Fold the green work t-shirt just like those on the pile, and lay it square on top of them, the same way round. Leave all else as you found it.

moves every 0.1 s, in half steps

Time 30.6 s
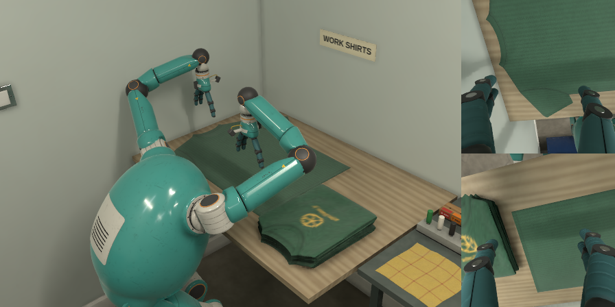C531 R505744651500600500451500587126t500425646i512574647m488574647e545718598 L457744756500600500549500413126t500575645i512426647m488426647e390710733

hold
B496499500
B487496500
B474492500
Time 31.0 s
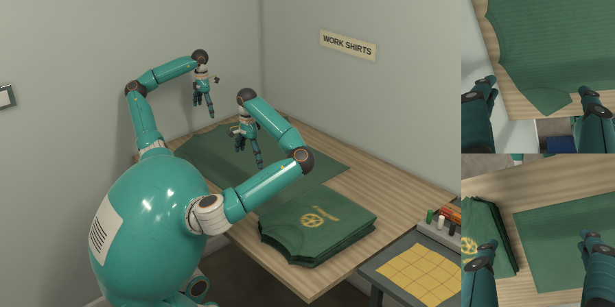C531 R503744649500600500451500587126t500425646i512574647m488574647e544718596 L455745754500600500549500413126t500575645i512426647m488426647e389710732

B462488500
B452485500
B447483500
B443482500
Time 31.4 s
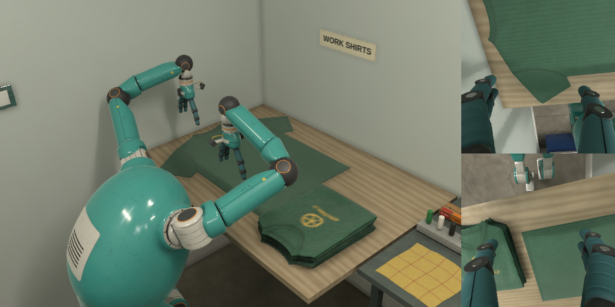C531 R486744632500600500451500587126t500425646i512574647m488574647e529718581 L439744737500600500549500413126t500575645i512426647m488426647e375710716

B442482500
B445483500
B451484500
B459487500
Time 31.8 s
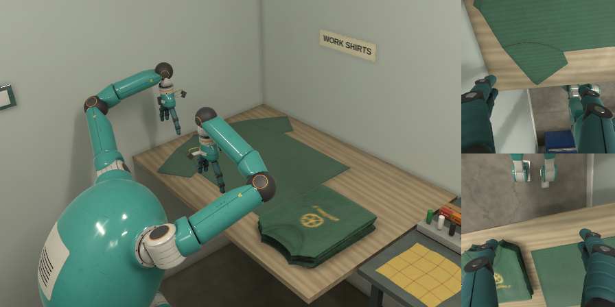C531 R469744614500600500451500587126t500425646i512574647m488574647e512718562 L422744719500600500549500413126t500575645i512426647m488426647e357710698

B469490500
B481494500
hold
hold
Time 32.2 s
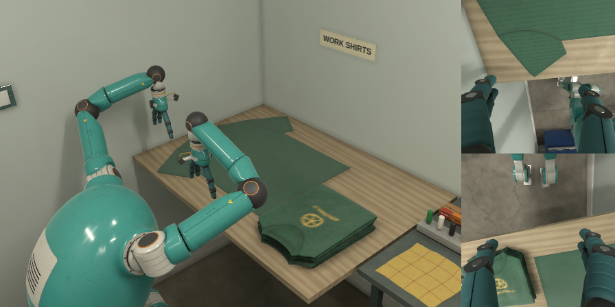C531 R464744608500600500451500587126t500425646i512574647m488574647e505718555 L417744713500600500549500413126t500575645i512426647m488426647e350710690

hold
hold
hold
hold
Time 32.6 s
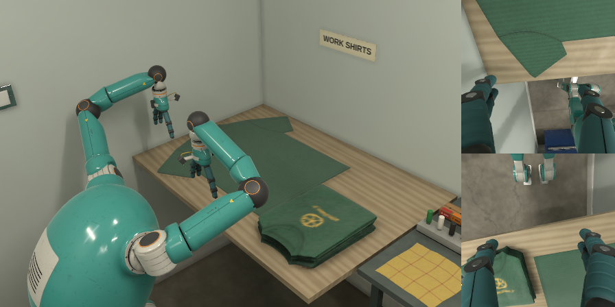C531 R465744609500600500451500587126t500425646i512574647m488574647e506718555 L417744714500600500549500413126t500575645i512426647m488426647e351710691

hold
hold
hold
R518512512500498500500t500505500i500495500m500495500e502492490 L500512500500484500500t500496500i500504500m500504500e494480485
R538526525500496500500t500509500i500491500m500491500e503486479 L498524502500468500500t500493503i500505502m500505502e491470477
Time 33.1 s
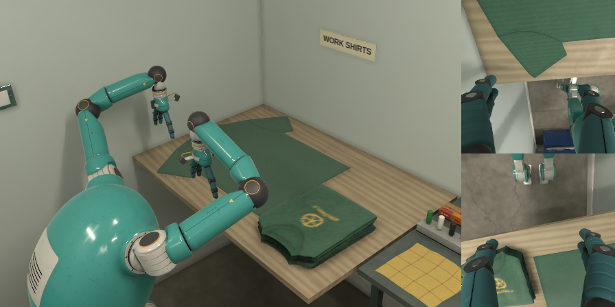C531 R466745610500600500451500587126t500426646i512572647m488572647e506717554 L417745714500600500553500415126t500574646i512427647m488427647e350708689

R547528527500496500500t500505502i500497501m500497501e503482479 L496528503500464500500t500497500i500503500m500503500e491480483
R543526528500496500500t500513503i500491502m500491502e499478482 L496528503500464500500t500497499i500504499m500504499
R541526528502496500500t500504499i500494499m500494499e496478488 L498528502500462500500i500503499m500503499
R541526528502494500500t500506498i500491499m500491499e499492494 L500528502500462500500t500494499i500506499m500506499
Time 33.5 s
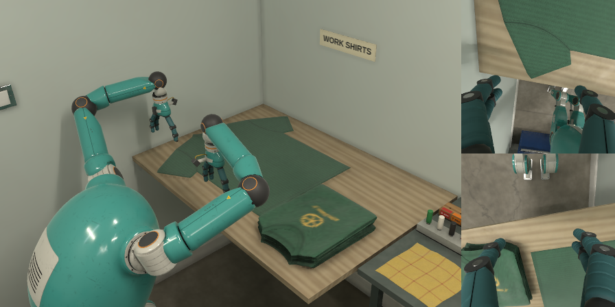C531 R476751616500600500448500585107t500438648i512562648m488562648e505713551 L417752714500600500575500434119t500569646i512433647m488433647e348705687

R543528528t500504497i500493498m500493498e501508506 L498528502500464500500
R541528528500496500500t500507499i500490499m500490499 L497530505500464500500t500493500i500508500m500508500
R541526528500496498500t500507500i500489500m500489500 L499530504500464500500t500492500
R543526528502496498500t500507500i500493500m500493500 L498530502500464500500t500492500i500506500m500506500
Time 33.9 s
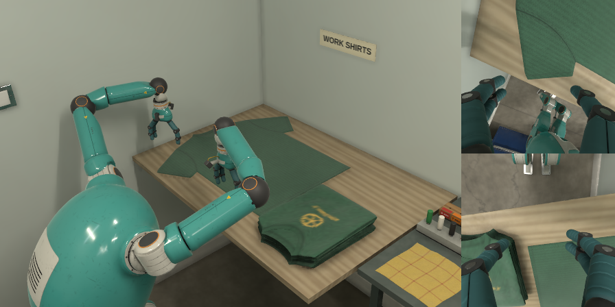C531 R485757622500600500445500584090t500445646i512551646m488551646e506716553 L416758715500600500591500458103t500560646i512441647m488441647e348703685

R543526528502494500500t500507500i500495500m500495500 L498530502502464500500t500493500i500505500m500505500
R543526528t500507500i500492500m500492500 L499530504502464500500t500494500i500505500m500505500
R541524530500496500500t500508500i500488500m500488500 L499528504500464498500t500494500i500505500m500505500
R539526531500496498500t500508500i500488500m500488500 L498528502500464498500t500493500i500505500m500505500
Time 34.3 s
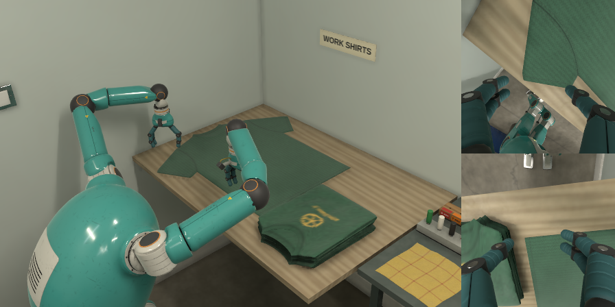C531 R495763629500600500442500581072t500453646i512542647m488542647e506721557 L416765716500600500599500484089t500552646i512446646m488446646e348702684

R541528528500496498500t500508500i500489500m500489500 L498528502500464500500t500494500i500505500m500505500
R540528526502496500500t500508500i500495500m500495500 L496526503500464500500t500494500i500509500m500509500
R531528520t500508500i500499500m500499500e498510510 L498526502500464500500t500494500i500506500m500506500
R518532510500498498500t500510499i500492499m500492499 L498528500500464500500t500494500i500508500m500508500
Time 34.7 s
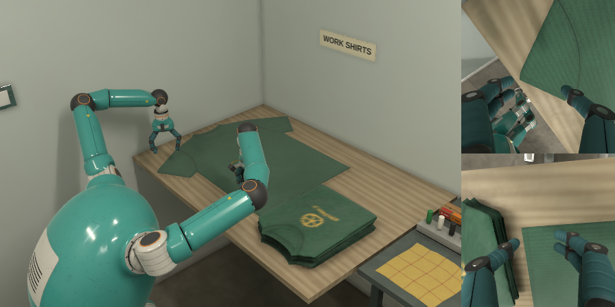C531 R503769634500600500440500580053t500463646i512533647m488533647e505724561 L416771716500600500599500513073t500545646i512454646m488454646e349700684

R511532506t500503500i500498500m500498500 L498528500500464500500t500494500
R511536504t500506499i500495499m500495499 L498528500500464500500t500495500i500505500m500505500
R511534504t500501500i500501500m500501500 L498530500500462500500t500496500i500505500m500505500
R511534504 L498532502500462500500t500495500i500509500m500509500
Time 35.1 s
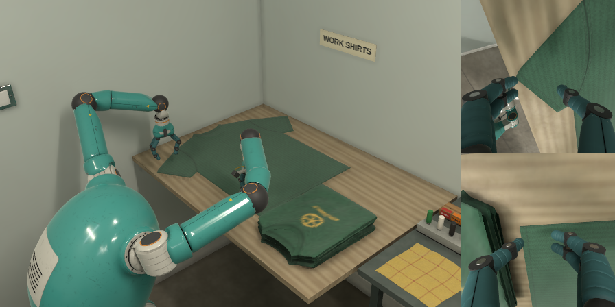C531 R506777635500600500440501580042t500469645i512529646m488529646e505728561 L415777717500600500592500540061t500539646i512460646m488460646e351700684

R511532504 L499530504500464500500t500495500i500505500m500505500
R511530504 L497526505500468500500t500495500i500505500m500505500
R507520503 L496516503500480500500t500496499
Lt500489498i500509499m500509499
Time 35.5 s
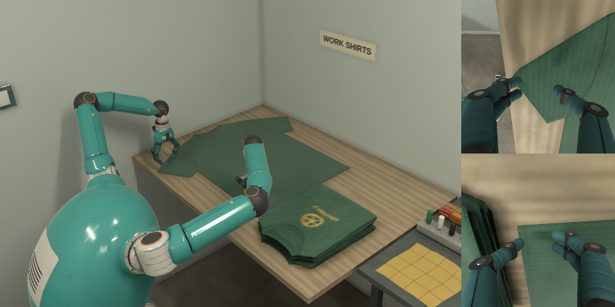C531 R508783636500600500439501580044t500469645i512530646m488530646e506732562 L415783717500600500580500560049t500533645i512467646m488467646e352700684

Lt500499500i500503500m500503500
Lt500494499i500505499m500505499
L500502500t500504501i500498501m500498501
R502512498 L500512498
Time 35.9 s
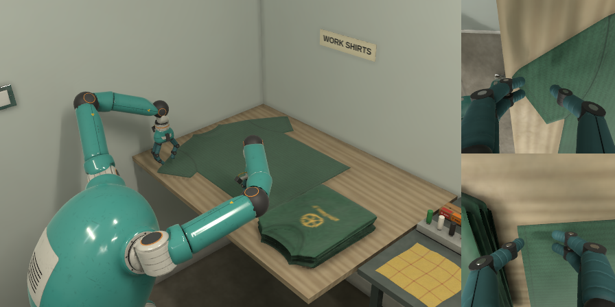C531 R508783636501600500439500580044t500469645i512530646m488530646e506732562 L414783717500600500580500560039t500528645i512471646m488471646e352700684

R504524497 L499524496
R504530497 L499530496
R502528498 L500528498
R500520498 L500522498
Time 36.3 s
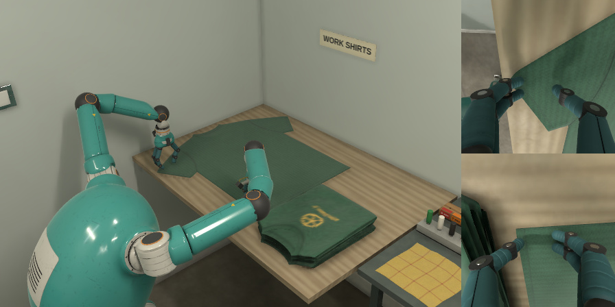C531 R508789636501600500439500580044t500469645i512530646m488530646e506735561 L414789717500600500580500560045t500531645i512469647m488469647e353701686

R500512498 L500512498
R502508498 L500508500
R502506498 L498506500
R500504500
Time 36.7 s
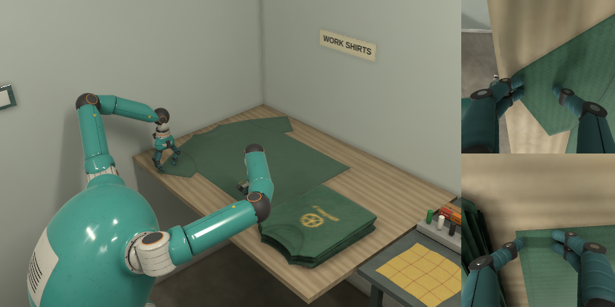C531 R508791635501600500440501580044t500469645i512530646m488530646e507736561 L414791717500600500580500560045t500531645i512469647m488469647e353702686

L500500500
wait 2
L500502500
R500502500 L500504500
R500504500 L500504500
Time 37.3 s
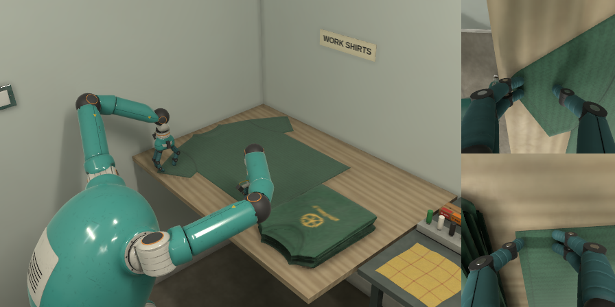C531 R508791635501600500440500580044t500469645i512530646m488530646e507736561 L414791717500600500580500560045t500531645i512469647m488469647e353702686

R500506500 L500504500
hold
Rm500501501 Li500500499
Ri500501501 Lm500500499
hold
Rt500499501m500502501
R500506500 L500504502
R500508500 L500506502i500500501m500500501
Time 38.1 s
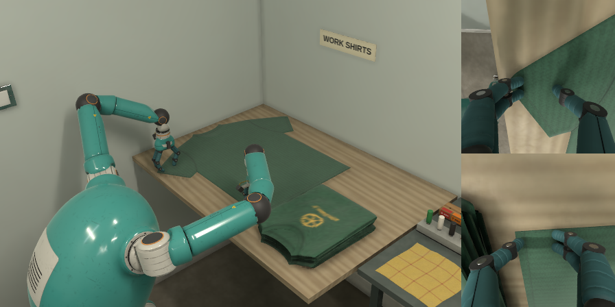C531 R508792635501600500440500580044t500469646i512530647m488530647e507737560 L414792717500600500580500560045t500531645i512469646m488469646e353702686

R500510502i500502500e498496502
L500506500
Rt500499500m500503501
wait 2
R500508502t500503499i500498500m500499500 L500506500t500496500i500503500m500503500
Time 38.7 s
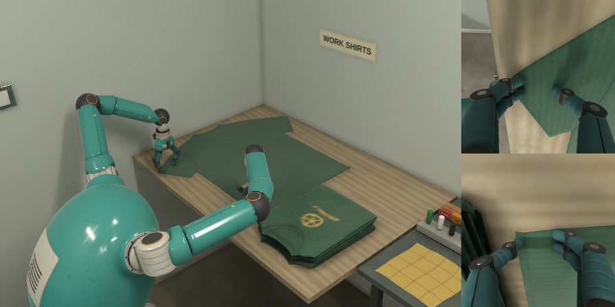C531 R508792635501600500439500580044t500468646i512530646m488529646e507736561 L414792717500600500580500560045t500531645i512470647m488470646e353702687

R498508502t500511498i500493499m500493499 Lt500488497i500509498m500509498
R497508505t500522493i500484496m500484496 Lt500477492i500518495m500518495
R499506504t500531487i500476492m500476492 Lt500468487i500525492m500525492
R498504502t500526488i500477492m500477492 Li500521493m500521493
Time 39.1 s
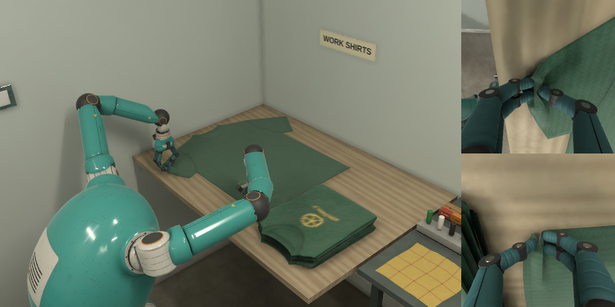C531 R508792636501600500439500580002t500493637i512512642m488512642e506736562 L414792717500600500580501560000t500505636i512490641m488490641e353703687

Rt500513495i500486496m500485496 Lt500488496i500513497m500513497
R498500502t500505500i500493499m500492499 Lt500498502i500506501m500506501
R497500505t500502501i500495500m500495500 Lt500501504i500502502m500502502
R497500505t500502501 L500500500t500503503i500500501m500500501
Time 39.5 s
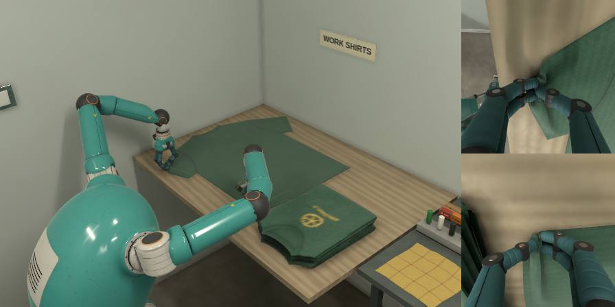C531 R507792637501600500440500580002t500492640i512511643m488510643e506736562 L414792716500600500580500560000t500505640i512492644m488491644e353702687

R497500505t500504500i500494499m500495499 Lt500503503i500500501m500500501
R497502505t500506499m500494499 Lt500505503i500498501m500499501
R494502503t500509497i500491498m500492498 Lt500509505i500494503m500494503
R496502503t500513494i500488496m500488496 Lt500503502i500498501m500498501
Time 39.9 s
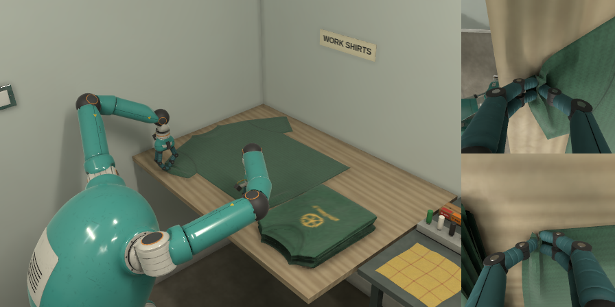C531 R506792638501600500440501580001t500492642i512510645m488509644e505736563 L414792716500600500580500560004t500511644i512490645m488490645e353702687

R497502505t500517492i500485494m500485494 Lt500497499i500503500m500502500
R497502505t500520489i500482492m500483492 Lt500487494i500510496m500509496
R496504503t500521488i500481491m500482491 Lt500480489i500516493m500515493
R496504503t500522486i500480490m500481490 Lt500478487i500518491m500518491
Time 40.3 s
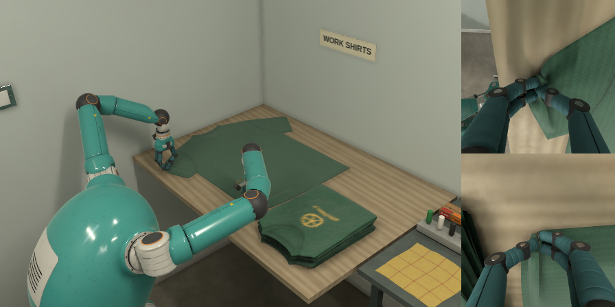C531 R506792638501600500439501580000t500492642i512510645m488509645e505736564 L414792716500600500580500560000t500505641i512494644m488493644e353702687

R496502503t500523486i500480490m500480490 Lt500479487i500518491
R496502503 Lt500479487i500518491m500518491
Lm500519491
Li500518490
Lt500479486
Li500519490
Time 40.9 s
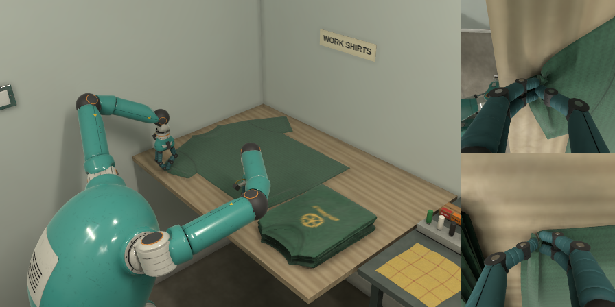C531 R505792639501600500439500580000t500493642i512510645m488508644e505736564 L414792716500600500580500560000t500504641i512495644m488494644e353702687

hold
hold
R498494498 L498492498
R495486497 L496484499
R495482495i500479490 L493478497t500478486
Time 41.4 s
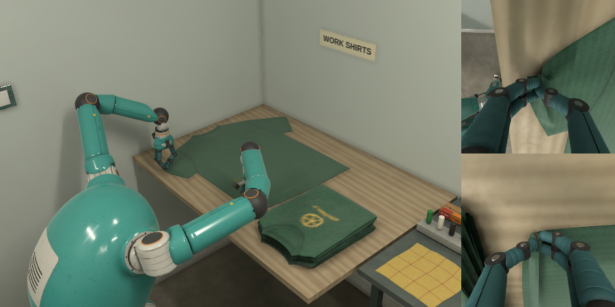C531 R505790638501600500439501580000t500493642i512510645m488508645e505735564 L413790716500600500580500560000t500504641i512495644m488494644e353701685

R493482495 L493478497
R491488493 L493480495
R488490490 L489484494498500502500
R484492488 L489486492497500505500
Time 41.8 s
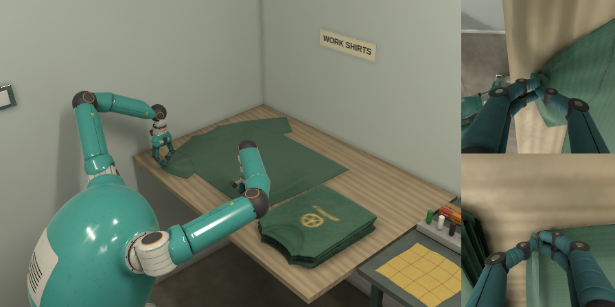C531 R502788636501600500440500580000t500493642i512510645m488508644e506734562 L411786715499600499580501560000t500504641i512495644m488494644e352698683

R486492488 L491486491497500505500
R493496493 L493490495
R498498498i500479489
R498500500m500481490
hold
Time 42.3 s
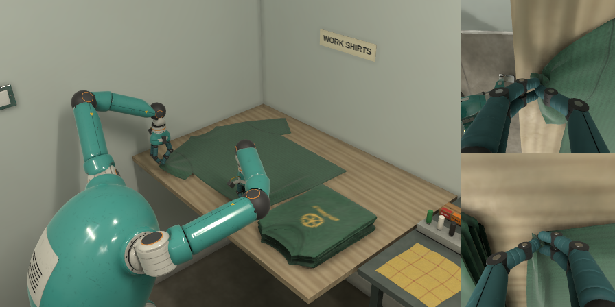C531 R501787635501600500439500580000t500496641i512508645m488507644e506733561 L410784714497600498580503560000t500504641i512495644m488494644e351697681

hold
Rt500520488
hold
Rm500480490
hold
hold
hold
hold
hold
Rt500520487i500480489
hold
hold
hold
hold
hold
hold
hold
hold
hold
Rt500520488
hold
hold
hold
hold
Ri500479489
hold
hold
Rm500479489
Rt500520487
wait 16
R484500486 L486500488498500502500
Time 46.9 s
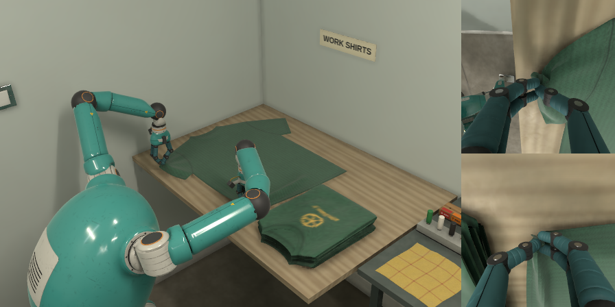C531 R500787635501600500440501580000t500496641i512508645m488508645e506733561 L410784714497600498580504560000t500504641i512495644m488494644e351697682

R466500473 L470500476497500505500e481492483
R459500466e512492474 L463498471e471496482
R459500466 L461500469497500505500e467498483
R461500467 L463500471497500505500e469500484
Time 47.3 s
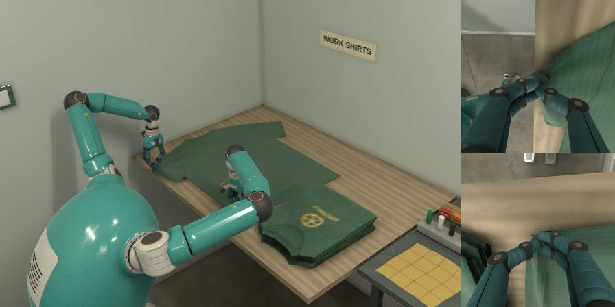C531 R491787628501600500439501580000t500496641i512508645m488508645e509732556 L402784707494600496580507560000t500504641i512495644m488494644e346696678

R465502469 L463500471497500505500e469502482
R463500471 L463500471495500505500e469502482
R459500472 L463498471495500505500e469504480
R459498472 L459496472497500507500e467504479
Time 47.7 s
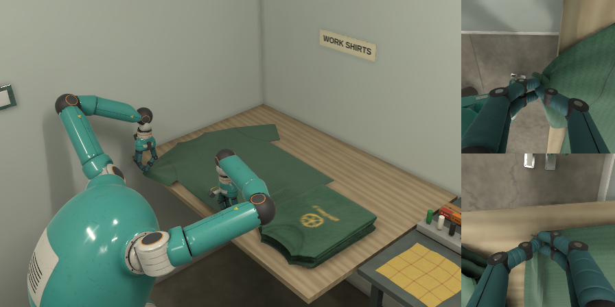C531 R483787621501600500439500580000t500496641i512508645m488508645e510731552 L394784701491599493579512560000t500504641i512495644m488494644e339696673

R459498472 L457494472497500507500e464502475
R459498470 L459494472497500505500e466504475
R459500468 L463496471497500505500e466510477
R461500469 L463498471497500505500e463518479
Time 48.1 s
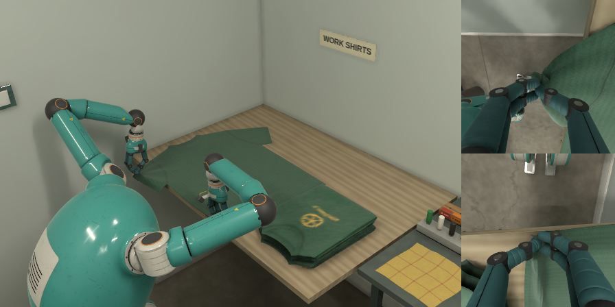C531 R474787614501600500440500580000t500496641i512508645m488508645e511730550 L385783694488599491579515559000t500504641i512495644m488494644e331697668

R466502473 L464500473497500505500e454534487
R477502483 L477502483e467530497
L493502495498500502500e488512502
R500500500 L500500500
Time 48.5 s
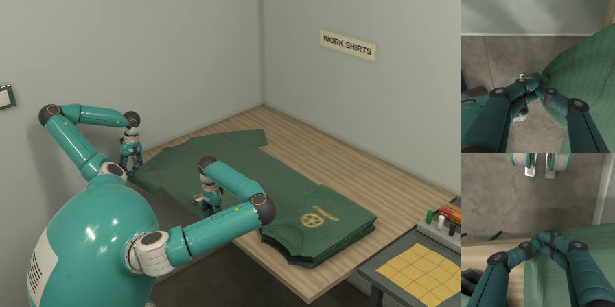C531 R470787611501600500440500580000t500496641i512508645m488508645e511730549 L381783691486598489579518559000t500504641i512495644m488494644e324703666

R502500500
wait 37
Lm500518490
hold
hold
hold
hold
hold
hold
hold
hold
hold
hold
hold
hold
hold
hold
hold
hold
hold
hold
hold
hold
hold
hold
hold
hold
hold
hold
hold
hold
hold
hold
hold
R493500497 L491498493497500505500
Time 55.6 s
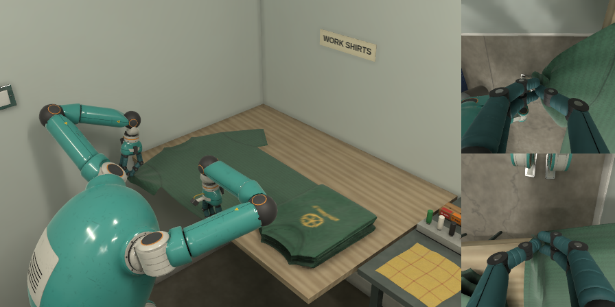C531 R470787611501600500439500580000t500496641i512508645m488508645e511730549 L381783692486598489579518559000t500504642i512495644m488494644e325703666

R489498494 L482498488491500509500
R487498492 L480496487490500512500
R489496492 L486490488492500511500
R500486500499500504500 L507466503497500505500e496516515
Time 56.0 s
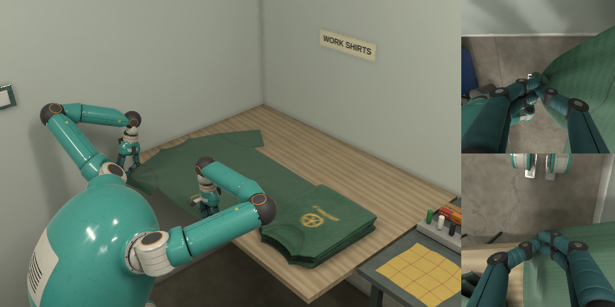C531 R467787610501600500439501580000t500496641i512508645m488508645e511730550 L377782689478596483577528558000t500504642i512495644m488494644e326702667

R511476508495500509500 L527442520502500498500e495526521
R518472513493500509500 L534438527505500495500e505516519
R520472515493500507500 L539442529505500493500e511508521
R521474517493500507500 L545448530505500493500e521508531
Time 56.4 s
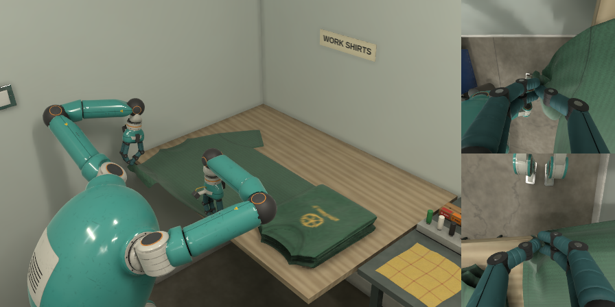C531 R471781612494600496440500580000t500496641i512508645m488508645e510728550 L384769694482597486578523559000t500504642i512495644m488494644e326706671

R523478519493500507500 L552456535505500493500e530508538
R527482520495500509500 L559468542505500493500e538506541
R530484522495500509500 L563474545505500493500
R532488524493500507500 L564480549505500495500
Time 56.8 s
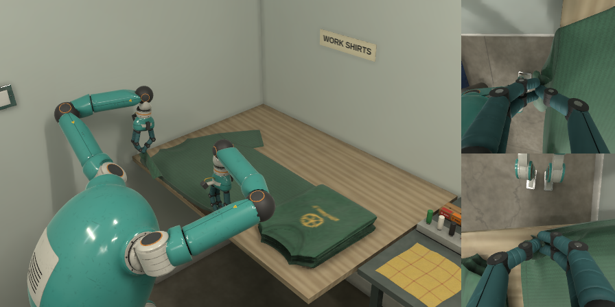C531 R476776616488599491440500580000t500496641i512508645m488508645e509728552 L397761703487599490579517559000t500504641i512495644m488494644e335708681

R532492526493500507500 L564488553505500495500
R534496525495500507500 L569496555503500495500
R534500525495500507500 L571502554503500495500
R534502525493500507500 L569508555
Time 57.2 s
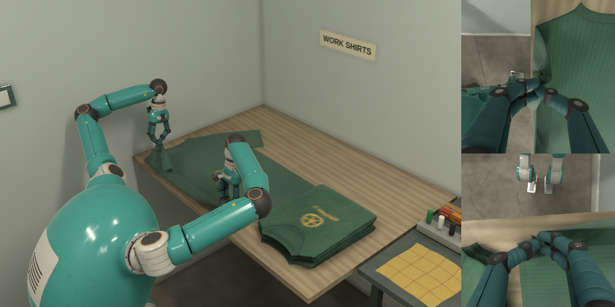C531 R483775622482597486440500580000t500496641i512508645m488508645e508729557 L412759715490599492579513560000t500504641i512495644m488494644e349718694

R532506526493500507500 L564514553
R530510524495500507500e486502526 L562522551500500502500e578556537
R528512522495500507500e483496525 L560528550499500504500e580532524
R527514520495500507500e482496529 L559534546e573522515
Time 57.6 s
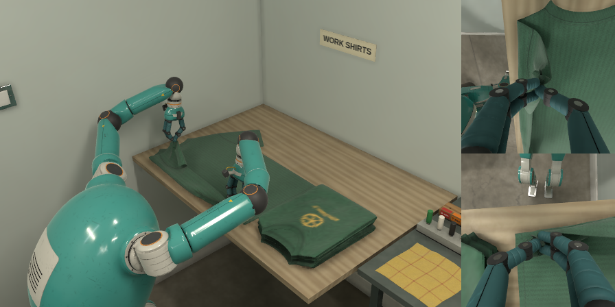C531 R490777627476595482439500580000t500496641i512508645m488508645e504730564 L426764726489599491579515560000t500504641i512495644m488494644e367730703

R527520520493500507500e480506531 L559540542498500502500e570520510
R525522521493500507500e479514535 L556544538499500504500e574516507
R523524519495500509500e477518538 L554548537e569514502
R520526515495500507500 L545550534e559514501
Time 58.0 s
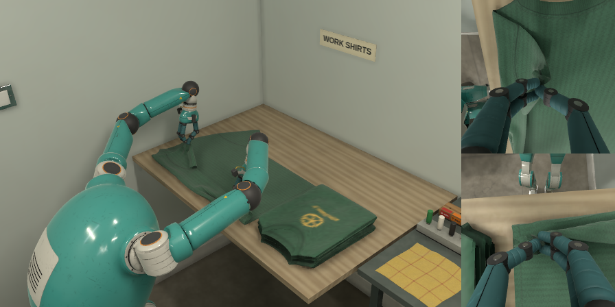C531 R496782631470592477439500580000t500496641i512508645m488508645e499733572 L438773735486598489578518559000t500504641i512495644m488494644e384734704

R518524512495500507500 L536546527e542512498
R509516507 L520528515500500500500e524510496
hold
R500500498500500498500 L500500500
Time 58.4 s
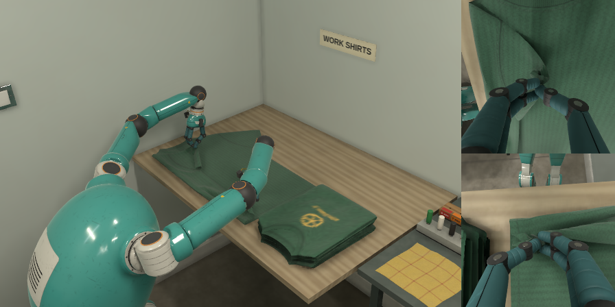C531 R498785633466591475439500580000t500496641i512508645m488508645e496736576 L443780738486598489578518559000t500504641i512495644m488494644e390736704

L500500500502500500500
hold
hold
hold
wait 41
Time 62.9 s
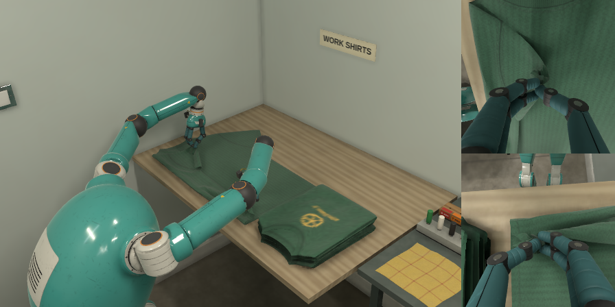C531 R498785633467591475439500580000t500496641i512508645m488508645e496735576 L443780738486598490578517560000t500504641i512495644m488494644e390736704

R504506501498500502500 L503512504
R506510501 L507522507
R506512499498500502500 L509526509
R508512497498500502500 L507526509
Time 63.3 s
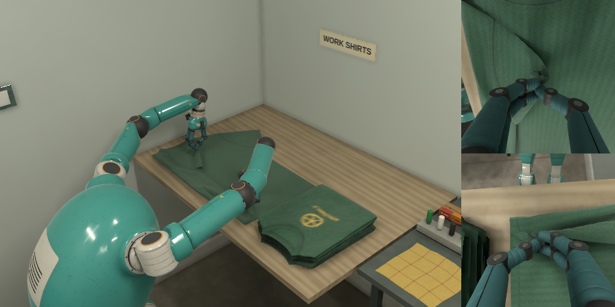C531 R499787633466590474440500580000t500496641i512508645m488508645e495737577 L445784740486598489578518560000t500504641i512495644m488494644e392738704

R508512497498500502500 L505526509
R508510499498500502500 L507524509
L505516505
hold
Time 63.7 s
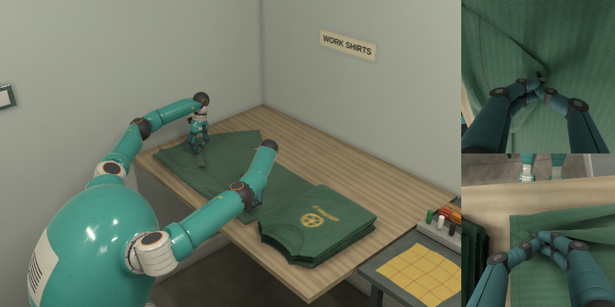C531 R500789632464589473439500580000t500496641i512508645m488508645e494738579 L446789741486598489578518559000t500504641i512495644m488494644e394740704

R500500498
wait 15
Lm500519490
hold
hold
hold
hold
hold
hold
hold
R502500502502500498500t500520488i500480489 L503500504502500498500t500479487
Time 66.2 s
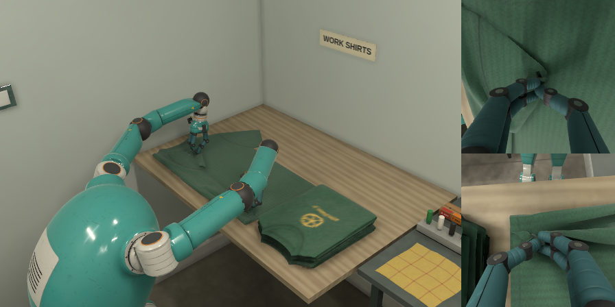C531 R500789632464589473439500580000t500496641i512508645m488508645e494738578 L446788741486598490578517560000t500504641i512495644m488494644e394740704

R504500501t500513493i500486493m500486493 L505502505503500495500t500486492i500512494m500513494
R504498499503500495500t500497501i500500499m500499499 L507502507503500495500t500503500i500498499m500498499
R504498499503500495500t500488504i500507501m500507501 L507502507503500495500t500511504i500492502m500492502
R506500499503500495500t500478505i500515501m500516502 L509502505503500495500t500522504i500481502m500482502
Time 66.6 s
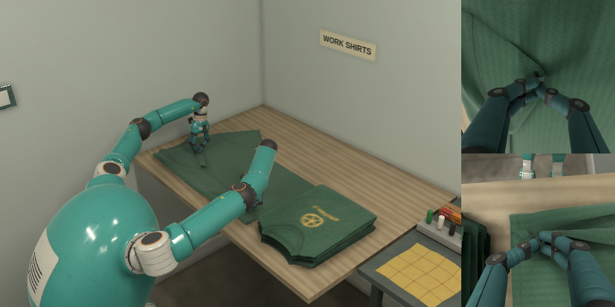C531 R501789632467591475439500580001t500492642i512511646m488510645e496738576 L448789743489599492579513560000t500507642i512492644m488492645e393740704

R506500499503500495500t500485504i500509501m500510502 L507502503503500495500t500514504i500489503m500490502
R504498499503500495500t500487501i500512500m500512500 L507502503503500495500t500513501i500488501m500488501
R504498501505500493500t500497500i500504500m500504500 L507502507503500495500t500503500i500496500m500496500
R509498507508500489500t500493500i500508500m500508500 L514500510505500493500t500508500i500491500m500491500
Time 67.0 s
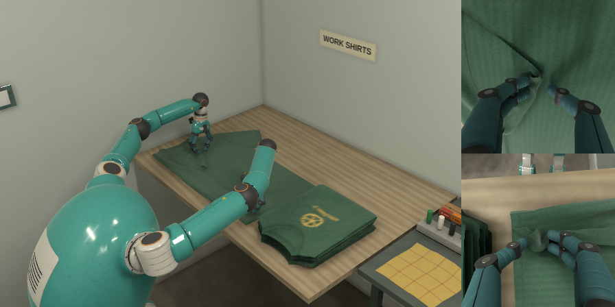C531 R502788632471593478439500580032t500475646i512523646m488523646e498737574 L449789744493600494579509560030t500524646i512478647m488477647e393740704

R516498512512500486500t500497500i500504500m500504500 L524498513507500491500t500503500i500497500m500497500
R520498513514500484500t500494500i500506500m500506500 L528498514507500491500t500506500i500493500m500493500
R522494513513500482500 L526496514507500491500m500496500
R520476515513500482500 L515478508507500493500
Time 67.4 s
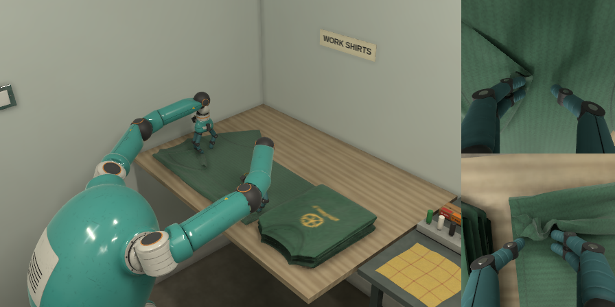C531 R507788635483598486439500580043t500469646i512529647m488529647e501734570 L455789747499600499580501560042t500530646i512471647m488471647e395740703

R518456515512500484500 L504456501505500493500
R516448516510500486500e493462495 L500444500505500493500
R519448517512500486500 L500444498505500493500
R523448517512500486500 L500444498505500495500
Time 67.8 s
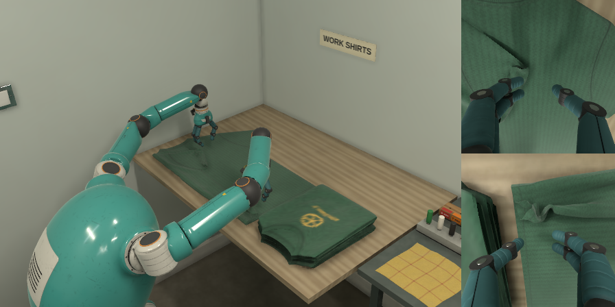C531 R511777639494600495439500580045t500468646i512530647m488530647e500727569 L456778747505600503580494560045t500531646i512469647m488470647e393736703

R520452515510500486500 L498448498503500495500
R512470510 L500468500
R503492504502500498500 L500490500
hold
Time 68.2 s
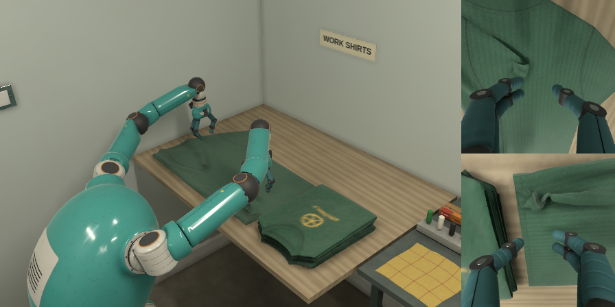C531 R514771641500600500439500580045t500468646i512530647m488530647e499723569 L455770747507600505579492560045t500531646i512469647m488470647e392733703

hold
R482508485t500501500m500499500 L489510496503508493500
R463516471t500506498i500496499m500496499 L480518489506514489500
R456520464t500504500i500497500m500497500 L478520485508516487500
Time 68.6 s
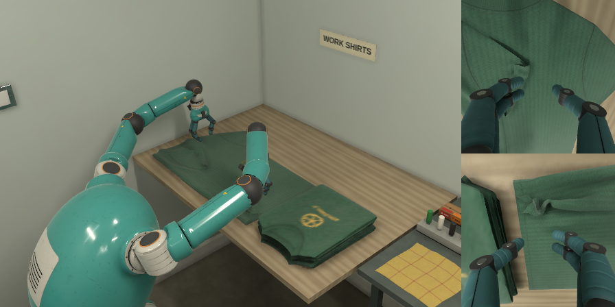C531 R510773638501600500439500580043t500470645i512530646m488529646e502724565 L454773746511599507582487556045t500531646i512469647m488470647e385734704

R456520464t500506498i500495499m500495499e524500456 L480522485508518487500
R456520464t500515496i500488497m500488497e519494463 L480522485506518487500
R456520462t500503500i500496500m500496500 L480522485506516487500
R456518462t500504500i500496500m500496500 L478520485506516487500
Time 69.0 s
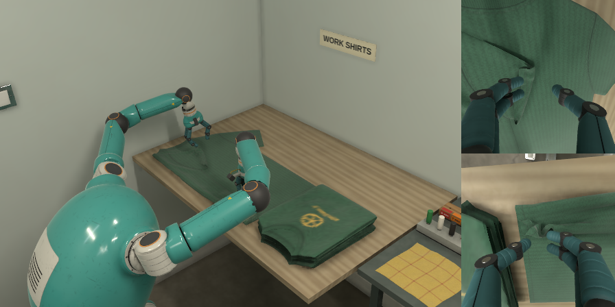C531 R500777630501600500439500580023t500481643i512521645m488520645e507723556 L449777742522597511587475543045t500531646i512469647m488470647e370732704

R461520467t500495503i500502502m500503502 L478522487506516487500
R477530481 L489526492503510492500
R493542497 L499532496500504498500
R503548504 L508534499
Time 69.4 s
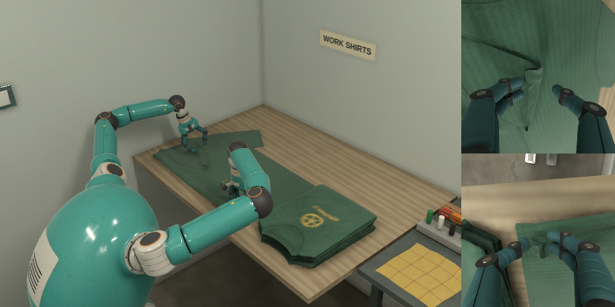C531 R495784626501600500440500580029t500477646i512523646m488523647e509726553 L447783740529595512588469536045t500531646i512469647m488470647e362730702

R505544503 L510530501
R511526508 L517518504
R520510513 L527506506
R525502517e498500510 L534500509
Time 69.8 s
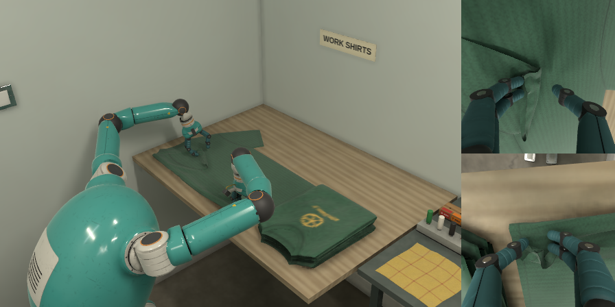C531 R497790628500600500439500580030t500476646i512523647m488523647e509730554 L451787741529595511588469536045t500531646i512469647m488470647e366733703

R525500519e496498513 L536500509
R525500519e496500513 L536500509
R525500517e496502513 L536500509
R523500519 L536498509
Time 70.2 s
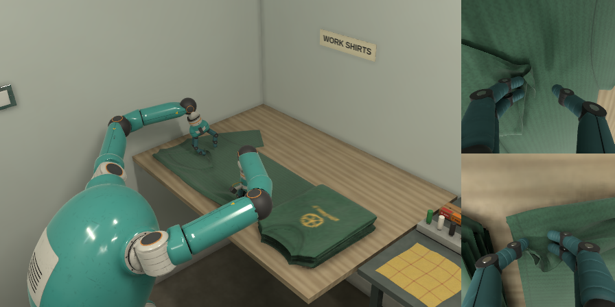C531 R503790632500600500439500580030t500476646i512523647m488523647e508730557 L459787743528595511588469536045t500531646i512469647m488470647e374737705

R521500519 L533500507
R523500517 L534500509
R525500517 L536498509
R525502517 L536498509
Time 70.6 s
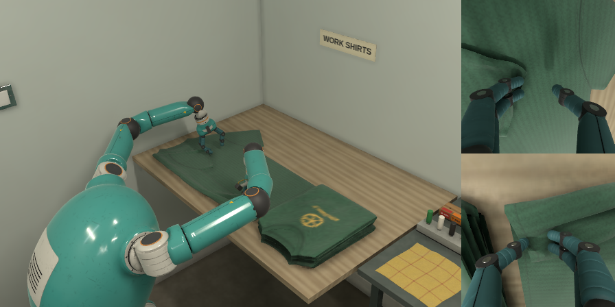C531 R508790635500600500439500580030t500476646i512523647m488523647e506731561 L466787745529595511588469536045t500531646i512469647m488470647e383740705

R523500517 L532502509
R522500515 L532502511
R524496515t500496500i500504500m500503500 L534496511
R527472520m500504500 L525470506
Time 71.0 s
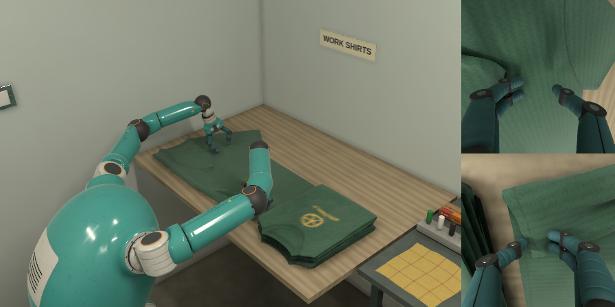C531 R513790639500600500439500580031t500476646i512523647m488524647e504733565 L474787747529595511588470536045t500531646i512469647m488470647e393742704

R530444524m500503500 L512444502502500500500
R530436526t500495500i500505500m500505500 L506434499
R530442524 L504438499
R518466513 L502464500
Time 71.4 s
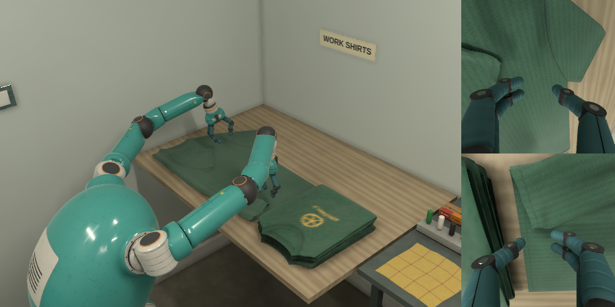C531 R520777644500600500439500580042t500470646i512529647m488529647e496728574 L476774747529595512588469536045t500531646i512469647m488470647e397737703

L500488500
Ri500501500
hold
R498502498
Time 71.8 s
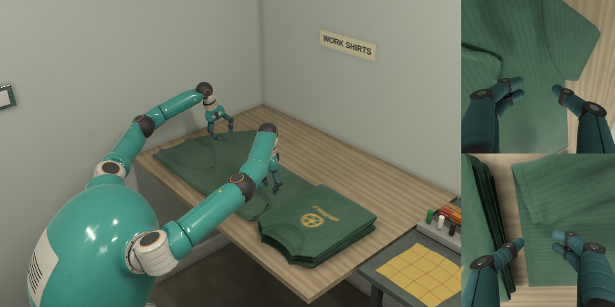C531 R521776645500600500439500580045t500469646i512530647m488530647e495728575 L476772747529595512588469536045t500531646i512469647m488470647e398736703

R482514490e519496477
R467526479
R460534474
R458536474
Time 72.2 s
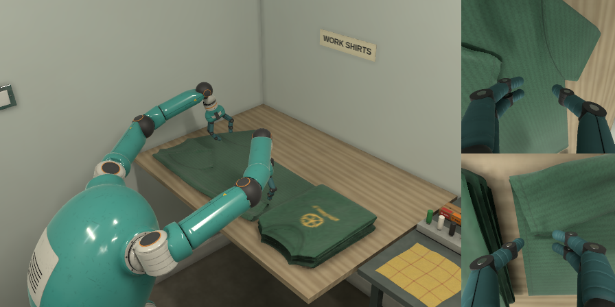C531 R515781641501600500439500580045t500469646i512530647m488530647e501728567 L476772747529595512588469536045t500531646i512469647m488470647e398736703

R458536478
R461534480
R474528486
R489518494
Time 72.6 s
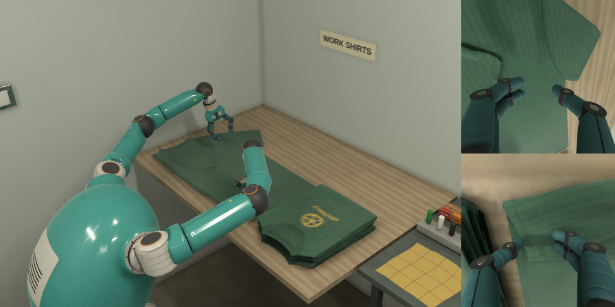C531 R507788637501600500439500580045t500469646i512530647m488530647e505731562 L476772747529595512588469536045t500531646i512469647m488470647e397736703

R493516497
R495516497
R498510498
hold
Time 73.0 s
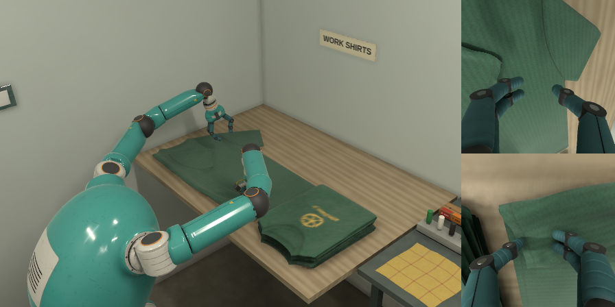C531 R506791636500600500439500580045t500469646i512530647m488530647e506732561 L476772747529595512588469536045t500531646i512469647m488470647e397736703

R495502495
R489502492e503494493
R486502488e504492489
R486502488t500499500e504492489
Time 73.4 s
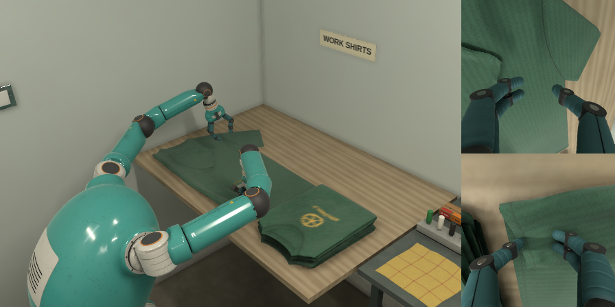C531 R504791635500600500440500580044t500469646i512530647m488530647e507731560 L476772747529595512588469536045t500531646i512469647m488470647e397736703

R486500488m500501500e504496489
R486500488t500499499
R486502488
R486500488
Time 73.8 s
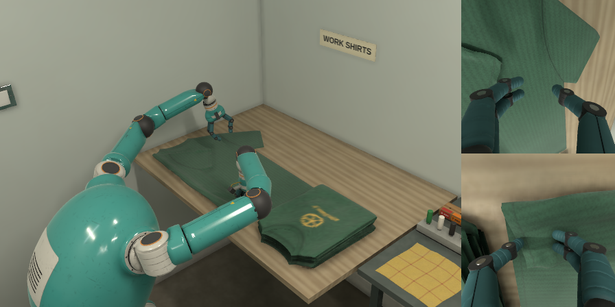C531 R501791632500600500439500580045t500468645i512531647m488531647e508730557 L476772747529595512588469536045t500531646i512469647m488470647e397736703

hold
hold
Rt500500501
hold
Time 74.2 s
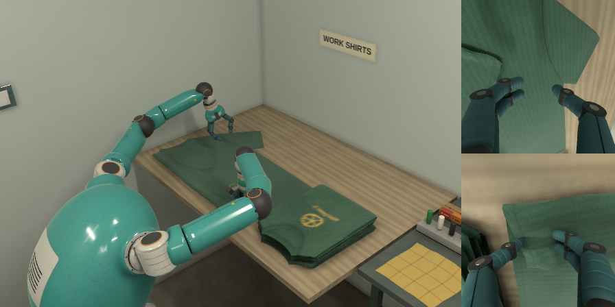C531 R500791631500600500440500580046t500468645i512531647m488531647e508730557 L476772747529595512588469536045t500531646i512469647m488470647e397736703

L505500493
L523500464500502500500
L543502433
L549502420500502500500
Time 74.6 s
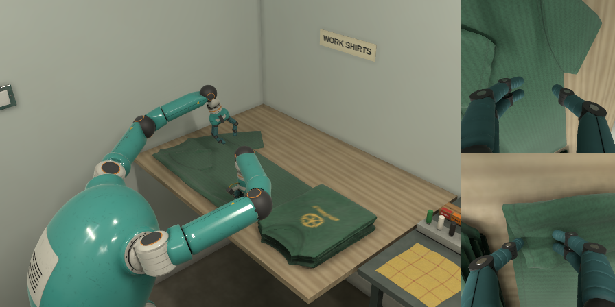C531 R500791631500600500439500580046t500468646i512531647m488531647e508730557 L482772737529595511589469535045t500531646i512469647m488470647e398737702

L551504418500504500500e518498495
L551504420
Rt500501500 L555506419498504500500
L554504417
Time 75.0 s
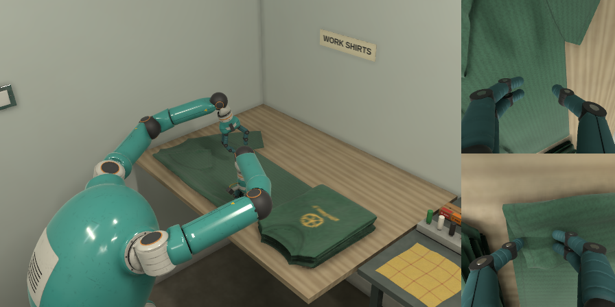C531 R500791631500600500439500580045t500468646i512531647m488531647e508730557 L494774719529595510590469532045t500531646i512469647m488470647e404737701

L552502417500504500500
Rm500499500 L551502420
L551504422500504500500
L549504424
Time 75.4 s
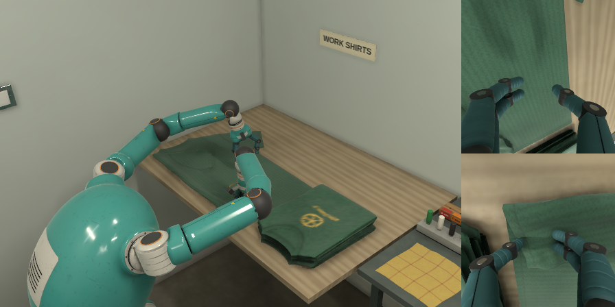C531 R500791631500600500439500580045t500469646i512531647m488530647e508730557 L505774701529595510590469530045t500531646i512469647m488470647e414738697

L548502428500502500500
L547502424500504500500
Rt500500499 L547506422
L544524429500502498500
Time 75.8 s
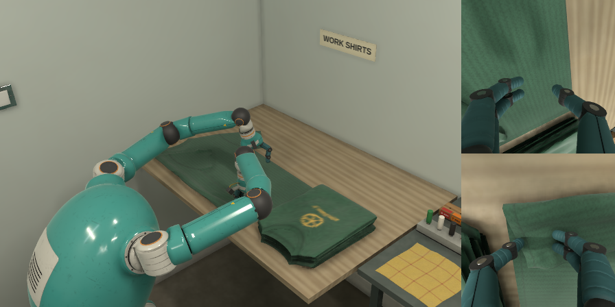C531 R500791631500600500439500580045t500469645i512531647m488530647e508730557 L515775684529595510591469528045t500531646i512469647m488470647e425738690

L539542438
Rt500499500 L538550442
L535550448
Rt500500501 L523538466
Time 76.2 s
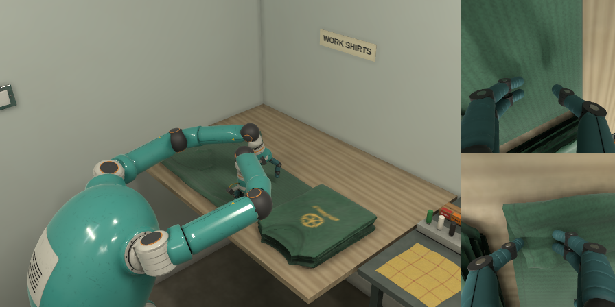C531 R500791631500600500439500580045t500468645i512531647m488530647e508730557 L523786672529595509591469528045t500531646i512469647m488470647e433743684

Rm500501500 L508524489
L500518498
L498516498
L498510500
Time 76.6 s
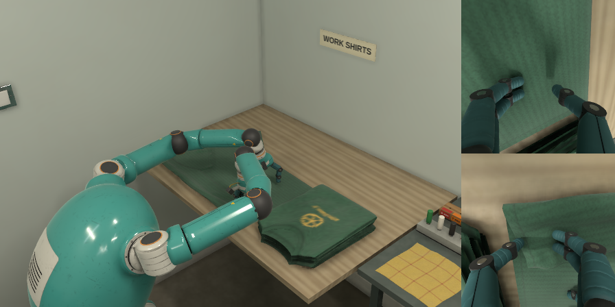C531 R500791631500600500439500580045t500469646i512531647m488531647e508730557 L523789671530595509591469528044t500531646i512470646m488470647e434745683

hold
R500502500 Lm500499500
Lm500498500
hold
R495500495m500499500
R491500491t500499500
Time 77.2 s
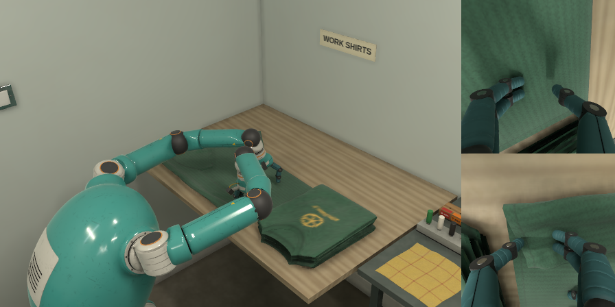C531 R499791631500600500440500580045t500469646i512531647m488531647e508730556 L523789671530595509591469528044t500531646i512470646m488471646e434745683

R488500490 Lm500497501
R490500489 Li500498501
R490500489
R490500489t500500499
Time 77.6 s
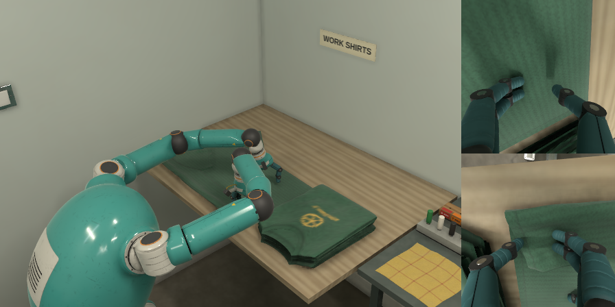C531 R497791628500600500439500580045t500468646i512531647m488530647e509730555 L523789671530595509591469528044t500531646i512470646m488470646e434745683

R490500489m500501500
R490500489 Lm500497501
R490502489t500500501
R490502489t500500501
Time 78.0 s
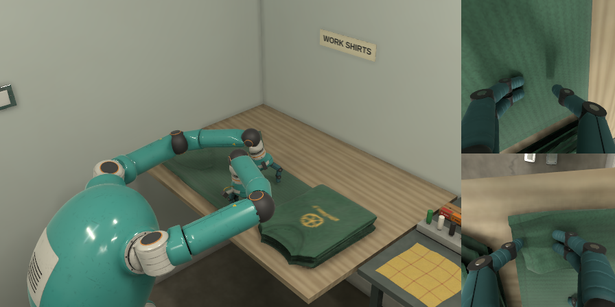C531 R494791626500600500439500580046t500468645i512531647m488531647e510730553 L523789671530595509591469528044t500531646i512470647m488470647e434745683

R491500491 Li500498501
R491502491
Lm500496501
R498500498 Lm500496500
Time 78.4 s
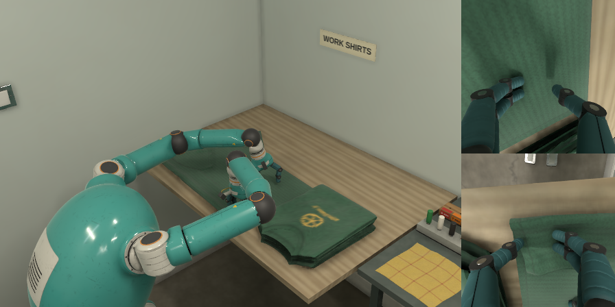C531 R493791624500600500440500580045t500468646i512531647m488531647e510730551 L523789671530595509591469528044t500531646i512470647m488470647e434745683

hold
hold
Li500497500
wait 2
Rt500500499
R500496500 L500498500
R500482500 L498486500
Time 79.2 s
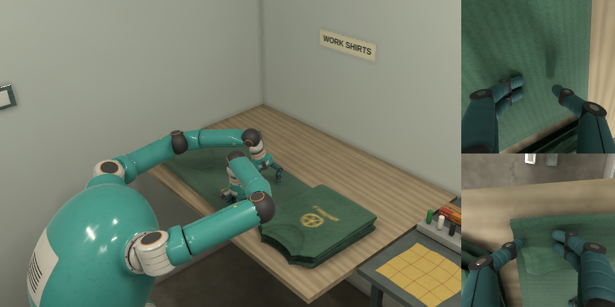C531 R492790624500600500439500580045t500468645i512531647m488531647e510729551 L523789671530595509591469528045t500531646i512469646m488468646e434745683

R500470500 L498472500m500498501
R500466500t500500501 L500464502i500501500m500501500
R505468503i500499500m500499500e494480503 L490466516503502504500t500498500
R516472510t500504499i500496499m500496499e493482507 L470472545507506507500t500495499i500504499m500504499
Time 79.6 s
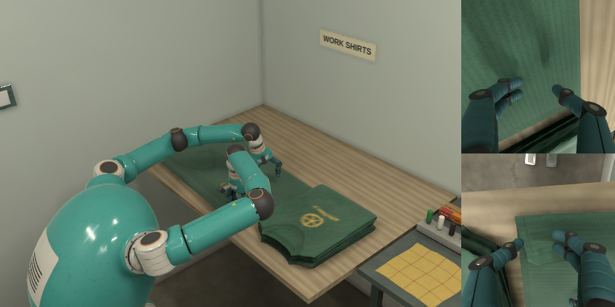C531 R493783624500600500439500580045t500468646i512530647m488531647e509726551 L522782672529595510591470527046t500531646i512468647m488467647e434742683

R523476517t500502500i500499500m500499500e492488513 L453474568512508510500t500499500i500501500m500501500
R523478521t500506499i500496499m500496499 L446472573512508512500i500502500m500503500
R523484519t500499501i500501501m500500501 L447478568510508511500
R520492513 L449490566506508511500
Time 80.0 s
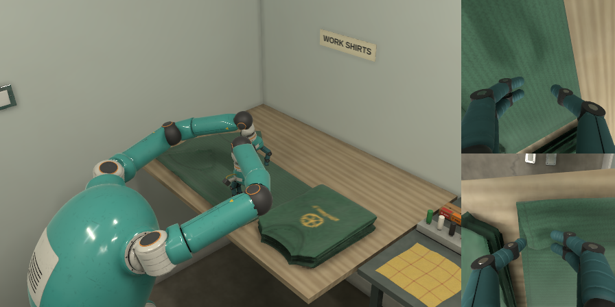C531 R498779628500600500439500580038t500472645i512528646m488528646e508724554 L511777688522596516595475519042t500529646i512470647m488470647e426738689

R518498512 L449500568502506512500
R518500512t500499500 L450502570499504510500
R516502510 L450502570499506510500
R516502510 L448502570502506512500e464490517
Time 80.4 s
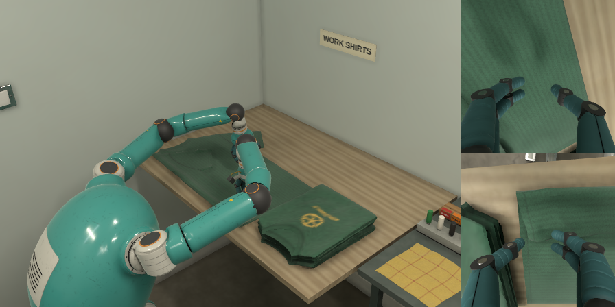C531 R502778631500600500439500580042t500470646i512529647m488529647e507725556 L500777703515598516597482514042t500530646i512471647m488471647e418737695

R516502510 L448504572502506512500
R516500512 L450504572501506510500
R516498512 L450506570501504510500
R516498512 L450504570501504510500
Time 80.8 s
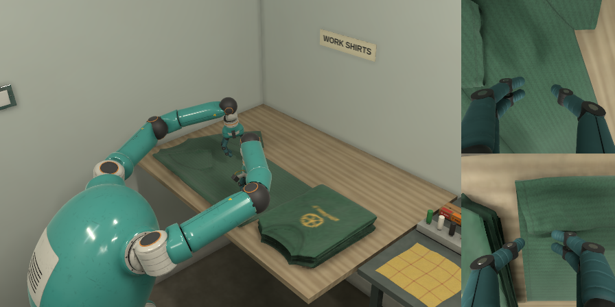C531 R505779633500600500439500580042t500470646i512529647m488529647e506725558 L489778719508598516599490510042t500530646i512471647m488471647e411736698

R516500510 L450502570501506510500
R516502510 L449502568501506510500
R516502512 L448502570502506512500
R516502512 L448502572500506512500
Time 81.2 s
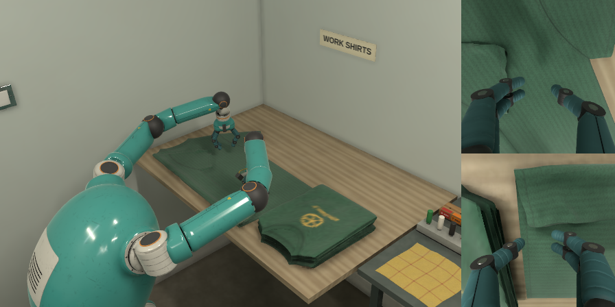C531 R509779635500600500439500580042t500470646i512529647m488529647e505726561 L477779735501599517600498505042t500530646i512471647m488471647e408735699

R516500510 L448502572499506510500
R516500510 L450502570501506510500
R513500508 L458502555503504508500
R507500505 L479502525
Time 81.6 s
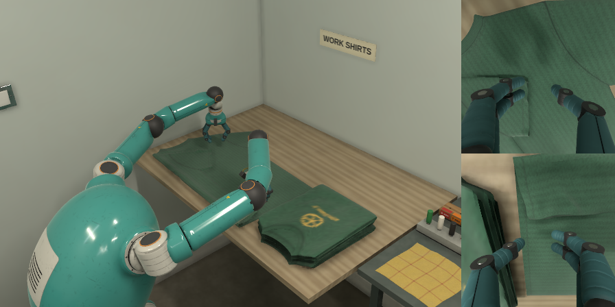C531 R512779637500600500439500580042t500470646i512529647m488529647e504727563 L466779749495598517600505501042t500530646i512471647m488471647e408735699

hold
hold
hold
hold
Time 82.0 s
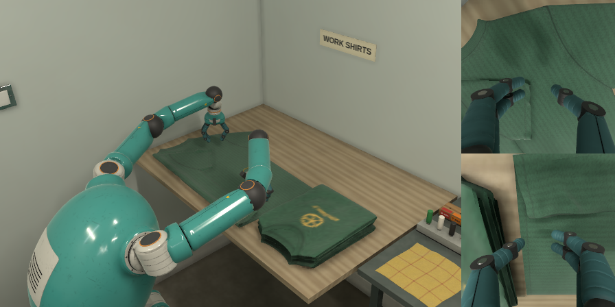C531 R512779638500600500439500580042t500470646i512529647m488529647e504727564 L466779750494598517600506501042t500530646i512471647m488471647e407735699

B503500500
B512502500
B525504500
B538505500
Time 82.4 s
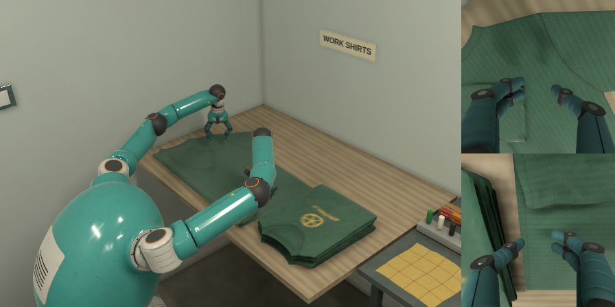C531 R518778642501600500439500580042t500470646i512529647m488529647e508727567 L471779754495598518600505501042t500530646i512471647m488471647e411735703

B548506500
B555507500
B558508501
B559508501
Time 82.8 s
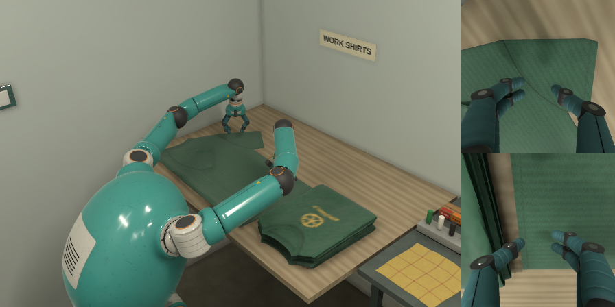C531 R538779657500600500439500579042t500470646i512529647m488529647e527727581 L491779770494598518600505501042t500530646i512471647m488471647e430735717

B556507500
B550507500
B540506500
B528504500
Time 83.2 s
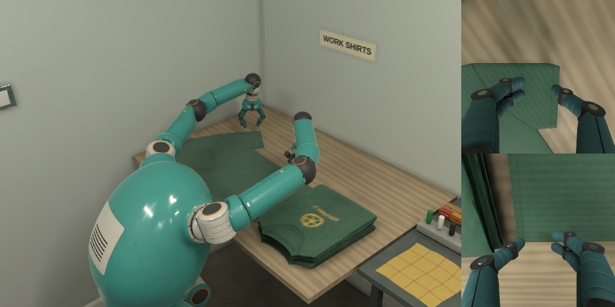C531 R555779670500600500439500580042t500470646i512529647m488529647e544727595 L508780783494598517600506501042t500530646i512471647m488471647e448735730

L496496499500500500500 B515502500
hold
hold
hold
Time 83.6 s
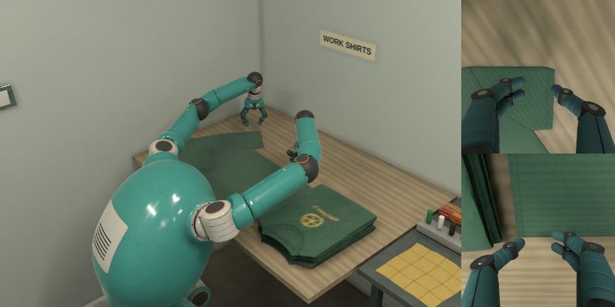C531 R556779671500600500439500579042t500470646i512529647m488529647e547727597 L509779784494598517600506501042t500530646i512471647m488471647e452735732

hold
hold
L500500500
hold
hold
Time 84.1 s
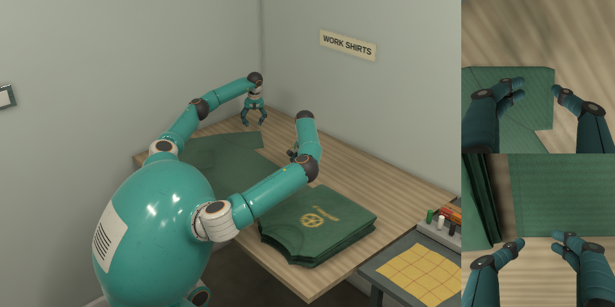C531 R556779671500600500439500579042t500470646i512529647m488529647e547727597 L509779784494598517600506501042t500530646i512471647m488471647e452735732

hold
R504522497502500502500 L500522502
R505542495 L500544502
R507552493503502504500 L498550502
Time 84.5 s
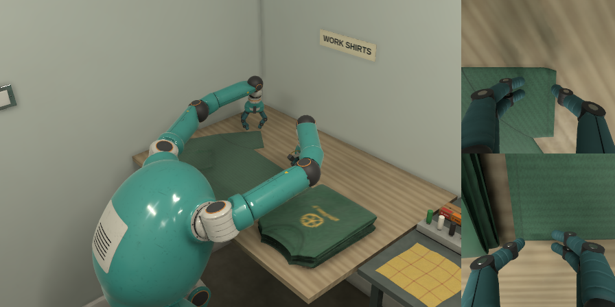C531 R557785671499600501439499580042t500470646i512529647m488529647e549730596 L509785784494598517600506501042t500530646i512471647m488471647e451737733

R509548493505502503500 L496542503
R505534495 L498528500
R502514500 L502514498
R500506502 L500510498
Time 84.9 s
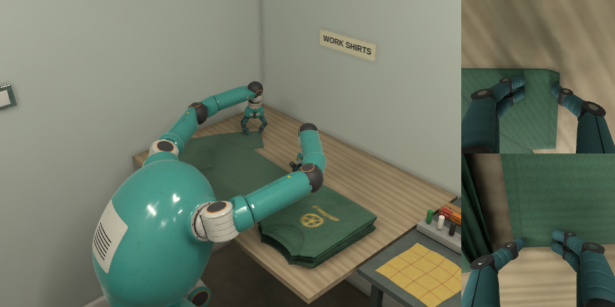C531 R558791670498600503440497580042t500470646i512529647m488529647e551734594 L509791784494598517600506501042t500530646i512471647m488471647e450740734

R500508502 L500508500
R500508502 L500506500
R500508500 L500508500
Lt500501500
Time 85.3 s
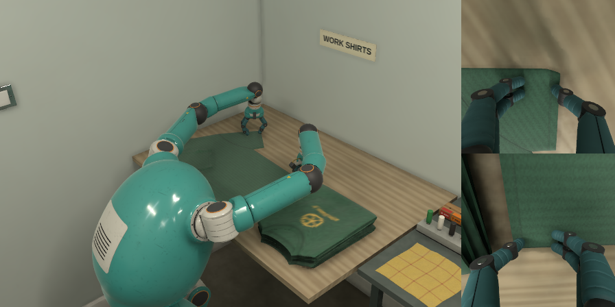C531 R558792670498600503440497580042t500470645i512529647m488529647e551735594 L509791784495598517600505502041t500529645i512471647m488471647e449740734

L500508500500502502500
Ri500500499
hold
Rt500503500i500497499m500498499 Lt500498500i500503500m500503500
R498508502t500507499i500494499m500494498 L498508500498500502500t500493499i500506499m500506499
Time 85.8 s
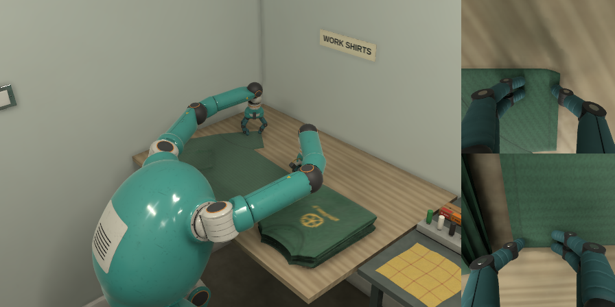C531 R558792670499600503440497580040t500471645i512528646m488528647e551735594 L509791784495598518600505501040t500529645i512472646m488472647e449740734

R497508505500500502500t500515496i500488498m500487497 L496508501t500483496i500513497m500513497
R495508507t500525491i500480494m500480494 L496508501498500502500t500473490i500520494m500521494
Rt500528487i500477492m500477492 L494506501498500502500t500472487i500523492m500523492
R499502504t500520491i500481494m500482494 Lt500482493i500516495m500517495
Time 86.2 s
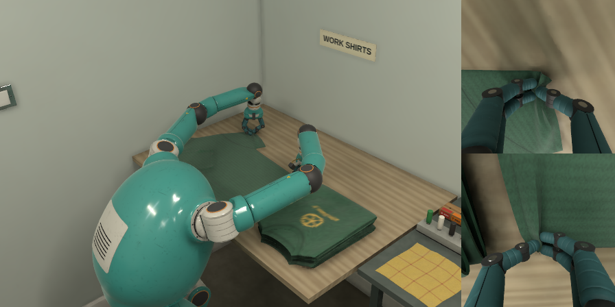C531 R557793671498600503440497580000t500495637i512509641m488509641e550735595 L508792784494598517600506501000t500504637i512491641m488490642e449741734

R499500504t500507499i500491499m500491499 L496500499498500500500t500495500i500507499m500508498
R497500505t500502501i500495500m500495500 Lt500500503i500503501m500504501
R497500505502500502500t500502501i500496500m500495500 L496502501498500500500t500501502m500503500
R497500505t500502501i500497500m500496500 Lt500501502i500502500m500502500
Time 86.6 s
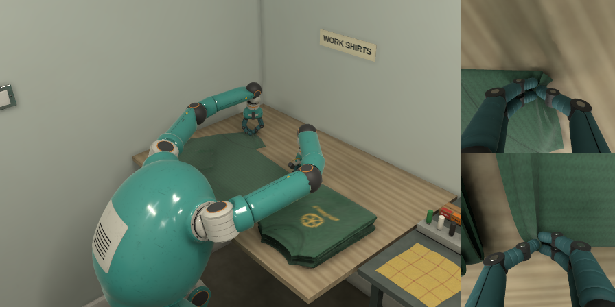C531 R557792672497600504440495580000t500494640i512508643m488508644e550735595 L507792784494599515600506501000t500506640i512491643m488491644e448740734

R496502503t500503500i500496499m500495499 L496502501498500500500t500499501i500502500m500503500
R497502505t500506499i500494499m500493498 L496502501496500501500t500497500i500504500m500504500
R497502507t500508497i500492497m500491496 L494504501t500494498i500506498m500507498
R497502507t500513494i500488495m500487494 L494504499t500486493i500512495m500513494
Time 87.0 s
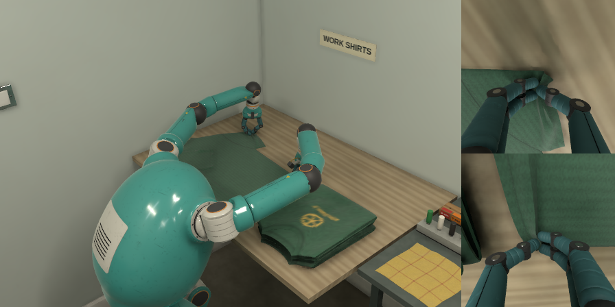C531 R556792673497600504440495580000t500494641i512507644m488507644e550735596 L507792784494599514600506501000t500506641i512492644m488492644e448740734

R497504507t500517491i500485493m500484492 L494506499498500502500t500483491i500515493m500515493
R497504507t500520488i500482491m500481490 L494506501t500480488i500518492m500518491
R497504505t500520488i500482491 L496504503498500500500t500479487i500518491m500519491
Rm500481490 Li500518491
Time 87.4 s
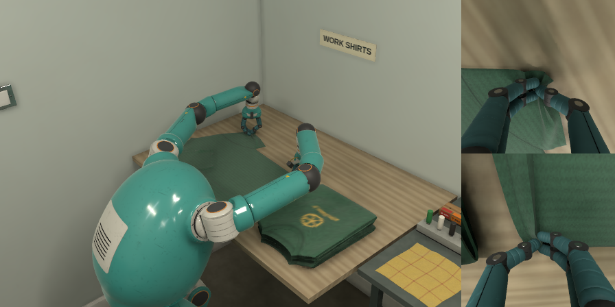C531 R555792673497600504440495580000t500495641i512507644m488507644e549735597 L506792783493599513600506501000t500505641i512494644m488494644e448740734

Rt500520487 Li500518490m500519490
Lt500478486
Ri500482491
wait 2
R498496500500500498500 L496494501499498496500
R496488499499500496500 L495484497501496492500
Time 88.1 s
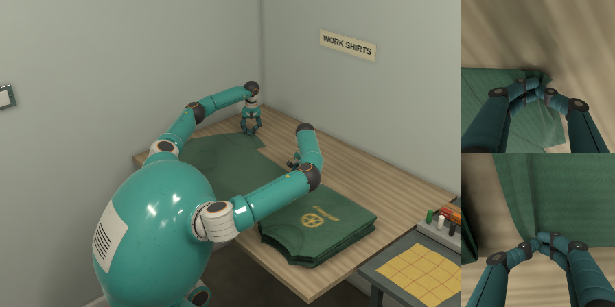C531 R555792673498600504440496580000t500495641i512507644m488507644e549735597 L505791783495599512600505502000t500503641i512494644m488494644e447740735

R493482495499500494500e501480492 L493478495501496490500i500519490
R493480493499500492500e499476496 L493474493500496488500t500480487m500519490
R495482495499500494500 L493474493500498488500
R495482497499500494500 L493476495501498490500
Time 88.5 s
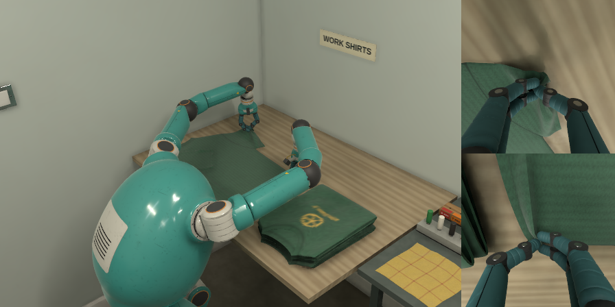C531 R554788672503600503440499580000t500495641i512507644m488507644e549731596 L504785782504599513600496504000t500503641i512494644m488494644e439738737

R495490497 L495488497499498494500
L498494498
hold
hold
hold
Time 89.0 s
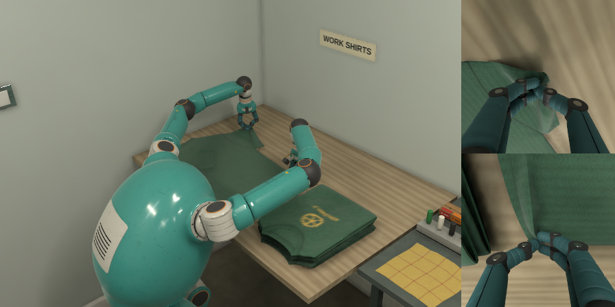C531 R554787672504600503440500580000t500495641i512507644m488507644e549730596 L504784782505599513600494505000t500503641i512494644m488494645e436737737

R498496498505500495500 L488480490501488496500
R495490497508500489500 L475460481501476492500
R493486493510500486500 L468448476501474490500
R493488493510500486500 L470448474501474492500
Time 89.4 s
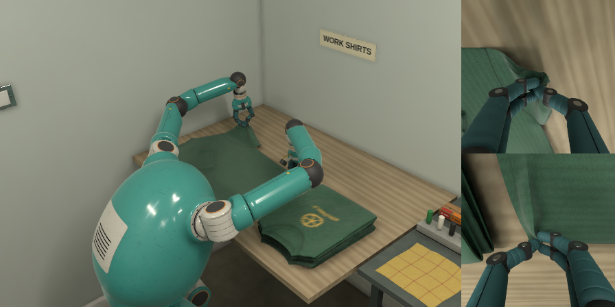C531 R553784671512599509440500580000t500495641i512507644m488507644e551728592 L498775778509598515597488521000t500503641i512494644m488494645e428734738

R493492495510500486500 L467456470501474492500
R495496493510500486500 L461466469501474492500
R493496493510500486500 L457470468501474492500
R493496495510500486500 L459470466503472492500
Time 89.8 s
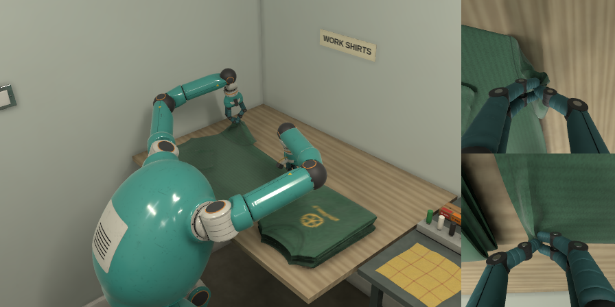C531 R551783670523596517440500580000t500495641i512507644m488507644e552726587 L490767771512597519590481539000t500502641i512494644m488495644e416729737

R495496495512500486500e504486483 L461472465503472492500
R495496495510500488500m500480490 L465476469501476492500
R495496497507500493500 L479486481499486494500
hold
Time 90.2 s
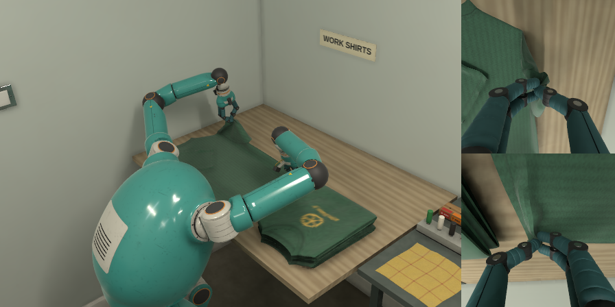C531 R551782669530593523440500580000t500495641i512506644m488506644e553724584 L484763765514597522582476552000t500502641i512494644m488495644e405725734

Ri500481490
L502500502
Rt500521487
hold
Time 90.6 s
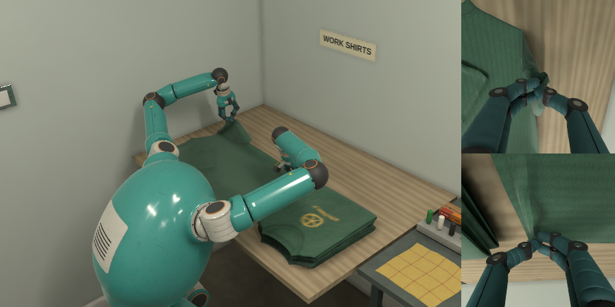C531 R551782669530593523440500580000t500495641i512506644m488506644e553724584 L484763766514597521582476552000t500502641i512494644m488495644e406726734

B493499500
B479497500
B464495500
R493494495 L491494495502500500500 B454494500
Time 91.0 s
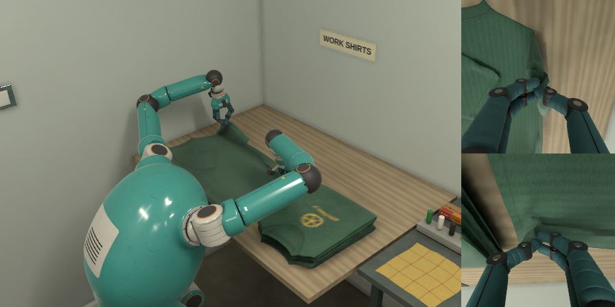C531 R542783663530593523440500580000t500495641i512506644m488506644e547724579 L476763759514597521582477552000t500502641i512495644m488495644e399726729

L495496497 B453494500
B461495500
B476496500
L505504503
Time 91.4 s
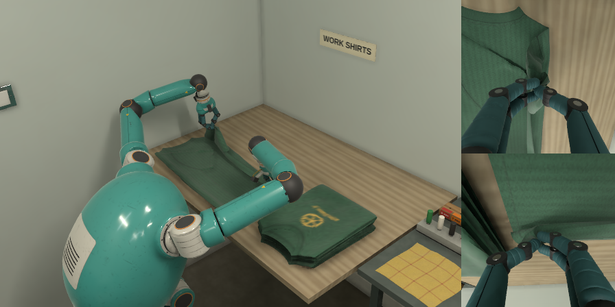C531 R529782653530593523440500580000t500495641i512506644m488506644e533724569 L463762749514596522582476552000t500502641i512495644m488495644e385726719

hold
hold
hold
hold
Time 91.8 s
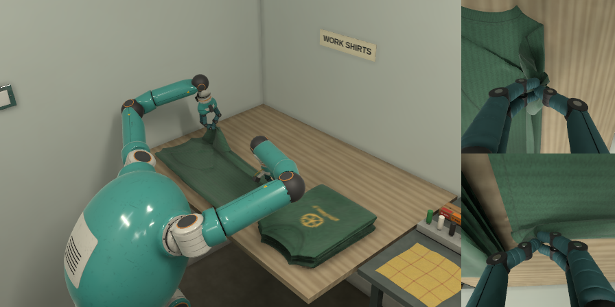C531 R531782654530593523440500580000t500495641i512506644m488506644e533724569 L464763750514597522582476552000t500502641i512495644m488495644e386726719

hold
hold
hold
R495502497507500491500 L478512485505486495500
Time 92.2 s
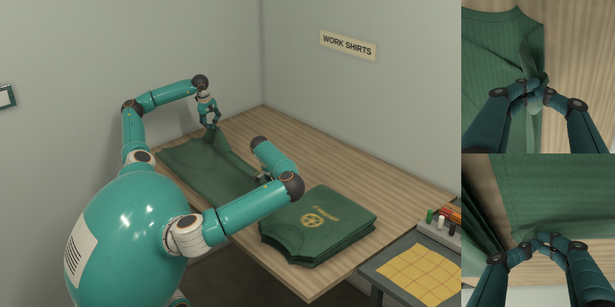C531 R531782654531592523440500580000t500495641i512506644m488506644e533724569 L464763750514596522582476553000t500502641i512495644m488495644e386726719

R493506491513500482500 L457522468508474489500
R490508487517500477500 L446526462510470486500
R490510489515500478500 L448528465508470487500m500519490
R493510493512500484500 L457534468504476489500
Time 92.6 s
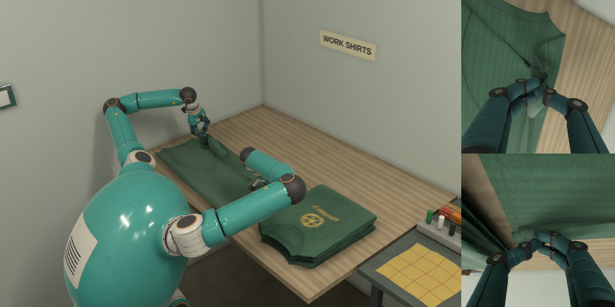C531 R529784652545583533440500580000t500495641i512506644m488506644e534724566 L452769742517593533565464567000t500502641i512495644m488495645e370720712

R495510493508500489500 L465536471503482493500
R495510493507500491500 L468536472501486496500
R495508493507500491500 L468538472501486496500
R497508490507500491500 L468538472503486495500
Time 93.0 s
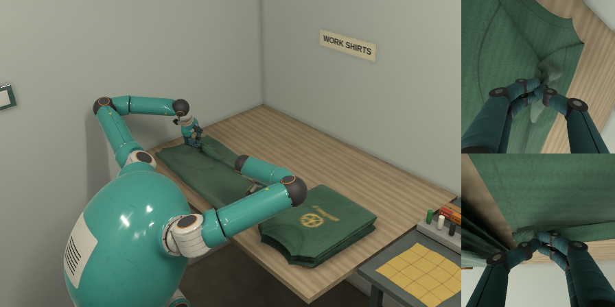C531 R528786651551577538440500580000t500495641i512506644m488506644e535725565 L445778736517591537555460573000t500502641i512495644m488496645e362716706

R497510492507500491500 L470536474501486496500e479494483
L484522484
R500502500502500498500
hold
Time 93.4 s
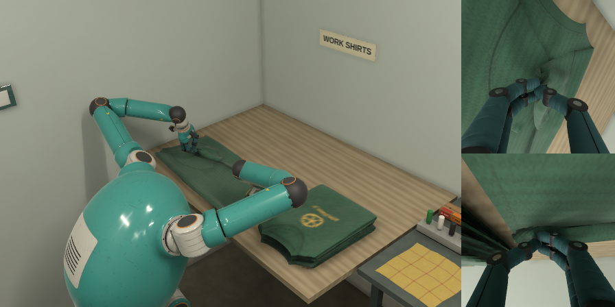C531 R528787650553574540440500580000t500495641i512506644m488506644e535726565 L442782734517591538551459576000t500502641i512495644m488496645e359715703

R500500498
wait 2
L500500502
hold
L500500502
hold
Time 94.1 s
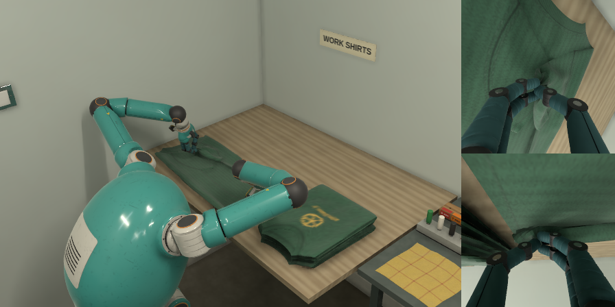C531 R528787650553574540440500580000t500495641i512506644m488506644e535726565 L442782734516591538551459575000t500502641i512495644m488496645e359715703

hold
hold
R500504498 L498508498498498502500
R500506498 L495518497496498503500
R500508498 L495522497494500503500
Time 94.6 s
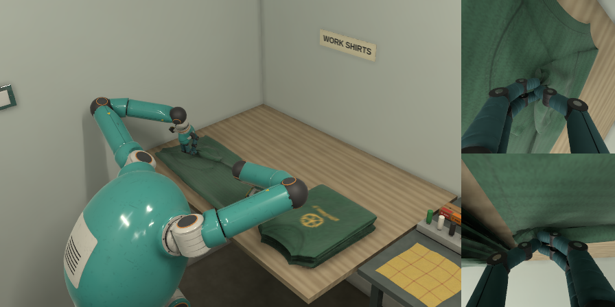C531 R528788650553574540440500580000t500495641i512506644m488506644e535727565 L441784734515592536551461577000t500502641i512495644m488496645e360715704

R498506498t500521487 L495522497492500503500
R497504496498500502500t500514493i500487494m500486494 L495512495490500503500t500487492i500512494m500512493
R499500494495500507500t500499500i500500499m500499499 L495504491488500504500t500501501i500501500m500500499
R499498494493500509500t500485504i500512502m500512502 L492500489487500506500t500518505i500485503m500484502
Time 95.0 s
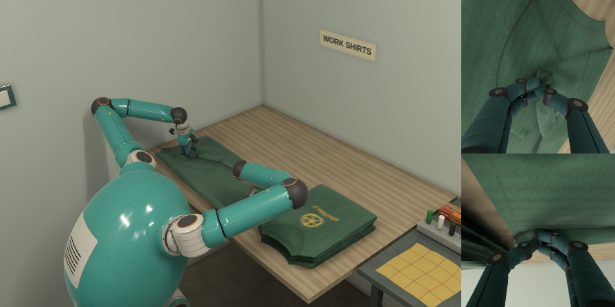C531 R527788649551577538440500580000t500494642i512508645m488507645e535727564 L440787732512595529552469579000t500504642i512494644m488495645e361715704

R499500496495500507500t500488504i500509502m500509502 L492500489485500506500t500513505i500491503m500490502
R498500498495500507500t500481504i500516502m500517502 L495502491485500506500t500519503i500484502m500484502
R500498498493500509500t500487501 L495500491487500506500t500505501i500496501m500495501
R504486501488500514500t500492500e496480499 L497488496483500507500t500510500i500490500m500490500
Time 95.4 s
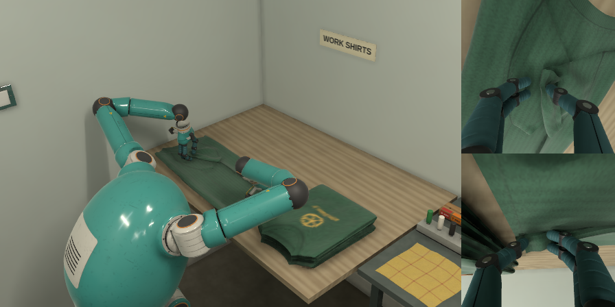C531 R527788648546582534440500580032t500475646i512523647m488523647e535726563 L438787729507598518554481582023t500521646i512481647m488481647e362716705

R507474505483500523500 L503476504481500507500t500503500i500497500m500497500
R509468507480500527500 L503472508479500509500t500509500i500490500m500491500
R511466506480500527500 L503470508479500509500t500502500i500497500m500497500
R511466506479500525500 L503470508479500509500t500506500i500494500m500493500
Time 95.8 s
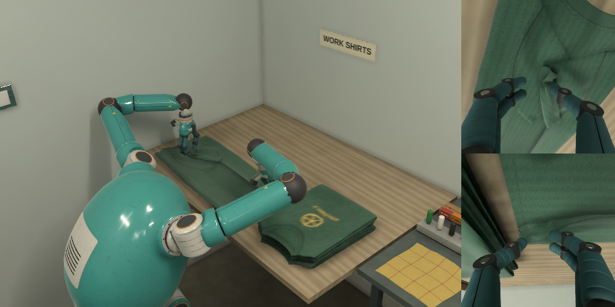C531 R529781649528594521440500580035t500474646i512525647m488526647e534722565 L439780731501600502554498584037t500528646i512473647m488474647e366718709

R509470507481500523500 L503474506481500509500
R505480505488500516500 L501484504487500506500
hold
L500500498
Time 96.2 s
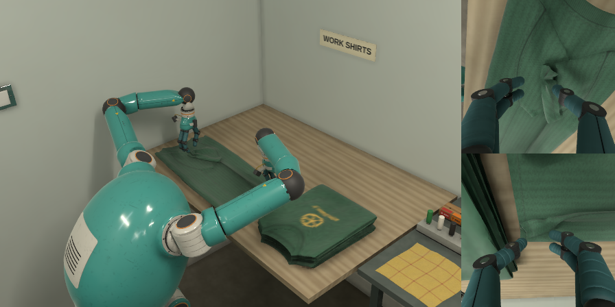C531 R529778650519597514440500580035t500474646i512525647m488526647e533722568 L439777731497600494554506584045t500531646i512470647m488469647e369720711

hold
hold
hold
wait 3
R503504504498500502500 L507502505502516498500t500502500i500498500m500499500
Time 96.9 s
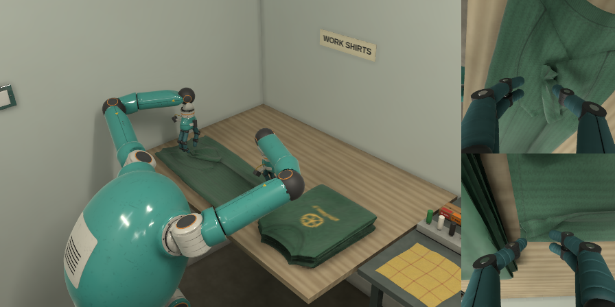C531 R530778650519597514440500580035t500474646i512525647m488526647e533722568 L439777731497600495556506583045t500532646i512470647m488469647e369720711

R505506505497500505500 L513502508502530498500t500503500i500496500m500497500
R507504505495500505500 L517502508500534500500
R507502505497500507500 L517504508502534500500t500503500i500497500m500497500
R509502507497500507500 L517504506502534498500i500497500m500497500
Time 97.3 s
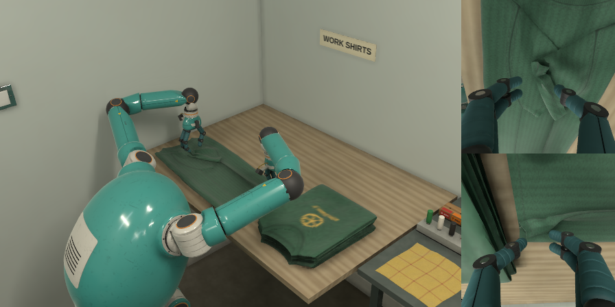C531 R531779651515598511440500580035t500474646i512525647m488526647e532723570 L443778733497600497575504566051t500535646i512466647m488466647e372721713

R509502505497500505500 L517502504502534498500t500503500i500497500m500497500
R507502505495500505500 L517502506502534498500m500497500
R507504505495500505500 L517502508500532498500t500503500i500497500m500497500
R507504505497500505500 L515502508500532498500t500503500
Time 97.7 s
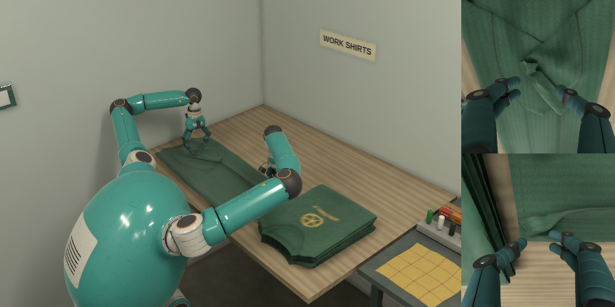C531 R533779652511599508440500580035t500474646i512525647m488526647e532724572 L447779734498600497590503544057t500538646i512463647m488463647e375723715

R507504505497500507500 L513502506502534500500t500504500i500496500m500497500
R507502505497500507500 L515502506502534500500
R509502505495500505500 L517502508502534498500t500503500i500496500m500496500
R509502505495500505500 L517502508502534498500
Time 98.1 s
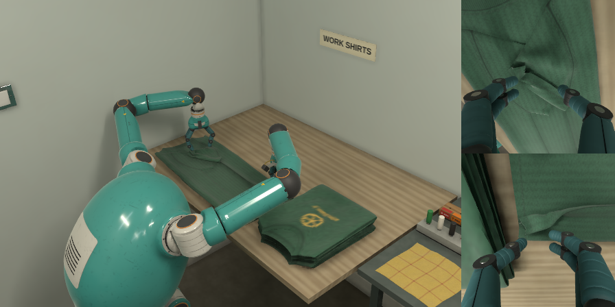C531 R534780653506600505440500580035t500474646i512525647m488526647e531725575 L450779736499600499598502519064t500541646i512460647m488460647e378724717

R507504505497500505500 L515502508502534498500t500503500i500497500m500496500
R507504505497500505500 L517502508502534498500
R507504505497500505500 L517502508502534500500
R507510505499500504500 L517512508500534500500
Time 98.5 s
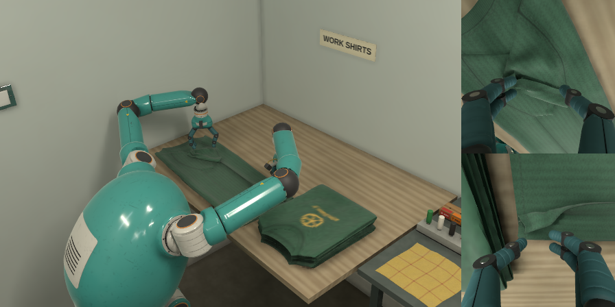C531 R536781654503600502440500580035t500474646i512525647m488526647e530727578 L454780737499600500600501493069t500543646i512458647m488457647e382726718

R507520505499500506500 L520524509500534500500
R507524505499500506500 L520528509500536502500
R507526505501500504500 L517528508501534504500
R502524502500500502500 L508526503500520502500
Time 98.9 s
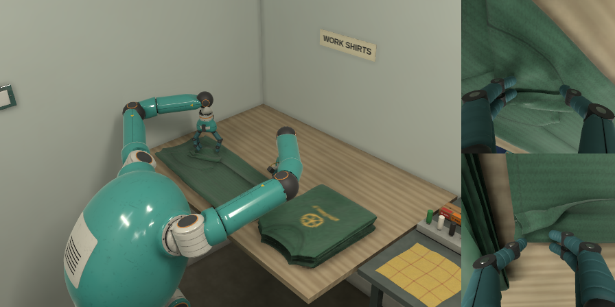C531 R537786655499600502440498580035t500474646i512525647m488526647e530730579 L458786739498600500595502468069t500544646i512458647m488457647e386729720

R498524498e502504500 L500524498
R491516493 L494516489
R486506488 L491508479
R484502484 L488502473
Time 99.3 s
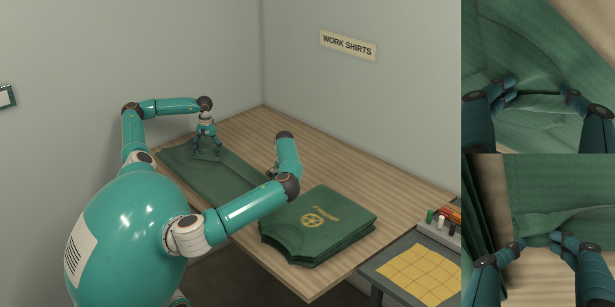C531 R535789653499600502440498580035t500474646i512525647m488526647e531731578 L456789736498600501595502467069t500544646i512458647m488457647e385729720

R483502482 L488500471
R482502485 L490500473
R484500486 L490500475
R484498488 L490500475
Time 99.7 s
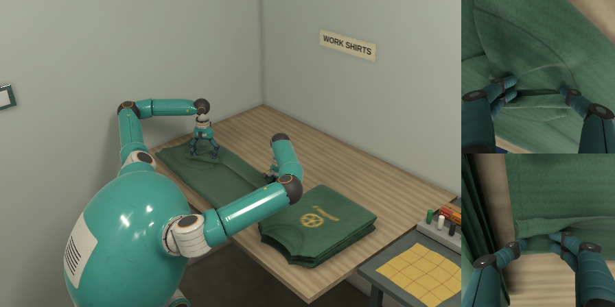C531 R531789650499600502440498580035t500474646i512525647m488526647e532730574 L454789730498600501595502467069t500544646i512458647m488457647e382727718

R482498488 L488498475
R482500488 L488498475
R482500488 L489500477
R482500487 L488502475
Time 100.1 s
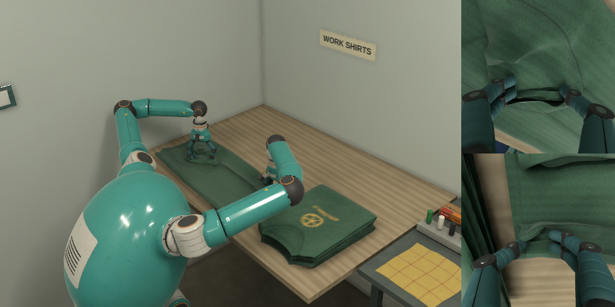C531 R527789647499600502440498580035t500474646i512525647m488526647e533730572 L451789724498600501595502468069t500544646i512458647m488457647e379725717

R482496487t500497500i500503500m500502500 L490498473t500496500i500504500m500504500
R482474490 L492476475t500495500i500505500m500505500
R485452494t500497500i500503500m500503500e495470495 L495454479t500492500i500508500m500509500
R487444496t500497500i500503500m500504500e493468497 L497446480t500494499i500505499m500505499
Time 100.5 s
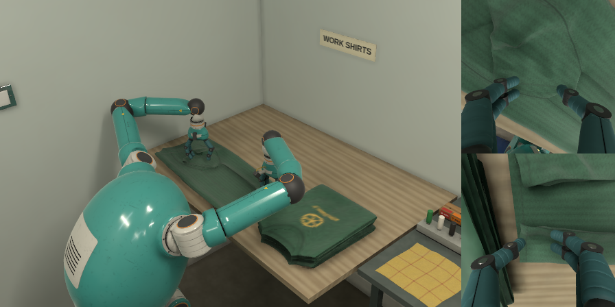C531 R523782645499600502440498580041t500470646i512528647m488528647e533726570 L450782719498600501595502468057t500537646i512463647m488463647e376723715

R489448496e494474499 L499452482t500481495i500515497m500515497
R493468497e495480497 L500470488t500497500i500503500m500503500
R498490498e498490498 Lt500494500i500505500m500505500
Lt500504502i500498501m500499501
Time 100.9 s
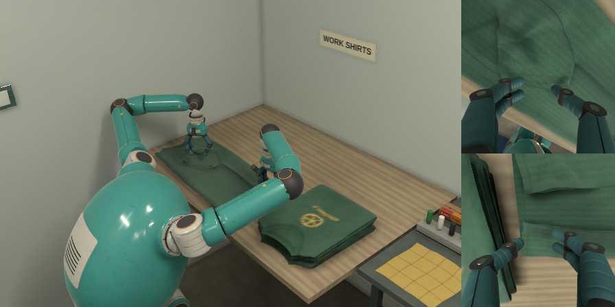C531 R522776644499600502440498580045t500469646i512530647m488531647e532722569 L450777717498600501595502468041t500529645i512470646m488470646e376722715

hold
hold
Lt500502500
Re500500500 L500502500e500496502
R500502502e500496500 Le500490502
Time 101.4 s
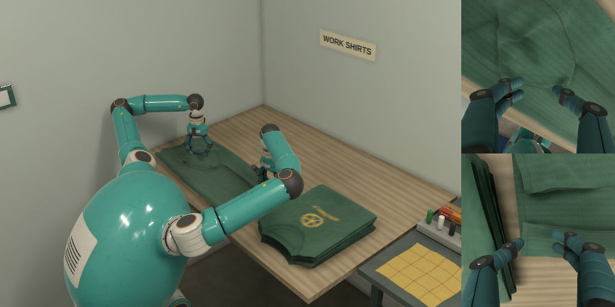C531 R522776645499600502440498580045t500469646i512530647m488531647e532722569 L450777717498600501595502468045t500532645i512470646m488470646e376722715

Re500492500 Le500486500
Re500490498 L500502500e500482500
Re500488498 Le500480500
R500502498e500484498 L500502500e500476500
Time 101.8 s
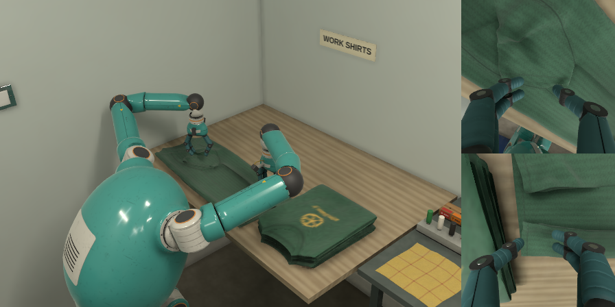C531 R522777645499600502440498580045t500469646i512530647m488531647e532720569 L450777717498600501595502468045t500532645i512470646m488470646e376718715

Re498482498 Le500472502
R500502500e496480501 L500502500e502470502
Re496480501 Le502470502
R500502500500500502500e496480501 Le504470501
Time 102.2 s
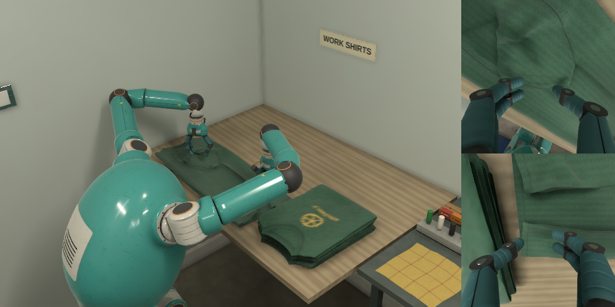C531 R522777645499600502440498580045t500469646i512530647m488531647e531715569 L450777717498600500595502468045t500532645i512470646m488470646e377712716

R500502500e494480501 Le504470501
Re494480501 Le505470503
Re490476501 L500502500e505470503
Re488474502 Le507468503
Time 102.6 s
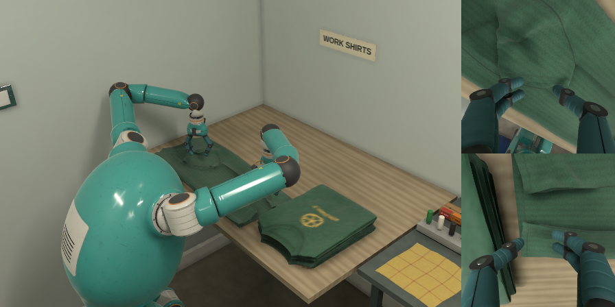C531 R522777645498600502440497580045t500469646i512530647m488531647e530710570 L450777717498600500595502468045t500532645i512470646m488470646e378705716

Re486474502 Le508468503
Re484476502 Le508468501
Re482476503 Le506472501
Re478478503 Le506474499
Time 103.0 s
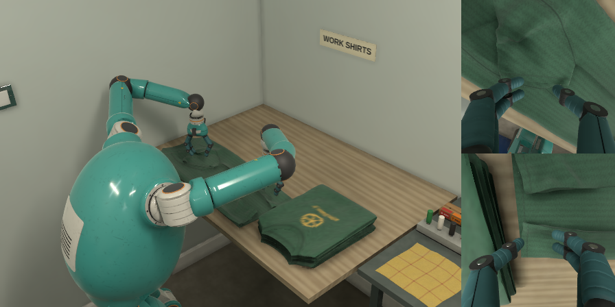C531 R522777645498600502440497580045t500469646i512530647m488531647e526705570 L450777717498600500595502468045t500532645i512470646m488470646e379698717

Re474476504 Le508474497
R500500500e472476504 L500498500e508476497
Re474484502 Le505482495
R500500500e478488501 Le503488495
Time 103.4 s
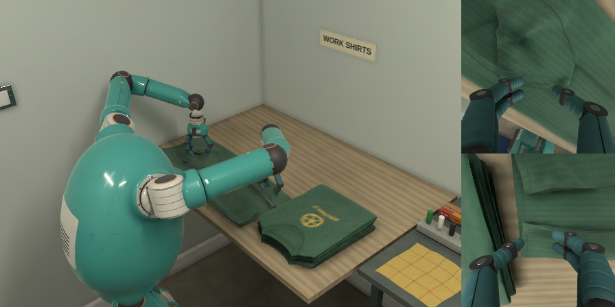C531 R522777645498600502440497580045t500469646i512530647m488531647e520700571 L450777717498600500595502468045t500532645i512470646m488470646e381693716

R500496500e482490501 L500498500e501490496
Re486492500 Le499492496
R500494500502500498500 L500494500
R500496500
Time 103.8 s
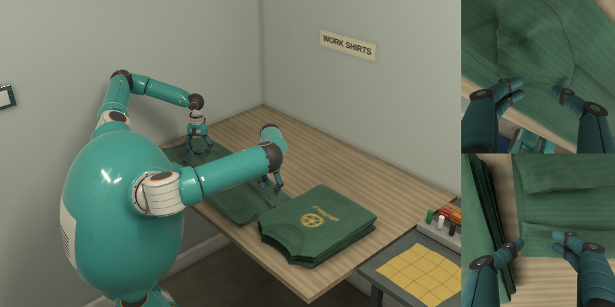C531 R522777645498600502440497580045t500469646i512530647m488531647e517698572 L450777717498600500595502468045t500532645i512470646m488470646e381692715

R502498500500500500500 L500498500
hold
hold
R500498500
Rt500499500i500501500 Lm500499500
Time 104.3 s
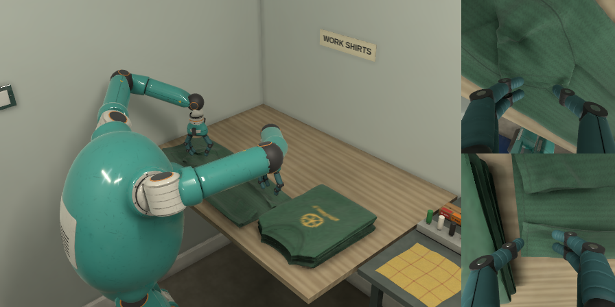C531 R522777645498600502440497580045t500469646i512530647m488531647e517699572 L450777717498600500595502468045t500532645i512470646m488470646e381692715

R489498492 L526498482500506500500
R473500480 L560496457500514498500t500501500i500499500
R466500473500502500500 L583494445500518498500
R466500473t500499500i500501500m500501500 L589494444500518498500m500499500
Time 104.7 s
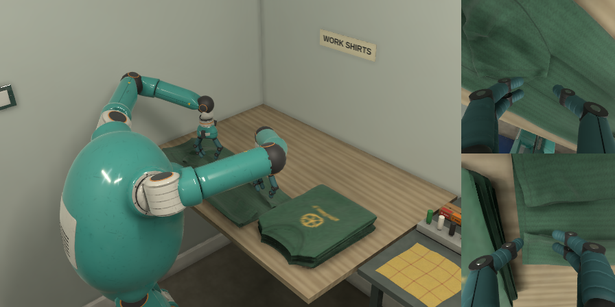C531 R516777640498600502441497580046t500468646i512531647m488531647e519697568 L463776708498600500591502458046t500532645i512469646m488469646e391695716

R464500475500502500500 L589494446500518498500
R466500477 L585492449500518500500i500499500m500499500e585512485
R465500479 L587492447500518498500e586508479
R465500479502502500500t500499500i500501500m500501500 L585494447502518498500t500501500i500499500m500499500
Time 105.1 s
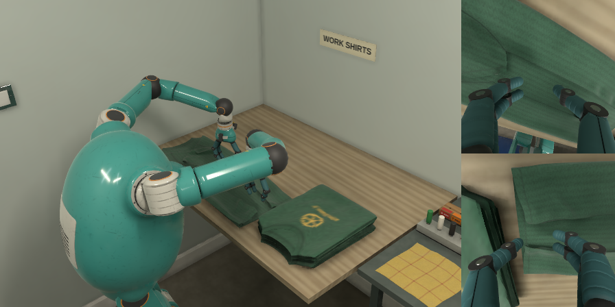C531 R508777635499600502441497581047t500467646i512531647m488531647e520695564 L483775696499600500584501446047t500533645i512468646m488469646e410698713

R462504477 L583500445500518498500
R465498479500502500500 L583492445500518498500t500501500i500499500m500499500
R464496477t500499500i500501500 L581492446500518498500
R462500475m500501500e503486492 L581494444500518498500
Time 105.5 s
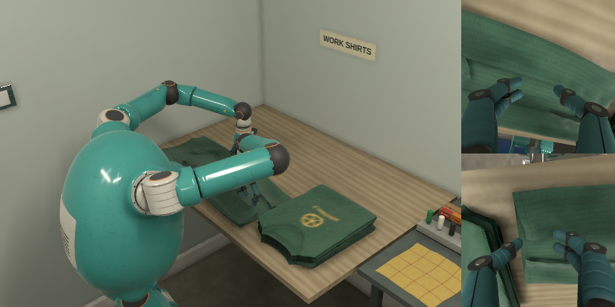C531 R500777630499600503442497582049t500466646i512532647m488532647e521694561 L501774684500600500576500435049t500533645i512468646m488468646e428702705

R468502478 L574502442502516498500
R477504483 L564508444502514500500
R480508487 L558514443502514500500
R480510487 L558516439502514500500
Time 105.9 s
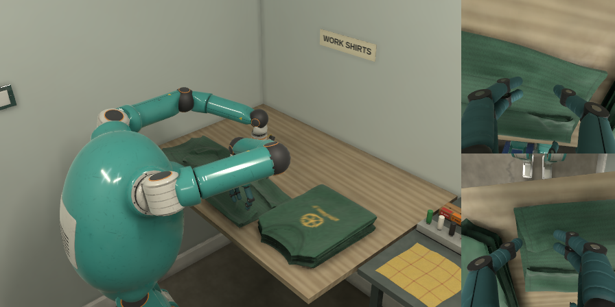C531 R494779626499600503442497582050t500466645i512532647m488533647e522693561 L515776671500600501568501426049t500534645i512467646m488468646e443705694

R480510487 L557516437502514500500
R480510489 L558514439502514502500
R480508491 L556512441502514502500
R478508491 L554514441502512500500
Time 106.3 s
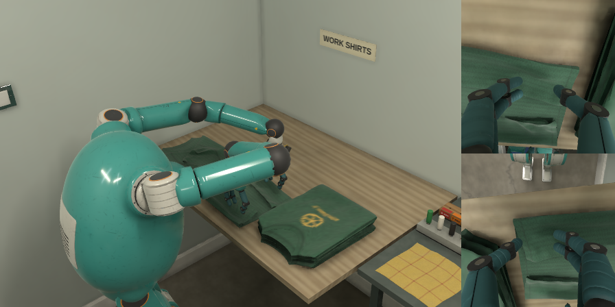C531 R490781624499600503442497582050t500466645i512532647m488533647e522694561 L527780657498600502559503420049t500534645i512467646m488468646e456708678

R485506492 L538510458502508498500
R493502497
L502500500
L500500502500500500500
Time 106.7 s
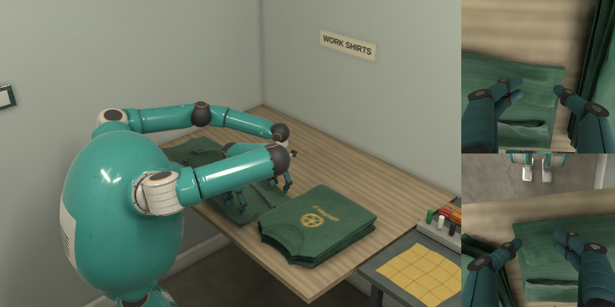C531 R488781624499600503442497582050t500466645i512532647m488533647e521694561 L531781653499600503557503418049t500534645i512467646m488468646e460709670

L500500500
hold
L500500500
R500500500500502500500
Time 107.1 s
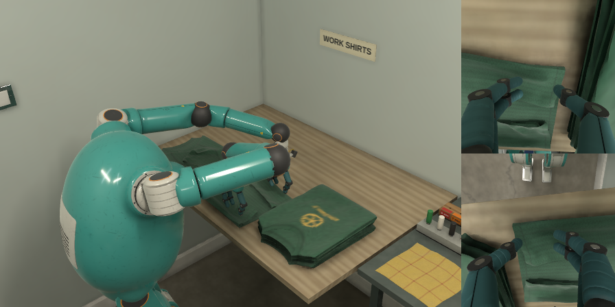C531 R488781624499600503442497582050t500466645i512532647m488533647e521694561 L531781653499600503557503418049t500534645i512467646m488468646e460709670

R502504500 L500506500
R504516497 L499520496
R506528497 L501534494
R508534497 L503538493
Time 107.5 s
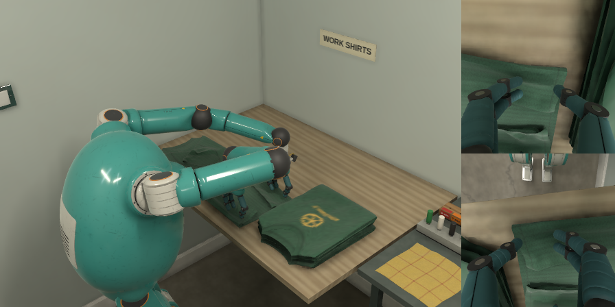C531 R489786623499600503443497582050t500466645i512532647m488533647e522697561 L531786652498600503557503418049t500534645i512467646m488468646e461712668

R506530499 L505534493
R504520499e498506502 L501522496
R502512500 L500510498
R500508500 L500508498
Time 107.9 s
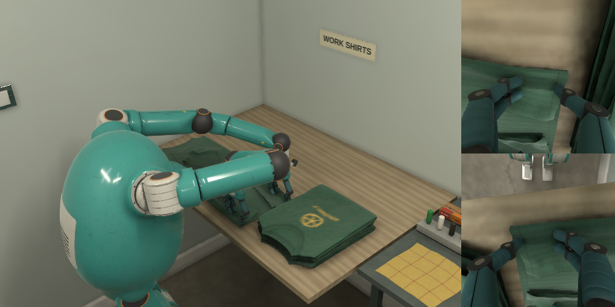C531 R490790623499600503443497582050t500466645i512533647m488533647e521699561 L531790651499600503557503418049t500534645i512467646m488468646e461714666

R500510498 L500512498
R502508500 L502508500
R500508500i500501499 L500510500
Lt500502500
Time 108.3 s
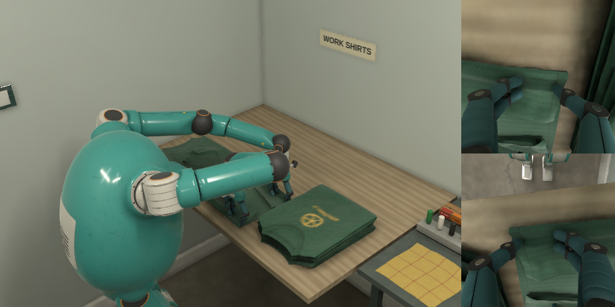C531 R490791623499600503443497582050t500466645i512533646m488533647e521700561 L532791651499600503557503418048t500532645i512467646m488467646e461715665

Rm500500499 Lt500502501
Lt500503501
Lm500499501
Li500500501
R500506500 L500510500t500504502
R500508500t500501500 L500512500t500501501i500501500m500501500
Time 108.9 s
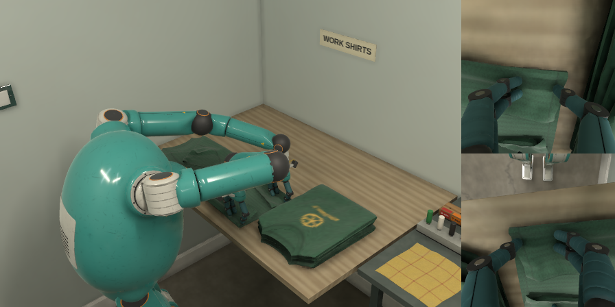C531 R490791623499600503443497582050t500466645i512533646m488533646e521700562 L532791651499600502557502418049t500532645i512466647m488467647e461715665

Rt500512498i500492499m500492499 L498514500t500491499i500508499m500508499
R498508500t500523494i500483497m500483497 Lt500481495i500516496m500517496
Rt500533487i500475493m500474493 Lt500470489i500525493m500525493
Rt500528488i500476493m500476493 L497512505t500471488i500525492m500525492
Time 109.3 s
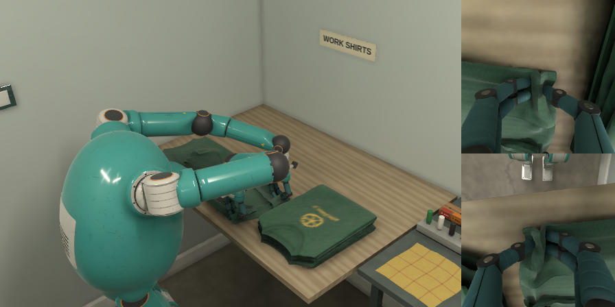C531 R489792623499600503443497582006t500492637i512515642m488514642e521701562 L531792651499600503557503418008t500510638i512484642m488485642e461716665

R502502500502500502500t500516494i500483495m500483495 L496506503502500502500t500482493i500518495m500518495
R500500502t500507500i500490499m500491499 L498502502t500491498i500511498m500511498
Rt500505501i500493500m500493500 Lt500494499i500508499m500508499
R500504502t500507498i500491498m500491498 L498506502t500491498i500510498m500510498
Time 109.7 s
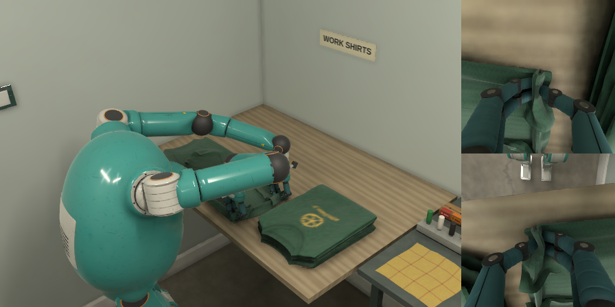C531 R489792623498600504443496582004t500492640i512513644m488513644e521701561 L531792651499600503557504418005t500509640i512487644m488487644e461716665

Rt500507498i500491498
Rt500511496i500488496m500488496 L499508504t500485494i500514495m500514495
R500506502t500513494i500487495m500487495 L499510504500500502500t500482491i500517493m500517493
R500508502t500518491i500483493m500482493 Lt500480489i500519492m500519492
Rt500520489i500481491m500480491 L497510505t500480489
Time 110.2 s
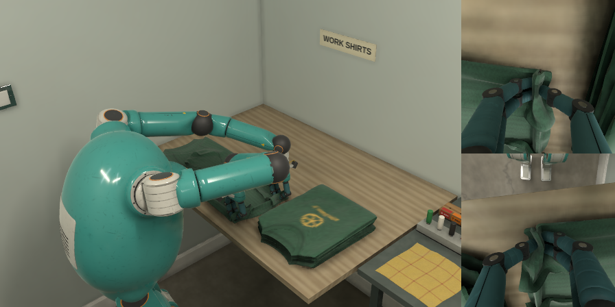C531 R489792623498600504443496582003t500492641i512512644m488512645e521701562 L531792651498600504557504418004t500508641i512487644m488488644e461716665

Li500520492m500520492
Rt500521488i500480491 L497510505502500502500t500479488i500520491
R498508502 Lm500520491
Rm500480491
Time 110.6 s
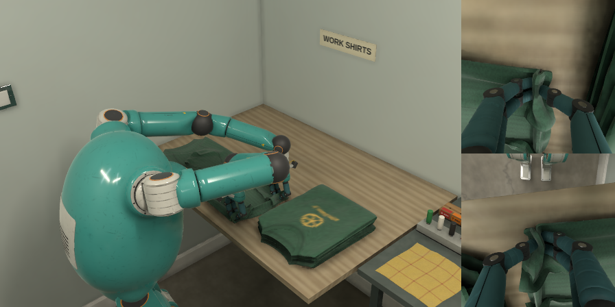C531 R489792624498600504443496582003t500492641i512512644m488512645e521701562 L531792652498600504557505418004t500509641i512488645m488488645e461715665

hold
hold
R500508502
hold
R500508502500500502500
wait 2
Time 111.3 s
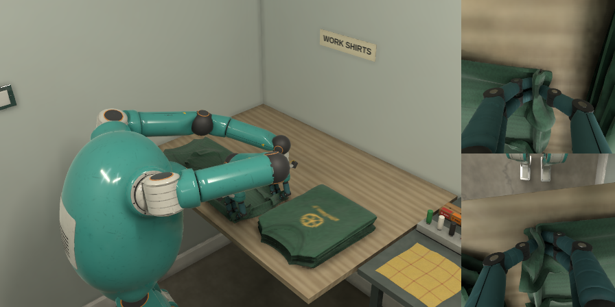C531 R489792624497600504443495582003t500492641i512512645m488512645e521701561 L531792652498600504557505418004t500509641i512488645m488488645e461715665

R502494502 L499498504498500500500
R502482500498500498500 L501486504
R502474500497500496500m500479490 L502476502498500498500
R500470498497500496500 L502468498497500496500i500520491
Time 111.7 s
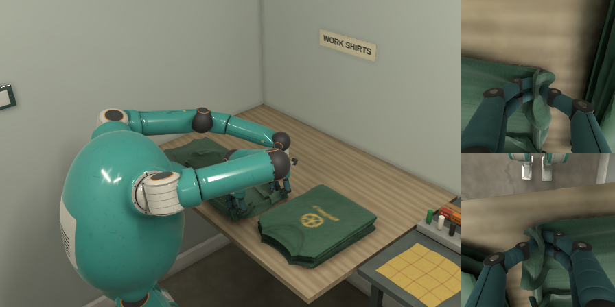C531 R490787624499600503443497582003t500492641i512512645m488512645e522699561 L531788652499600503557503418004t500509641i512488645m488488645e461714667

R497470496 L500468498495500497500
R499472496496500499500 L502470500t500478488
R502472498 L502472500496500501500
R502474498496500499500 L500474500m500521490
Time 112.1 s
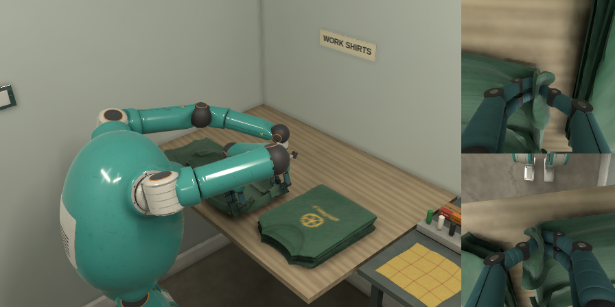C531 R490781623500600501443500582003t500492641i512512645m488512645e521694561 L532781652500600500557500418004t500509642i512488645m488488645e460710670

R500484498 L498484498498500498500
Li500521490
R500502498
hold
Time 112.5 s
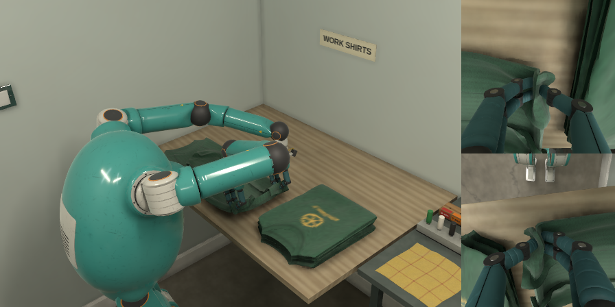C531 R490779622501600500443501582003t500492641i512512645m488512645e521693561 L531779652501600500557499418004t500509642i512488645m488488645e460709671

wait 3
L500504498
hold
L500502500
R500502500
hold
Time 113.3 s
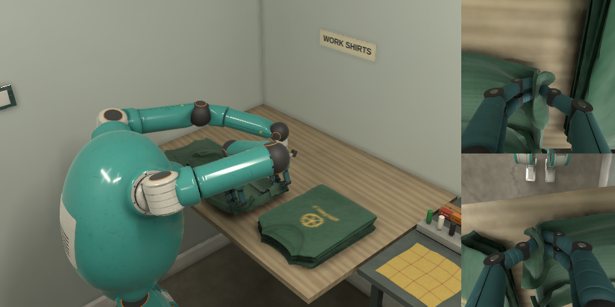C531 R490779622501600500443501582003t500492641i512512645m488512645e521693561 L531780651501600500557499418004t500509642i512488645m488488645e460709671

R501490496498498498500e500486500 L501490496
R507470491495498497500e500470498 L506472489495500497500
R510456486493498495500e499464492 L510456486493498495500
R512454484493498495500e497466490 L510454486493498495500
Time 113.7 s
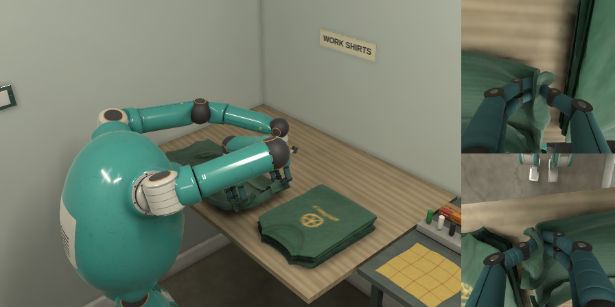C531 R491774621503600497442504581003t500492641i512512645m488512645e521688561 L533774650503600497558496418004t500509642i512488645m488488645e460706672

R512454484493500495500 L512452482493498495500t500477487
R510452482491500495500 L512454482491498495500
R513452482491498495500 L515454482491500495500
R517456477491498495500 L517456479493500493500
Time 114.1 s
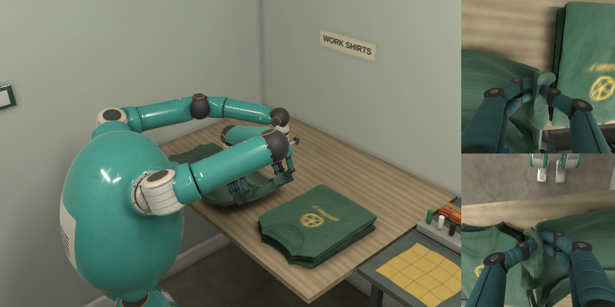C531 R494763617507599491442511580003t500492641i512512645m488512645e520680558 L536763646507599491558489419004t500509642i512488645m488488645e460702672

R519458475491500493500 L518458473491500493500
R517460475491500493500 L520458473491500493500
R517460475491500493500 L521460475493500493500
R521458475491500493500 L521462475491500493500
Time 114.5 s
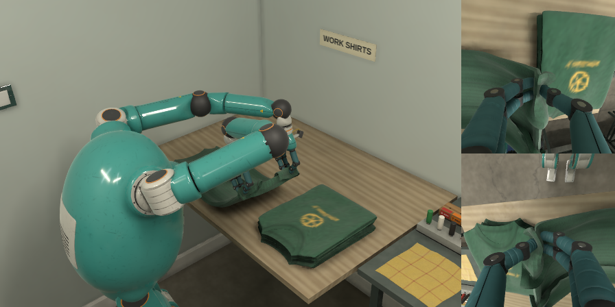C531 R498754611512598485442519579003t500492641i512511645m488512645e520674554 L540754640512598485557481420004t500509642i512488645m488488645e461698669

R523464474491500493500t500522487e495470482 L520466473491500493500
R523474474491500493500 L520474473491500493500
R521480475491500493500 L520480473491500493500
R523480476491500493500 L520480473491500493500
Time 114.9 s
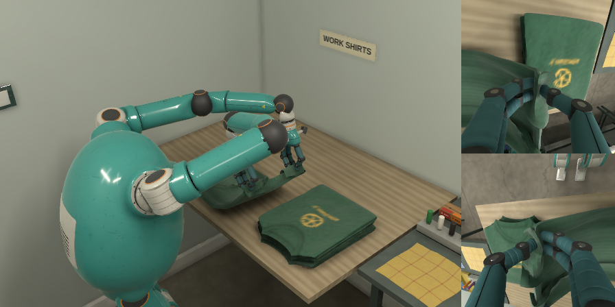C531 R503747605517596479443527578003t500492642i512511645m488511645e519669551 L545748633517596478556473422004t500509642i512488645m488488645e463696666

R523478476491500493500 L518476473493500493500
R521478475491502493500 L519476475493500493500
R513484480493500495500 L513482480493500495500t500476486m500521490
L507492491
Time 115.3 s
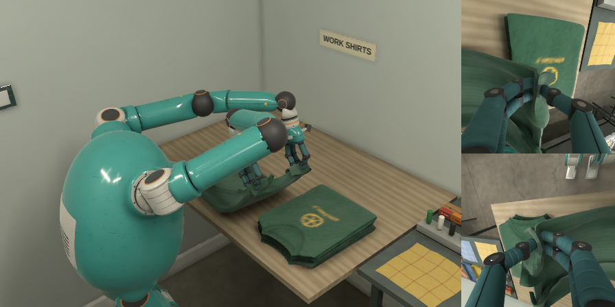C531 R507743600521594473445534576003t500491642i512511645m488511645e519666548 L548743628521594473555466424004t500509643i512488645m488488645e464695663

R500498498
R500500500i500480491 L500500500
hold
Li500521490
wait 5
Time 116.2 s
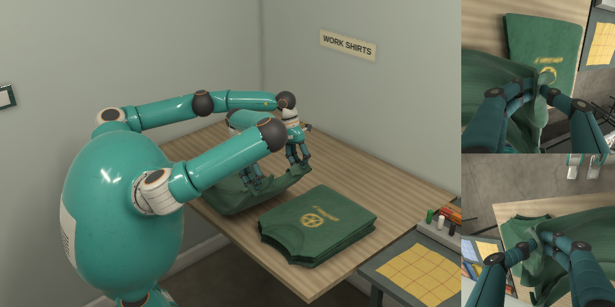C531 R507743599521594473445534576003t500491642i512511645m488511645e519666548 L549743628521594473555466424004t500509643i512488645m488488645e464695662

R481488519 L481490519
R459474538 L459480538
R450468548e475478550 L450474548
R452470545e473478550 L452474547
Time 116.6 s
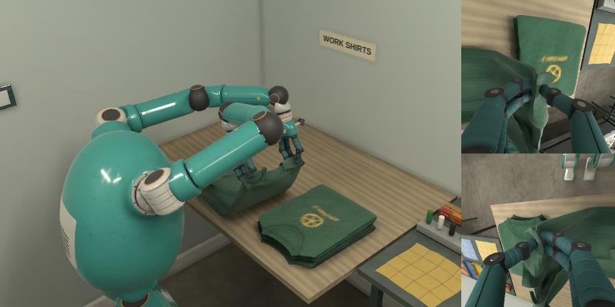C531 R500738606521594473445534576003t500491642i512511645m488511645e515664555 L542739634522594473555465424004t500509643i512488645m488488645e459693674

R456476541e473484549 L456478543
R457482541 L456484541
R456480543 L456480545
R457486539 L458484545
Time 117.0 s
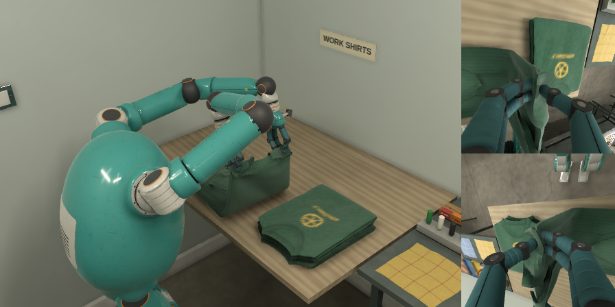C531 R491733616521594473445535576003t500491642i512511645m488511645e510661566 L532734644522594473555465424004t500509643i512488645m488488645e450692686

R475492524 L476488526
R493496507i500480490 L493498507
hold
hold
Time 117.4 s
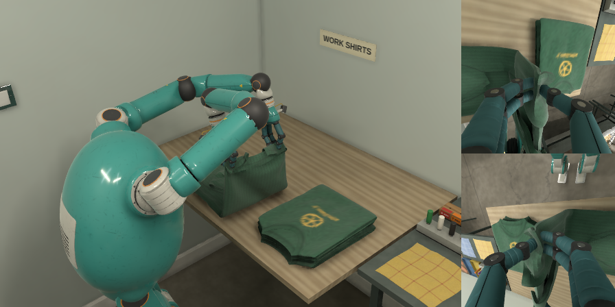C531 R487732619521594473445534576003t500491642i512511645m488511645e507661569 L529733648521594473555465424004t500509643i512488645m488488645e447691689

hold
hold
R500500500 L500498500
R500500500 L500496500
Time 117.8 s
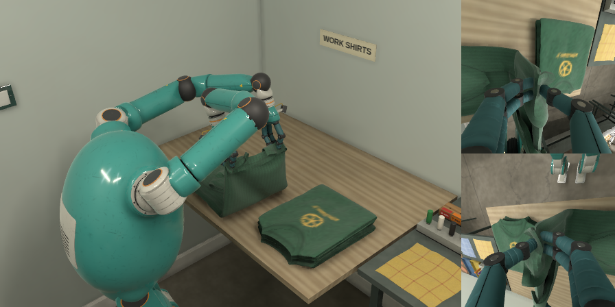C531 R487732619521594473445534576003t500491642i512511645m488511645e507661569 L529733648521594473555466424004t500509643i512488645m488488645e447691689

hold
hold
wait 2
B501501500
B501505500
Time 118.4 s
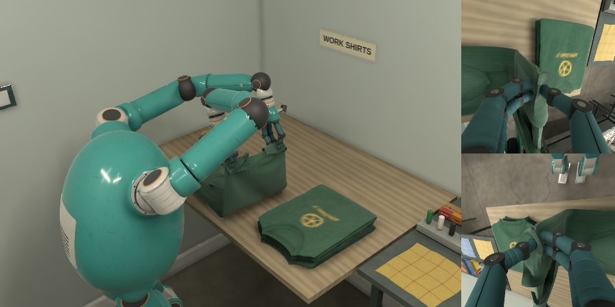C531 R487732619521594473445534576003t500491642i512511645m488511645e508661570 L529733648521594473555466424004t500509643i512488645m488488645e447691690

R500500502 B502512500
B503519500
B504524500
B505528500
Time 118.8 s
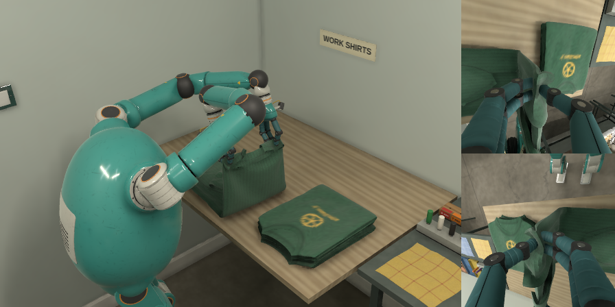C531 R485732626521594473445534576003t500491642i512511645m488511645e505661577 L526733655521594473555466424004t500509643i512488645m488488645e445691697

B506532500
B506533500
B505533500
B505531500
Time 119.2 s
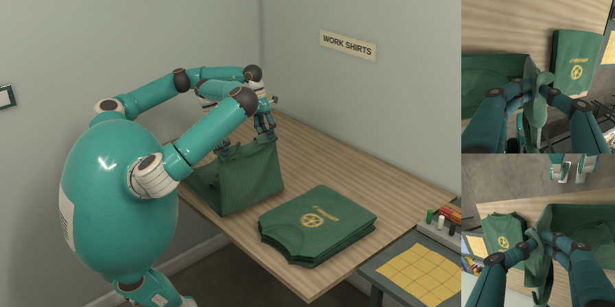C531 R480732640521594473445534576003t500491642i512511645m488511645e500661591 L521733669521594473555465424004t500509643i512488645m488488645e440691710

B505528500
L502500498 B504523499
B503517499
B502511500
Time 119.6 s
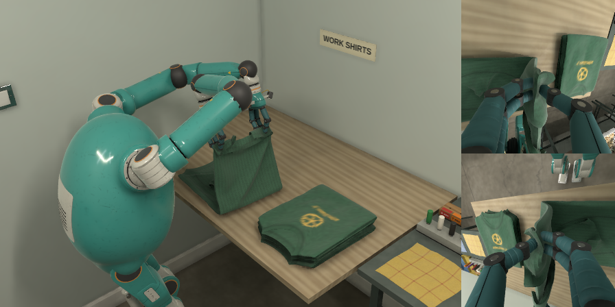C531 R476732650521594473445535576003t500491642i512511645m488511645e496661601 L518733679521594473555465424004t500509643i512488645m488488645e436691721

B501505500
hold
hold
hold
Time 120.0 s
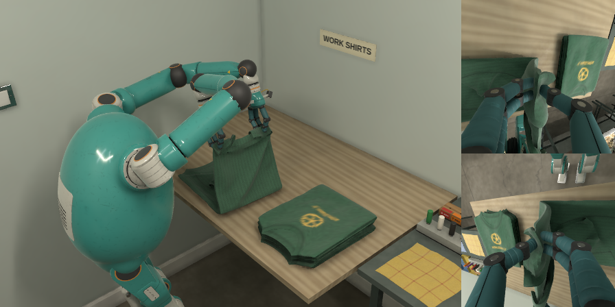C531 R476732651521594473445534576003t500491642i512511645m488511645e496661602 L517733680521594473555466424004t500509643i512488645m488488645e436691722

hold
hold
hold
hold
hold
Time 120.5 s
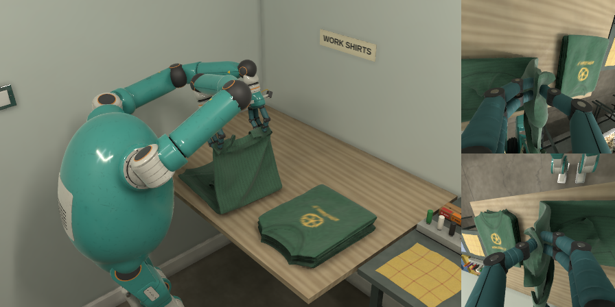C531 R476732651521594473445534576003t500491642i512511645m488511645e496661602 L517733680521594473555466424004t500509643i512488645m488488645e436691722

R490510512 L490510514
R477520524 L478520528
R470524531 L473526534498500500500
R470524533498500498500 L473524534
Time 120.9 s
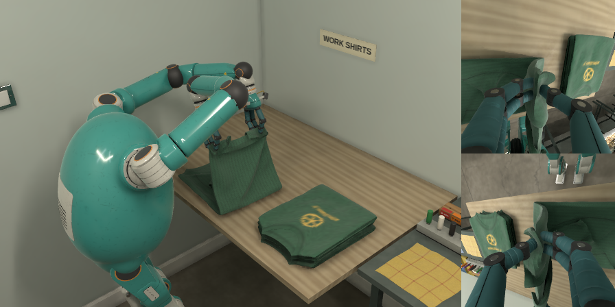C531 R471736656521594472445535576003t500491642i512511645m488511645e494663607 L513737686521594472555465424004t500509643i512488645m488488645e432693726

R472524532 L472522530
R472522530 L472522528
R472522530 L472522530
R472526530 L473526534498500500500
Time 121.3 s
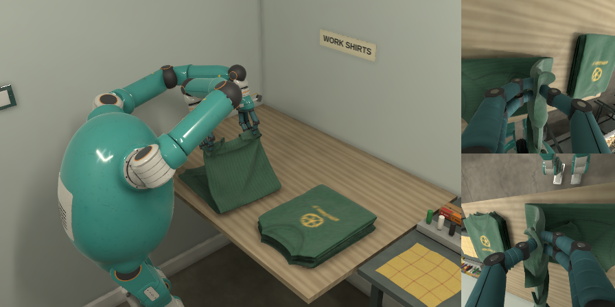C531 R465742663522593471445536576003t500491642i512511645m488511645e489667616 L507742693521594472555465424004t500509643i512488645m488488645e425696732

R472530532e471518537 L474530532
R476534532e471518537 L476534528498500498500
R478534530500500498500 L476536526
R478536528 L474538526
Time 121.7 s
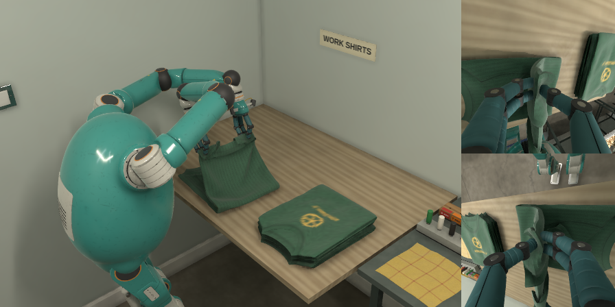C531 R460749670522593471446537575003t500491642i512511645m488511645e483672624 L501750699522593471554463424004t500509643i512489645m488488645e418701737

R478532528 L477532526
R476536528500500500500 L478534528
R476538528 L478536528
R478536530498500498500 L480536527498500498500
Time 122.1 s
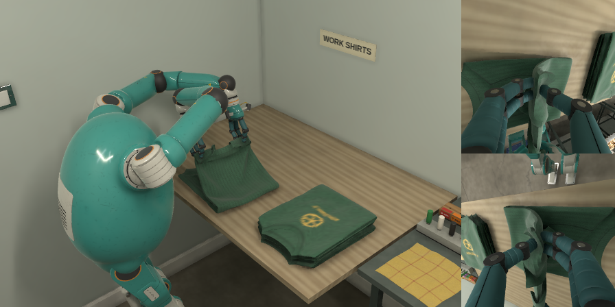C531 R455757676522593470446537575003t500491642i512511645m488511645e477679631 L496758705522593471554463424004t500509643i512489645m488488645e411704740

R479538525 L481540523
R483540519 L482540517
R484540515 L484540516
R486540514 L487538518
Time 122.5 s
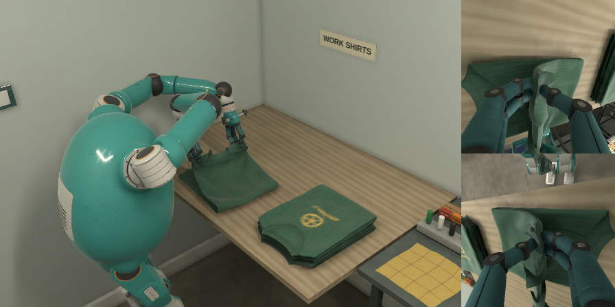C531 R451766681523593470446538575003t500491642i512511645m488511645e471686636 L493767709523593470554462425004t500509643i512489645m488488645e407708742

R487542518e468528519 L487538518498500498500
R485542520500500498500e464530519 L487540518
R483540521e466534517 L487538518
R484540515e472534516 L487538518
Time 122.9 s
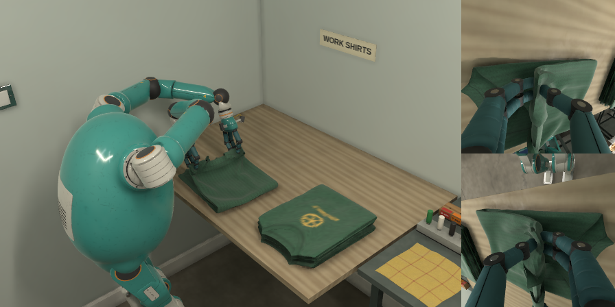C531 R447775685523592469446539575003t500491642i512511645m488511645e464694640 L490775713523592469554461425004t500509643i512489645m488488645e403712743

R493522509500498500500 L492518513
R498508502
R500500500500500500500
hold
hold
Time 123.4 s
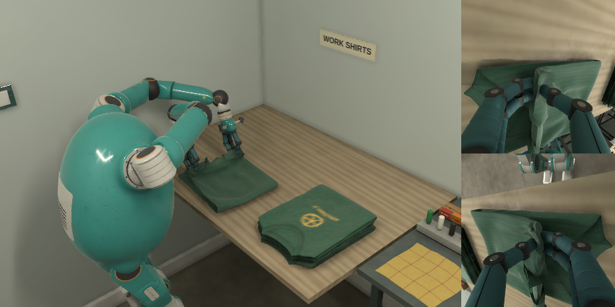C531 R447777686523592469446539575003t500491642i512511645m488511645e462696640 L489777714523592469554461425004t500509643i512489645m488488645e402713743

hold
L502500498
R500500498
hold
hold
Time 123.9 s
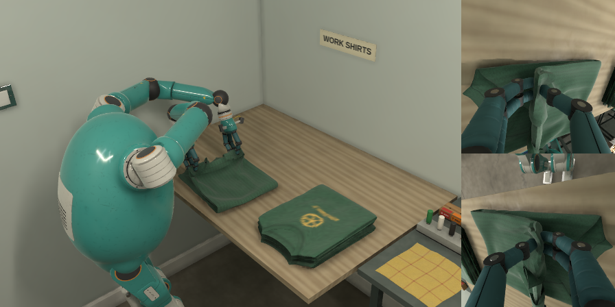C531 R447777685523592469446539575003t500491642i512511645m488511645e462696640 L489777714523592469554461425004t500509643i512489645m488488645e402713743

hold
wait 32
R500514498 L498512502
R501528496 L497526505
R499534496502500502500 L497532505502500502500
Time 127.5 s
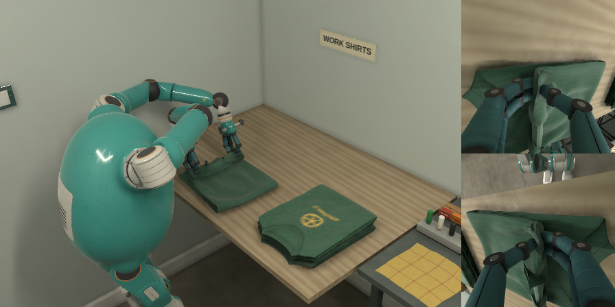C531 R447781685523592469446539575003t500491642i512511645m488511645e462698640 L489781715523592469554462425004t500509643i512489645m488488645e402714743

R497528496505500503500 L497530507
R498518498509500507500t500517492i500486494m500485494 L495522507509500507500t500482491i500515494m500516494
R496510503514500510500t500501500i500499499m500498499 L493512507514500512500t500498499i500502499m500503499
R495504505516500512500t500488503i500509502m500509502 L495506507516500512500t500512502i500491501m500492501
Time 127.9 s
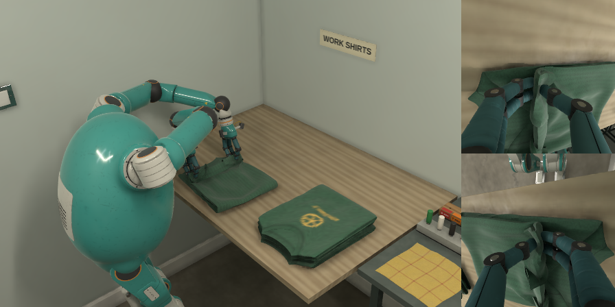C531 R446785685518596477444529577005t500490643i512512645m488512645e466699639 L487785716517596476556471422006t500511643i512487646m488487646e404715742

R493504507516500514500t500489503m500508501 L495506507518498512500t500510502i500493501m500493501
R495504507516500514500t500480502i500516501m500517501 L495506507518500513500t500519502i500484501m500484501
R497506507518500513500t500493501i500505500m500505500 L495506507518500513500t500508502i500494501m500494501
R497504505518500513500t500491500i500509500m500509500e536490481 L495504505518500513500t500510500i500491500m500491500
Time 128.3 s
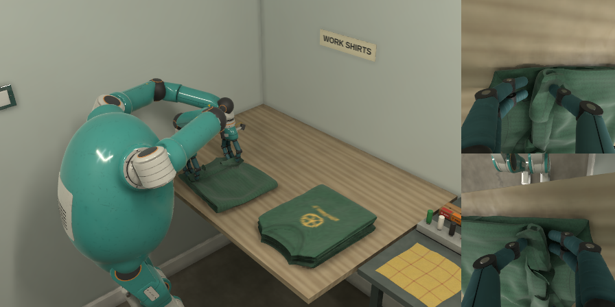C531 R445786687508599490442513580033t500474645i512524647m488524646e474698635 L486786718508599490558487420034t500526646i512475647m488476647e409713740

R497500505518500515500t500497500i500504500m500504500 L496500503518500515500t500503500i500496500m500496500
R497498505520500515500t500495500i500506500m500506500 L497500505520500515500t500505500i500495500m500494500
R497498507518500515500 L495500507520500513500
R493500509512500510500 L492500511512500510500t500502500
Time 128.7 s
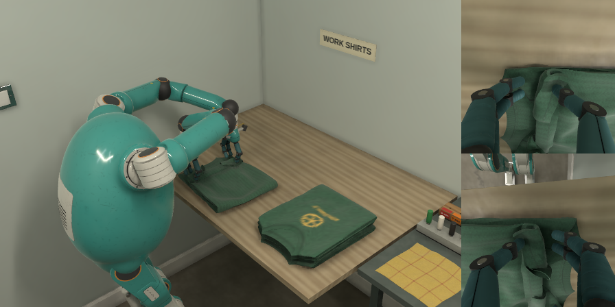C531 R444786688497600503441496581044t500469645i512530647m488530646e482697630 L485786720498600504559505419044t500531646i512471647m488470647e415711737

R488500516507500505500 L488500516505500505500m500499500
R485500520 L486498516503500504500i500499500
R485500520502500502500 L484496516505500503500
R485498518503500504500 L487498518
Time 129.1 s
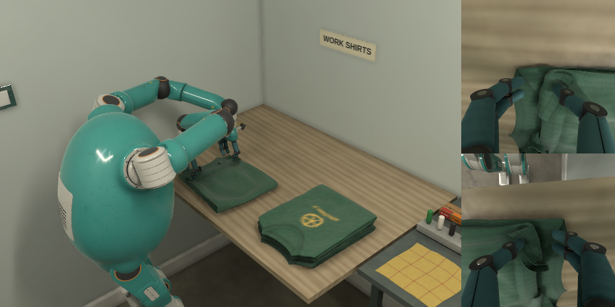C531 R440786693495600506441492580045t500469645i512530647m488531646e481699631 L481786724495600507559509419045t500532646i512470647m488470647e414710738

R485498520505500503500 L487500518502500502500
R483498519 L487500518502500502500
R483498519502500502500 L485498518505500503500
R485498518504500501500 L485500520
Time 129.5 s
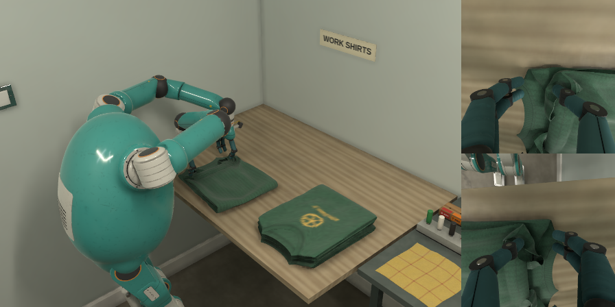C531 R437785697493599508441489580045t500469645i512530647m488531646e478700633 L478786728493599509558511420045t500532646i512470647m488470647e412709739

R484500516504500501500 L489500520502500502500
R486498516503500504500 L487500520502500502500
R490494516503500504500 L487496520503500504500
R496474511e496480503 L492472513502500502500
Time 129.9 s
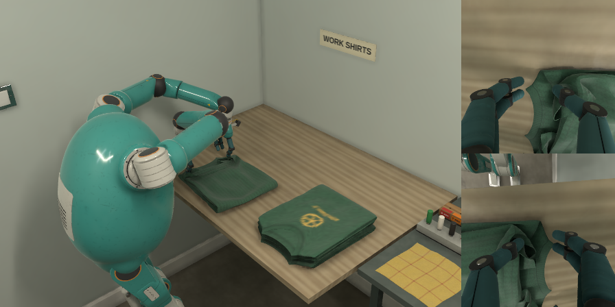C531 R434784700491599510442486580045t500469645i512530647m488531646e476702634 L476785732491599511558514420045t500532646i512470647m488470647e410709741

R500450502 L499446504
R500436498 L500436498e494460503
R500440498 L497442494
R498462500 L498464498
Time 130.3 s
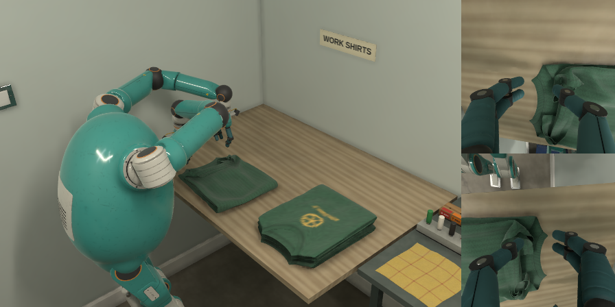C531 R434771700492599511442486580045t500469645i512531647m488531646e476693633 L475772732492599511558514420045t500532646i512470647m488470647e408701742

hold
hold
hold
hold
hold
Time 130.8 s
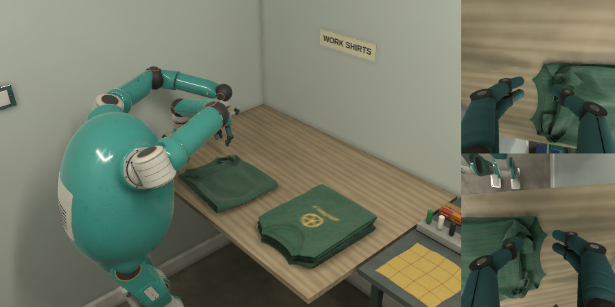C531 R434771700491599511442486580045t500469645i512531647m488531646e477693633 L475771732492599511558514420045t500532646i512470647m488470647e408701742

R525504492504500497500 L509506476499500504500
R548508485508500497500 L515510453499500506500
R557512477508500497500 L518510445499500508500
R557514475505500495500 L516508445497500508500
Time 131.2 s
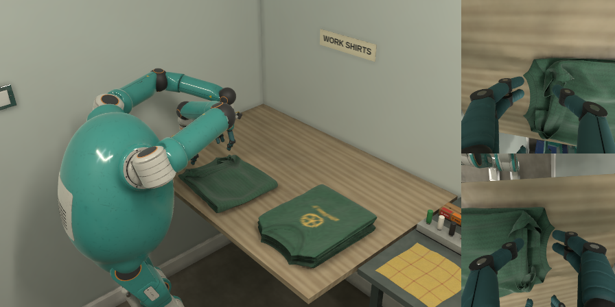C531 R442772698494599515441484579045t500469645i512531647m488531646e483692628 L478773724488599510558516420045t500532646i512470647m488470647e414702739

R555514478505500495500 L514508447497500508500
R554516482508500497500e536496468 L513512450497500507500
R543534477e529506476 L516534457499500504500
R527548476 L516552471
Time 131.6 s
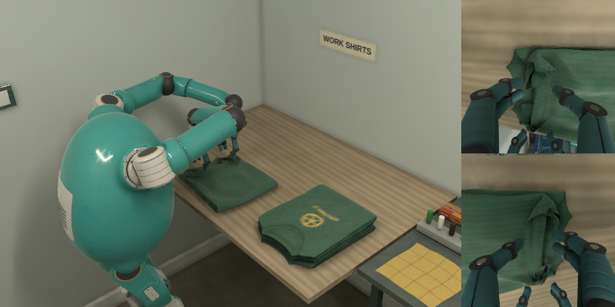C531 R454777693496598519441482579045t500469645i512531647m488531646e491692622 L481777713483598509557517420045t500532646i512470647m488470647e422706734

R510542486 L508546489
R500524500 L500524502
R493518505 L497520505
R493518507 L495518507
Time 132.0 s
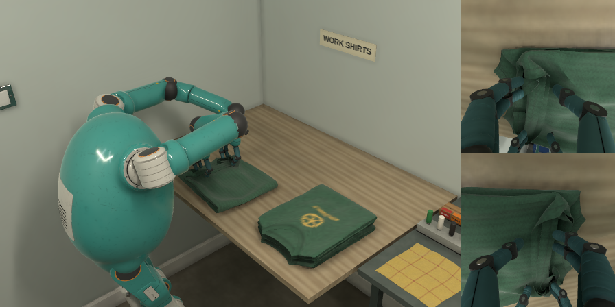C531 R454784692496598519441482579045t500469645i512531647m488531646e492697622 L481785712483598509557517420045t500532646i512470647m488470647e423710732

R490510512 L490510514
R487502518 L485504520
R483500523 L483500523
R481502523 L481498523
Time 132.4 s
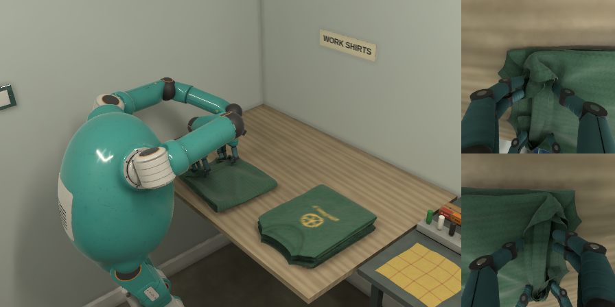C531 R452786695496598519441482579045t500469645i512531647m488531646e488699625 L479786716483598509557517419045t500532646i512470647m488470647e420710735

R483500523 L481498523
R483500523 L483500523
R483500523 L483500521
R483500523 L483502521
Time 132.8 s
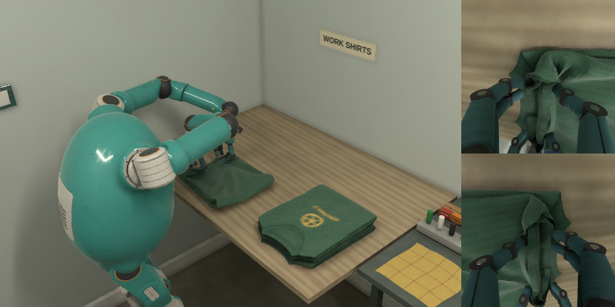C531 R448786700496598519441482579045t500469645i512531647m488531646e484701628 L475786721483598509557517419045t500532646i512470647m488470647e416709737

R483502523 L483502521
R483504521e474502518 L481502521t500499500
R483502521 L483502521
R485500522 L483502523
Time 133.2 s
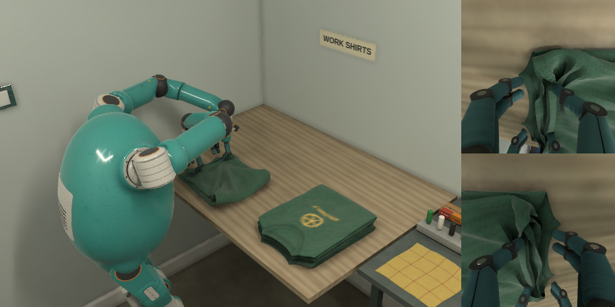C531 R444786705496598519441482579045t500469645i512531647m488531646e478702632 L471786725483598509557517419045t500532646i512470647m488470647e412709740

R485502522 L483502523
R483502521 L485500520
R483502521 L485500520
R485498520 L485496522
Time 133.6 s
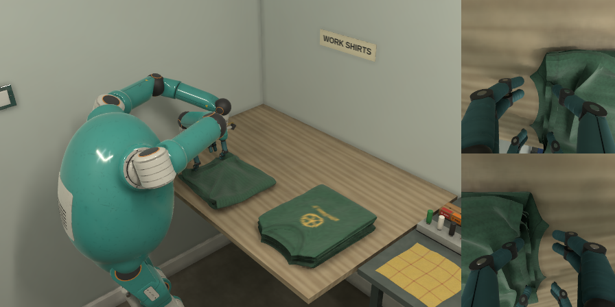C531 R441786710496598519441482579045t500469645i512531647m488531646e473704635 L467786730483598509557517419045t500531646i512470647m488470647e408708742

R488476516 L488476518
R494450511 L493454509
R495440509 L497444505
R495446509 L497448505
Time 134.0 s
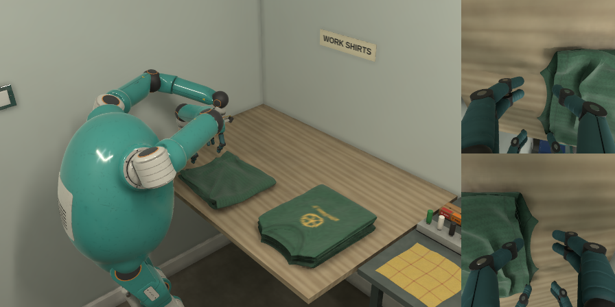C531 R439778713496598519441482579045t500469645i512531647m488531646e471700636 L466778733483598509557517419045t500531646i512470647m488470647e404703743

R497468507 L498468502
hold
L500500500
R502500500
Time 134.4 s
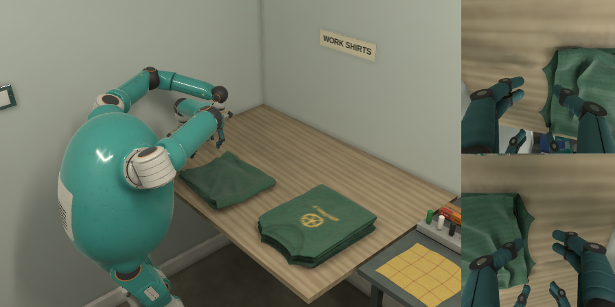C531 R438774714496598519441482579045t500469645i512531647m488531646e471698637 L465774733483598509557517419045t500531646i512470647m488470647e404701743

hold
hold
R523496466493500497500t500501500i500499500m500499500e524480486 L505498495497500494500i500501500m500501500
R549492434485500496500m500500501e550468470 L511496490494500487500t500499500
R559488422483502496500t500504499i500497499m500497499 L510494488492500485500t500496499i500503499m500503499
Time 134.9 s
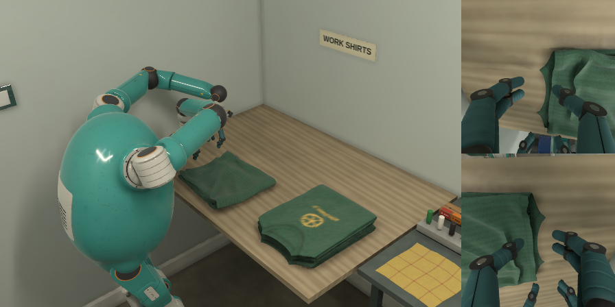C531 R444772707498599514441487580044t500469645i512530647m488530647e476694633 L467773732487599507558513419044t500531646i512470647m488470647e402701744

R559490421482502499500t500502500i500498500m500498500 L508496489492500485500t500498500i500502500m500502500
R559490421481500497500t500504499i500497499m500496499 L507494491494498485500t500496499i500503499m500503499
R559492421483500496500t500499500i500501500m500501500e550478456 L510494486494498485500t500500501i500500501m500500501
R566494424490500498500t500499500i500500501m500500501e555476445 L518494471495500491500t500501500
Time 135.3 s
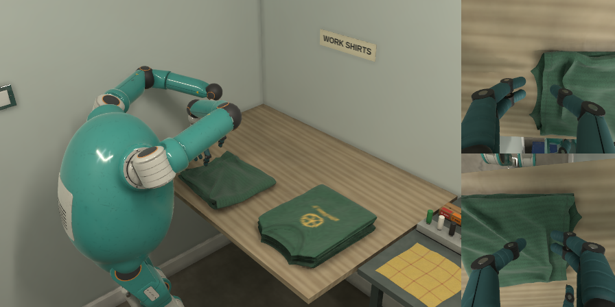C531 R456771688500600502441499581038t500472645i512528646m488528646e489690624 L469772729499600501559502419038t500528645i512473646m488473646e398701745

R574494426i500500501m500500501e561480434 L526494456
R578496428e560486426 L530496445
R580496427m500499500e555488423 L528498443
R580496427e549488420 L526494446
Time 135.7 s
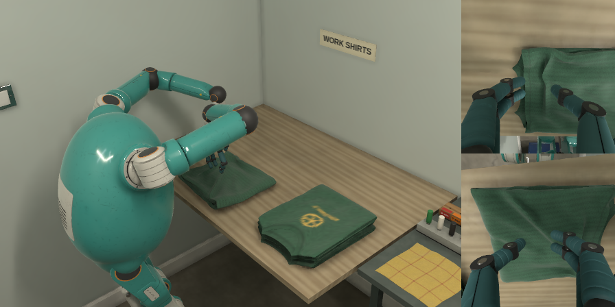C531 R473769672500600501441500581040t500471645i512528647m488528647e502686607 L475771718500600500559500419041t500529645i512472647m488472647e405702743

R577500432e541494423 L524494446
R575502461496500499500e524500454 L509498438495500497500
R577506491491502495500e506506489 L493506426493502495500
R580510504489502492500e499510506 L484506421491502493500m500500499
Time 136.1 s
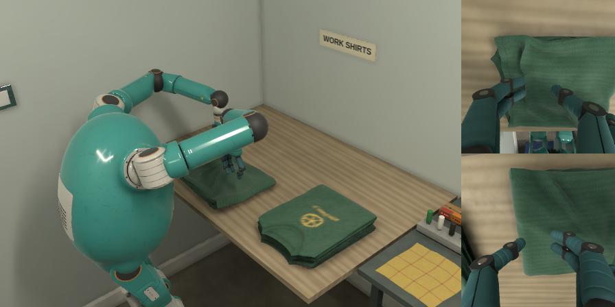C531 R491770663502600498442503581040t500471645i512528647m488528647e508686596 L477771704502600498558497419041t500529645i512472647m488472647e410703741

R580510504491500491500e497510508 L486502421491500491500
R579510500491502493500 L486502417491500493500
R577510501491502493500 L488500417489502494500e515506492
R575510503491500491500 L486502419489502494500
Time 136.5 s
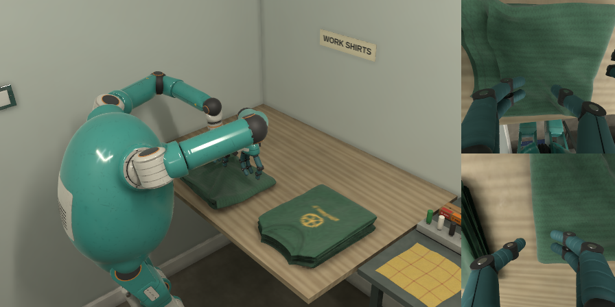C531 R508772663507599490443512581040t500471645i512528647m488528647e507689598 L474771686508599490557488419041t500529645i512472647m488472646e412705739

R568506506493500491500 L487506423491500493500
R539508516495500495500 L491512428
R510512527 L496512432
R496512531 L500512433
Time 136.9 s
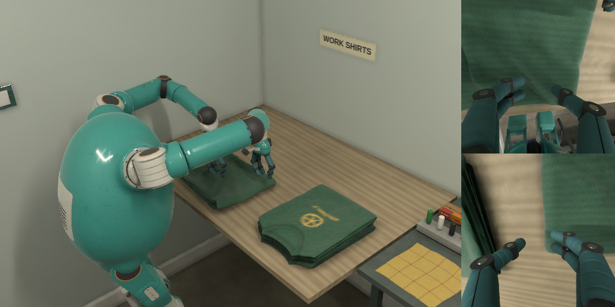C531 R518774666510598486443517581040t500471645i512528647m488528647e505693604 L472773669510599487557483420041t500529645i512472647m488472646e419709735

R494512531 L502512433
R496512531 L502510433
R496510529 L504512435
R496510529 L504514435
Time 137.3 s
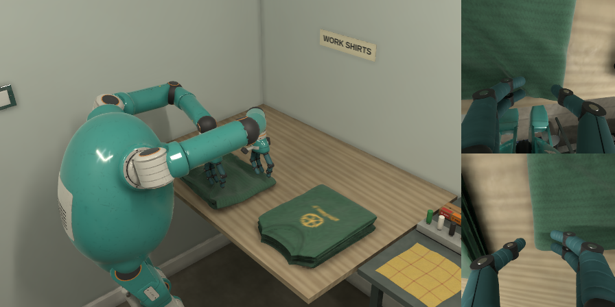C531 R517777673510598486443517581040t500471645i512528647m488528647e501696610 L472776654510599487557483419041t500529645i512472647m488472646e429713727

R498510527 L503514439
R498506516 L501508464
R499502506
hold
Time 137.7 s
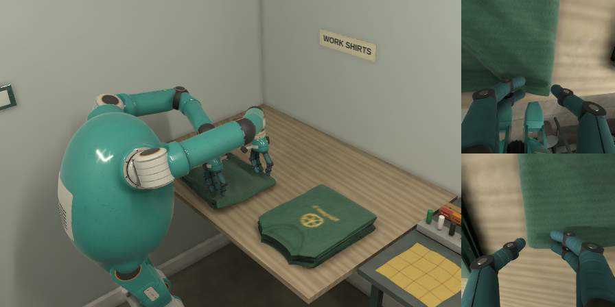C531 R516778677510598486443518581040t500471645i512528647m488528647e498699614 L472778646510599487557483419041t500529645i512472647m488472646e434715721

hold
hold
hold
R497522505 L501522504
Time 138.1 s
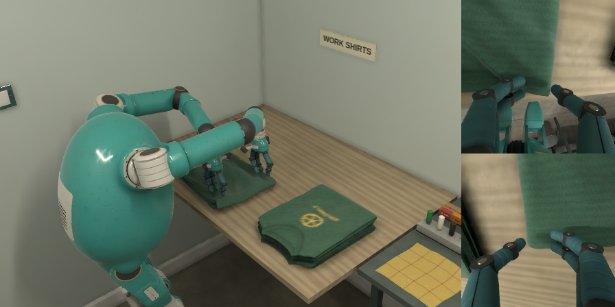C531 R516778677511598486443517581040t500471645i512528647m488528647e498699614 L473778646511599487557483419041t500529645i512472647m488472646e434715722

R493540509e486522516 L501540510
R493536507 L501536508
R499516504 L502520502
R502514498 L502514498
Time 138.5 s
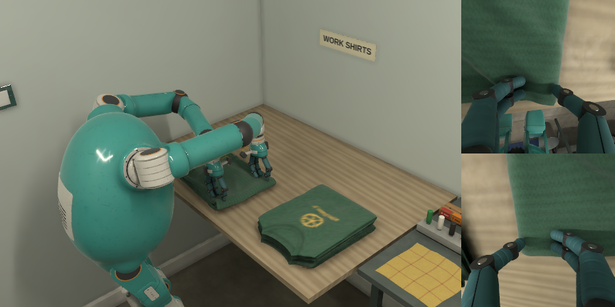C531 R515785678510598486443517581040t500471645i512528647m488528647e496703617 L473785647510599486557483419041t500529645i512472647m488472646e433719722

R501512496 L502512498
R503508495 L503508493
R507502493 L505504491
R508500489 L507502491
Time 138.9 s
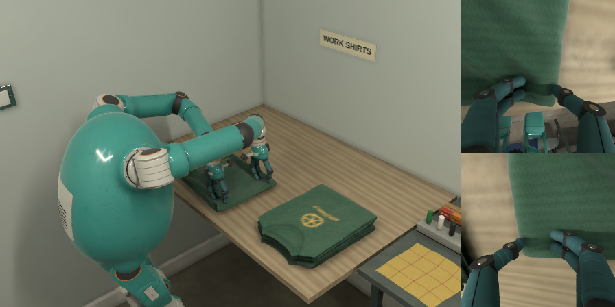C531 R516786677511598486443517581040t500471645i512528647m488528647e497704616 L474787646510599486557483419041t500529645i512472647m488472646e434721720

R508500489 L509500491
R508500489 L508498489
R508500489 L506498487
R508500489 L506498487
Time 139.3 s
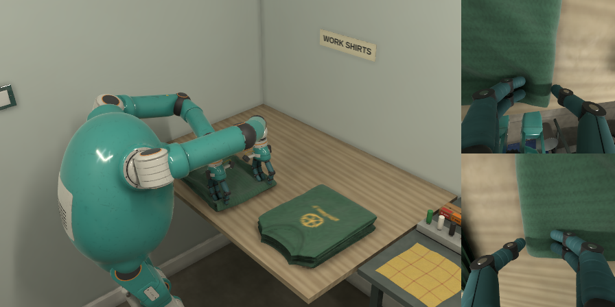C531 R518786674510598486443517581040t500471645i512528647m488528647e498703613 L475786643510599487557483419041t500529645i512472647m488472646e436721718

R508500489 L508498489
R508500489 L508500489
R507502491 L506500489
L505500495
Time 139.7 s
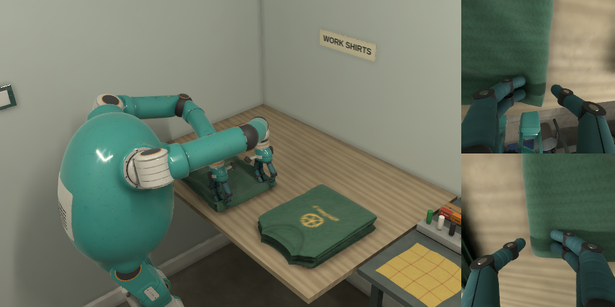C531 R520787672510598486443517581040t500471645i512528647m488528647e500703611 L477786641510599487557483419041t500529645i512472647m488472646e437721716

R502500498
hold
hold
hold
R502502500507500505500t500498501i500502500m500502500 L502504498507502505500t500502500i500499499m500499500
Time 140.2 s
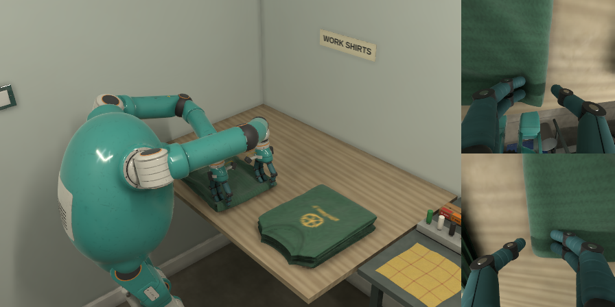C531 R520787672510599487443517581040t500471645i512528647m488528647e500703611 L477786641510599487557484419041t500529645i512472647m488472646e438721716

R504504497516500512500t500496501i500504500m500504500 L503506495514502512500t500503500i500497499m500497500
R505506495518500515500 L507506493518500513500
R505508495518500513500t500498500 L505508493518500513500i500498500
R502508498518500513500 L504508497518500513500
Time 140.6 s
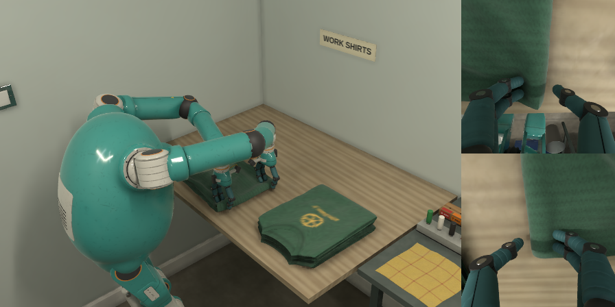C531 R521788671500600500443500582047t500467646i512531647m488531647e505704603 L478788640500600500557500418046t500532645i512469646m488469646e444719707

R502508500516500512500e516506469 L500508500518500512500
R502508500516500512500 L500508498516500512500
R502510500516500512500 L502510500514500512500
R502510500516500512500 L502508500516500512500
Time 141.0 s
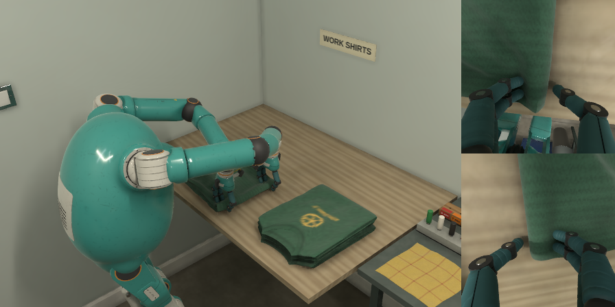C531 R521790671491599513443485581047t500467646i512531647m488532647e508707596 L478790640490599512556516419046t500532645i512469646m488469646e448718699

R500508500514500512500 L500508500516500510500
R500504498509500507500 L498504500509500507500
hold
hold
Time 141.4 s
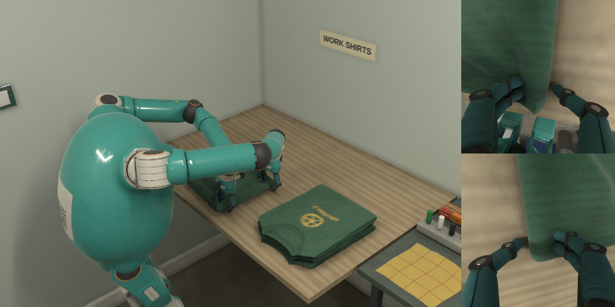C531 R521790671487598518444478580047t500468645i512531647m488532647e510709593 L478790640486597518556523420046t500532645i512469646m488469646e450718694

R498506502503500504500i500499500m500499500 L498504502502500502500t500498500i500502500m500502500
R496506503505500505500t500506499i500495499m500495499 L499504504505500503500t500495500i500504500m500504500
R494506503507500505500t500517496i500487497m500487497 L497506505507500505500t500485497i500512498m500511498
R495506505507500505500t500520494i500485496m500485496 L497506505507500505500t500481495i500515497m500515497
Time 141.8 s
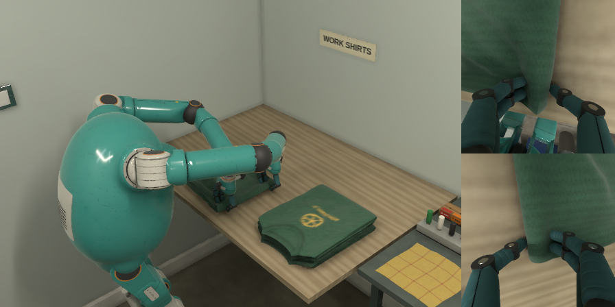C531 R520791672484596521445473579029t500478643i512524645m488524645e510710591 L477791641484596521555527421030t500523644i512476646m488475645e451718693

R497504505507500505500t500525491i500480494m500480494 L497504505507500505500t500475491i500521494m500521494
R498500502507500505500t500520492i500482495m500482495 L499500504507500505500t500478491i500519494m500520494
R498500500507500507500t500513496i500487497 L500502500507500505500t500487495i500514496m500514496
R498502500507500507500t500507499i500491499m500491499 L498502500509500507500t500494500i500508499m500507499
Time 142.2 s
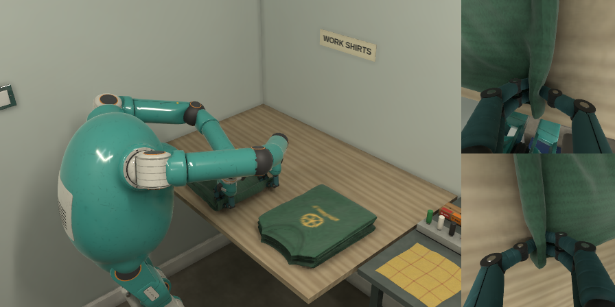C531 R519791673480594527446467577006t500490640i512514644m488514644e510712589 L477791642480594527554533423005t500509639i512487644m488487643e452718690

R498504502507500507500t500505500i500493499m500492499 L498502502509500507500t500497501i500506499m500505500
R499504504509500507500t500507499i500492498m500491498 L498504502507500507500t500495500i500507499m500506499
R499502504509500507500 L499504504509500507500t500495499
R496502503507500505500t500510496i500490497m500490497 L499502504509500505500t500493497i500509497m500509497
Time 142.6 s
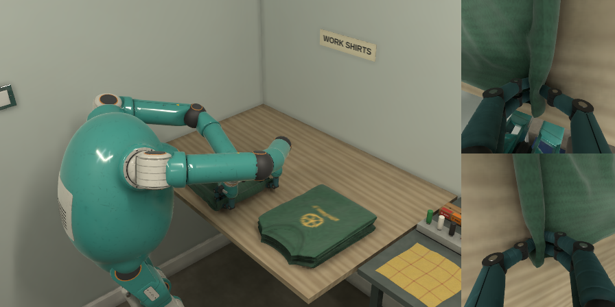C531 R519791673475591532448459575007t500490642i512513645m488513645e511715587 L476791642476591533552541425005t500509642i512487645m488487645e453718685

R498500502505500503500t500520489i500482492m500482492 L498502502505500503500t500483492i500517493m500517494
R498500502t500522488i500479491m500479491 L496502503t500480489i500521491m500520492
R498502502t500523487m500479490 Lt500479488i500521490m500520491
R496502503 Lt500478488i500522490m500521490
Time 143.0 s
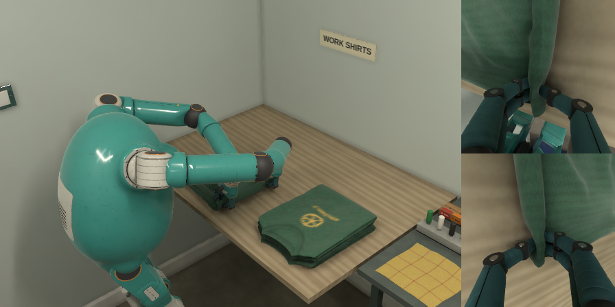C531 R519791674474591534448458574005t500491642i512513645m488512645e511716586 L476791643474591534552543426003t500508641i512488645m488489645e453718684

Ri500479490
Ri500478490m500478490 Lt500478487
Li500523489
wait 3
Rt500523487
hold
hold
R500490502498500498500 L498492502498500498500
R500476502 L498478502495500497500
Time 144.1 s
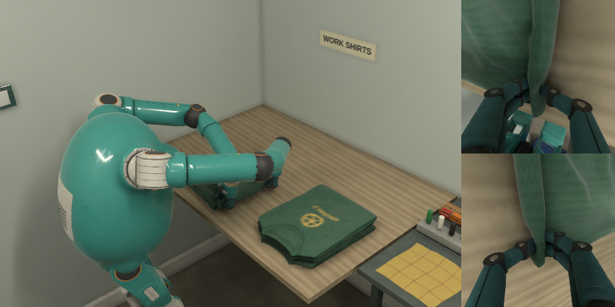C531 R518790674475591533448458575005t500491642i512512645m488512645e511715586 L476790643475591534552542425003t500508642i512487646m488489645e453718685

R500466502495500497500e505466503 L498468502495500497500
R500462502495500497500 L496466503495500497500
R500460502495502497500t500524486 L497464505495500497500e501464520
R498464502495500497500 L499464504495500497500e502450516
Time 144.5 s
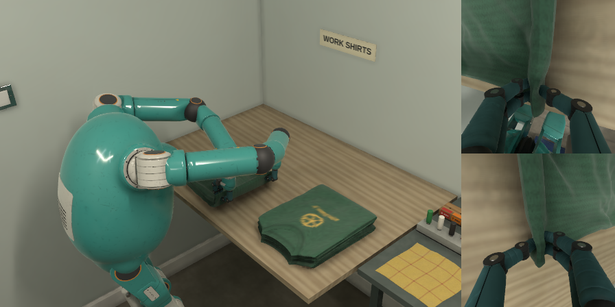C531 R518782674477592530447462576005t500490642i512512645m488512646e512708587 L475783643477593530553538424002t500508642i512488645m488489645e453712690

R499466504495500497500 L498464502495500497500e500458514
R498468502495500497500 L498464502496500499500e498472516
R498476502496500499500 L498474502496498499500e498484512
R500490500
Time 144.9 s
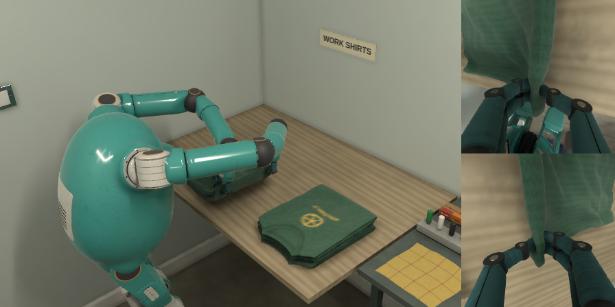C531 R518776675479594527446466577005t500490642i512512645m488512646e512703588 L475776644479594527554534423002t500508642i512488645m488489645e453705693

L500498500500500500500
hold
hold
hold
hold
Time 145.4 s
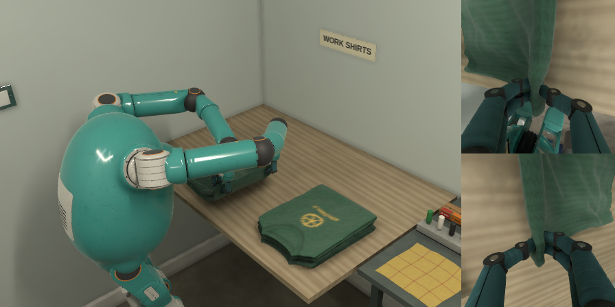C531 R518775675479594527447466577005t500490642i512512645m488512646e512703588 L475776644479594528554534423002t500508642i512488645m488489645e453705693

R495478509497500496500 L493478507498500498500
R488456518495500495500 L488456516493500495500
R487448522493498493500 L485448520493500493500
R489454522491500493500 L483452519493500495500
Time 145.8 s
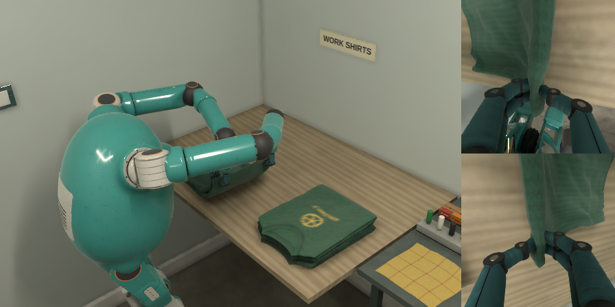C531 R516768678482595524445470578005t500490642i512512645m488512645e511698592 L473768647483595524555530422002t500508642i512488645m488489645e451700699

R489450520493500495500 L485452518493500495500
R485448518493498495500 L487450520493498495500
R485448518493500493500 L487450518493498495500
R485450520493500493500e480460531 L485452518493500495500
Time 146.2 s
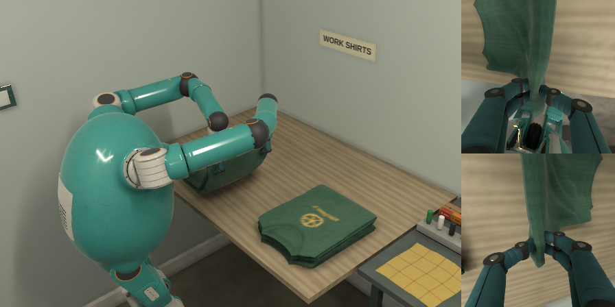C531 R513756682487597519444477579005t500490643i512512645m488512645e508691598 L470757651487597519557523421002t500508642i512488645m488489645e446694708

R485450522493500495500 L485452518493500497500
R485450522493500497500 L485450518493500497500
R487450518493500497500 L486448516493500497500
R485446518495500495500 L488448516495500497500
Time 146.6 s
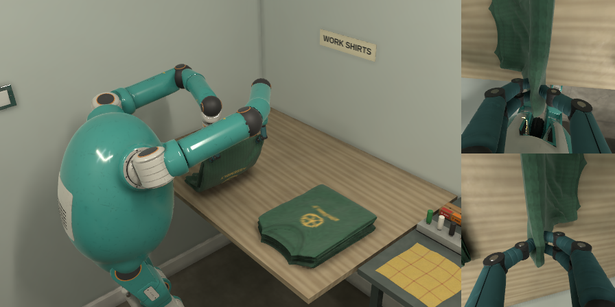C531 R510745686490599514443483580005t500490643i512512645m488512645e503684605 L467746655490599514557517420002t500508642i512488645m488489645e441688715

R485446518495500495500 L486448516495500497500
R483450519493500497500 L484450516495500497500
R485450518493500497500 L487452518493500497500
R487450518495500497500 L489452520493500497500
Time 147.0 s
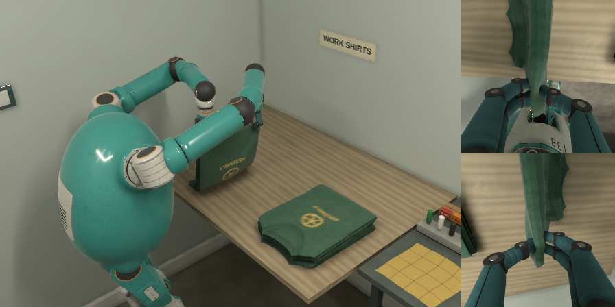C531 R507734690493599510443488581005t500490643i512512645m488511645e497679611 L464735658493599510557512419002t500508642i512488645m488489645e436683720

R490452514495500497500 L490452516e474462516
R491454507495500497500e474472518 L491454509498500498500e475450508
R493454505497500496500e476472516 L493456509e475460508
R493454507e476478518 L492456511498498498500
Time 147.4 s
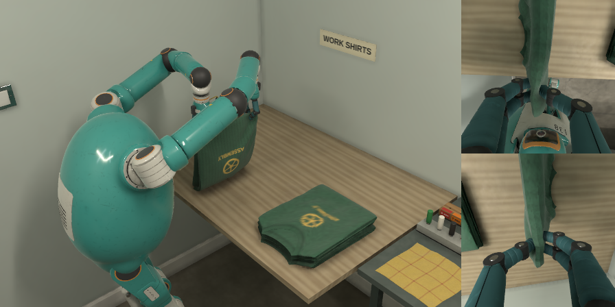C531 R505723692495600507442492581005t500490643i512511645m488511645e492673616 L462724661495600508558509419002t500508642i512488645m488489645e430674723

R493456509498500498500 L494454511496500499500
R494458511496500499500 L493454509496500499500
R494456511495500497500 L493452507498500498500
R495456507 L491456509498500498500e476468504
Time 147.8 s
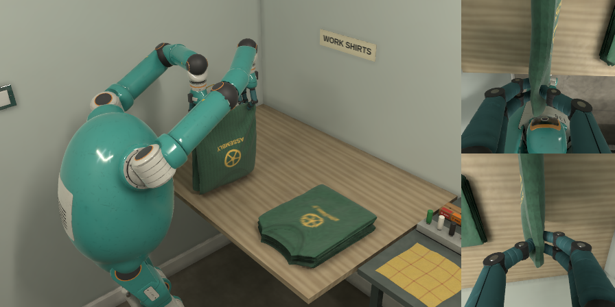C531 R504713695496600505442494581005t500490643i512511645m488511645e484670622 L460714663496600505558506419002t500508642i512488645m488489645e426670724

R498462498500504498500 L493462507500504500500e474458500
R502470488500510500500 L495468505500510500500e483470496
R510472482502512502500 L496472503502512502500e493482495
R510474484502512502500 L498472502502512502500e493476491
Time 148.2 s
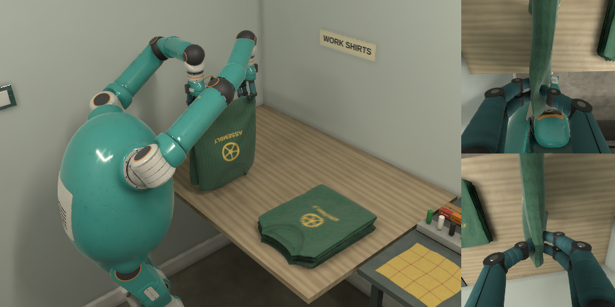C531 R504706693497600505447494585005t500490643i512511645m488511645e483667621 L459707665497600505553506415002t500508642i512488645m488489645e422663724

R508472483502512502500 L496470501502512502500e486468490
R503472481500512502500 L494470501502512502500e487472492
R503472481502512502500 L494472501502512500500e485472492
R506478483502512502500 L496476501502510500500e485472492
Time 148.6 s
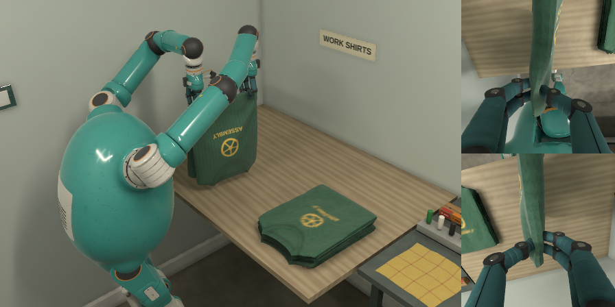C531 R505700689496600507455492589005t500490643i512511645m488511645e486663616 L458700665497600507545508411002t500508642i512488645m488489645e419656722

R504484489 L498484500500506502500e493480491
hold
hold
hold
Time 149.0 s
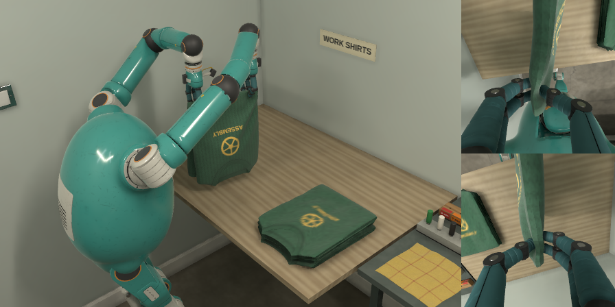C531 R506698688496600508458491590005t500490643i512511645m488511645e487662615 L458698665496600508542509410002t500508642i512488645m488489645e418654721

hold
hold
hold
hold
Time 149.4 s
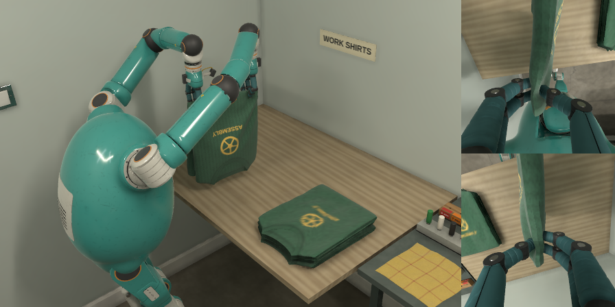C531 R506698688496600508458491590005t500490643i512511645m488511645e487662615 L458698665496600508542509410002t500508642i512488645m488489645e418654721

hold
hold
hold
hold
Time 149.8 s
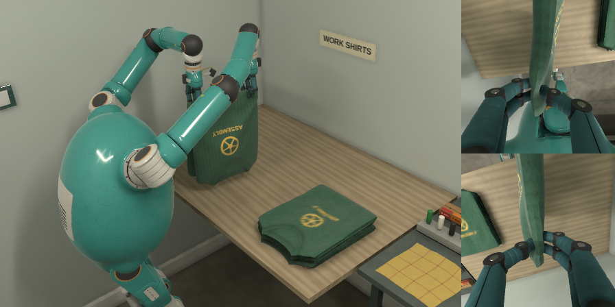C531 R506698688496600508458491590005t500490643i512511645m488511645e487662615 L458698665496600508542509410002t500508642i512488645m488489645e418654721

hold
hold
hold
hold
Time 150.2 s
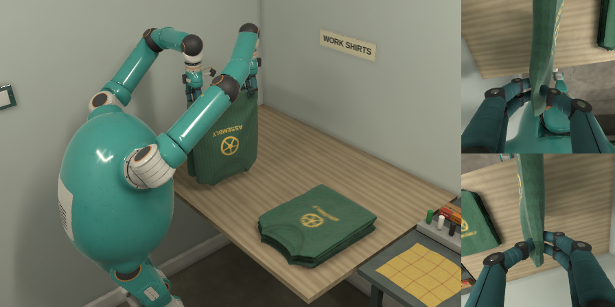C531 R506698688496600508458491590005t500490643i512511645m488511645e487662615 L458698665496600508542509410002t500508642i512488645m488489645e418654721

hold
hold
hold
hold
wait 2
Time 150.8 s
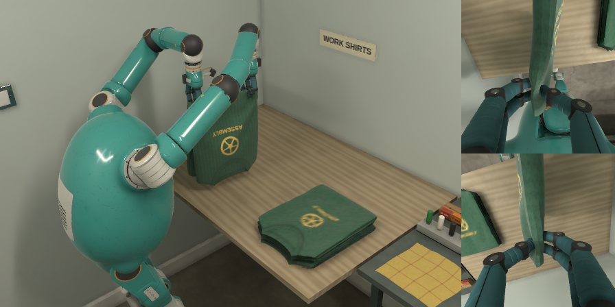C531 R506698688496600508458491590005t500490643i512511645m488511645e487662615 L458698665496600508542509410002t500508642i512488645m488489645e418654721

hold
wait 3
R504498489500510500500 L497498505502510500500
R511498478502520500500 L495498509504520499500
R514498472504524501500 L496500511504524499500e488494504
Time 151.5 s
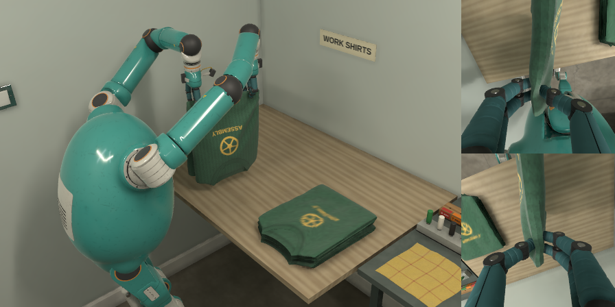C531 R507698685497600509467490594005t500490643i512511645m488511645e489661611 L457698666497599510533510406002t500508642i512488645m488489645e418654721

R512498470504524501500 L496502513502524502500e480486503
R507498467504526501500 L496500513502526502500
R503500463504526501500 L494500513504526501500
R500502460504528501500e524484442 L494502513504528501500
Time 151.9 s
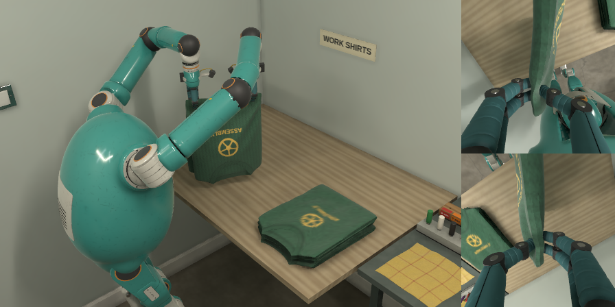C531 R508698677498599513486487598005t500490643i512511645m488511645e496659600 L456699669498599513514513402002t500508642i512488645m488489645e415653722

R500500458504528501500e518480441 L494498511504528499500e486494504
R497496454504530501500 L493498509506528499500e478484503
R493498453504530501500 L491502509506530501500e488490500
R491498451504530499500 L493500509504530501500
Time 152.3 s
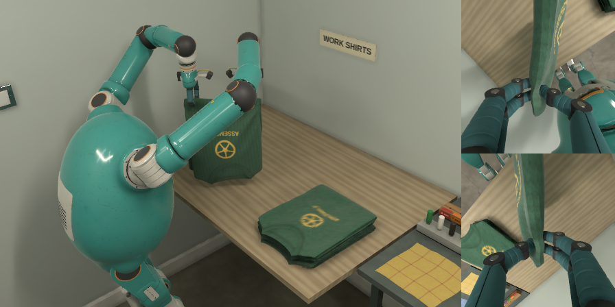C531 R507698667502599517508483598004t500490643i512512645m488511645e499655586 L454699672501599517492517402002t500508642i512488645m488489645e412652723

R488500449504530499500 L495498507504530499500
R484502448504530499500 L495500507504530499500
R482502446504532499500 L495500505504532499500t500478487
R480500448504532499500i500478489 L494498501506532497500
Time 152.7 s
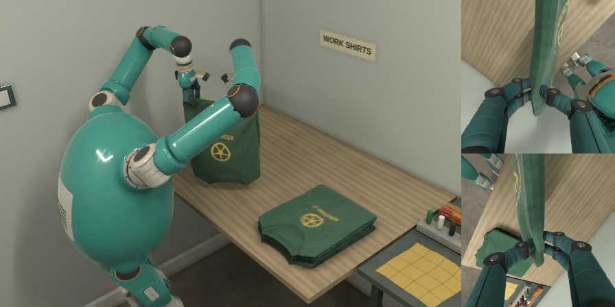C531 R504698655507598519531479593004t500490643i512512645m488511645e501652572 L453698673506598519469520407002t500508642i512488645m488489645e411653725

R476498449504530501500 L492498499506530497500
R472500448504530499500e488482447 L494498499504530499500
R468500448504532499500e484480450 L496500499504530499500
R462498451504530499500e485482454 L492500497504530497500
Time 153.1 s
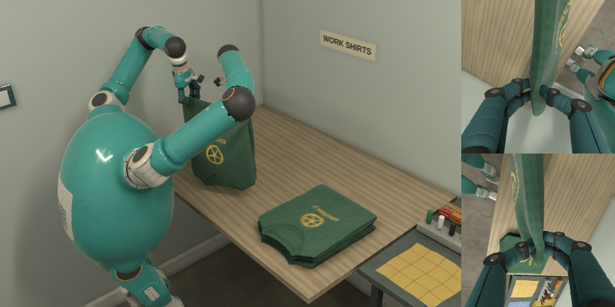C531 R497698644513597521552476582004t500490643i512512645m488511645e498648559 L452698673512597520449524418002t500508642i512488645m488489645e410654726

R459502456502530500500m500478489e483484464 L488502500504530497500
R455494458502530498500 L488498500504530497500
R449494457502528498500 L486500498504528497500
R449498457502528498500 L485500496502528498500
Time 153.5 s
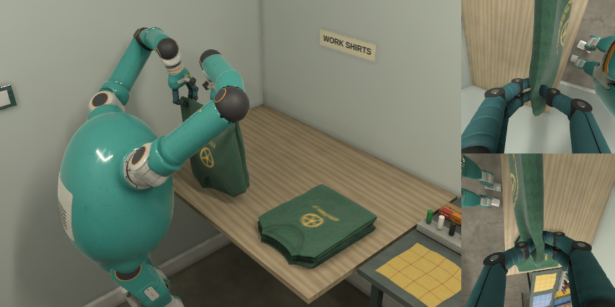C531 R487698634519596519568473569004t500490643i512512645m488511645e494644551 L449698672519596519432527432002t500508642i512488645m488489645e408655728

R449498459504528497500 L487498496502528498500e483500509
R448500463504526497500 L487500494502526498500t500478487
R446500465502524498500 L487500492504524497500
R448498465500524498500e472474490 L486498490502524498500
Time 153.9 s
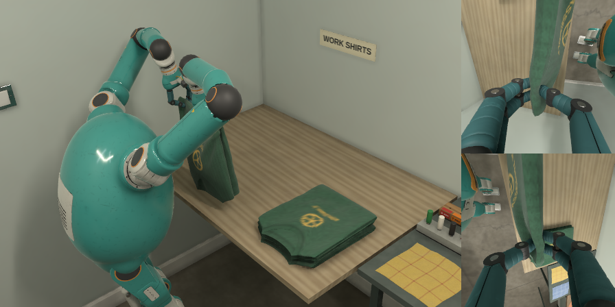C531 R475697626525595517579470553004t500490643i512512645m488511645e489640547 L446698671525595517421530447002t500508642i512488645m488489645e405655729

R457498468500522498500e474476490 L489500492502520498500
R475500481500514500500e485486494 L493500495502512498500
R491500495
hold
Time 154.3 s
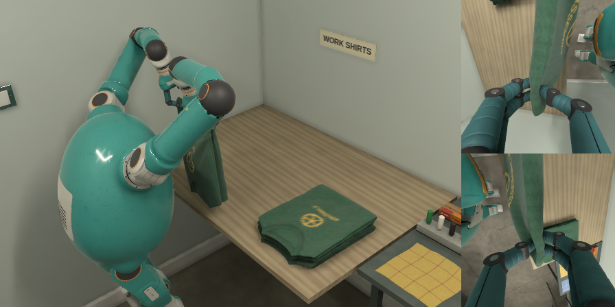C531 R470697623527595515583469546004t500490643i512512645m488511645e485637546 L445698670527595516417531453002t500508642i512488645m488489645e404655730

hold
hold
hold
hold
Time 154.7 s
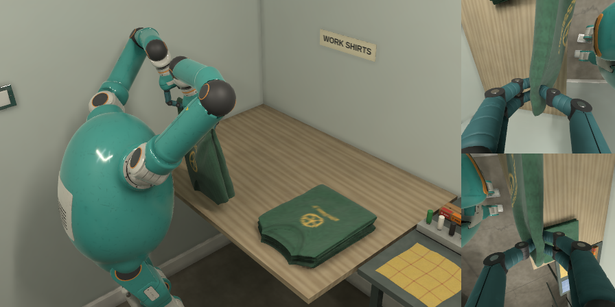C531 R471697623527595515583470547004t500490643i512512645m488511645e486637546 L445698670527595516417531453002t500508642i512488645m488489645e404655730

L498498498
R500498500
L500500500
hold
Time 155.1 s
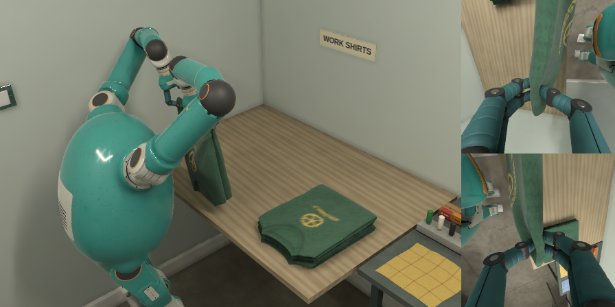C531 R471697623527595515583470547004t500490643i512512645m488511645e486637546 L445698670527595516417531453002t500508642i512488645m488489645e404655730

hold
hold
hold
hold
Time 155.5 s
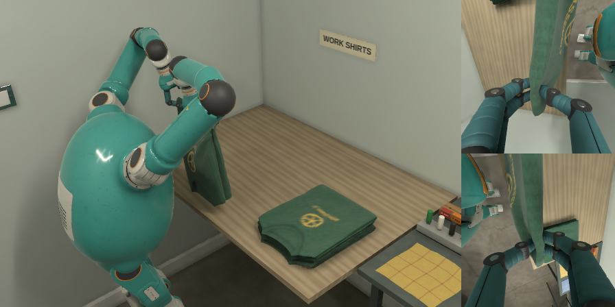C531 R471697623527595515583470547004t500490643i512512645m488511645e486637546 L445698670527595516417531453002t500508642i512488645m488489645e404655730

hold
hold
hold
hold
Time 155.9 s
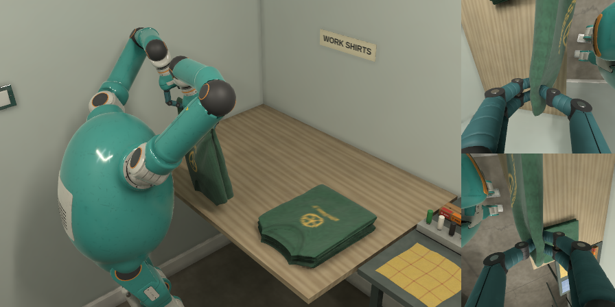C531 R471697623527595515583470547004t500490643i512512645m488511645e486637546 L445698670527595516417531453002t500508642i512488645m488489645e404655730

hold
hold
hold
B500499500
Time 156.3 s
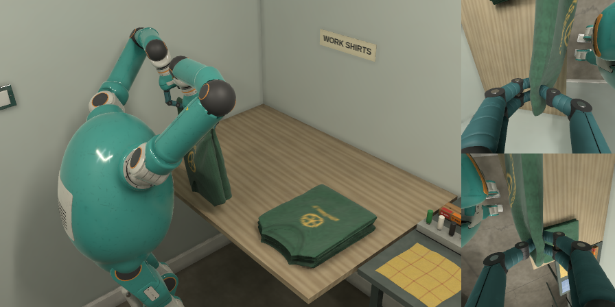C531 R471697623527595515583470547004t500490643i512512645m488511645e486637546 L445698670527595516417531453002t500508642i512488645m488489645e404655730

B500497501
B501494501
B502491502
B502487502
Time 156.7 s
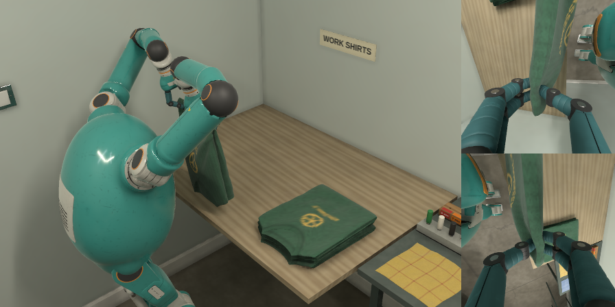C531 R472697621527595515583470547004t500490643i512512645m488511645e487637545 L447698668527595516417531453002t500508642i512488645m488489645e405655728

B503484503
R502500498502500500500 B503482504
B504480504
B504477504
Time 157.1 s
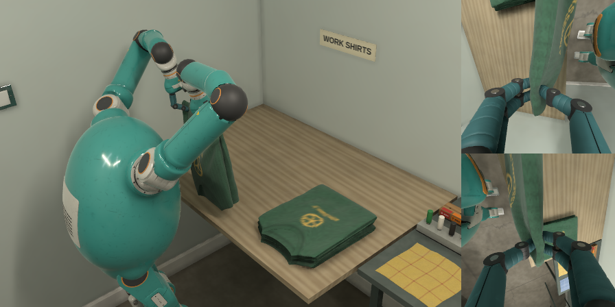C531 R478697615527595516582469548004t500490643i512512645m488511645e493637539 L452698662527595516418531452002t500508642i512488645m488489645e409655722

B505474505
B505472506
B505470506
B506468506
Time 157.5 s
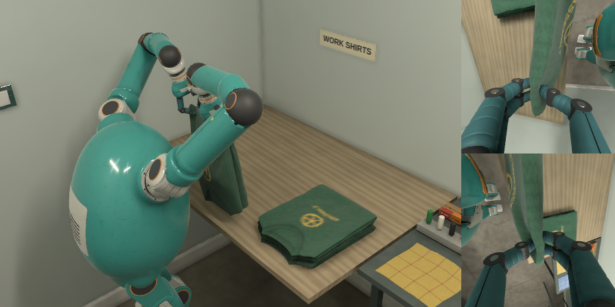C531 R486697606526595516581469549004t500490643i512512645m488511645e502637531 L459698652526595516419531450002t500508642i512488645m488489645e415655712

B506466507
B506465507
B507464507
B507463507
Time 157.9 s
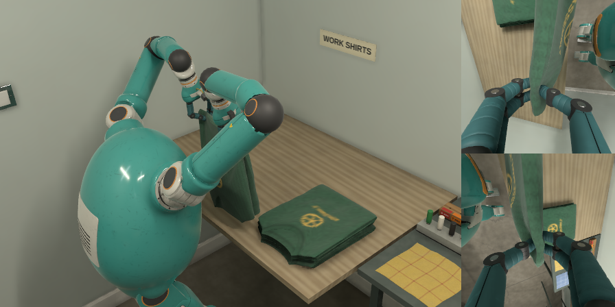C531 R497697596526595517580469551004t500490643i512512645m488511645e514637521 L468698641526595517420531449002t500508642i512488645m488489645e423655701

R500500500 B507462508
B507462508
B507462507
B507462507
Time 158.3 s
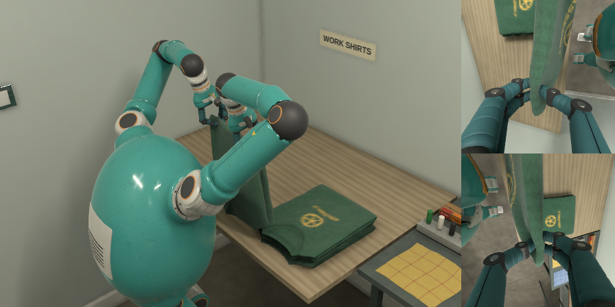C531 R508697585526595517579469553004t500490643i512512645m488511645e527637511 L479698630526595518421531447002t500508642i512488645m488489645e432655688

B507462508
B507462508
B506463507
B506465507
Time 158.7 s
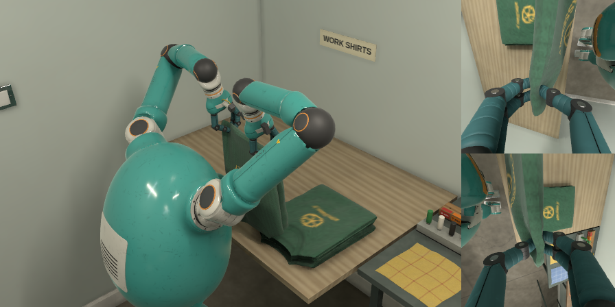C531 R520697574525595518578469555004t500490643i512512645m488511645e540637501 L489698618525595518422531445002t500508642i512488645m488489645e441655676

B506465507
B506467507
B506469506
B506471505
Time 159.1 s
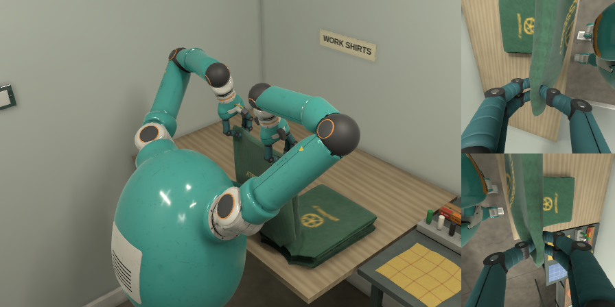C531 R530697566525595519577469556004t500490643i512512645m488511645e552637492 L499698609525595519424531444002t500508642i512488645m488489645e450655665

B505473505
B504475505
B504477505
B504480504
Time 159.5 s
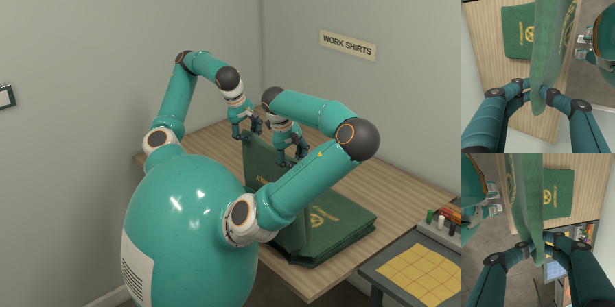C531 R537697559524595519576469557004t500490643i512512645m488511645e562637486 L506698602524595519424531442002t500508642i512488645m488489645e456655657

B503484503
B502486503
B502489502
B501492502
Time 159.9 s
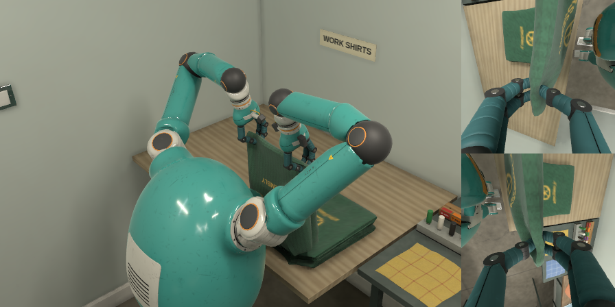C531 R541697556524595519575469558004t500490643i512512645m488511645e567637482 L509698598524595519425531442002t500508642i512488645m488489645e460655653

B501495501
hold
hold
hold
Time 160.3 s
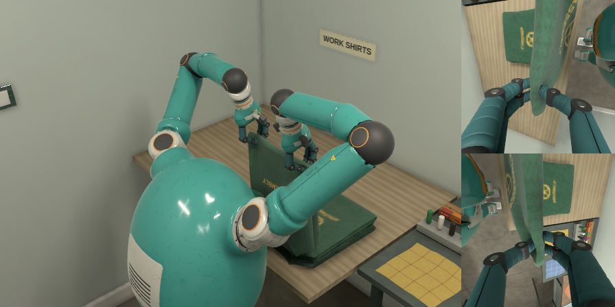C531 R542697556524595519575469558004t500490643i512512645m488511645e568637482 L510698598524595519425531442002t500508642i512488645m488489645e461655652

hold
hold
hold
hold
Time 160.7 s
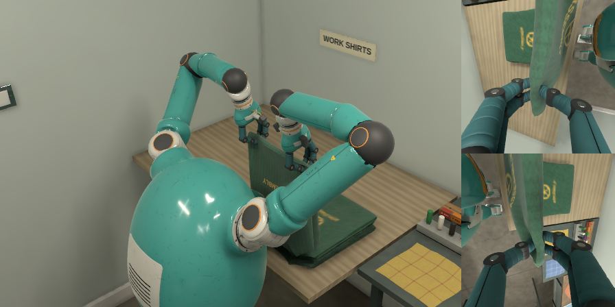C531 R542697555524595519575469558004t500490643i512512645m488511645e568637482 L510698598524595519425531442002t500508642i512488645m488489645e461655652

hold
hold
hold
hold
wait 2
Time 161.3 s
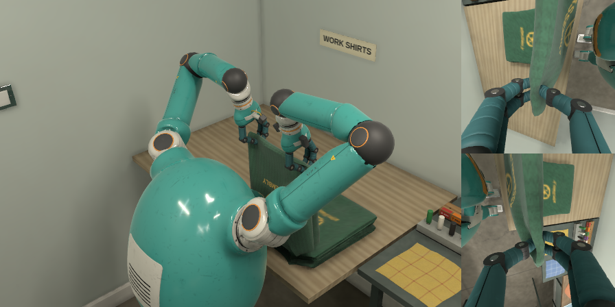C531 R542697555524595519575469558004t500490643i512512645m488511645e568637482 L510698598524595519425531442002t500508642i512488645m488489645e461655652

R487502492497500505500 L489502492497500505500
R475506483493502507500 L478502485493502507500
R471504480493502509500 L471500482493502509500
R471502482493500509500 L469500482493502509500
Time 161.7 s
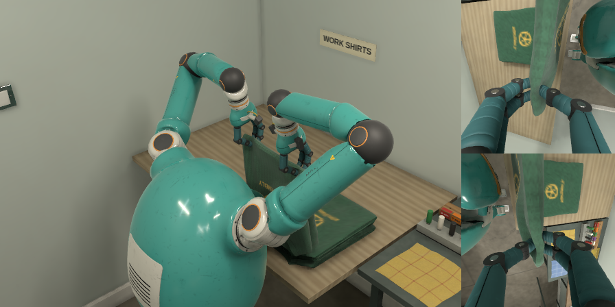C531 R537698552519597515577476559004t500490643i512512645m488511645e567637482 L505699595519597515423524441002t500508642i512488645m488489645e460655652

R471502482493500509500 L471502482493502509500
R471504482493502509500 L471504484493500509500
R473504482493502509500e508508513 L471504484493500509500
R475504483491500509500 L474506486491502509500
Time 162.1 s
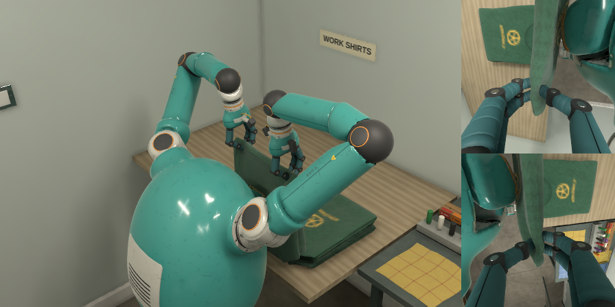C531 R530699548513599510579484559004t500490643i512511645m488511645e568637483 L498699591513599510421516441002t500508642i512488645m488489645e459655652

R486514490493500507500 L484514490493502509500
R495524497495500505500 L493522495495500507500
R497528496497500507500 L495526497497500505500
R497528496497502507500t500525485 L494528499497500505500e495508507
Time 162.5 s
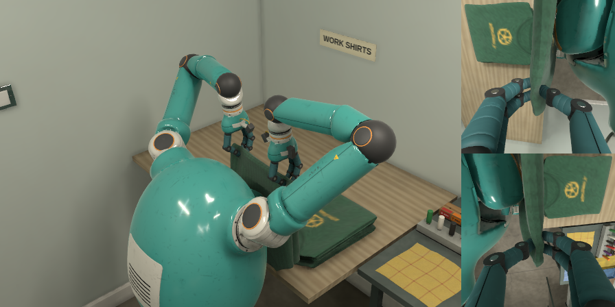C531 R529704547508599506580490560004t500490643i512511645m488511645e570638485 L496704590508599506420510441002t500508642i512488645m488489645e460657653

R497528496497502505500 L496528499497500505500
R498526498497500505500 L500526500497500505500
R507518507 L511518506
R520510515500500500500 L523508517
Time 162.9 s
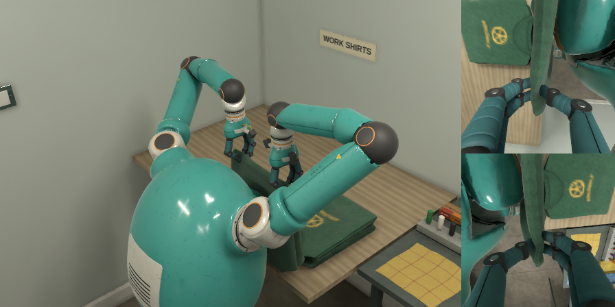C531 R529709548506600504580493560004t500490643i512511645m488510645e572640487 L497709591506600504420507440002t500508642i512488645m488489645e460660654

R527506520 L528504522500500498500
R528504522502500498500 L526504523502500498500
R530504522 L525504521
R530504522 L525504521502500498500
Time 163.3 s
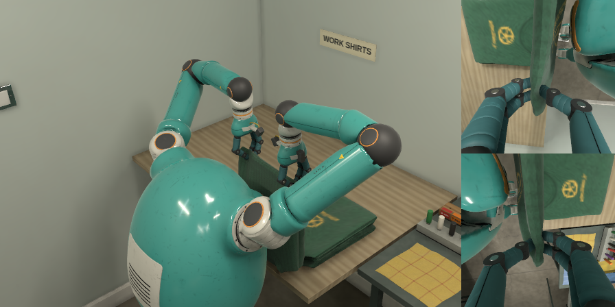C531 R536710552507600505580491560004t500490643i512511645m488510645e574643488 L503710596507600505420508440002t500508642i512488645m488489645e461663656

R528504524502500498500 L527504520
R526504524 L529504520502500498500
R528502522e503502506 L529504518e504504501
R529504520 L529506518
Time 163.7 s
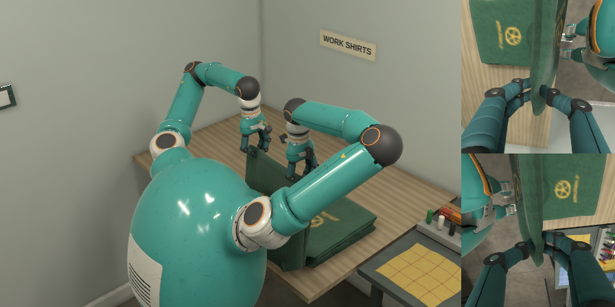C531 R542711557508600506580490560004t500490643i512511645m488511645e576644490 L510711600508600506420510440002t500508642i512488645m488489645e462665656

R528510522 L530512522
R528520528 L532520526
R528524528 L532522526498500500500
R530524524498500502500 L532522524498500502500
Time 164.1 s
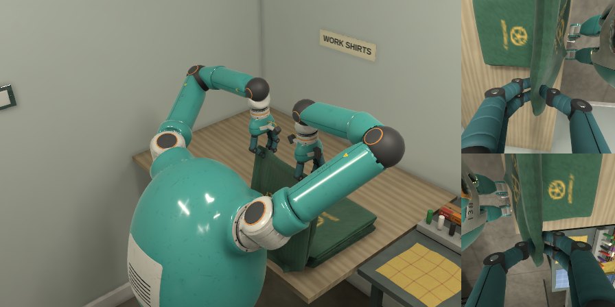C531 R549715563507600505580491560004t500490643i512511645m488511645e578647494 L517716605507600505421508440002t500508642i512488645m488489645e464669658

R532524522 L532522524
R533524521498500502500 L532524526498500502500
R534524523 L532522526
R532522526498500502500 L532520524
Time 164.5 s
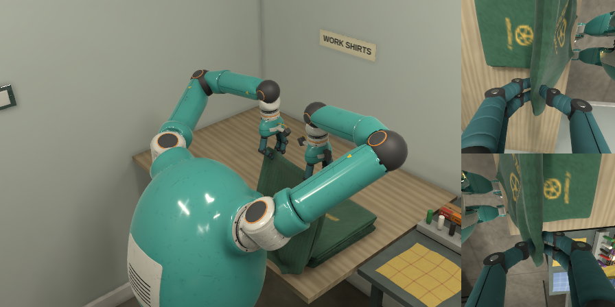C531 R556721568505600504580493560004t500490643i512511645m488510645e581652497 L524721611505600504420507440002t500508642i512488645m488489645e467674659

R532520526e508514515 L530522524498502502500
R534522523e506512515 L530524524e510512501
R532528524498500502500e507514517 L530528524498500500500
R532532524 L532530524498500500500
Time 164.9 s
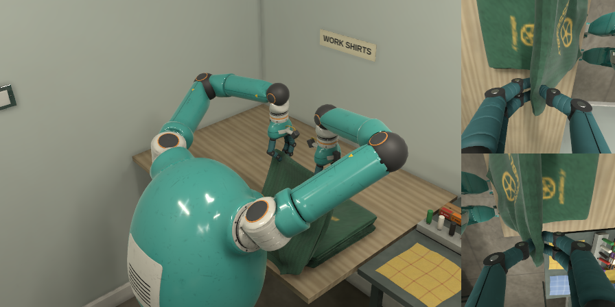C531 R563726573504600502580496560004t500490643i512511645m488510645e582655501 L531726616504600502420504440002t500508642i512488645m488489645e469677659

R532534524498500502500 L532534524498500502500
R532536526 L534538525
R534536525500500502500 L534536525500500502500
R535536521498502502500 L533534521498500502500
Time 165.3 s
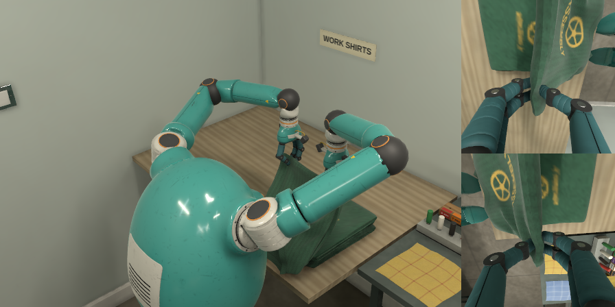C531 R571734579502600501580498560004t500490643i512511645m488510645e585660506 L538734621501600502420502440002t500508642i512488645m488489645e473682658

R533536521 L533536521
R532534522500500502500 L532536522498500500500
R532536522500500502500 L532536526
R527534520498500502500 L530532524498500502500
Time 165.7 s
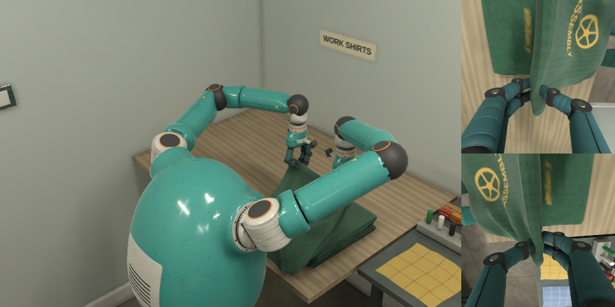C531 R578742584500600500580500560004t500490643i512511645m488510645e587667510 L546742626500600500420500440002t500508642i512488645m488489645e477687658

R518522513 L518520515
hold
hold
hold
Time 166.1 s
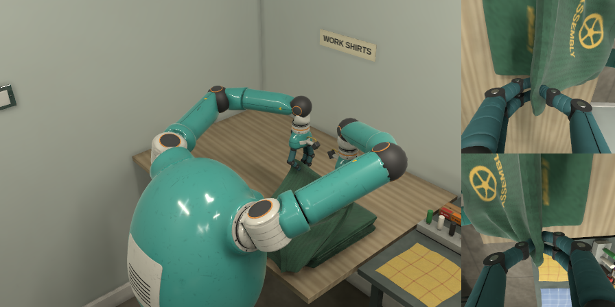C531 R579744585500600500580500560004t500490643i512511645m488510645e587669512 L547744627500600500420500440002t500508642i512488645m488489645e479689657

hold
hold
hold
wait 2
R509510509498500502500 L513512508
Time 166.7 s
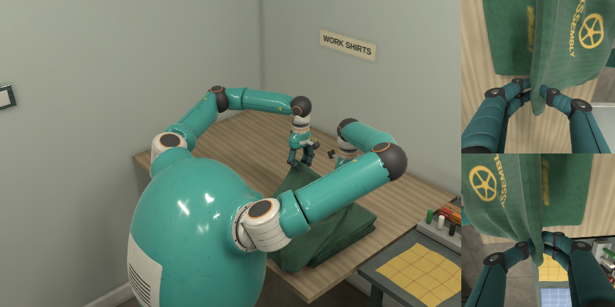C531 R579744585500600500580500560004t500490643i512511645m488510645e587669512 L547744627500600500420500440002t500508642i512488645m488489645e479689657

R521522517496500503500 L525522517498500502500
R527530520497500505500e500520526 L527530520497500505500
R527528520497500505500 L527528520497500505500
R525526521497500505500i500479490 L525526521497500505500
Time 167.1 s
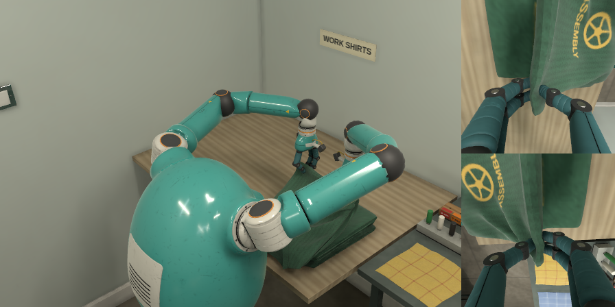C531 R584750589497600497580504560004t500490643i512511645m488510645e587673518 L553750631497600498420496440002t500508642i512488645m488489645e483693655

R523526521 L526524523497500505500
R525526521498500502500 L527526520497500505500
R527526520497500505500 L527526518
R525526521497500505500 L525526519498502502500
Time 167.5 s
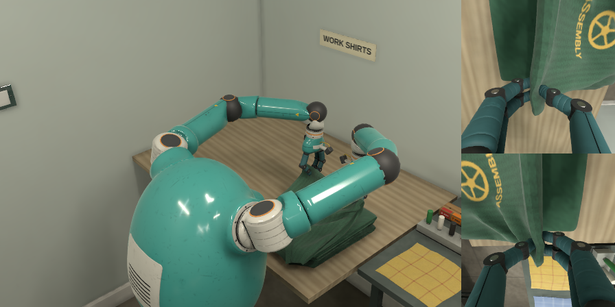C531 R590755593494600495580508560004t500490643i512511645m488510645e587680524 L558755636494600495420492440002t500508642i512489645m488489645e489696652

R521528521497500505500 L525526519497502505500
R521524517 L521524517497500505500
R520520513498500502500 L516522516496500503500
R518516512497500505500 L514520514498500502500
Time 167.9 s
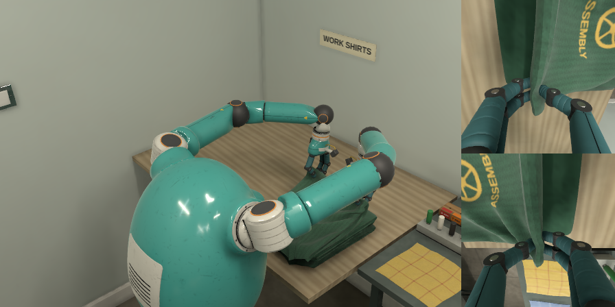C531 R595761597491599493579512560004t500490643i512511645m488510645e585686530 L563761639490599492420487441002t500508642i512489645m488489645e494700648

R514520512497500505500 L514520512499500504500
R516522512496500503500 L514520512497500505500
R516522512497502505500 L514520512497500505500
R516520512497502505500 L516520512
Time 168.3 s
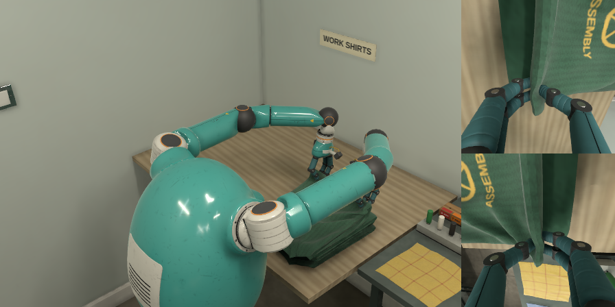C531 R598765599487599490579516559004t500490643i512511645m488510645e582692536 L566765642487599490421483441002t500508642i512489645m488489645e500703643

R516520512496500503500 L516518512499500504500
R516520510496500503500 L516516512497500505500
R514518510499500504500 L516516510
R509510505 L509510507500500502500
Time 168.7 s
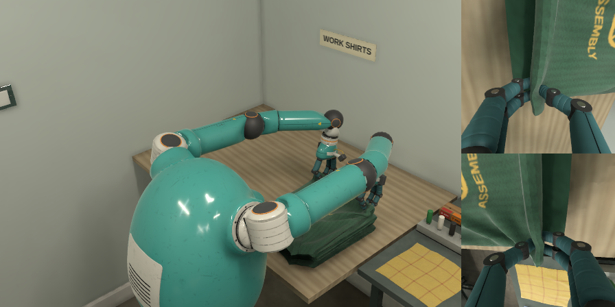C531 R601770601484598488579520559004t500490643i512511645m488510645e578699543 L569769644484598488422480441002t500508642i512488645m488489645e506705634

hold
L500498500500500500500
hold
R500500502498500500500
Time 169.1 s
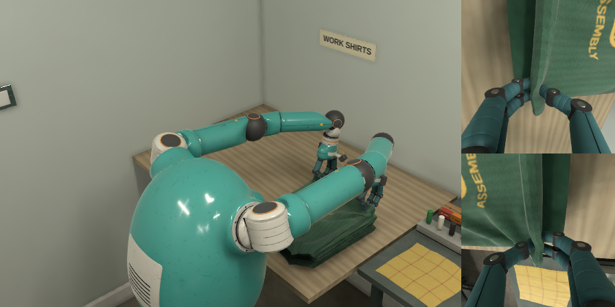C531 R601770601484598488578520559004t500490643i512511645m488510645e577699543 L570769645483598488422479441002t500508642i512488645m488489645e508705633

hold
hold
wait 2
L500500502
R500502500
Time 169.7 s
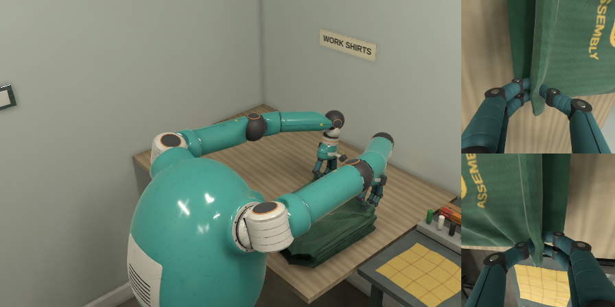C531 R602770602483598487578521559004t500490643i512511645m488510645e576700544 L570770645483598488422479441002t500508642i512488645m488489645e508705633

hold
hold
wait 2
R505504503502500498500 L505506503502500498500
R509508507503500495500 L509510505501500496500
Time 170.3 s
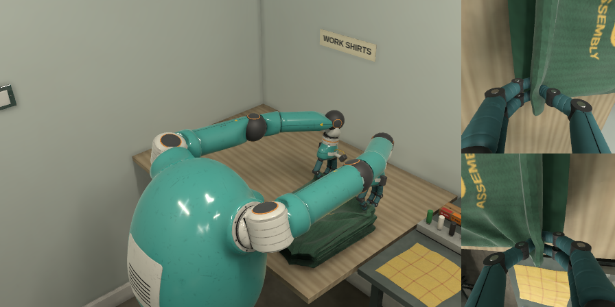C531 R602770602484598488579520559004t500490643i512511645m488510645e576700544 L570770645484598488422480441002t500508642i512488645m488489645e508706633

R509510507503500495500 L511512504503500495500
R509508507503500495500 L511510506503500495500
R509510507503500495500 L509510509503500495500
R509510507503500495500 L509510509503500495500
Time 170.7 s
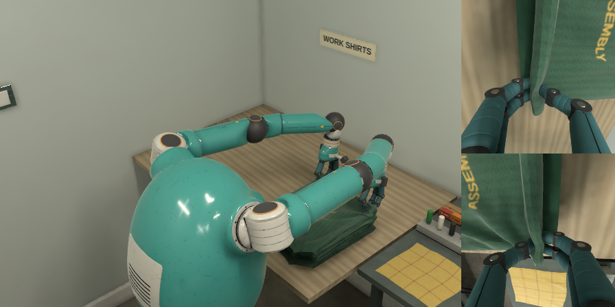C531 R604773604488599491579516559004t500490643i512511645m488510645e576701545 L572772647487599491421484441002t500508642i512488645m488489645e509707631

R507506503 L505508505
L502502502502500498500
hold
hold
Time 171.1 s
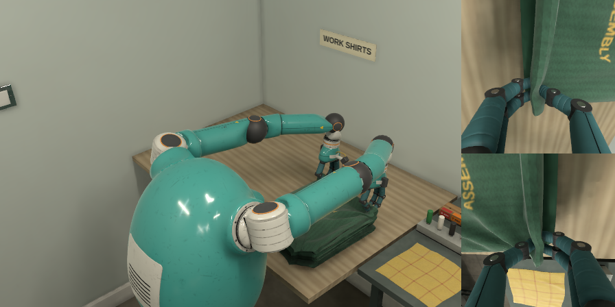C531 R605773604489599491579514559004t500490643i512511645m488510645e576702545 L573773647489599492421486441002t500508642i512488645m488489645e508707632

hold
R505500503503500495500 L503502504504500497500
R507498505507500491500t500523487i500481491m500482491 L505500505505500493500t500480489i500520491m500519491
R507496503507500491500t500516492i500487494m500488494 L505498503507500491500t500487493i500514494m500513494
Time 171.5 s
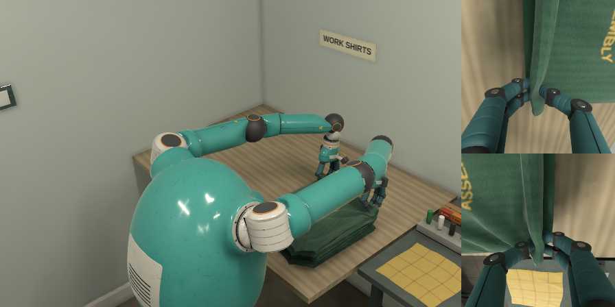C531 R606773605492600494580510560004t500490643i512511645m488510645e578700543 L574773648491599494420490440002t500508642i512488646m488489645e507707634

R507496503507500491500t500502499i500498499m500499499e514478484 L505496503507500491500t500501500i500503498m500502498
R507496505507500491500t500486502i500512501m500513501 L505498505507500491500t500517504i500488501m500487501
R507496505507500491500t500490502i500507501m500508501 L507498505507500491500t500512504i500493501m500493501
R505500505507500493500t500482502i500516501m500516501 L509498505507500491500t500519503i500484501m500484501
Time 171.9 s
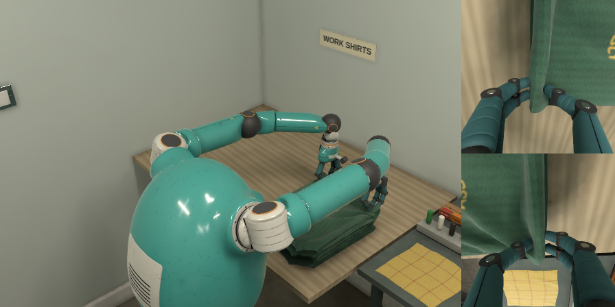C531 R607772606499600499580501560020t500481644i512518646m488518646e580696539 L575773649498600499420498440021t500519645i512481646m488481646e503706639

R507498505509500493500t500493501i500506501m500506501 L508498503507500491500t500506501i500495501m500495501
R509498507509500491500t500490500i500510500m500510500 L509498507507500491500t500510500i500490500m500490500
R511498508507500491500t500497500i500504500m500504500 L511498508505500491500t500502500i500497500m500497500
R512500510507500491500t500495500i500506500m500506500 L512498510507500491500t500505500i500494500m500494500
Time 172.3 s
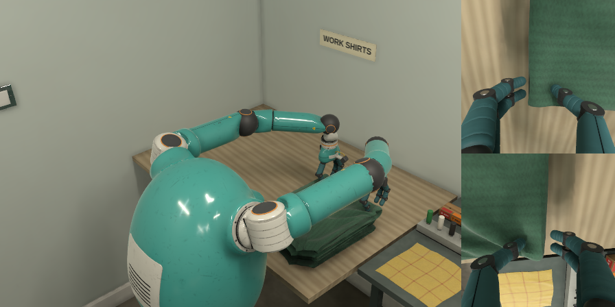C531 R609772607506600505580493560041t500470645i512528647m488528646e582694537 L577772650505600504420507440041t500530646i512472647m488472647e501705641

R511500508507500491500t500496500i500504500 L512498510506500489500i500497500m500497500
R511498508507500491500t500497500 L511496508506500489500t500503500i500496500m500496500
R511498508507500491500t500498500i500502500m500502500 L511496508507500491500t500503500m500497500
R511500508507500491500 L511498508507500491500
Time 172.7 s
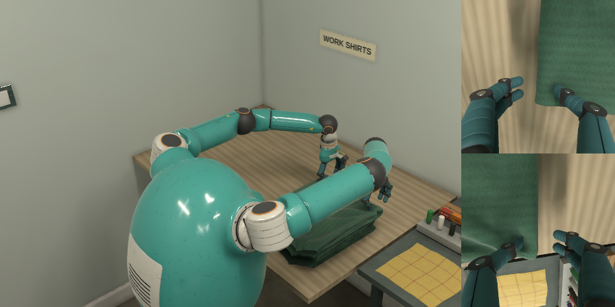C531 R612772609513599509579484559048t500467645i512532647m488532647e583693535 L580772652513599509421516441048t500533646i512468647m488468647e499704643

R511496508507500491500 L511496508507500491500
R507478505 L507480505
R503460504 L500462500
R500452502e497468496 L498454498t500500499
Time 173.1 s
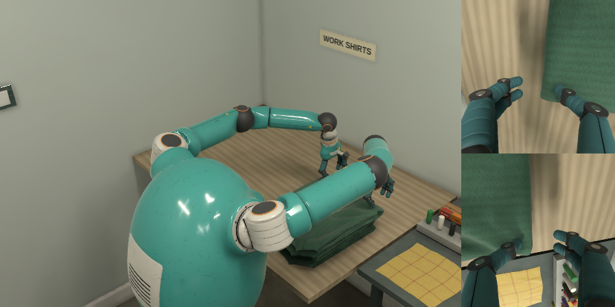C531 R614767611517598512578479559049t500466645i512532647m488532646e583690534 L582767654517598512422521441050t500534646i512468647m488467647e498702645

R498452498 L498456498
R496452499 L500456498
R496456501 L500458498
R498474500 L498476500
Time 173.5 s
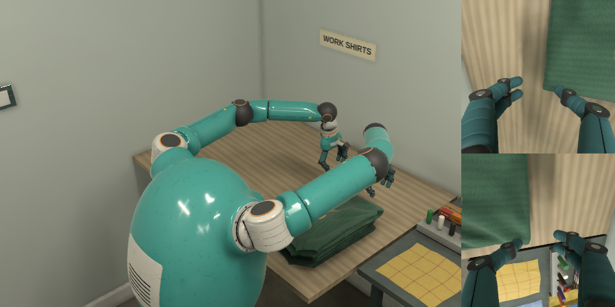C531 R613757611517598512578479559049t500466645i512532647m488532646e583684533 L581758653517598512422521441050t500534645i512468647m488467647e497697645

hold
R500500500 L500500500
hold
R495498497t500496500i500504500m500504500 L496500499t500502501i500497500m500497500
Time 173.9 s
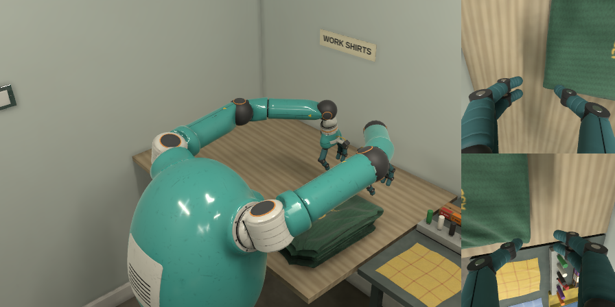C531 R613756611517598512578479559049t500466645i512532647m488532646e583683533 L581756653517598512422521441050t500534645i512468647m488467647e497696645

R474500477503500506500 L467502493490500498500
R451500457506498511500t500496500i500504500m500504500e525472438 L437502485481498495500t500504500i500496500m500496500
R438496449508498513500t500495500i500506500m500506500e524468430 L427502483476496491500i500496500m500496500
R436494451508498515500i500504500m500504500e521476434 L428502480475496492500t500503500i500496500
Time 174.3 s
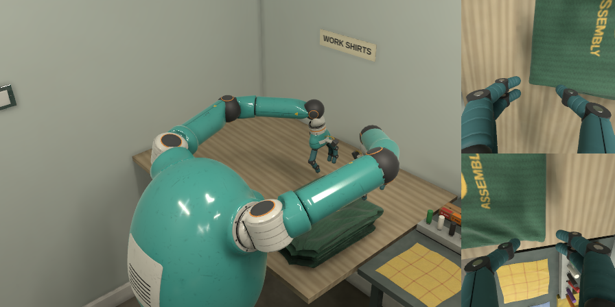C531 R604755603511598516579482559059t500462645i512537647m488537647e587678522 L570757650521598501424517438057t500538645i512464647m488463647e484697655

R438496453506498515500t500493500i500507500m500507500e517482439 L429502482475498494500t500504500i500496500m500496500
R438498453506500515500t500496500i500504500m500504500e516488441 L425506483475498496500t500504500i500496500m500496500
R438494453506500515500t500492500i500508500m500508500e512488442 L421502483475496494500t500505500i500495500m500495500
R438496451506498515500t500497500i500504500m500504500e510490442 L417504484475498494500
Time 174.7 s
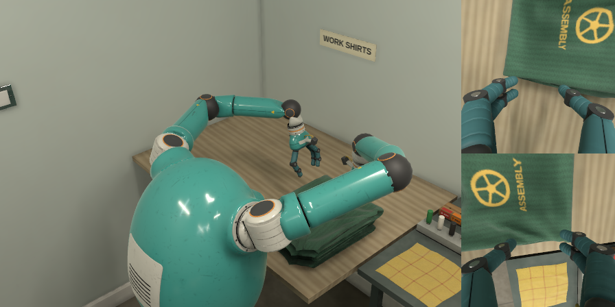C531 R589754592500598522580487558072t500455645i512544647m488544647e590675508 L554757646526595484426509434066t500542645i512459647m488459647e464699663

R438498453506498515500t500492500i500508500m500508500e508494446 L421506485477498493500t500504500i500495500m500495500e408502520
R441498454506498515500t500496500i500504500m500504500e506498447 L425508487477498493500t500504500e411500513
R439496454506498515500t500491500i500509500m500508500e504498447 L426504489475498494500t500505500i500495500m500495500
R437498455506498515500t500497500i500503500m500503500e503498449 L426504491475496494500
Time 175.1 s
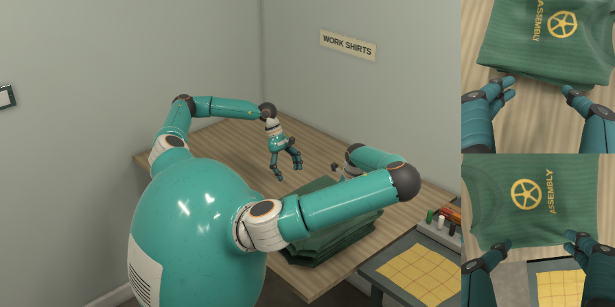C531 R575754582489596527581492559086t500448645i512551647m488551647e591673496 L536758643531589468427501431076t500547646i512454647m488454647e444700667

R439502454506498515500t500492500i500508500m500509500e501502453 L426506489475496494500t500504500i500495500m500495500
R441506454506498515500t500498500i500502500m500503500e501506453 L425508487475498494500t500504500
R441500454508498515500t500491500i500509500m500509500e499504452 L425504483477498493500t500505500i500495500m500495500
R443498458506498513500 L431504482477498493500
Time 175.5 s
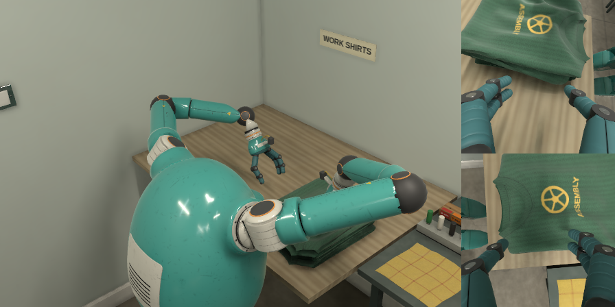C531 R561754572479592533580498560099t500442646i512557647m488558647e591674486 L520759640537580454429492430086t500552646i512449647m488449647e425698665

R464496475503498510500 L458500490
L488500498496500499500
R500502500 L500502500
hold
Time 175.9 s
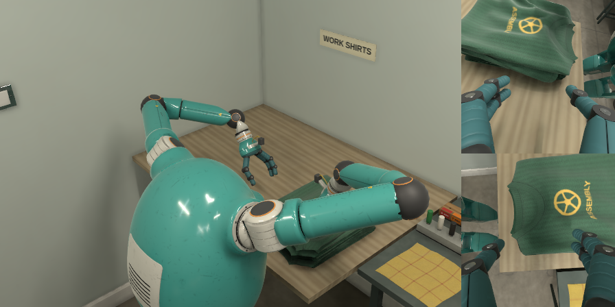C531 R557754569475591534580500560109t500436646i512562647m488563647e591674482 L515759638539577449429489430090t500554646i512447647m488447647e419697663

hold
hold
hold
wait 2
L498500500
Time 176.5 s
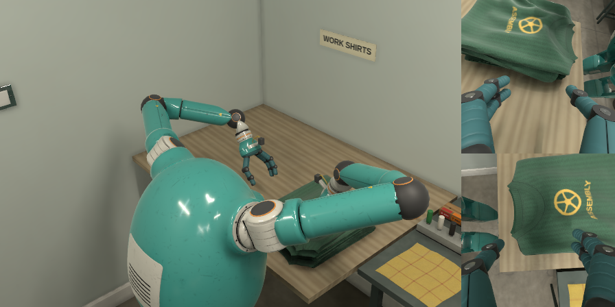C531 R557754569475591534580500560110t500436646i512563647m488563647e591674482 L515759638539577449429489430090t500554646i512447647m488447647e419697664

hold
hold
R517506475511508506500t500496500i500504500m500504500
R535510448522514513500
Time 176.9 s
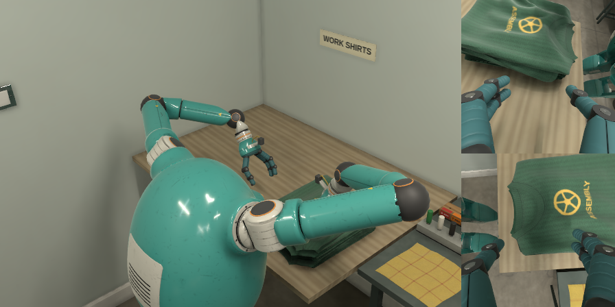C531 R558754568474589537581500558112t500435646i512564647m488564647e591676478 L514759639539577449429489430090t500554646i512447647m488447647e419697663

R541510437527514516500t500494500i500507500m500507500
R540508440527514516500t500497500i500503500m500503500
R538508442525514517500t500494500i500506500m500506500
R537510446525514517500t500495500
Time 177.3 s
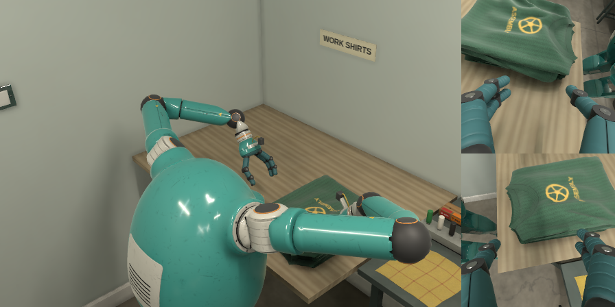C531 R566756554469576557587499549125t500429645i512570647m488570647e583681453 L514759638539577449429489430090t500554646i512447647m488447647e419697663

R533516449524516515500
R527522453524514511500i500501500m500501500
R520518469517510506500
R512510484508506503500
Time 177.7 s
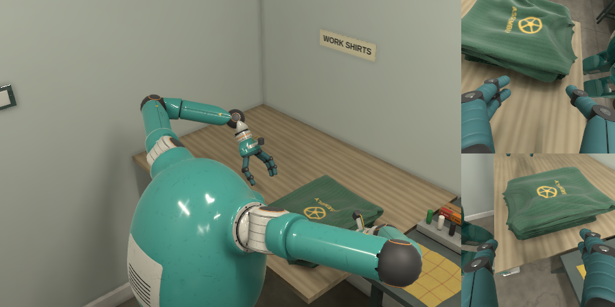C531 R572759545470563572592499539126t500425645i512574647m488574647e576684441 L514759638539577449429489430090t500554646i512447647m488447647e419697663

R507506491506504501500
R504508489507502503500
R506508489505502503500
R508506489504504501500
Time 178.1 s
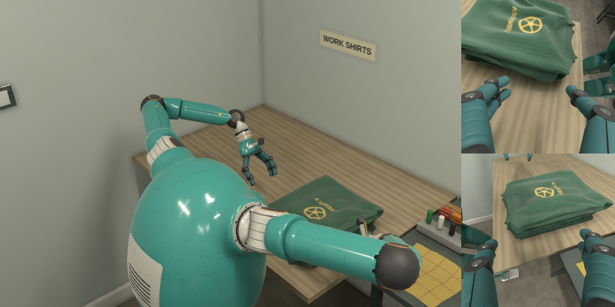C531 R574761543471559575593500537126t500425645i512574647m488574647e574684439 L514759638539577449429489430090t500554646i512447647m488447647e419697663

R507506491506504501500e492510487
R507506491507504503500e492518485
R504508489505502503500e492520485 Le500500500
R505506493504502501500e492524485 Le502500500
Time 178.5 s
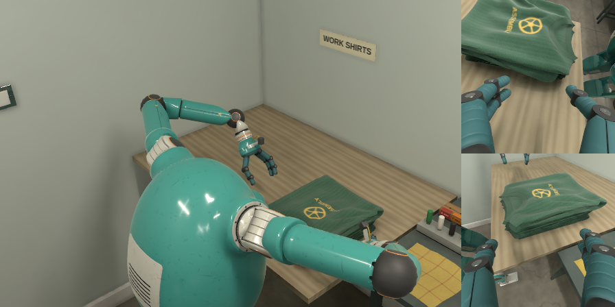C531 R576762541472555578594499534126t500425645i512574647m488574647e572687436 L514759638539577449429490430090t500554646i512447647m488447647e419697663

R503510493505502503500e491528483 Le500502500
R507502491504502501500e485524480 Le498498498
R506504489504504501500e487522482 Le498500500
R505504491504504501500e488518488
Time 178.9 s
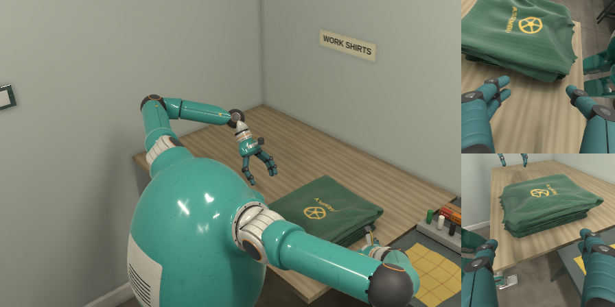C531 R577763539473552581595500532126t500425645i512574647m488574647e570692433 L514759638539577449429489430090t500554646i512447647m488447647e419697663

R505506493504502501500e493514491
R507504491504502501500e490516487 Le500498500
R505506491504504501500e488518490
R503506493504504501500e492516489
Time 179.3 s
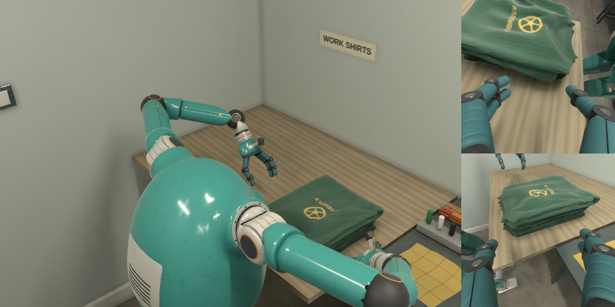C531 R578764537474550583595500530126t500425645i512574647m488574647e568696430 L514760638538577449429489430090t500554646i512447647m488447647e419697663

R505502493504502501500e490516489 Le500498500
R505506491504502501500
R503502495502502502500
hold
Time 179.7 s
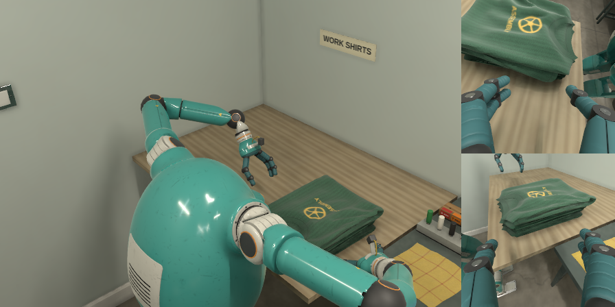C531 R579765536475547585596500529126t500425645i512574647m488574647e566698428 L514759638539577449429489430090t500554646i512447647m488447647e419697663

R498500500
hold
L485492508498498500500t500505500i500495500m500495500
L459478526496496499500
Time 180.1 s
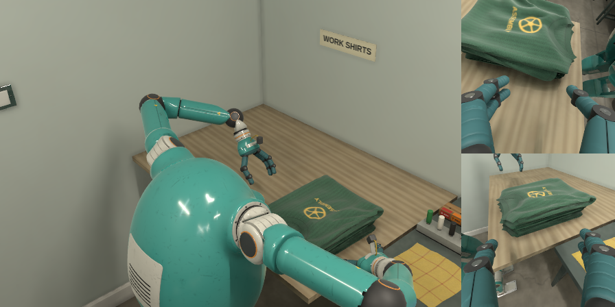C531 R579765536475547585596500529126t500425645i512574647m488574647e566698428 L512758640539576448430489430095t500556646i512445647m488445647e418696663

R500500500 L441470539495496497500t500506500i500493500m500493500
L438470544495496495500t500507500i500493500m500493500
L438470546495494497500t500506500m500494500
L438470544495494497500t500509500i500492500m500491500
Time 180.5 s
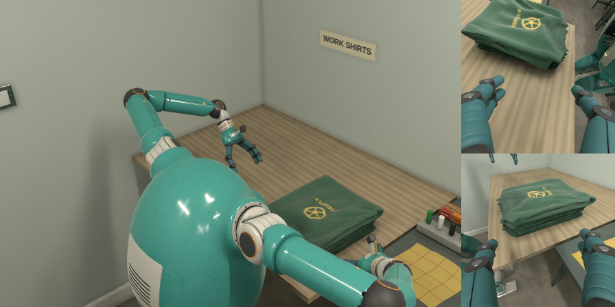C531 R579765536475547585596500529126t500425645i512574647m488574647e566698428 L498751650544573448433488427110t500564646i512437647m488437647e407687657

L449474536495496497500t500505500i500495500m500495500
L471486521498498498500t500509500i500490500m500491500
L485494510
L489496508
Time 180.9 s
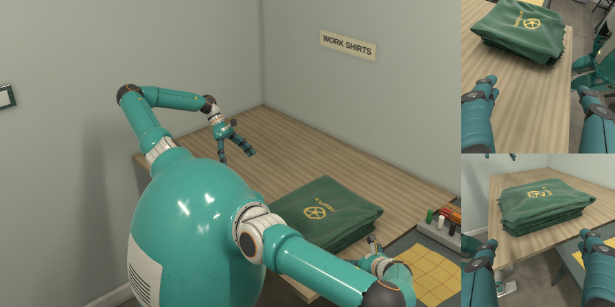C531 R579765536475547585596500529126t500425645i512574647m488574647e566698428 L492748654546572448434488426126t500574646i512426647m488427647e402682654

L489496508498498500500i500499500
L489496508
L489496508
L489496508e491504493
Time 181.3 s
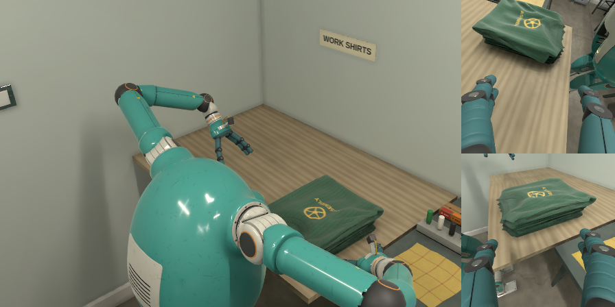C531 R579765536475547585596500529126t500425645i512574647m488574647e566698428 L490747656546572448434488426126t500575646i512426647m488426647e401680653

L491496507e491510495
L489498508498500498500e489514496
L487496508e489512494
L489492508500498500500e489508494
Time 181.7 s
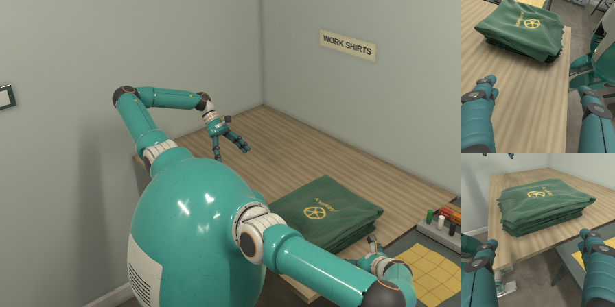C531 R579765536475547585596500529126t500425645i512574647m488574647e566698428 L487746657547571447434488426126t500575646i512426647m488426647e399682652

L494498503500498500500e493504497
hold
L500500500
hold
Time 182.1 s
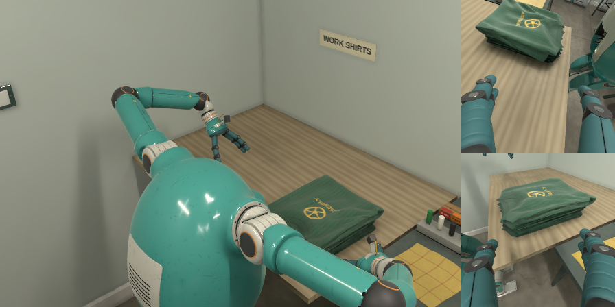C531 R579765536475547585596500529126t500425645i512574647m488574647e566698428 L487746658547571447435488425126t500575646i512426647m488426647e398683651

hold
hold
hold
hold
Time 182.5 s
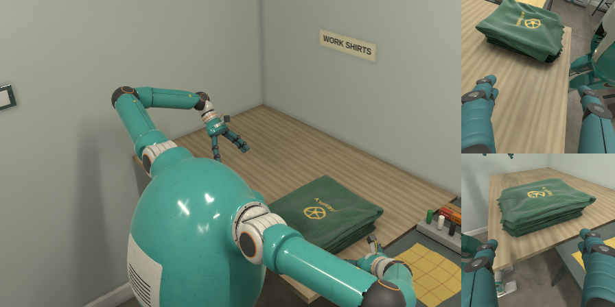C531 R579765536475547585596500529126t500425645i512574647m488574647e566698428 L487746658547571447435488425126t500575646i512426647m488426647e398683651

done
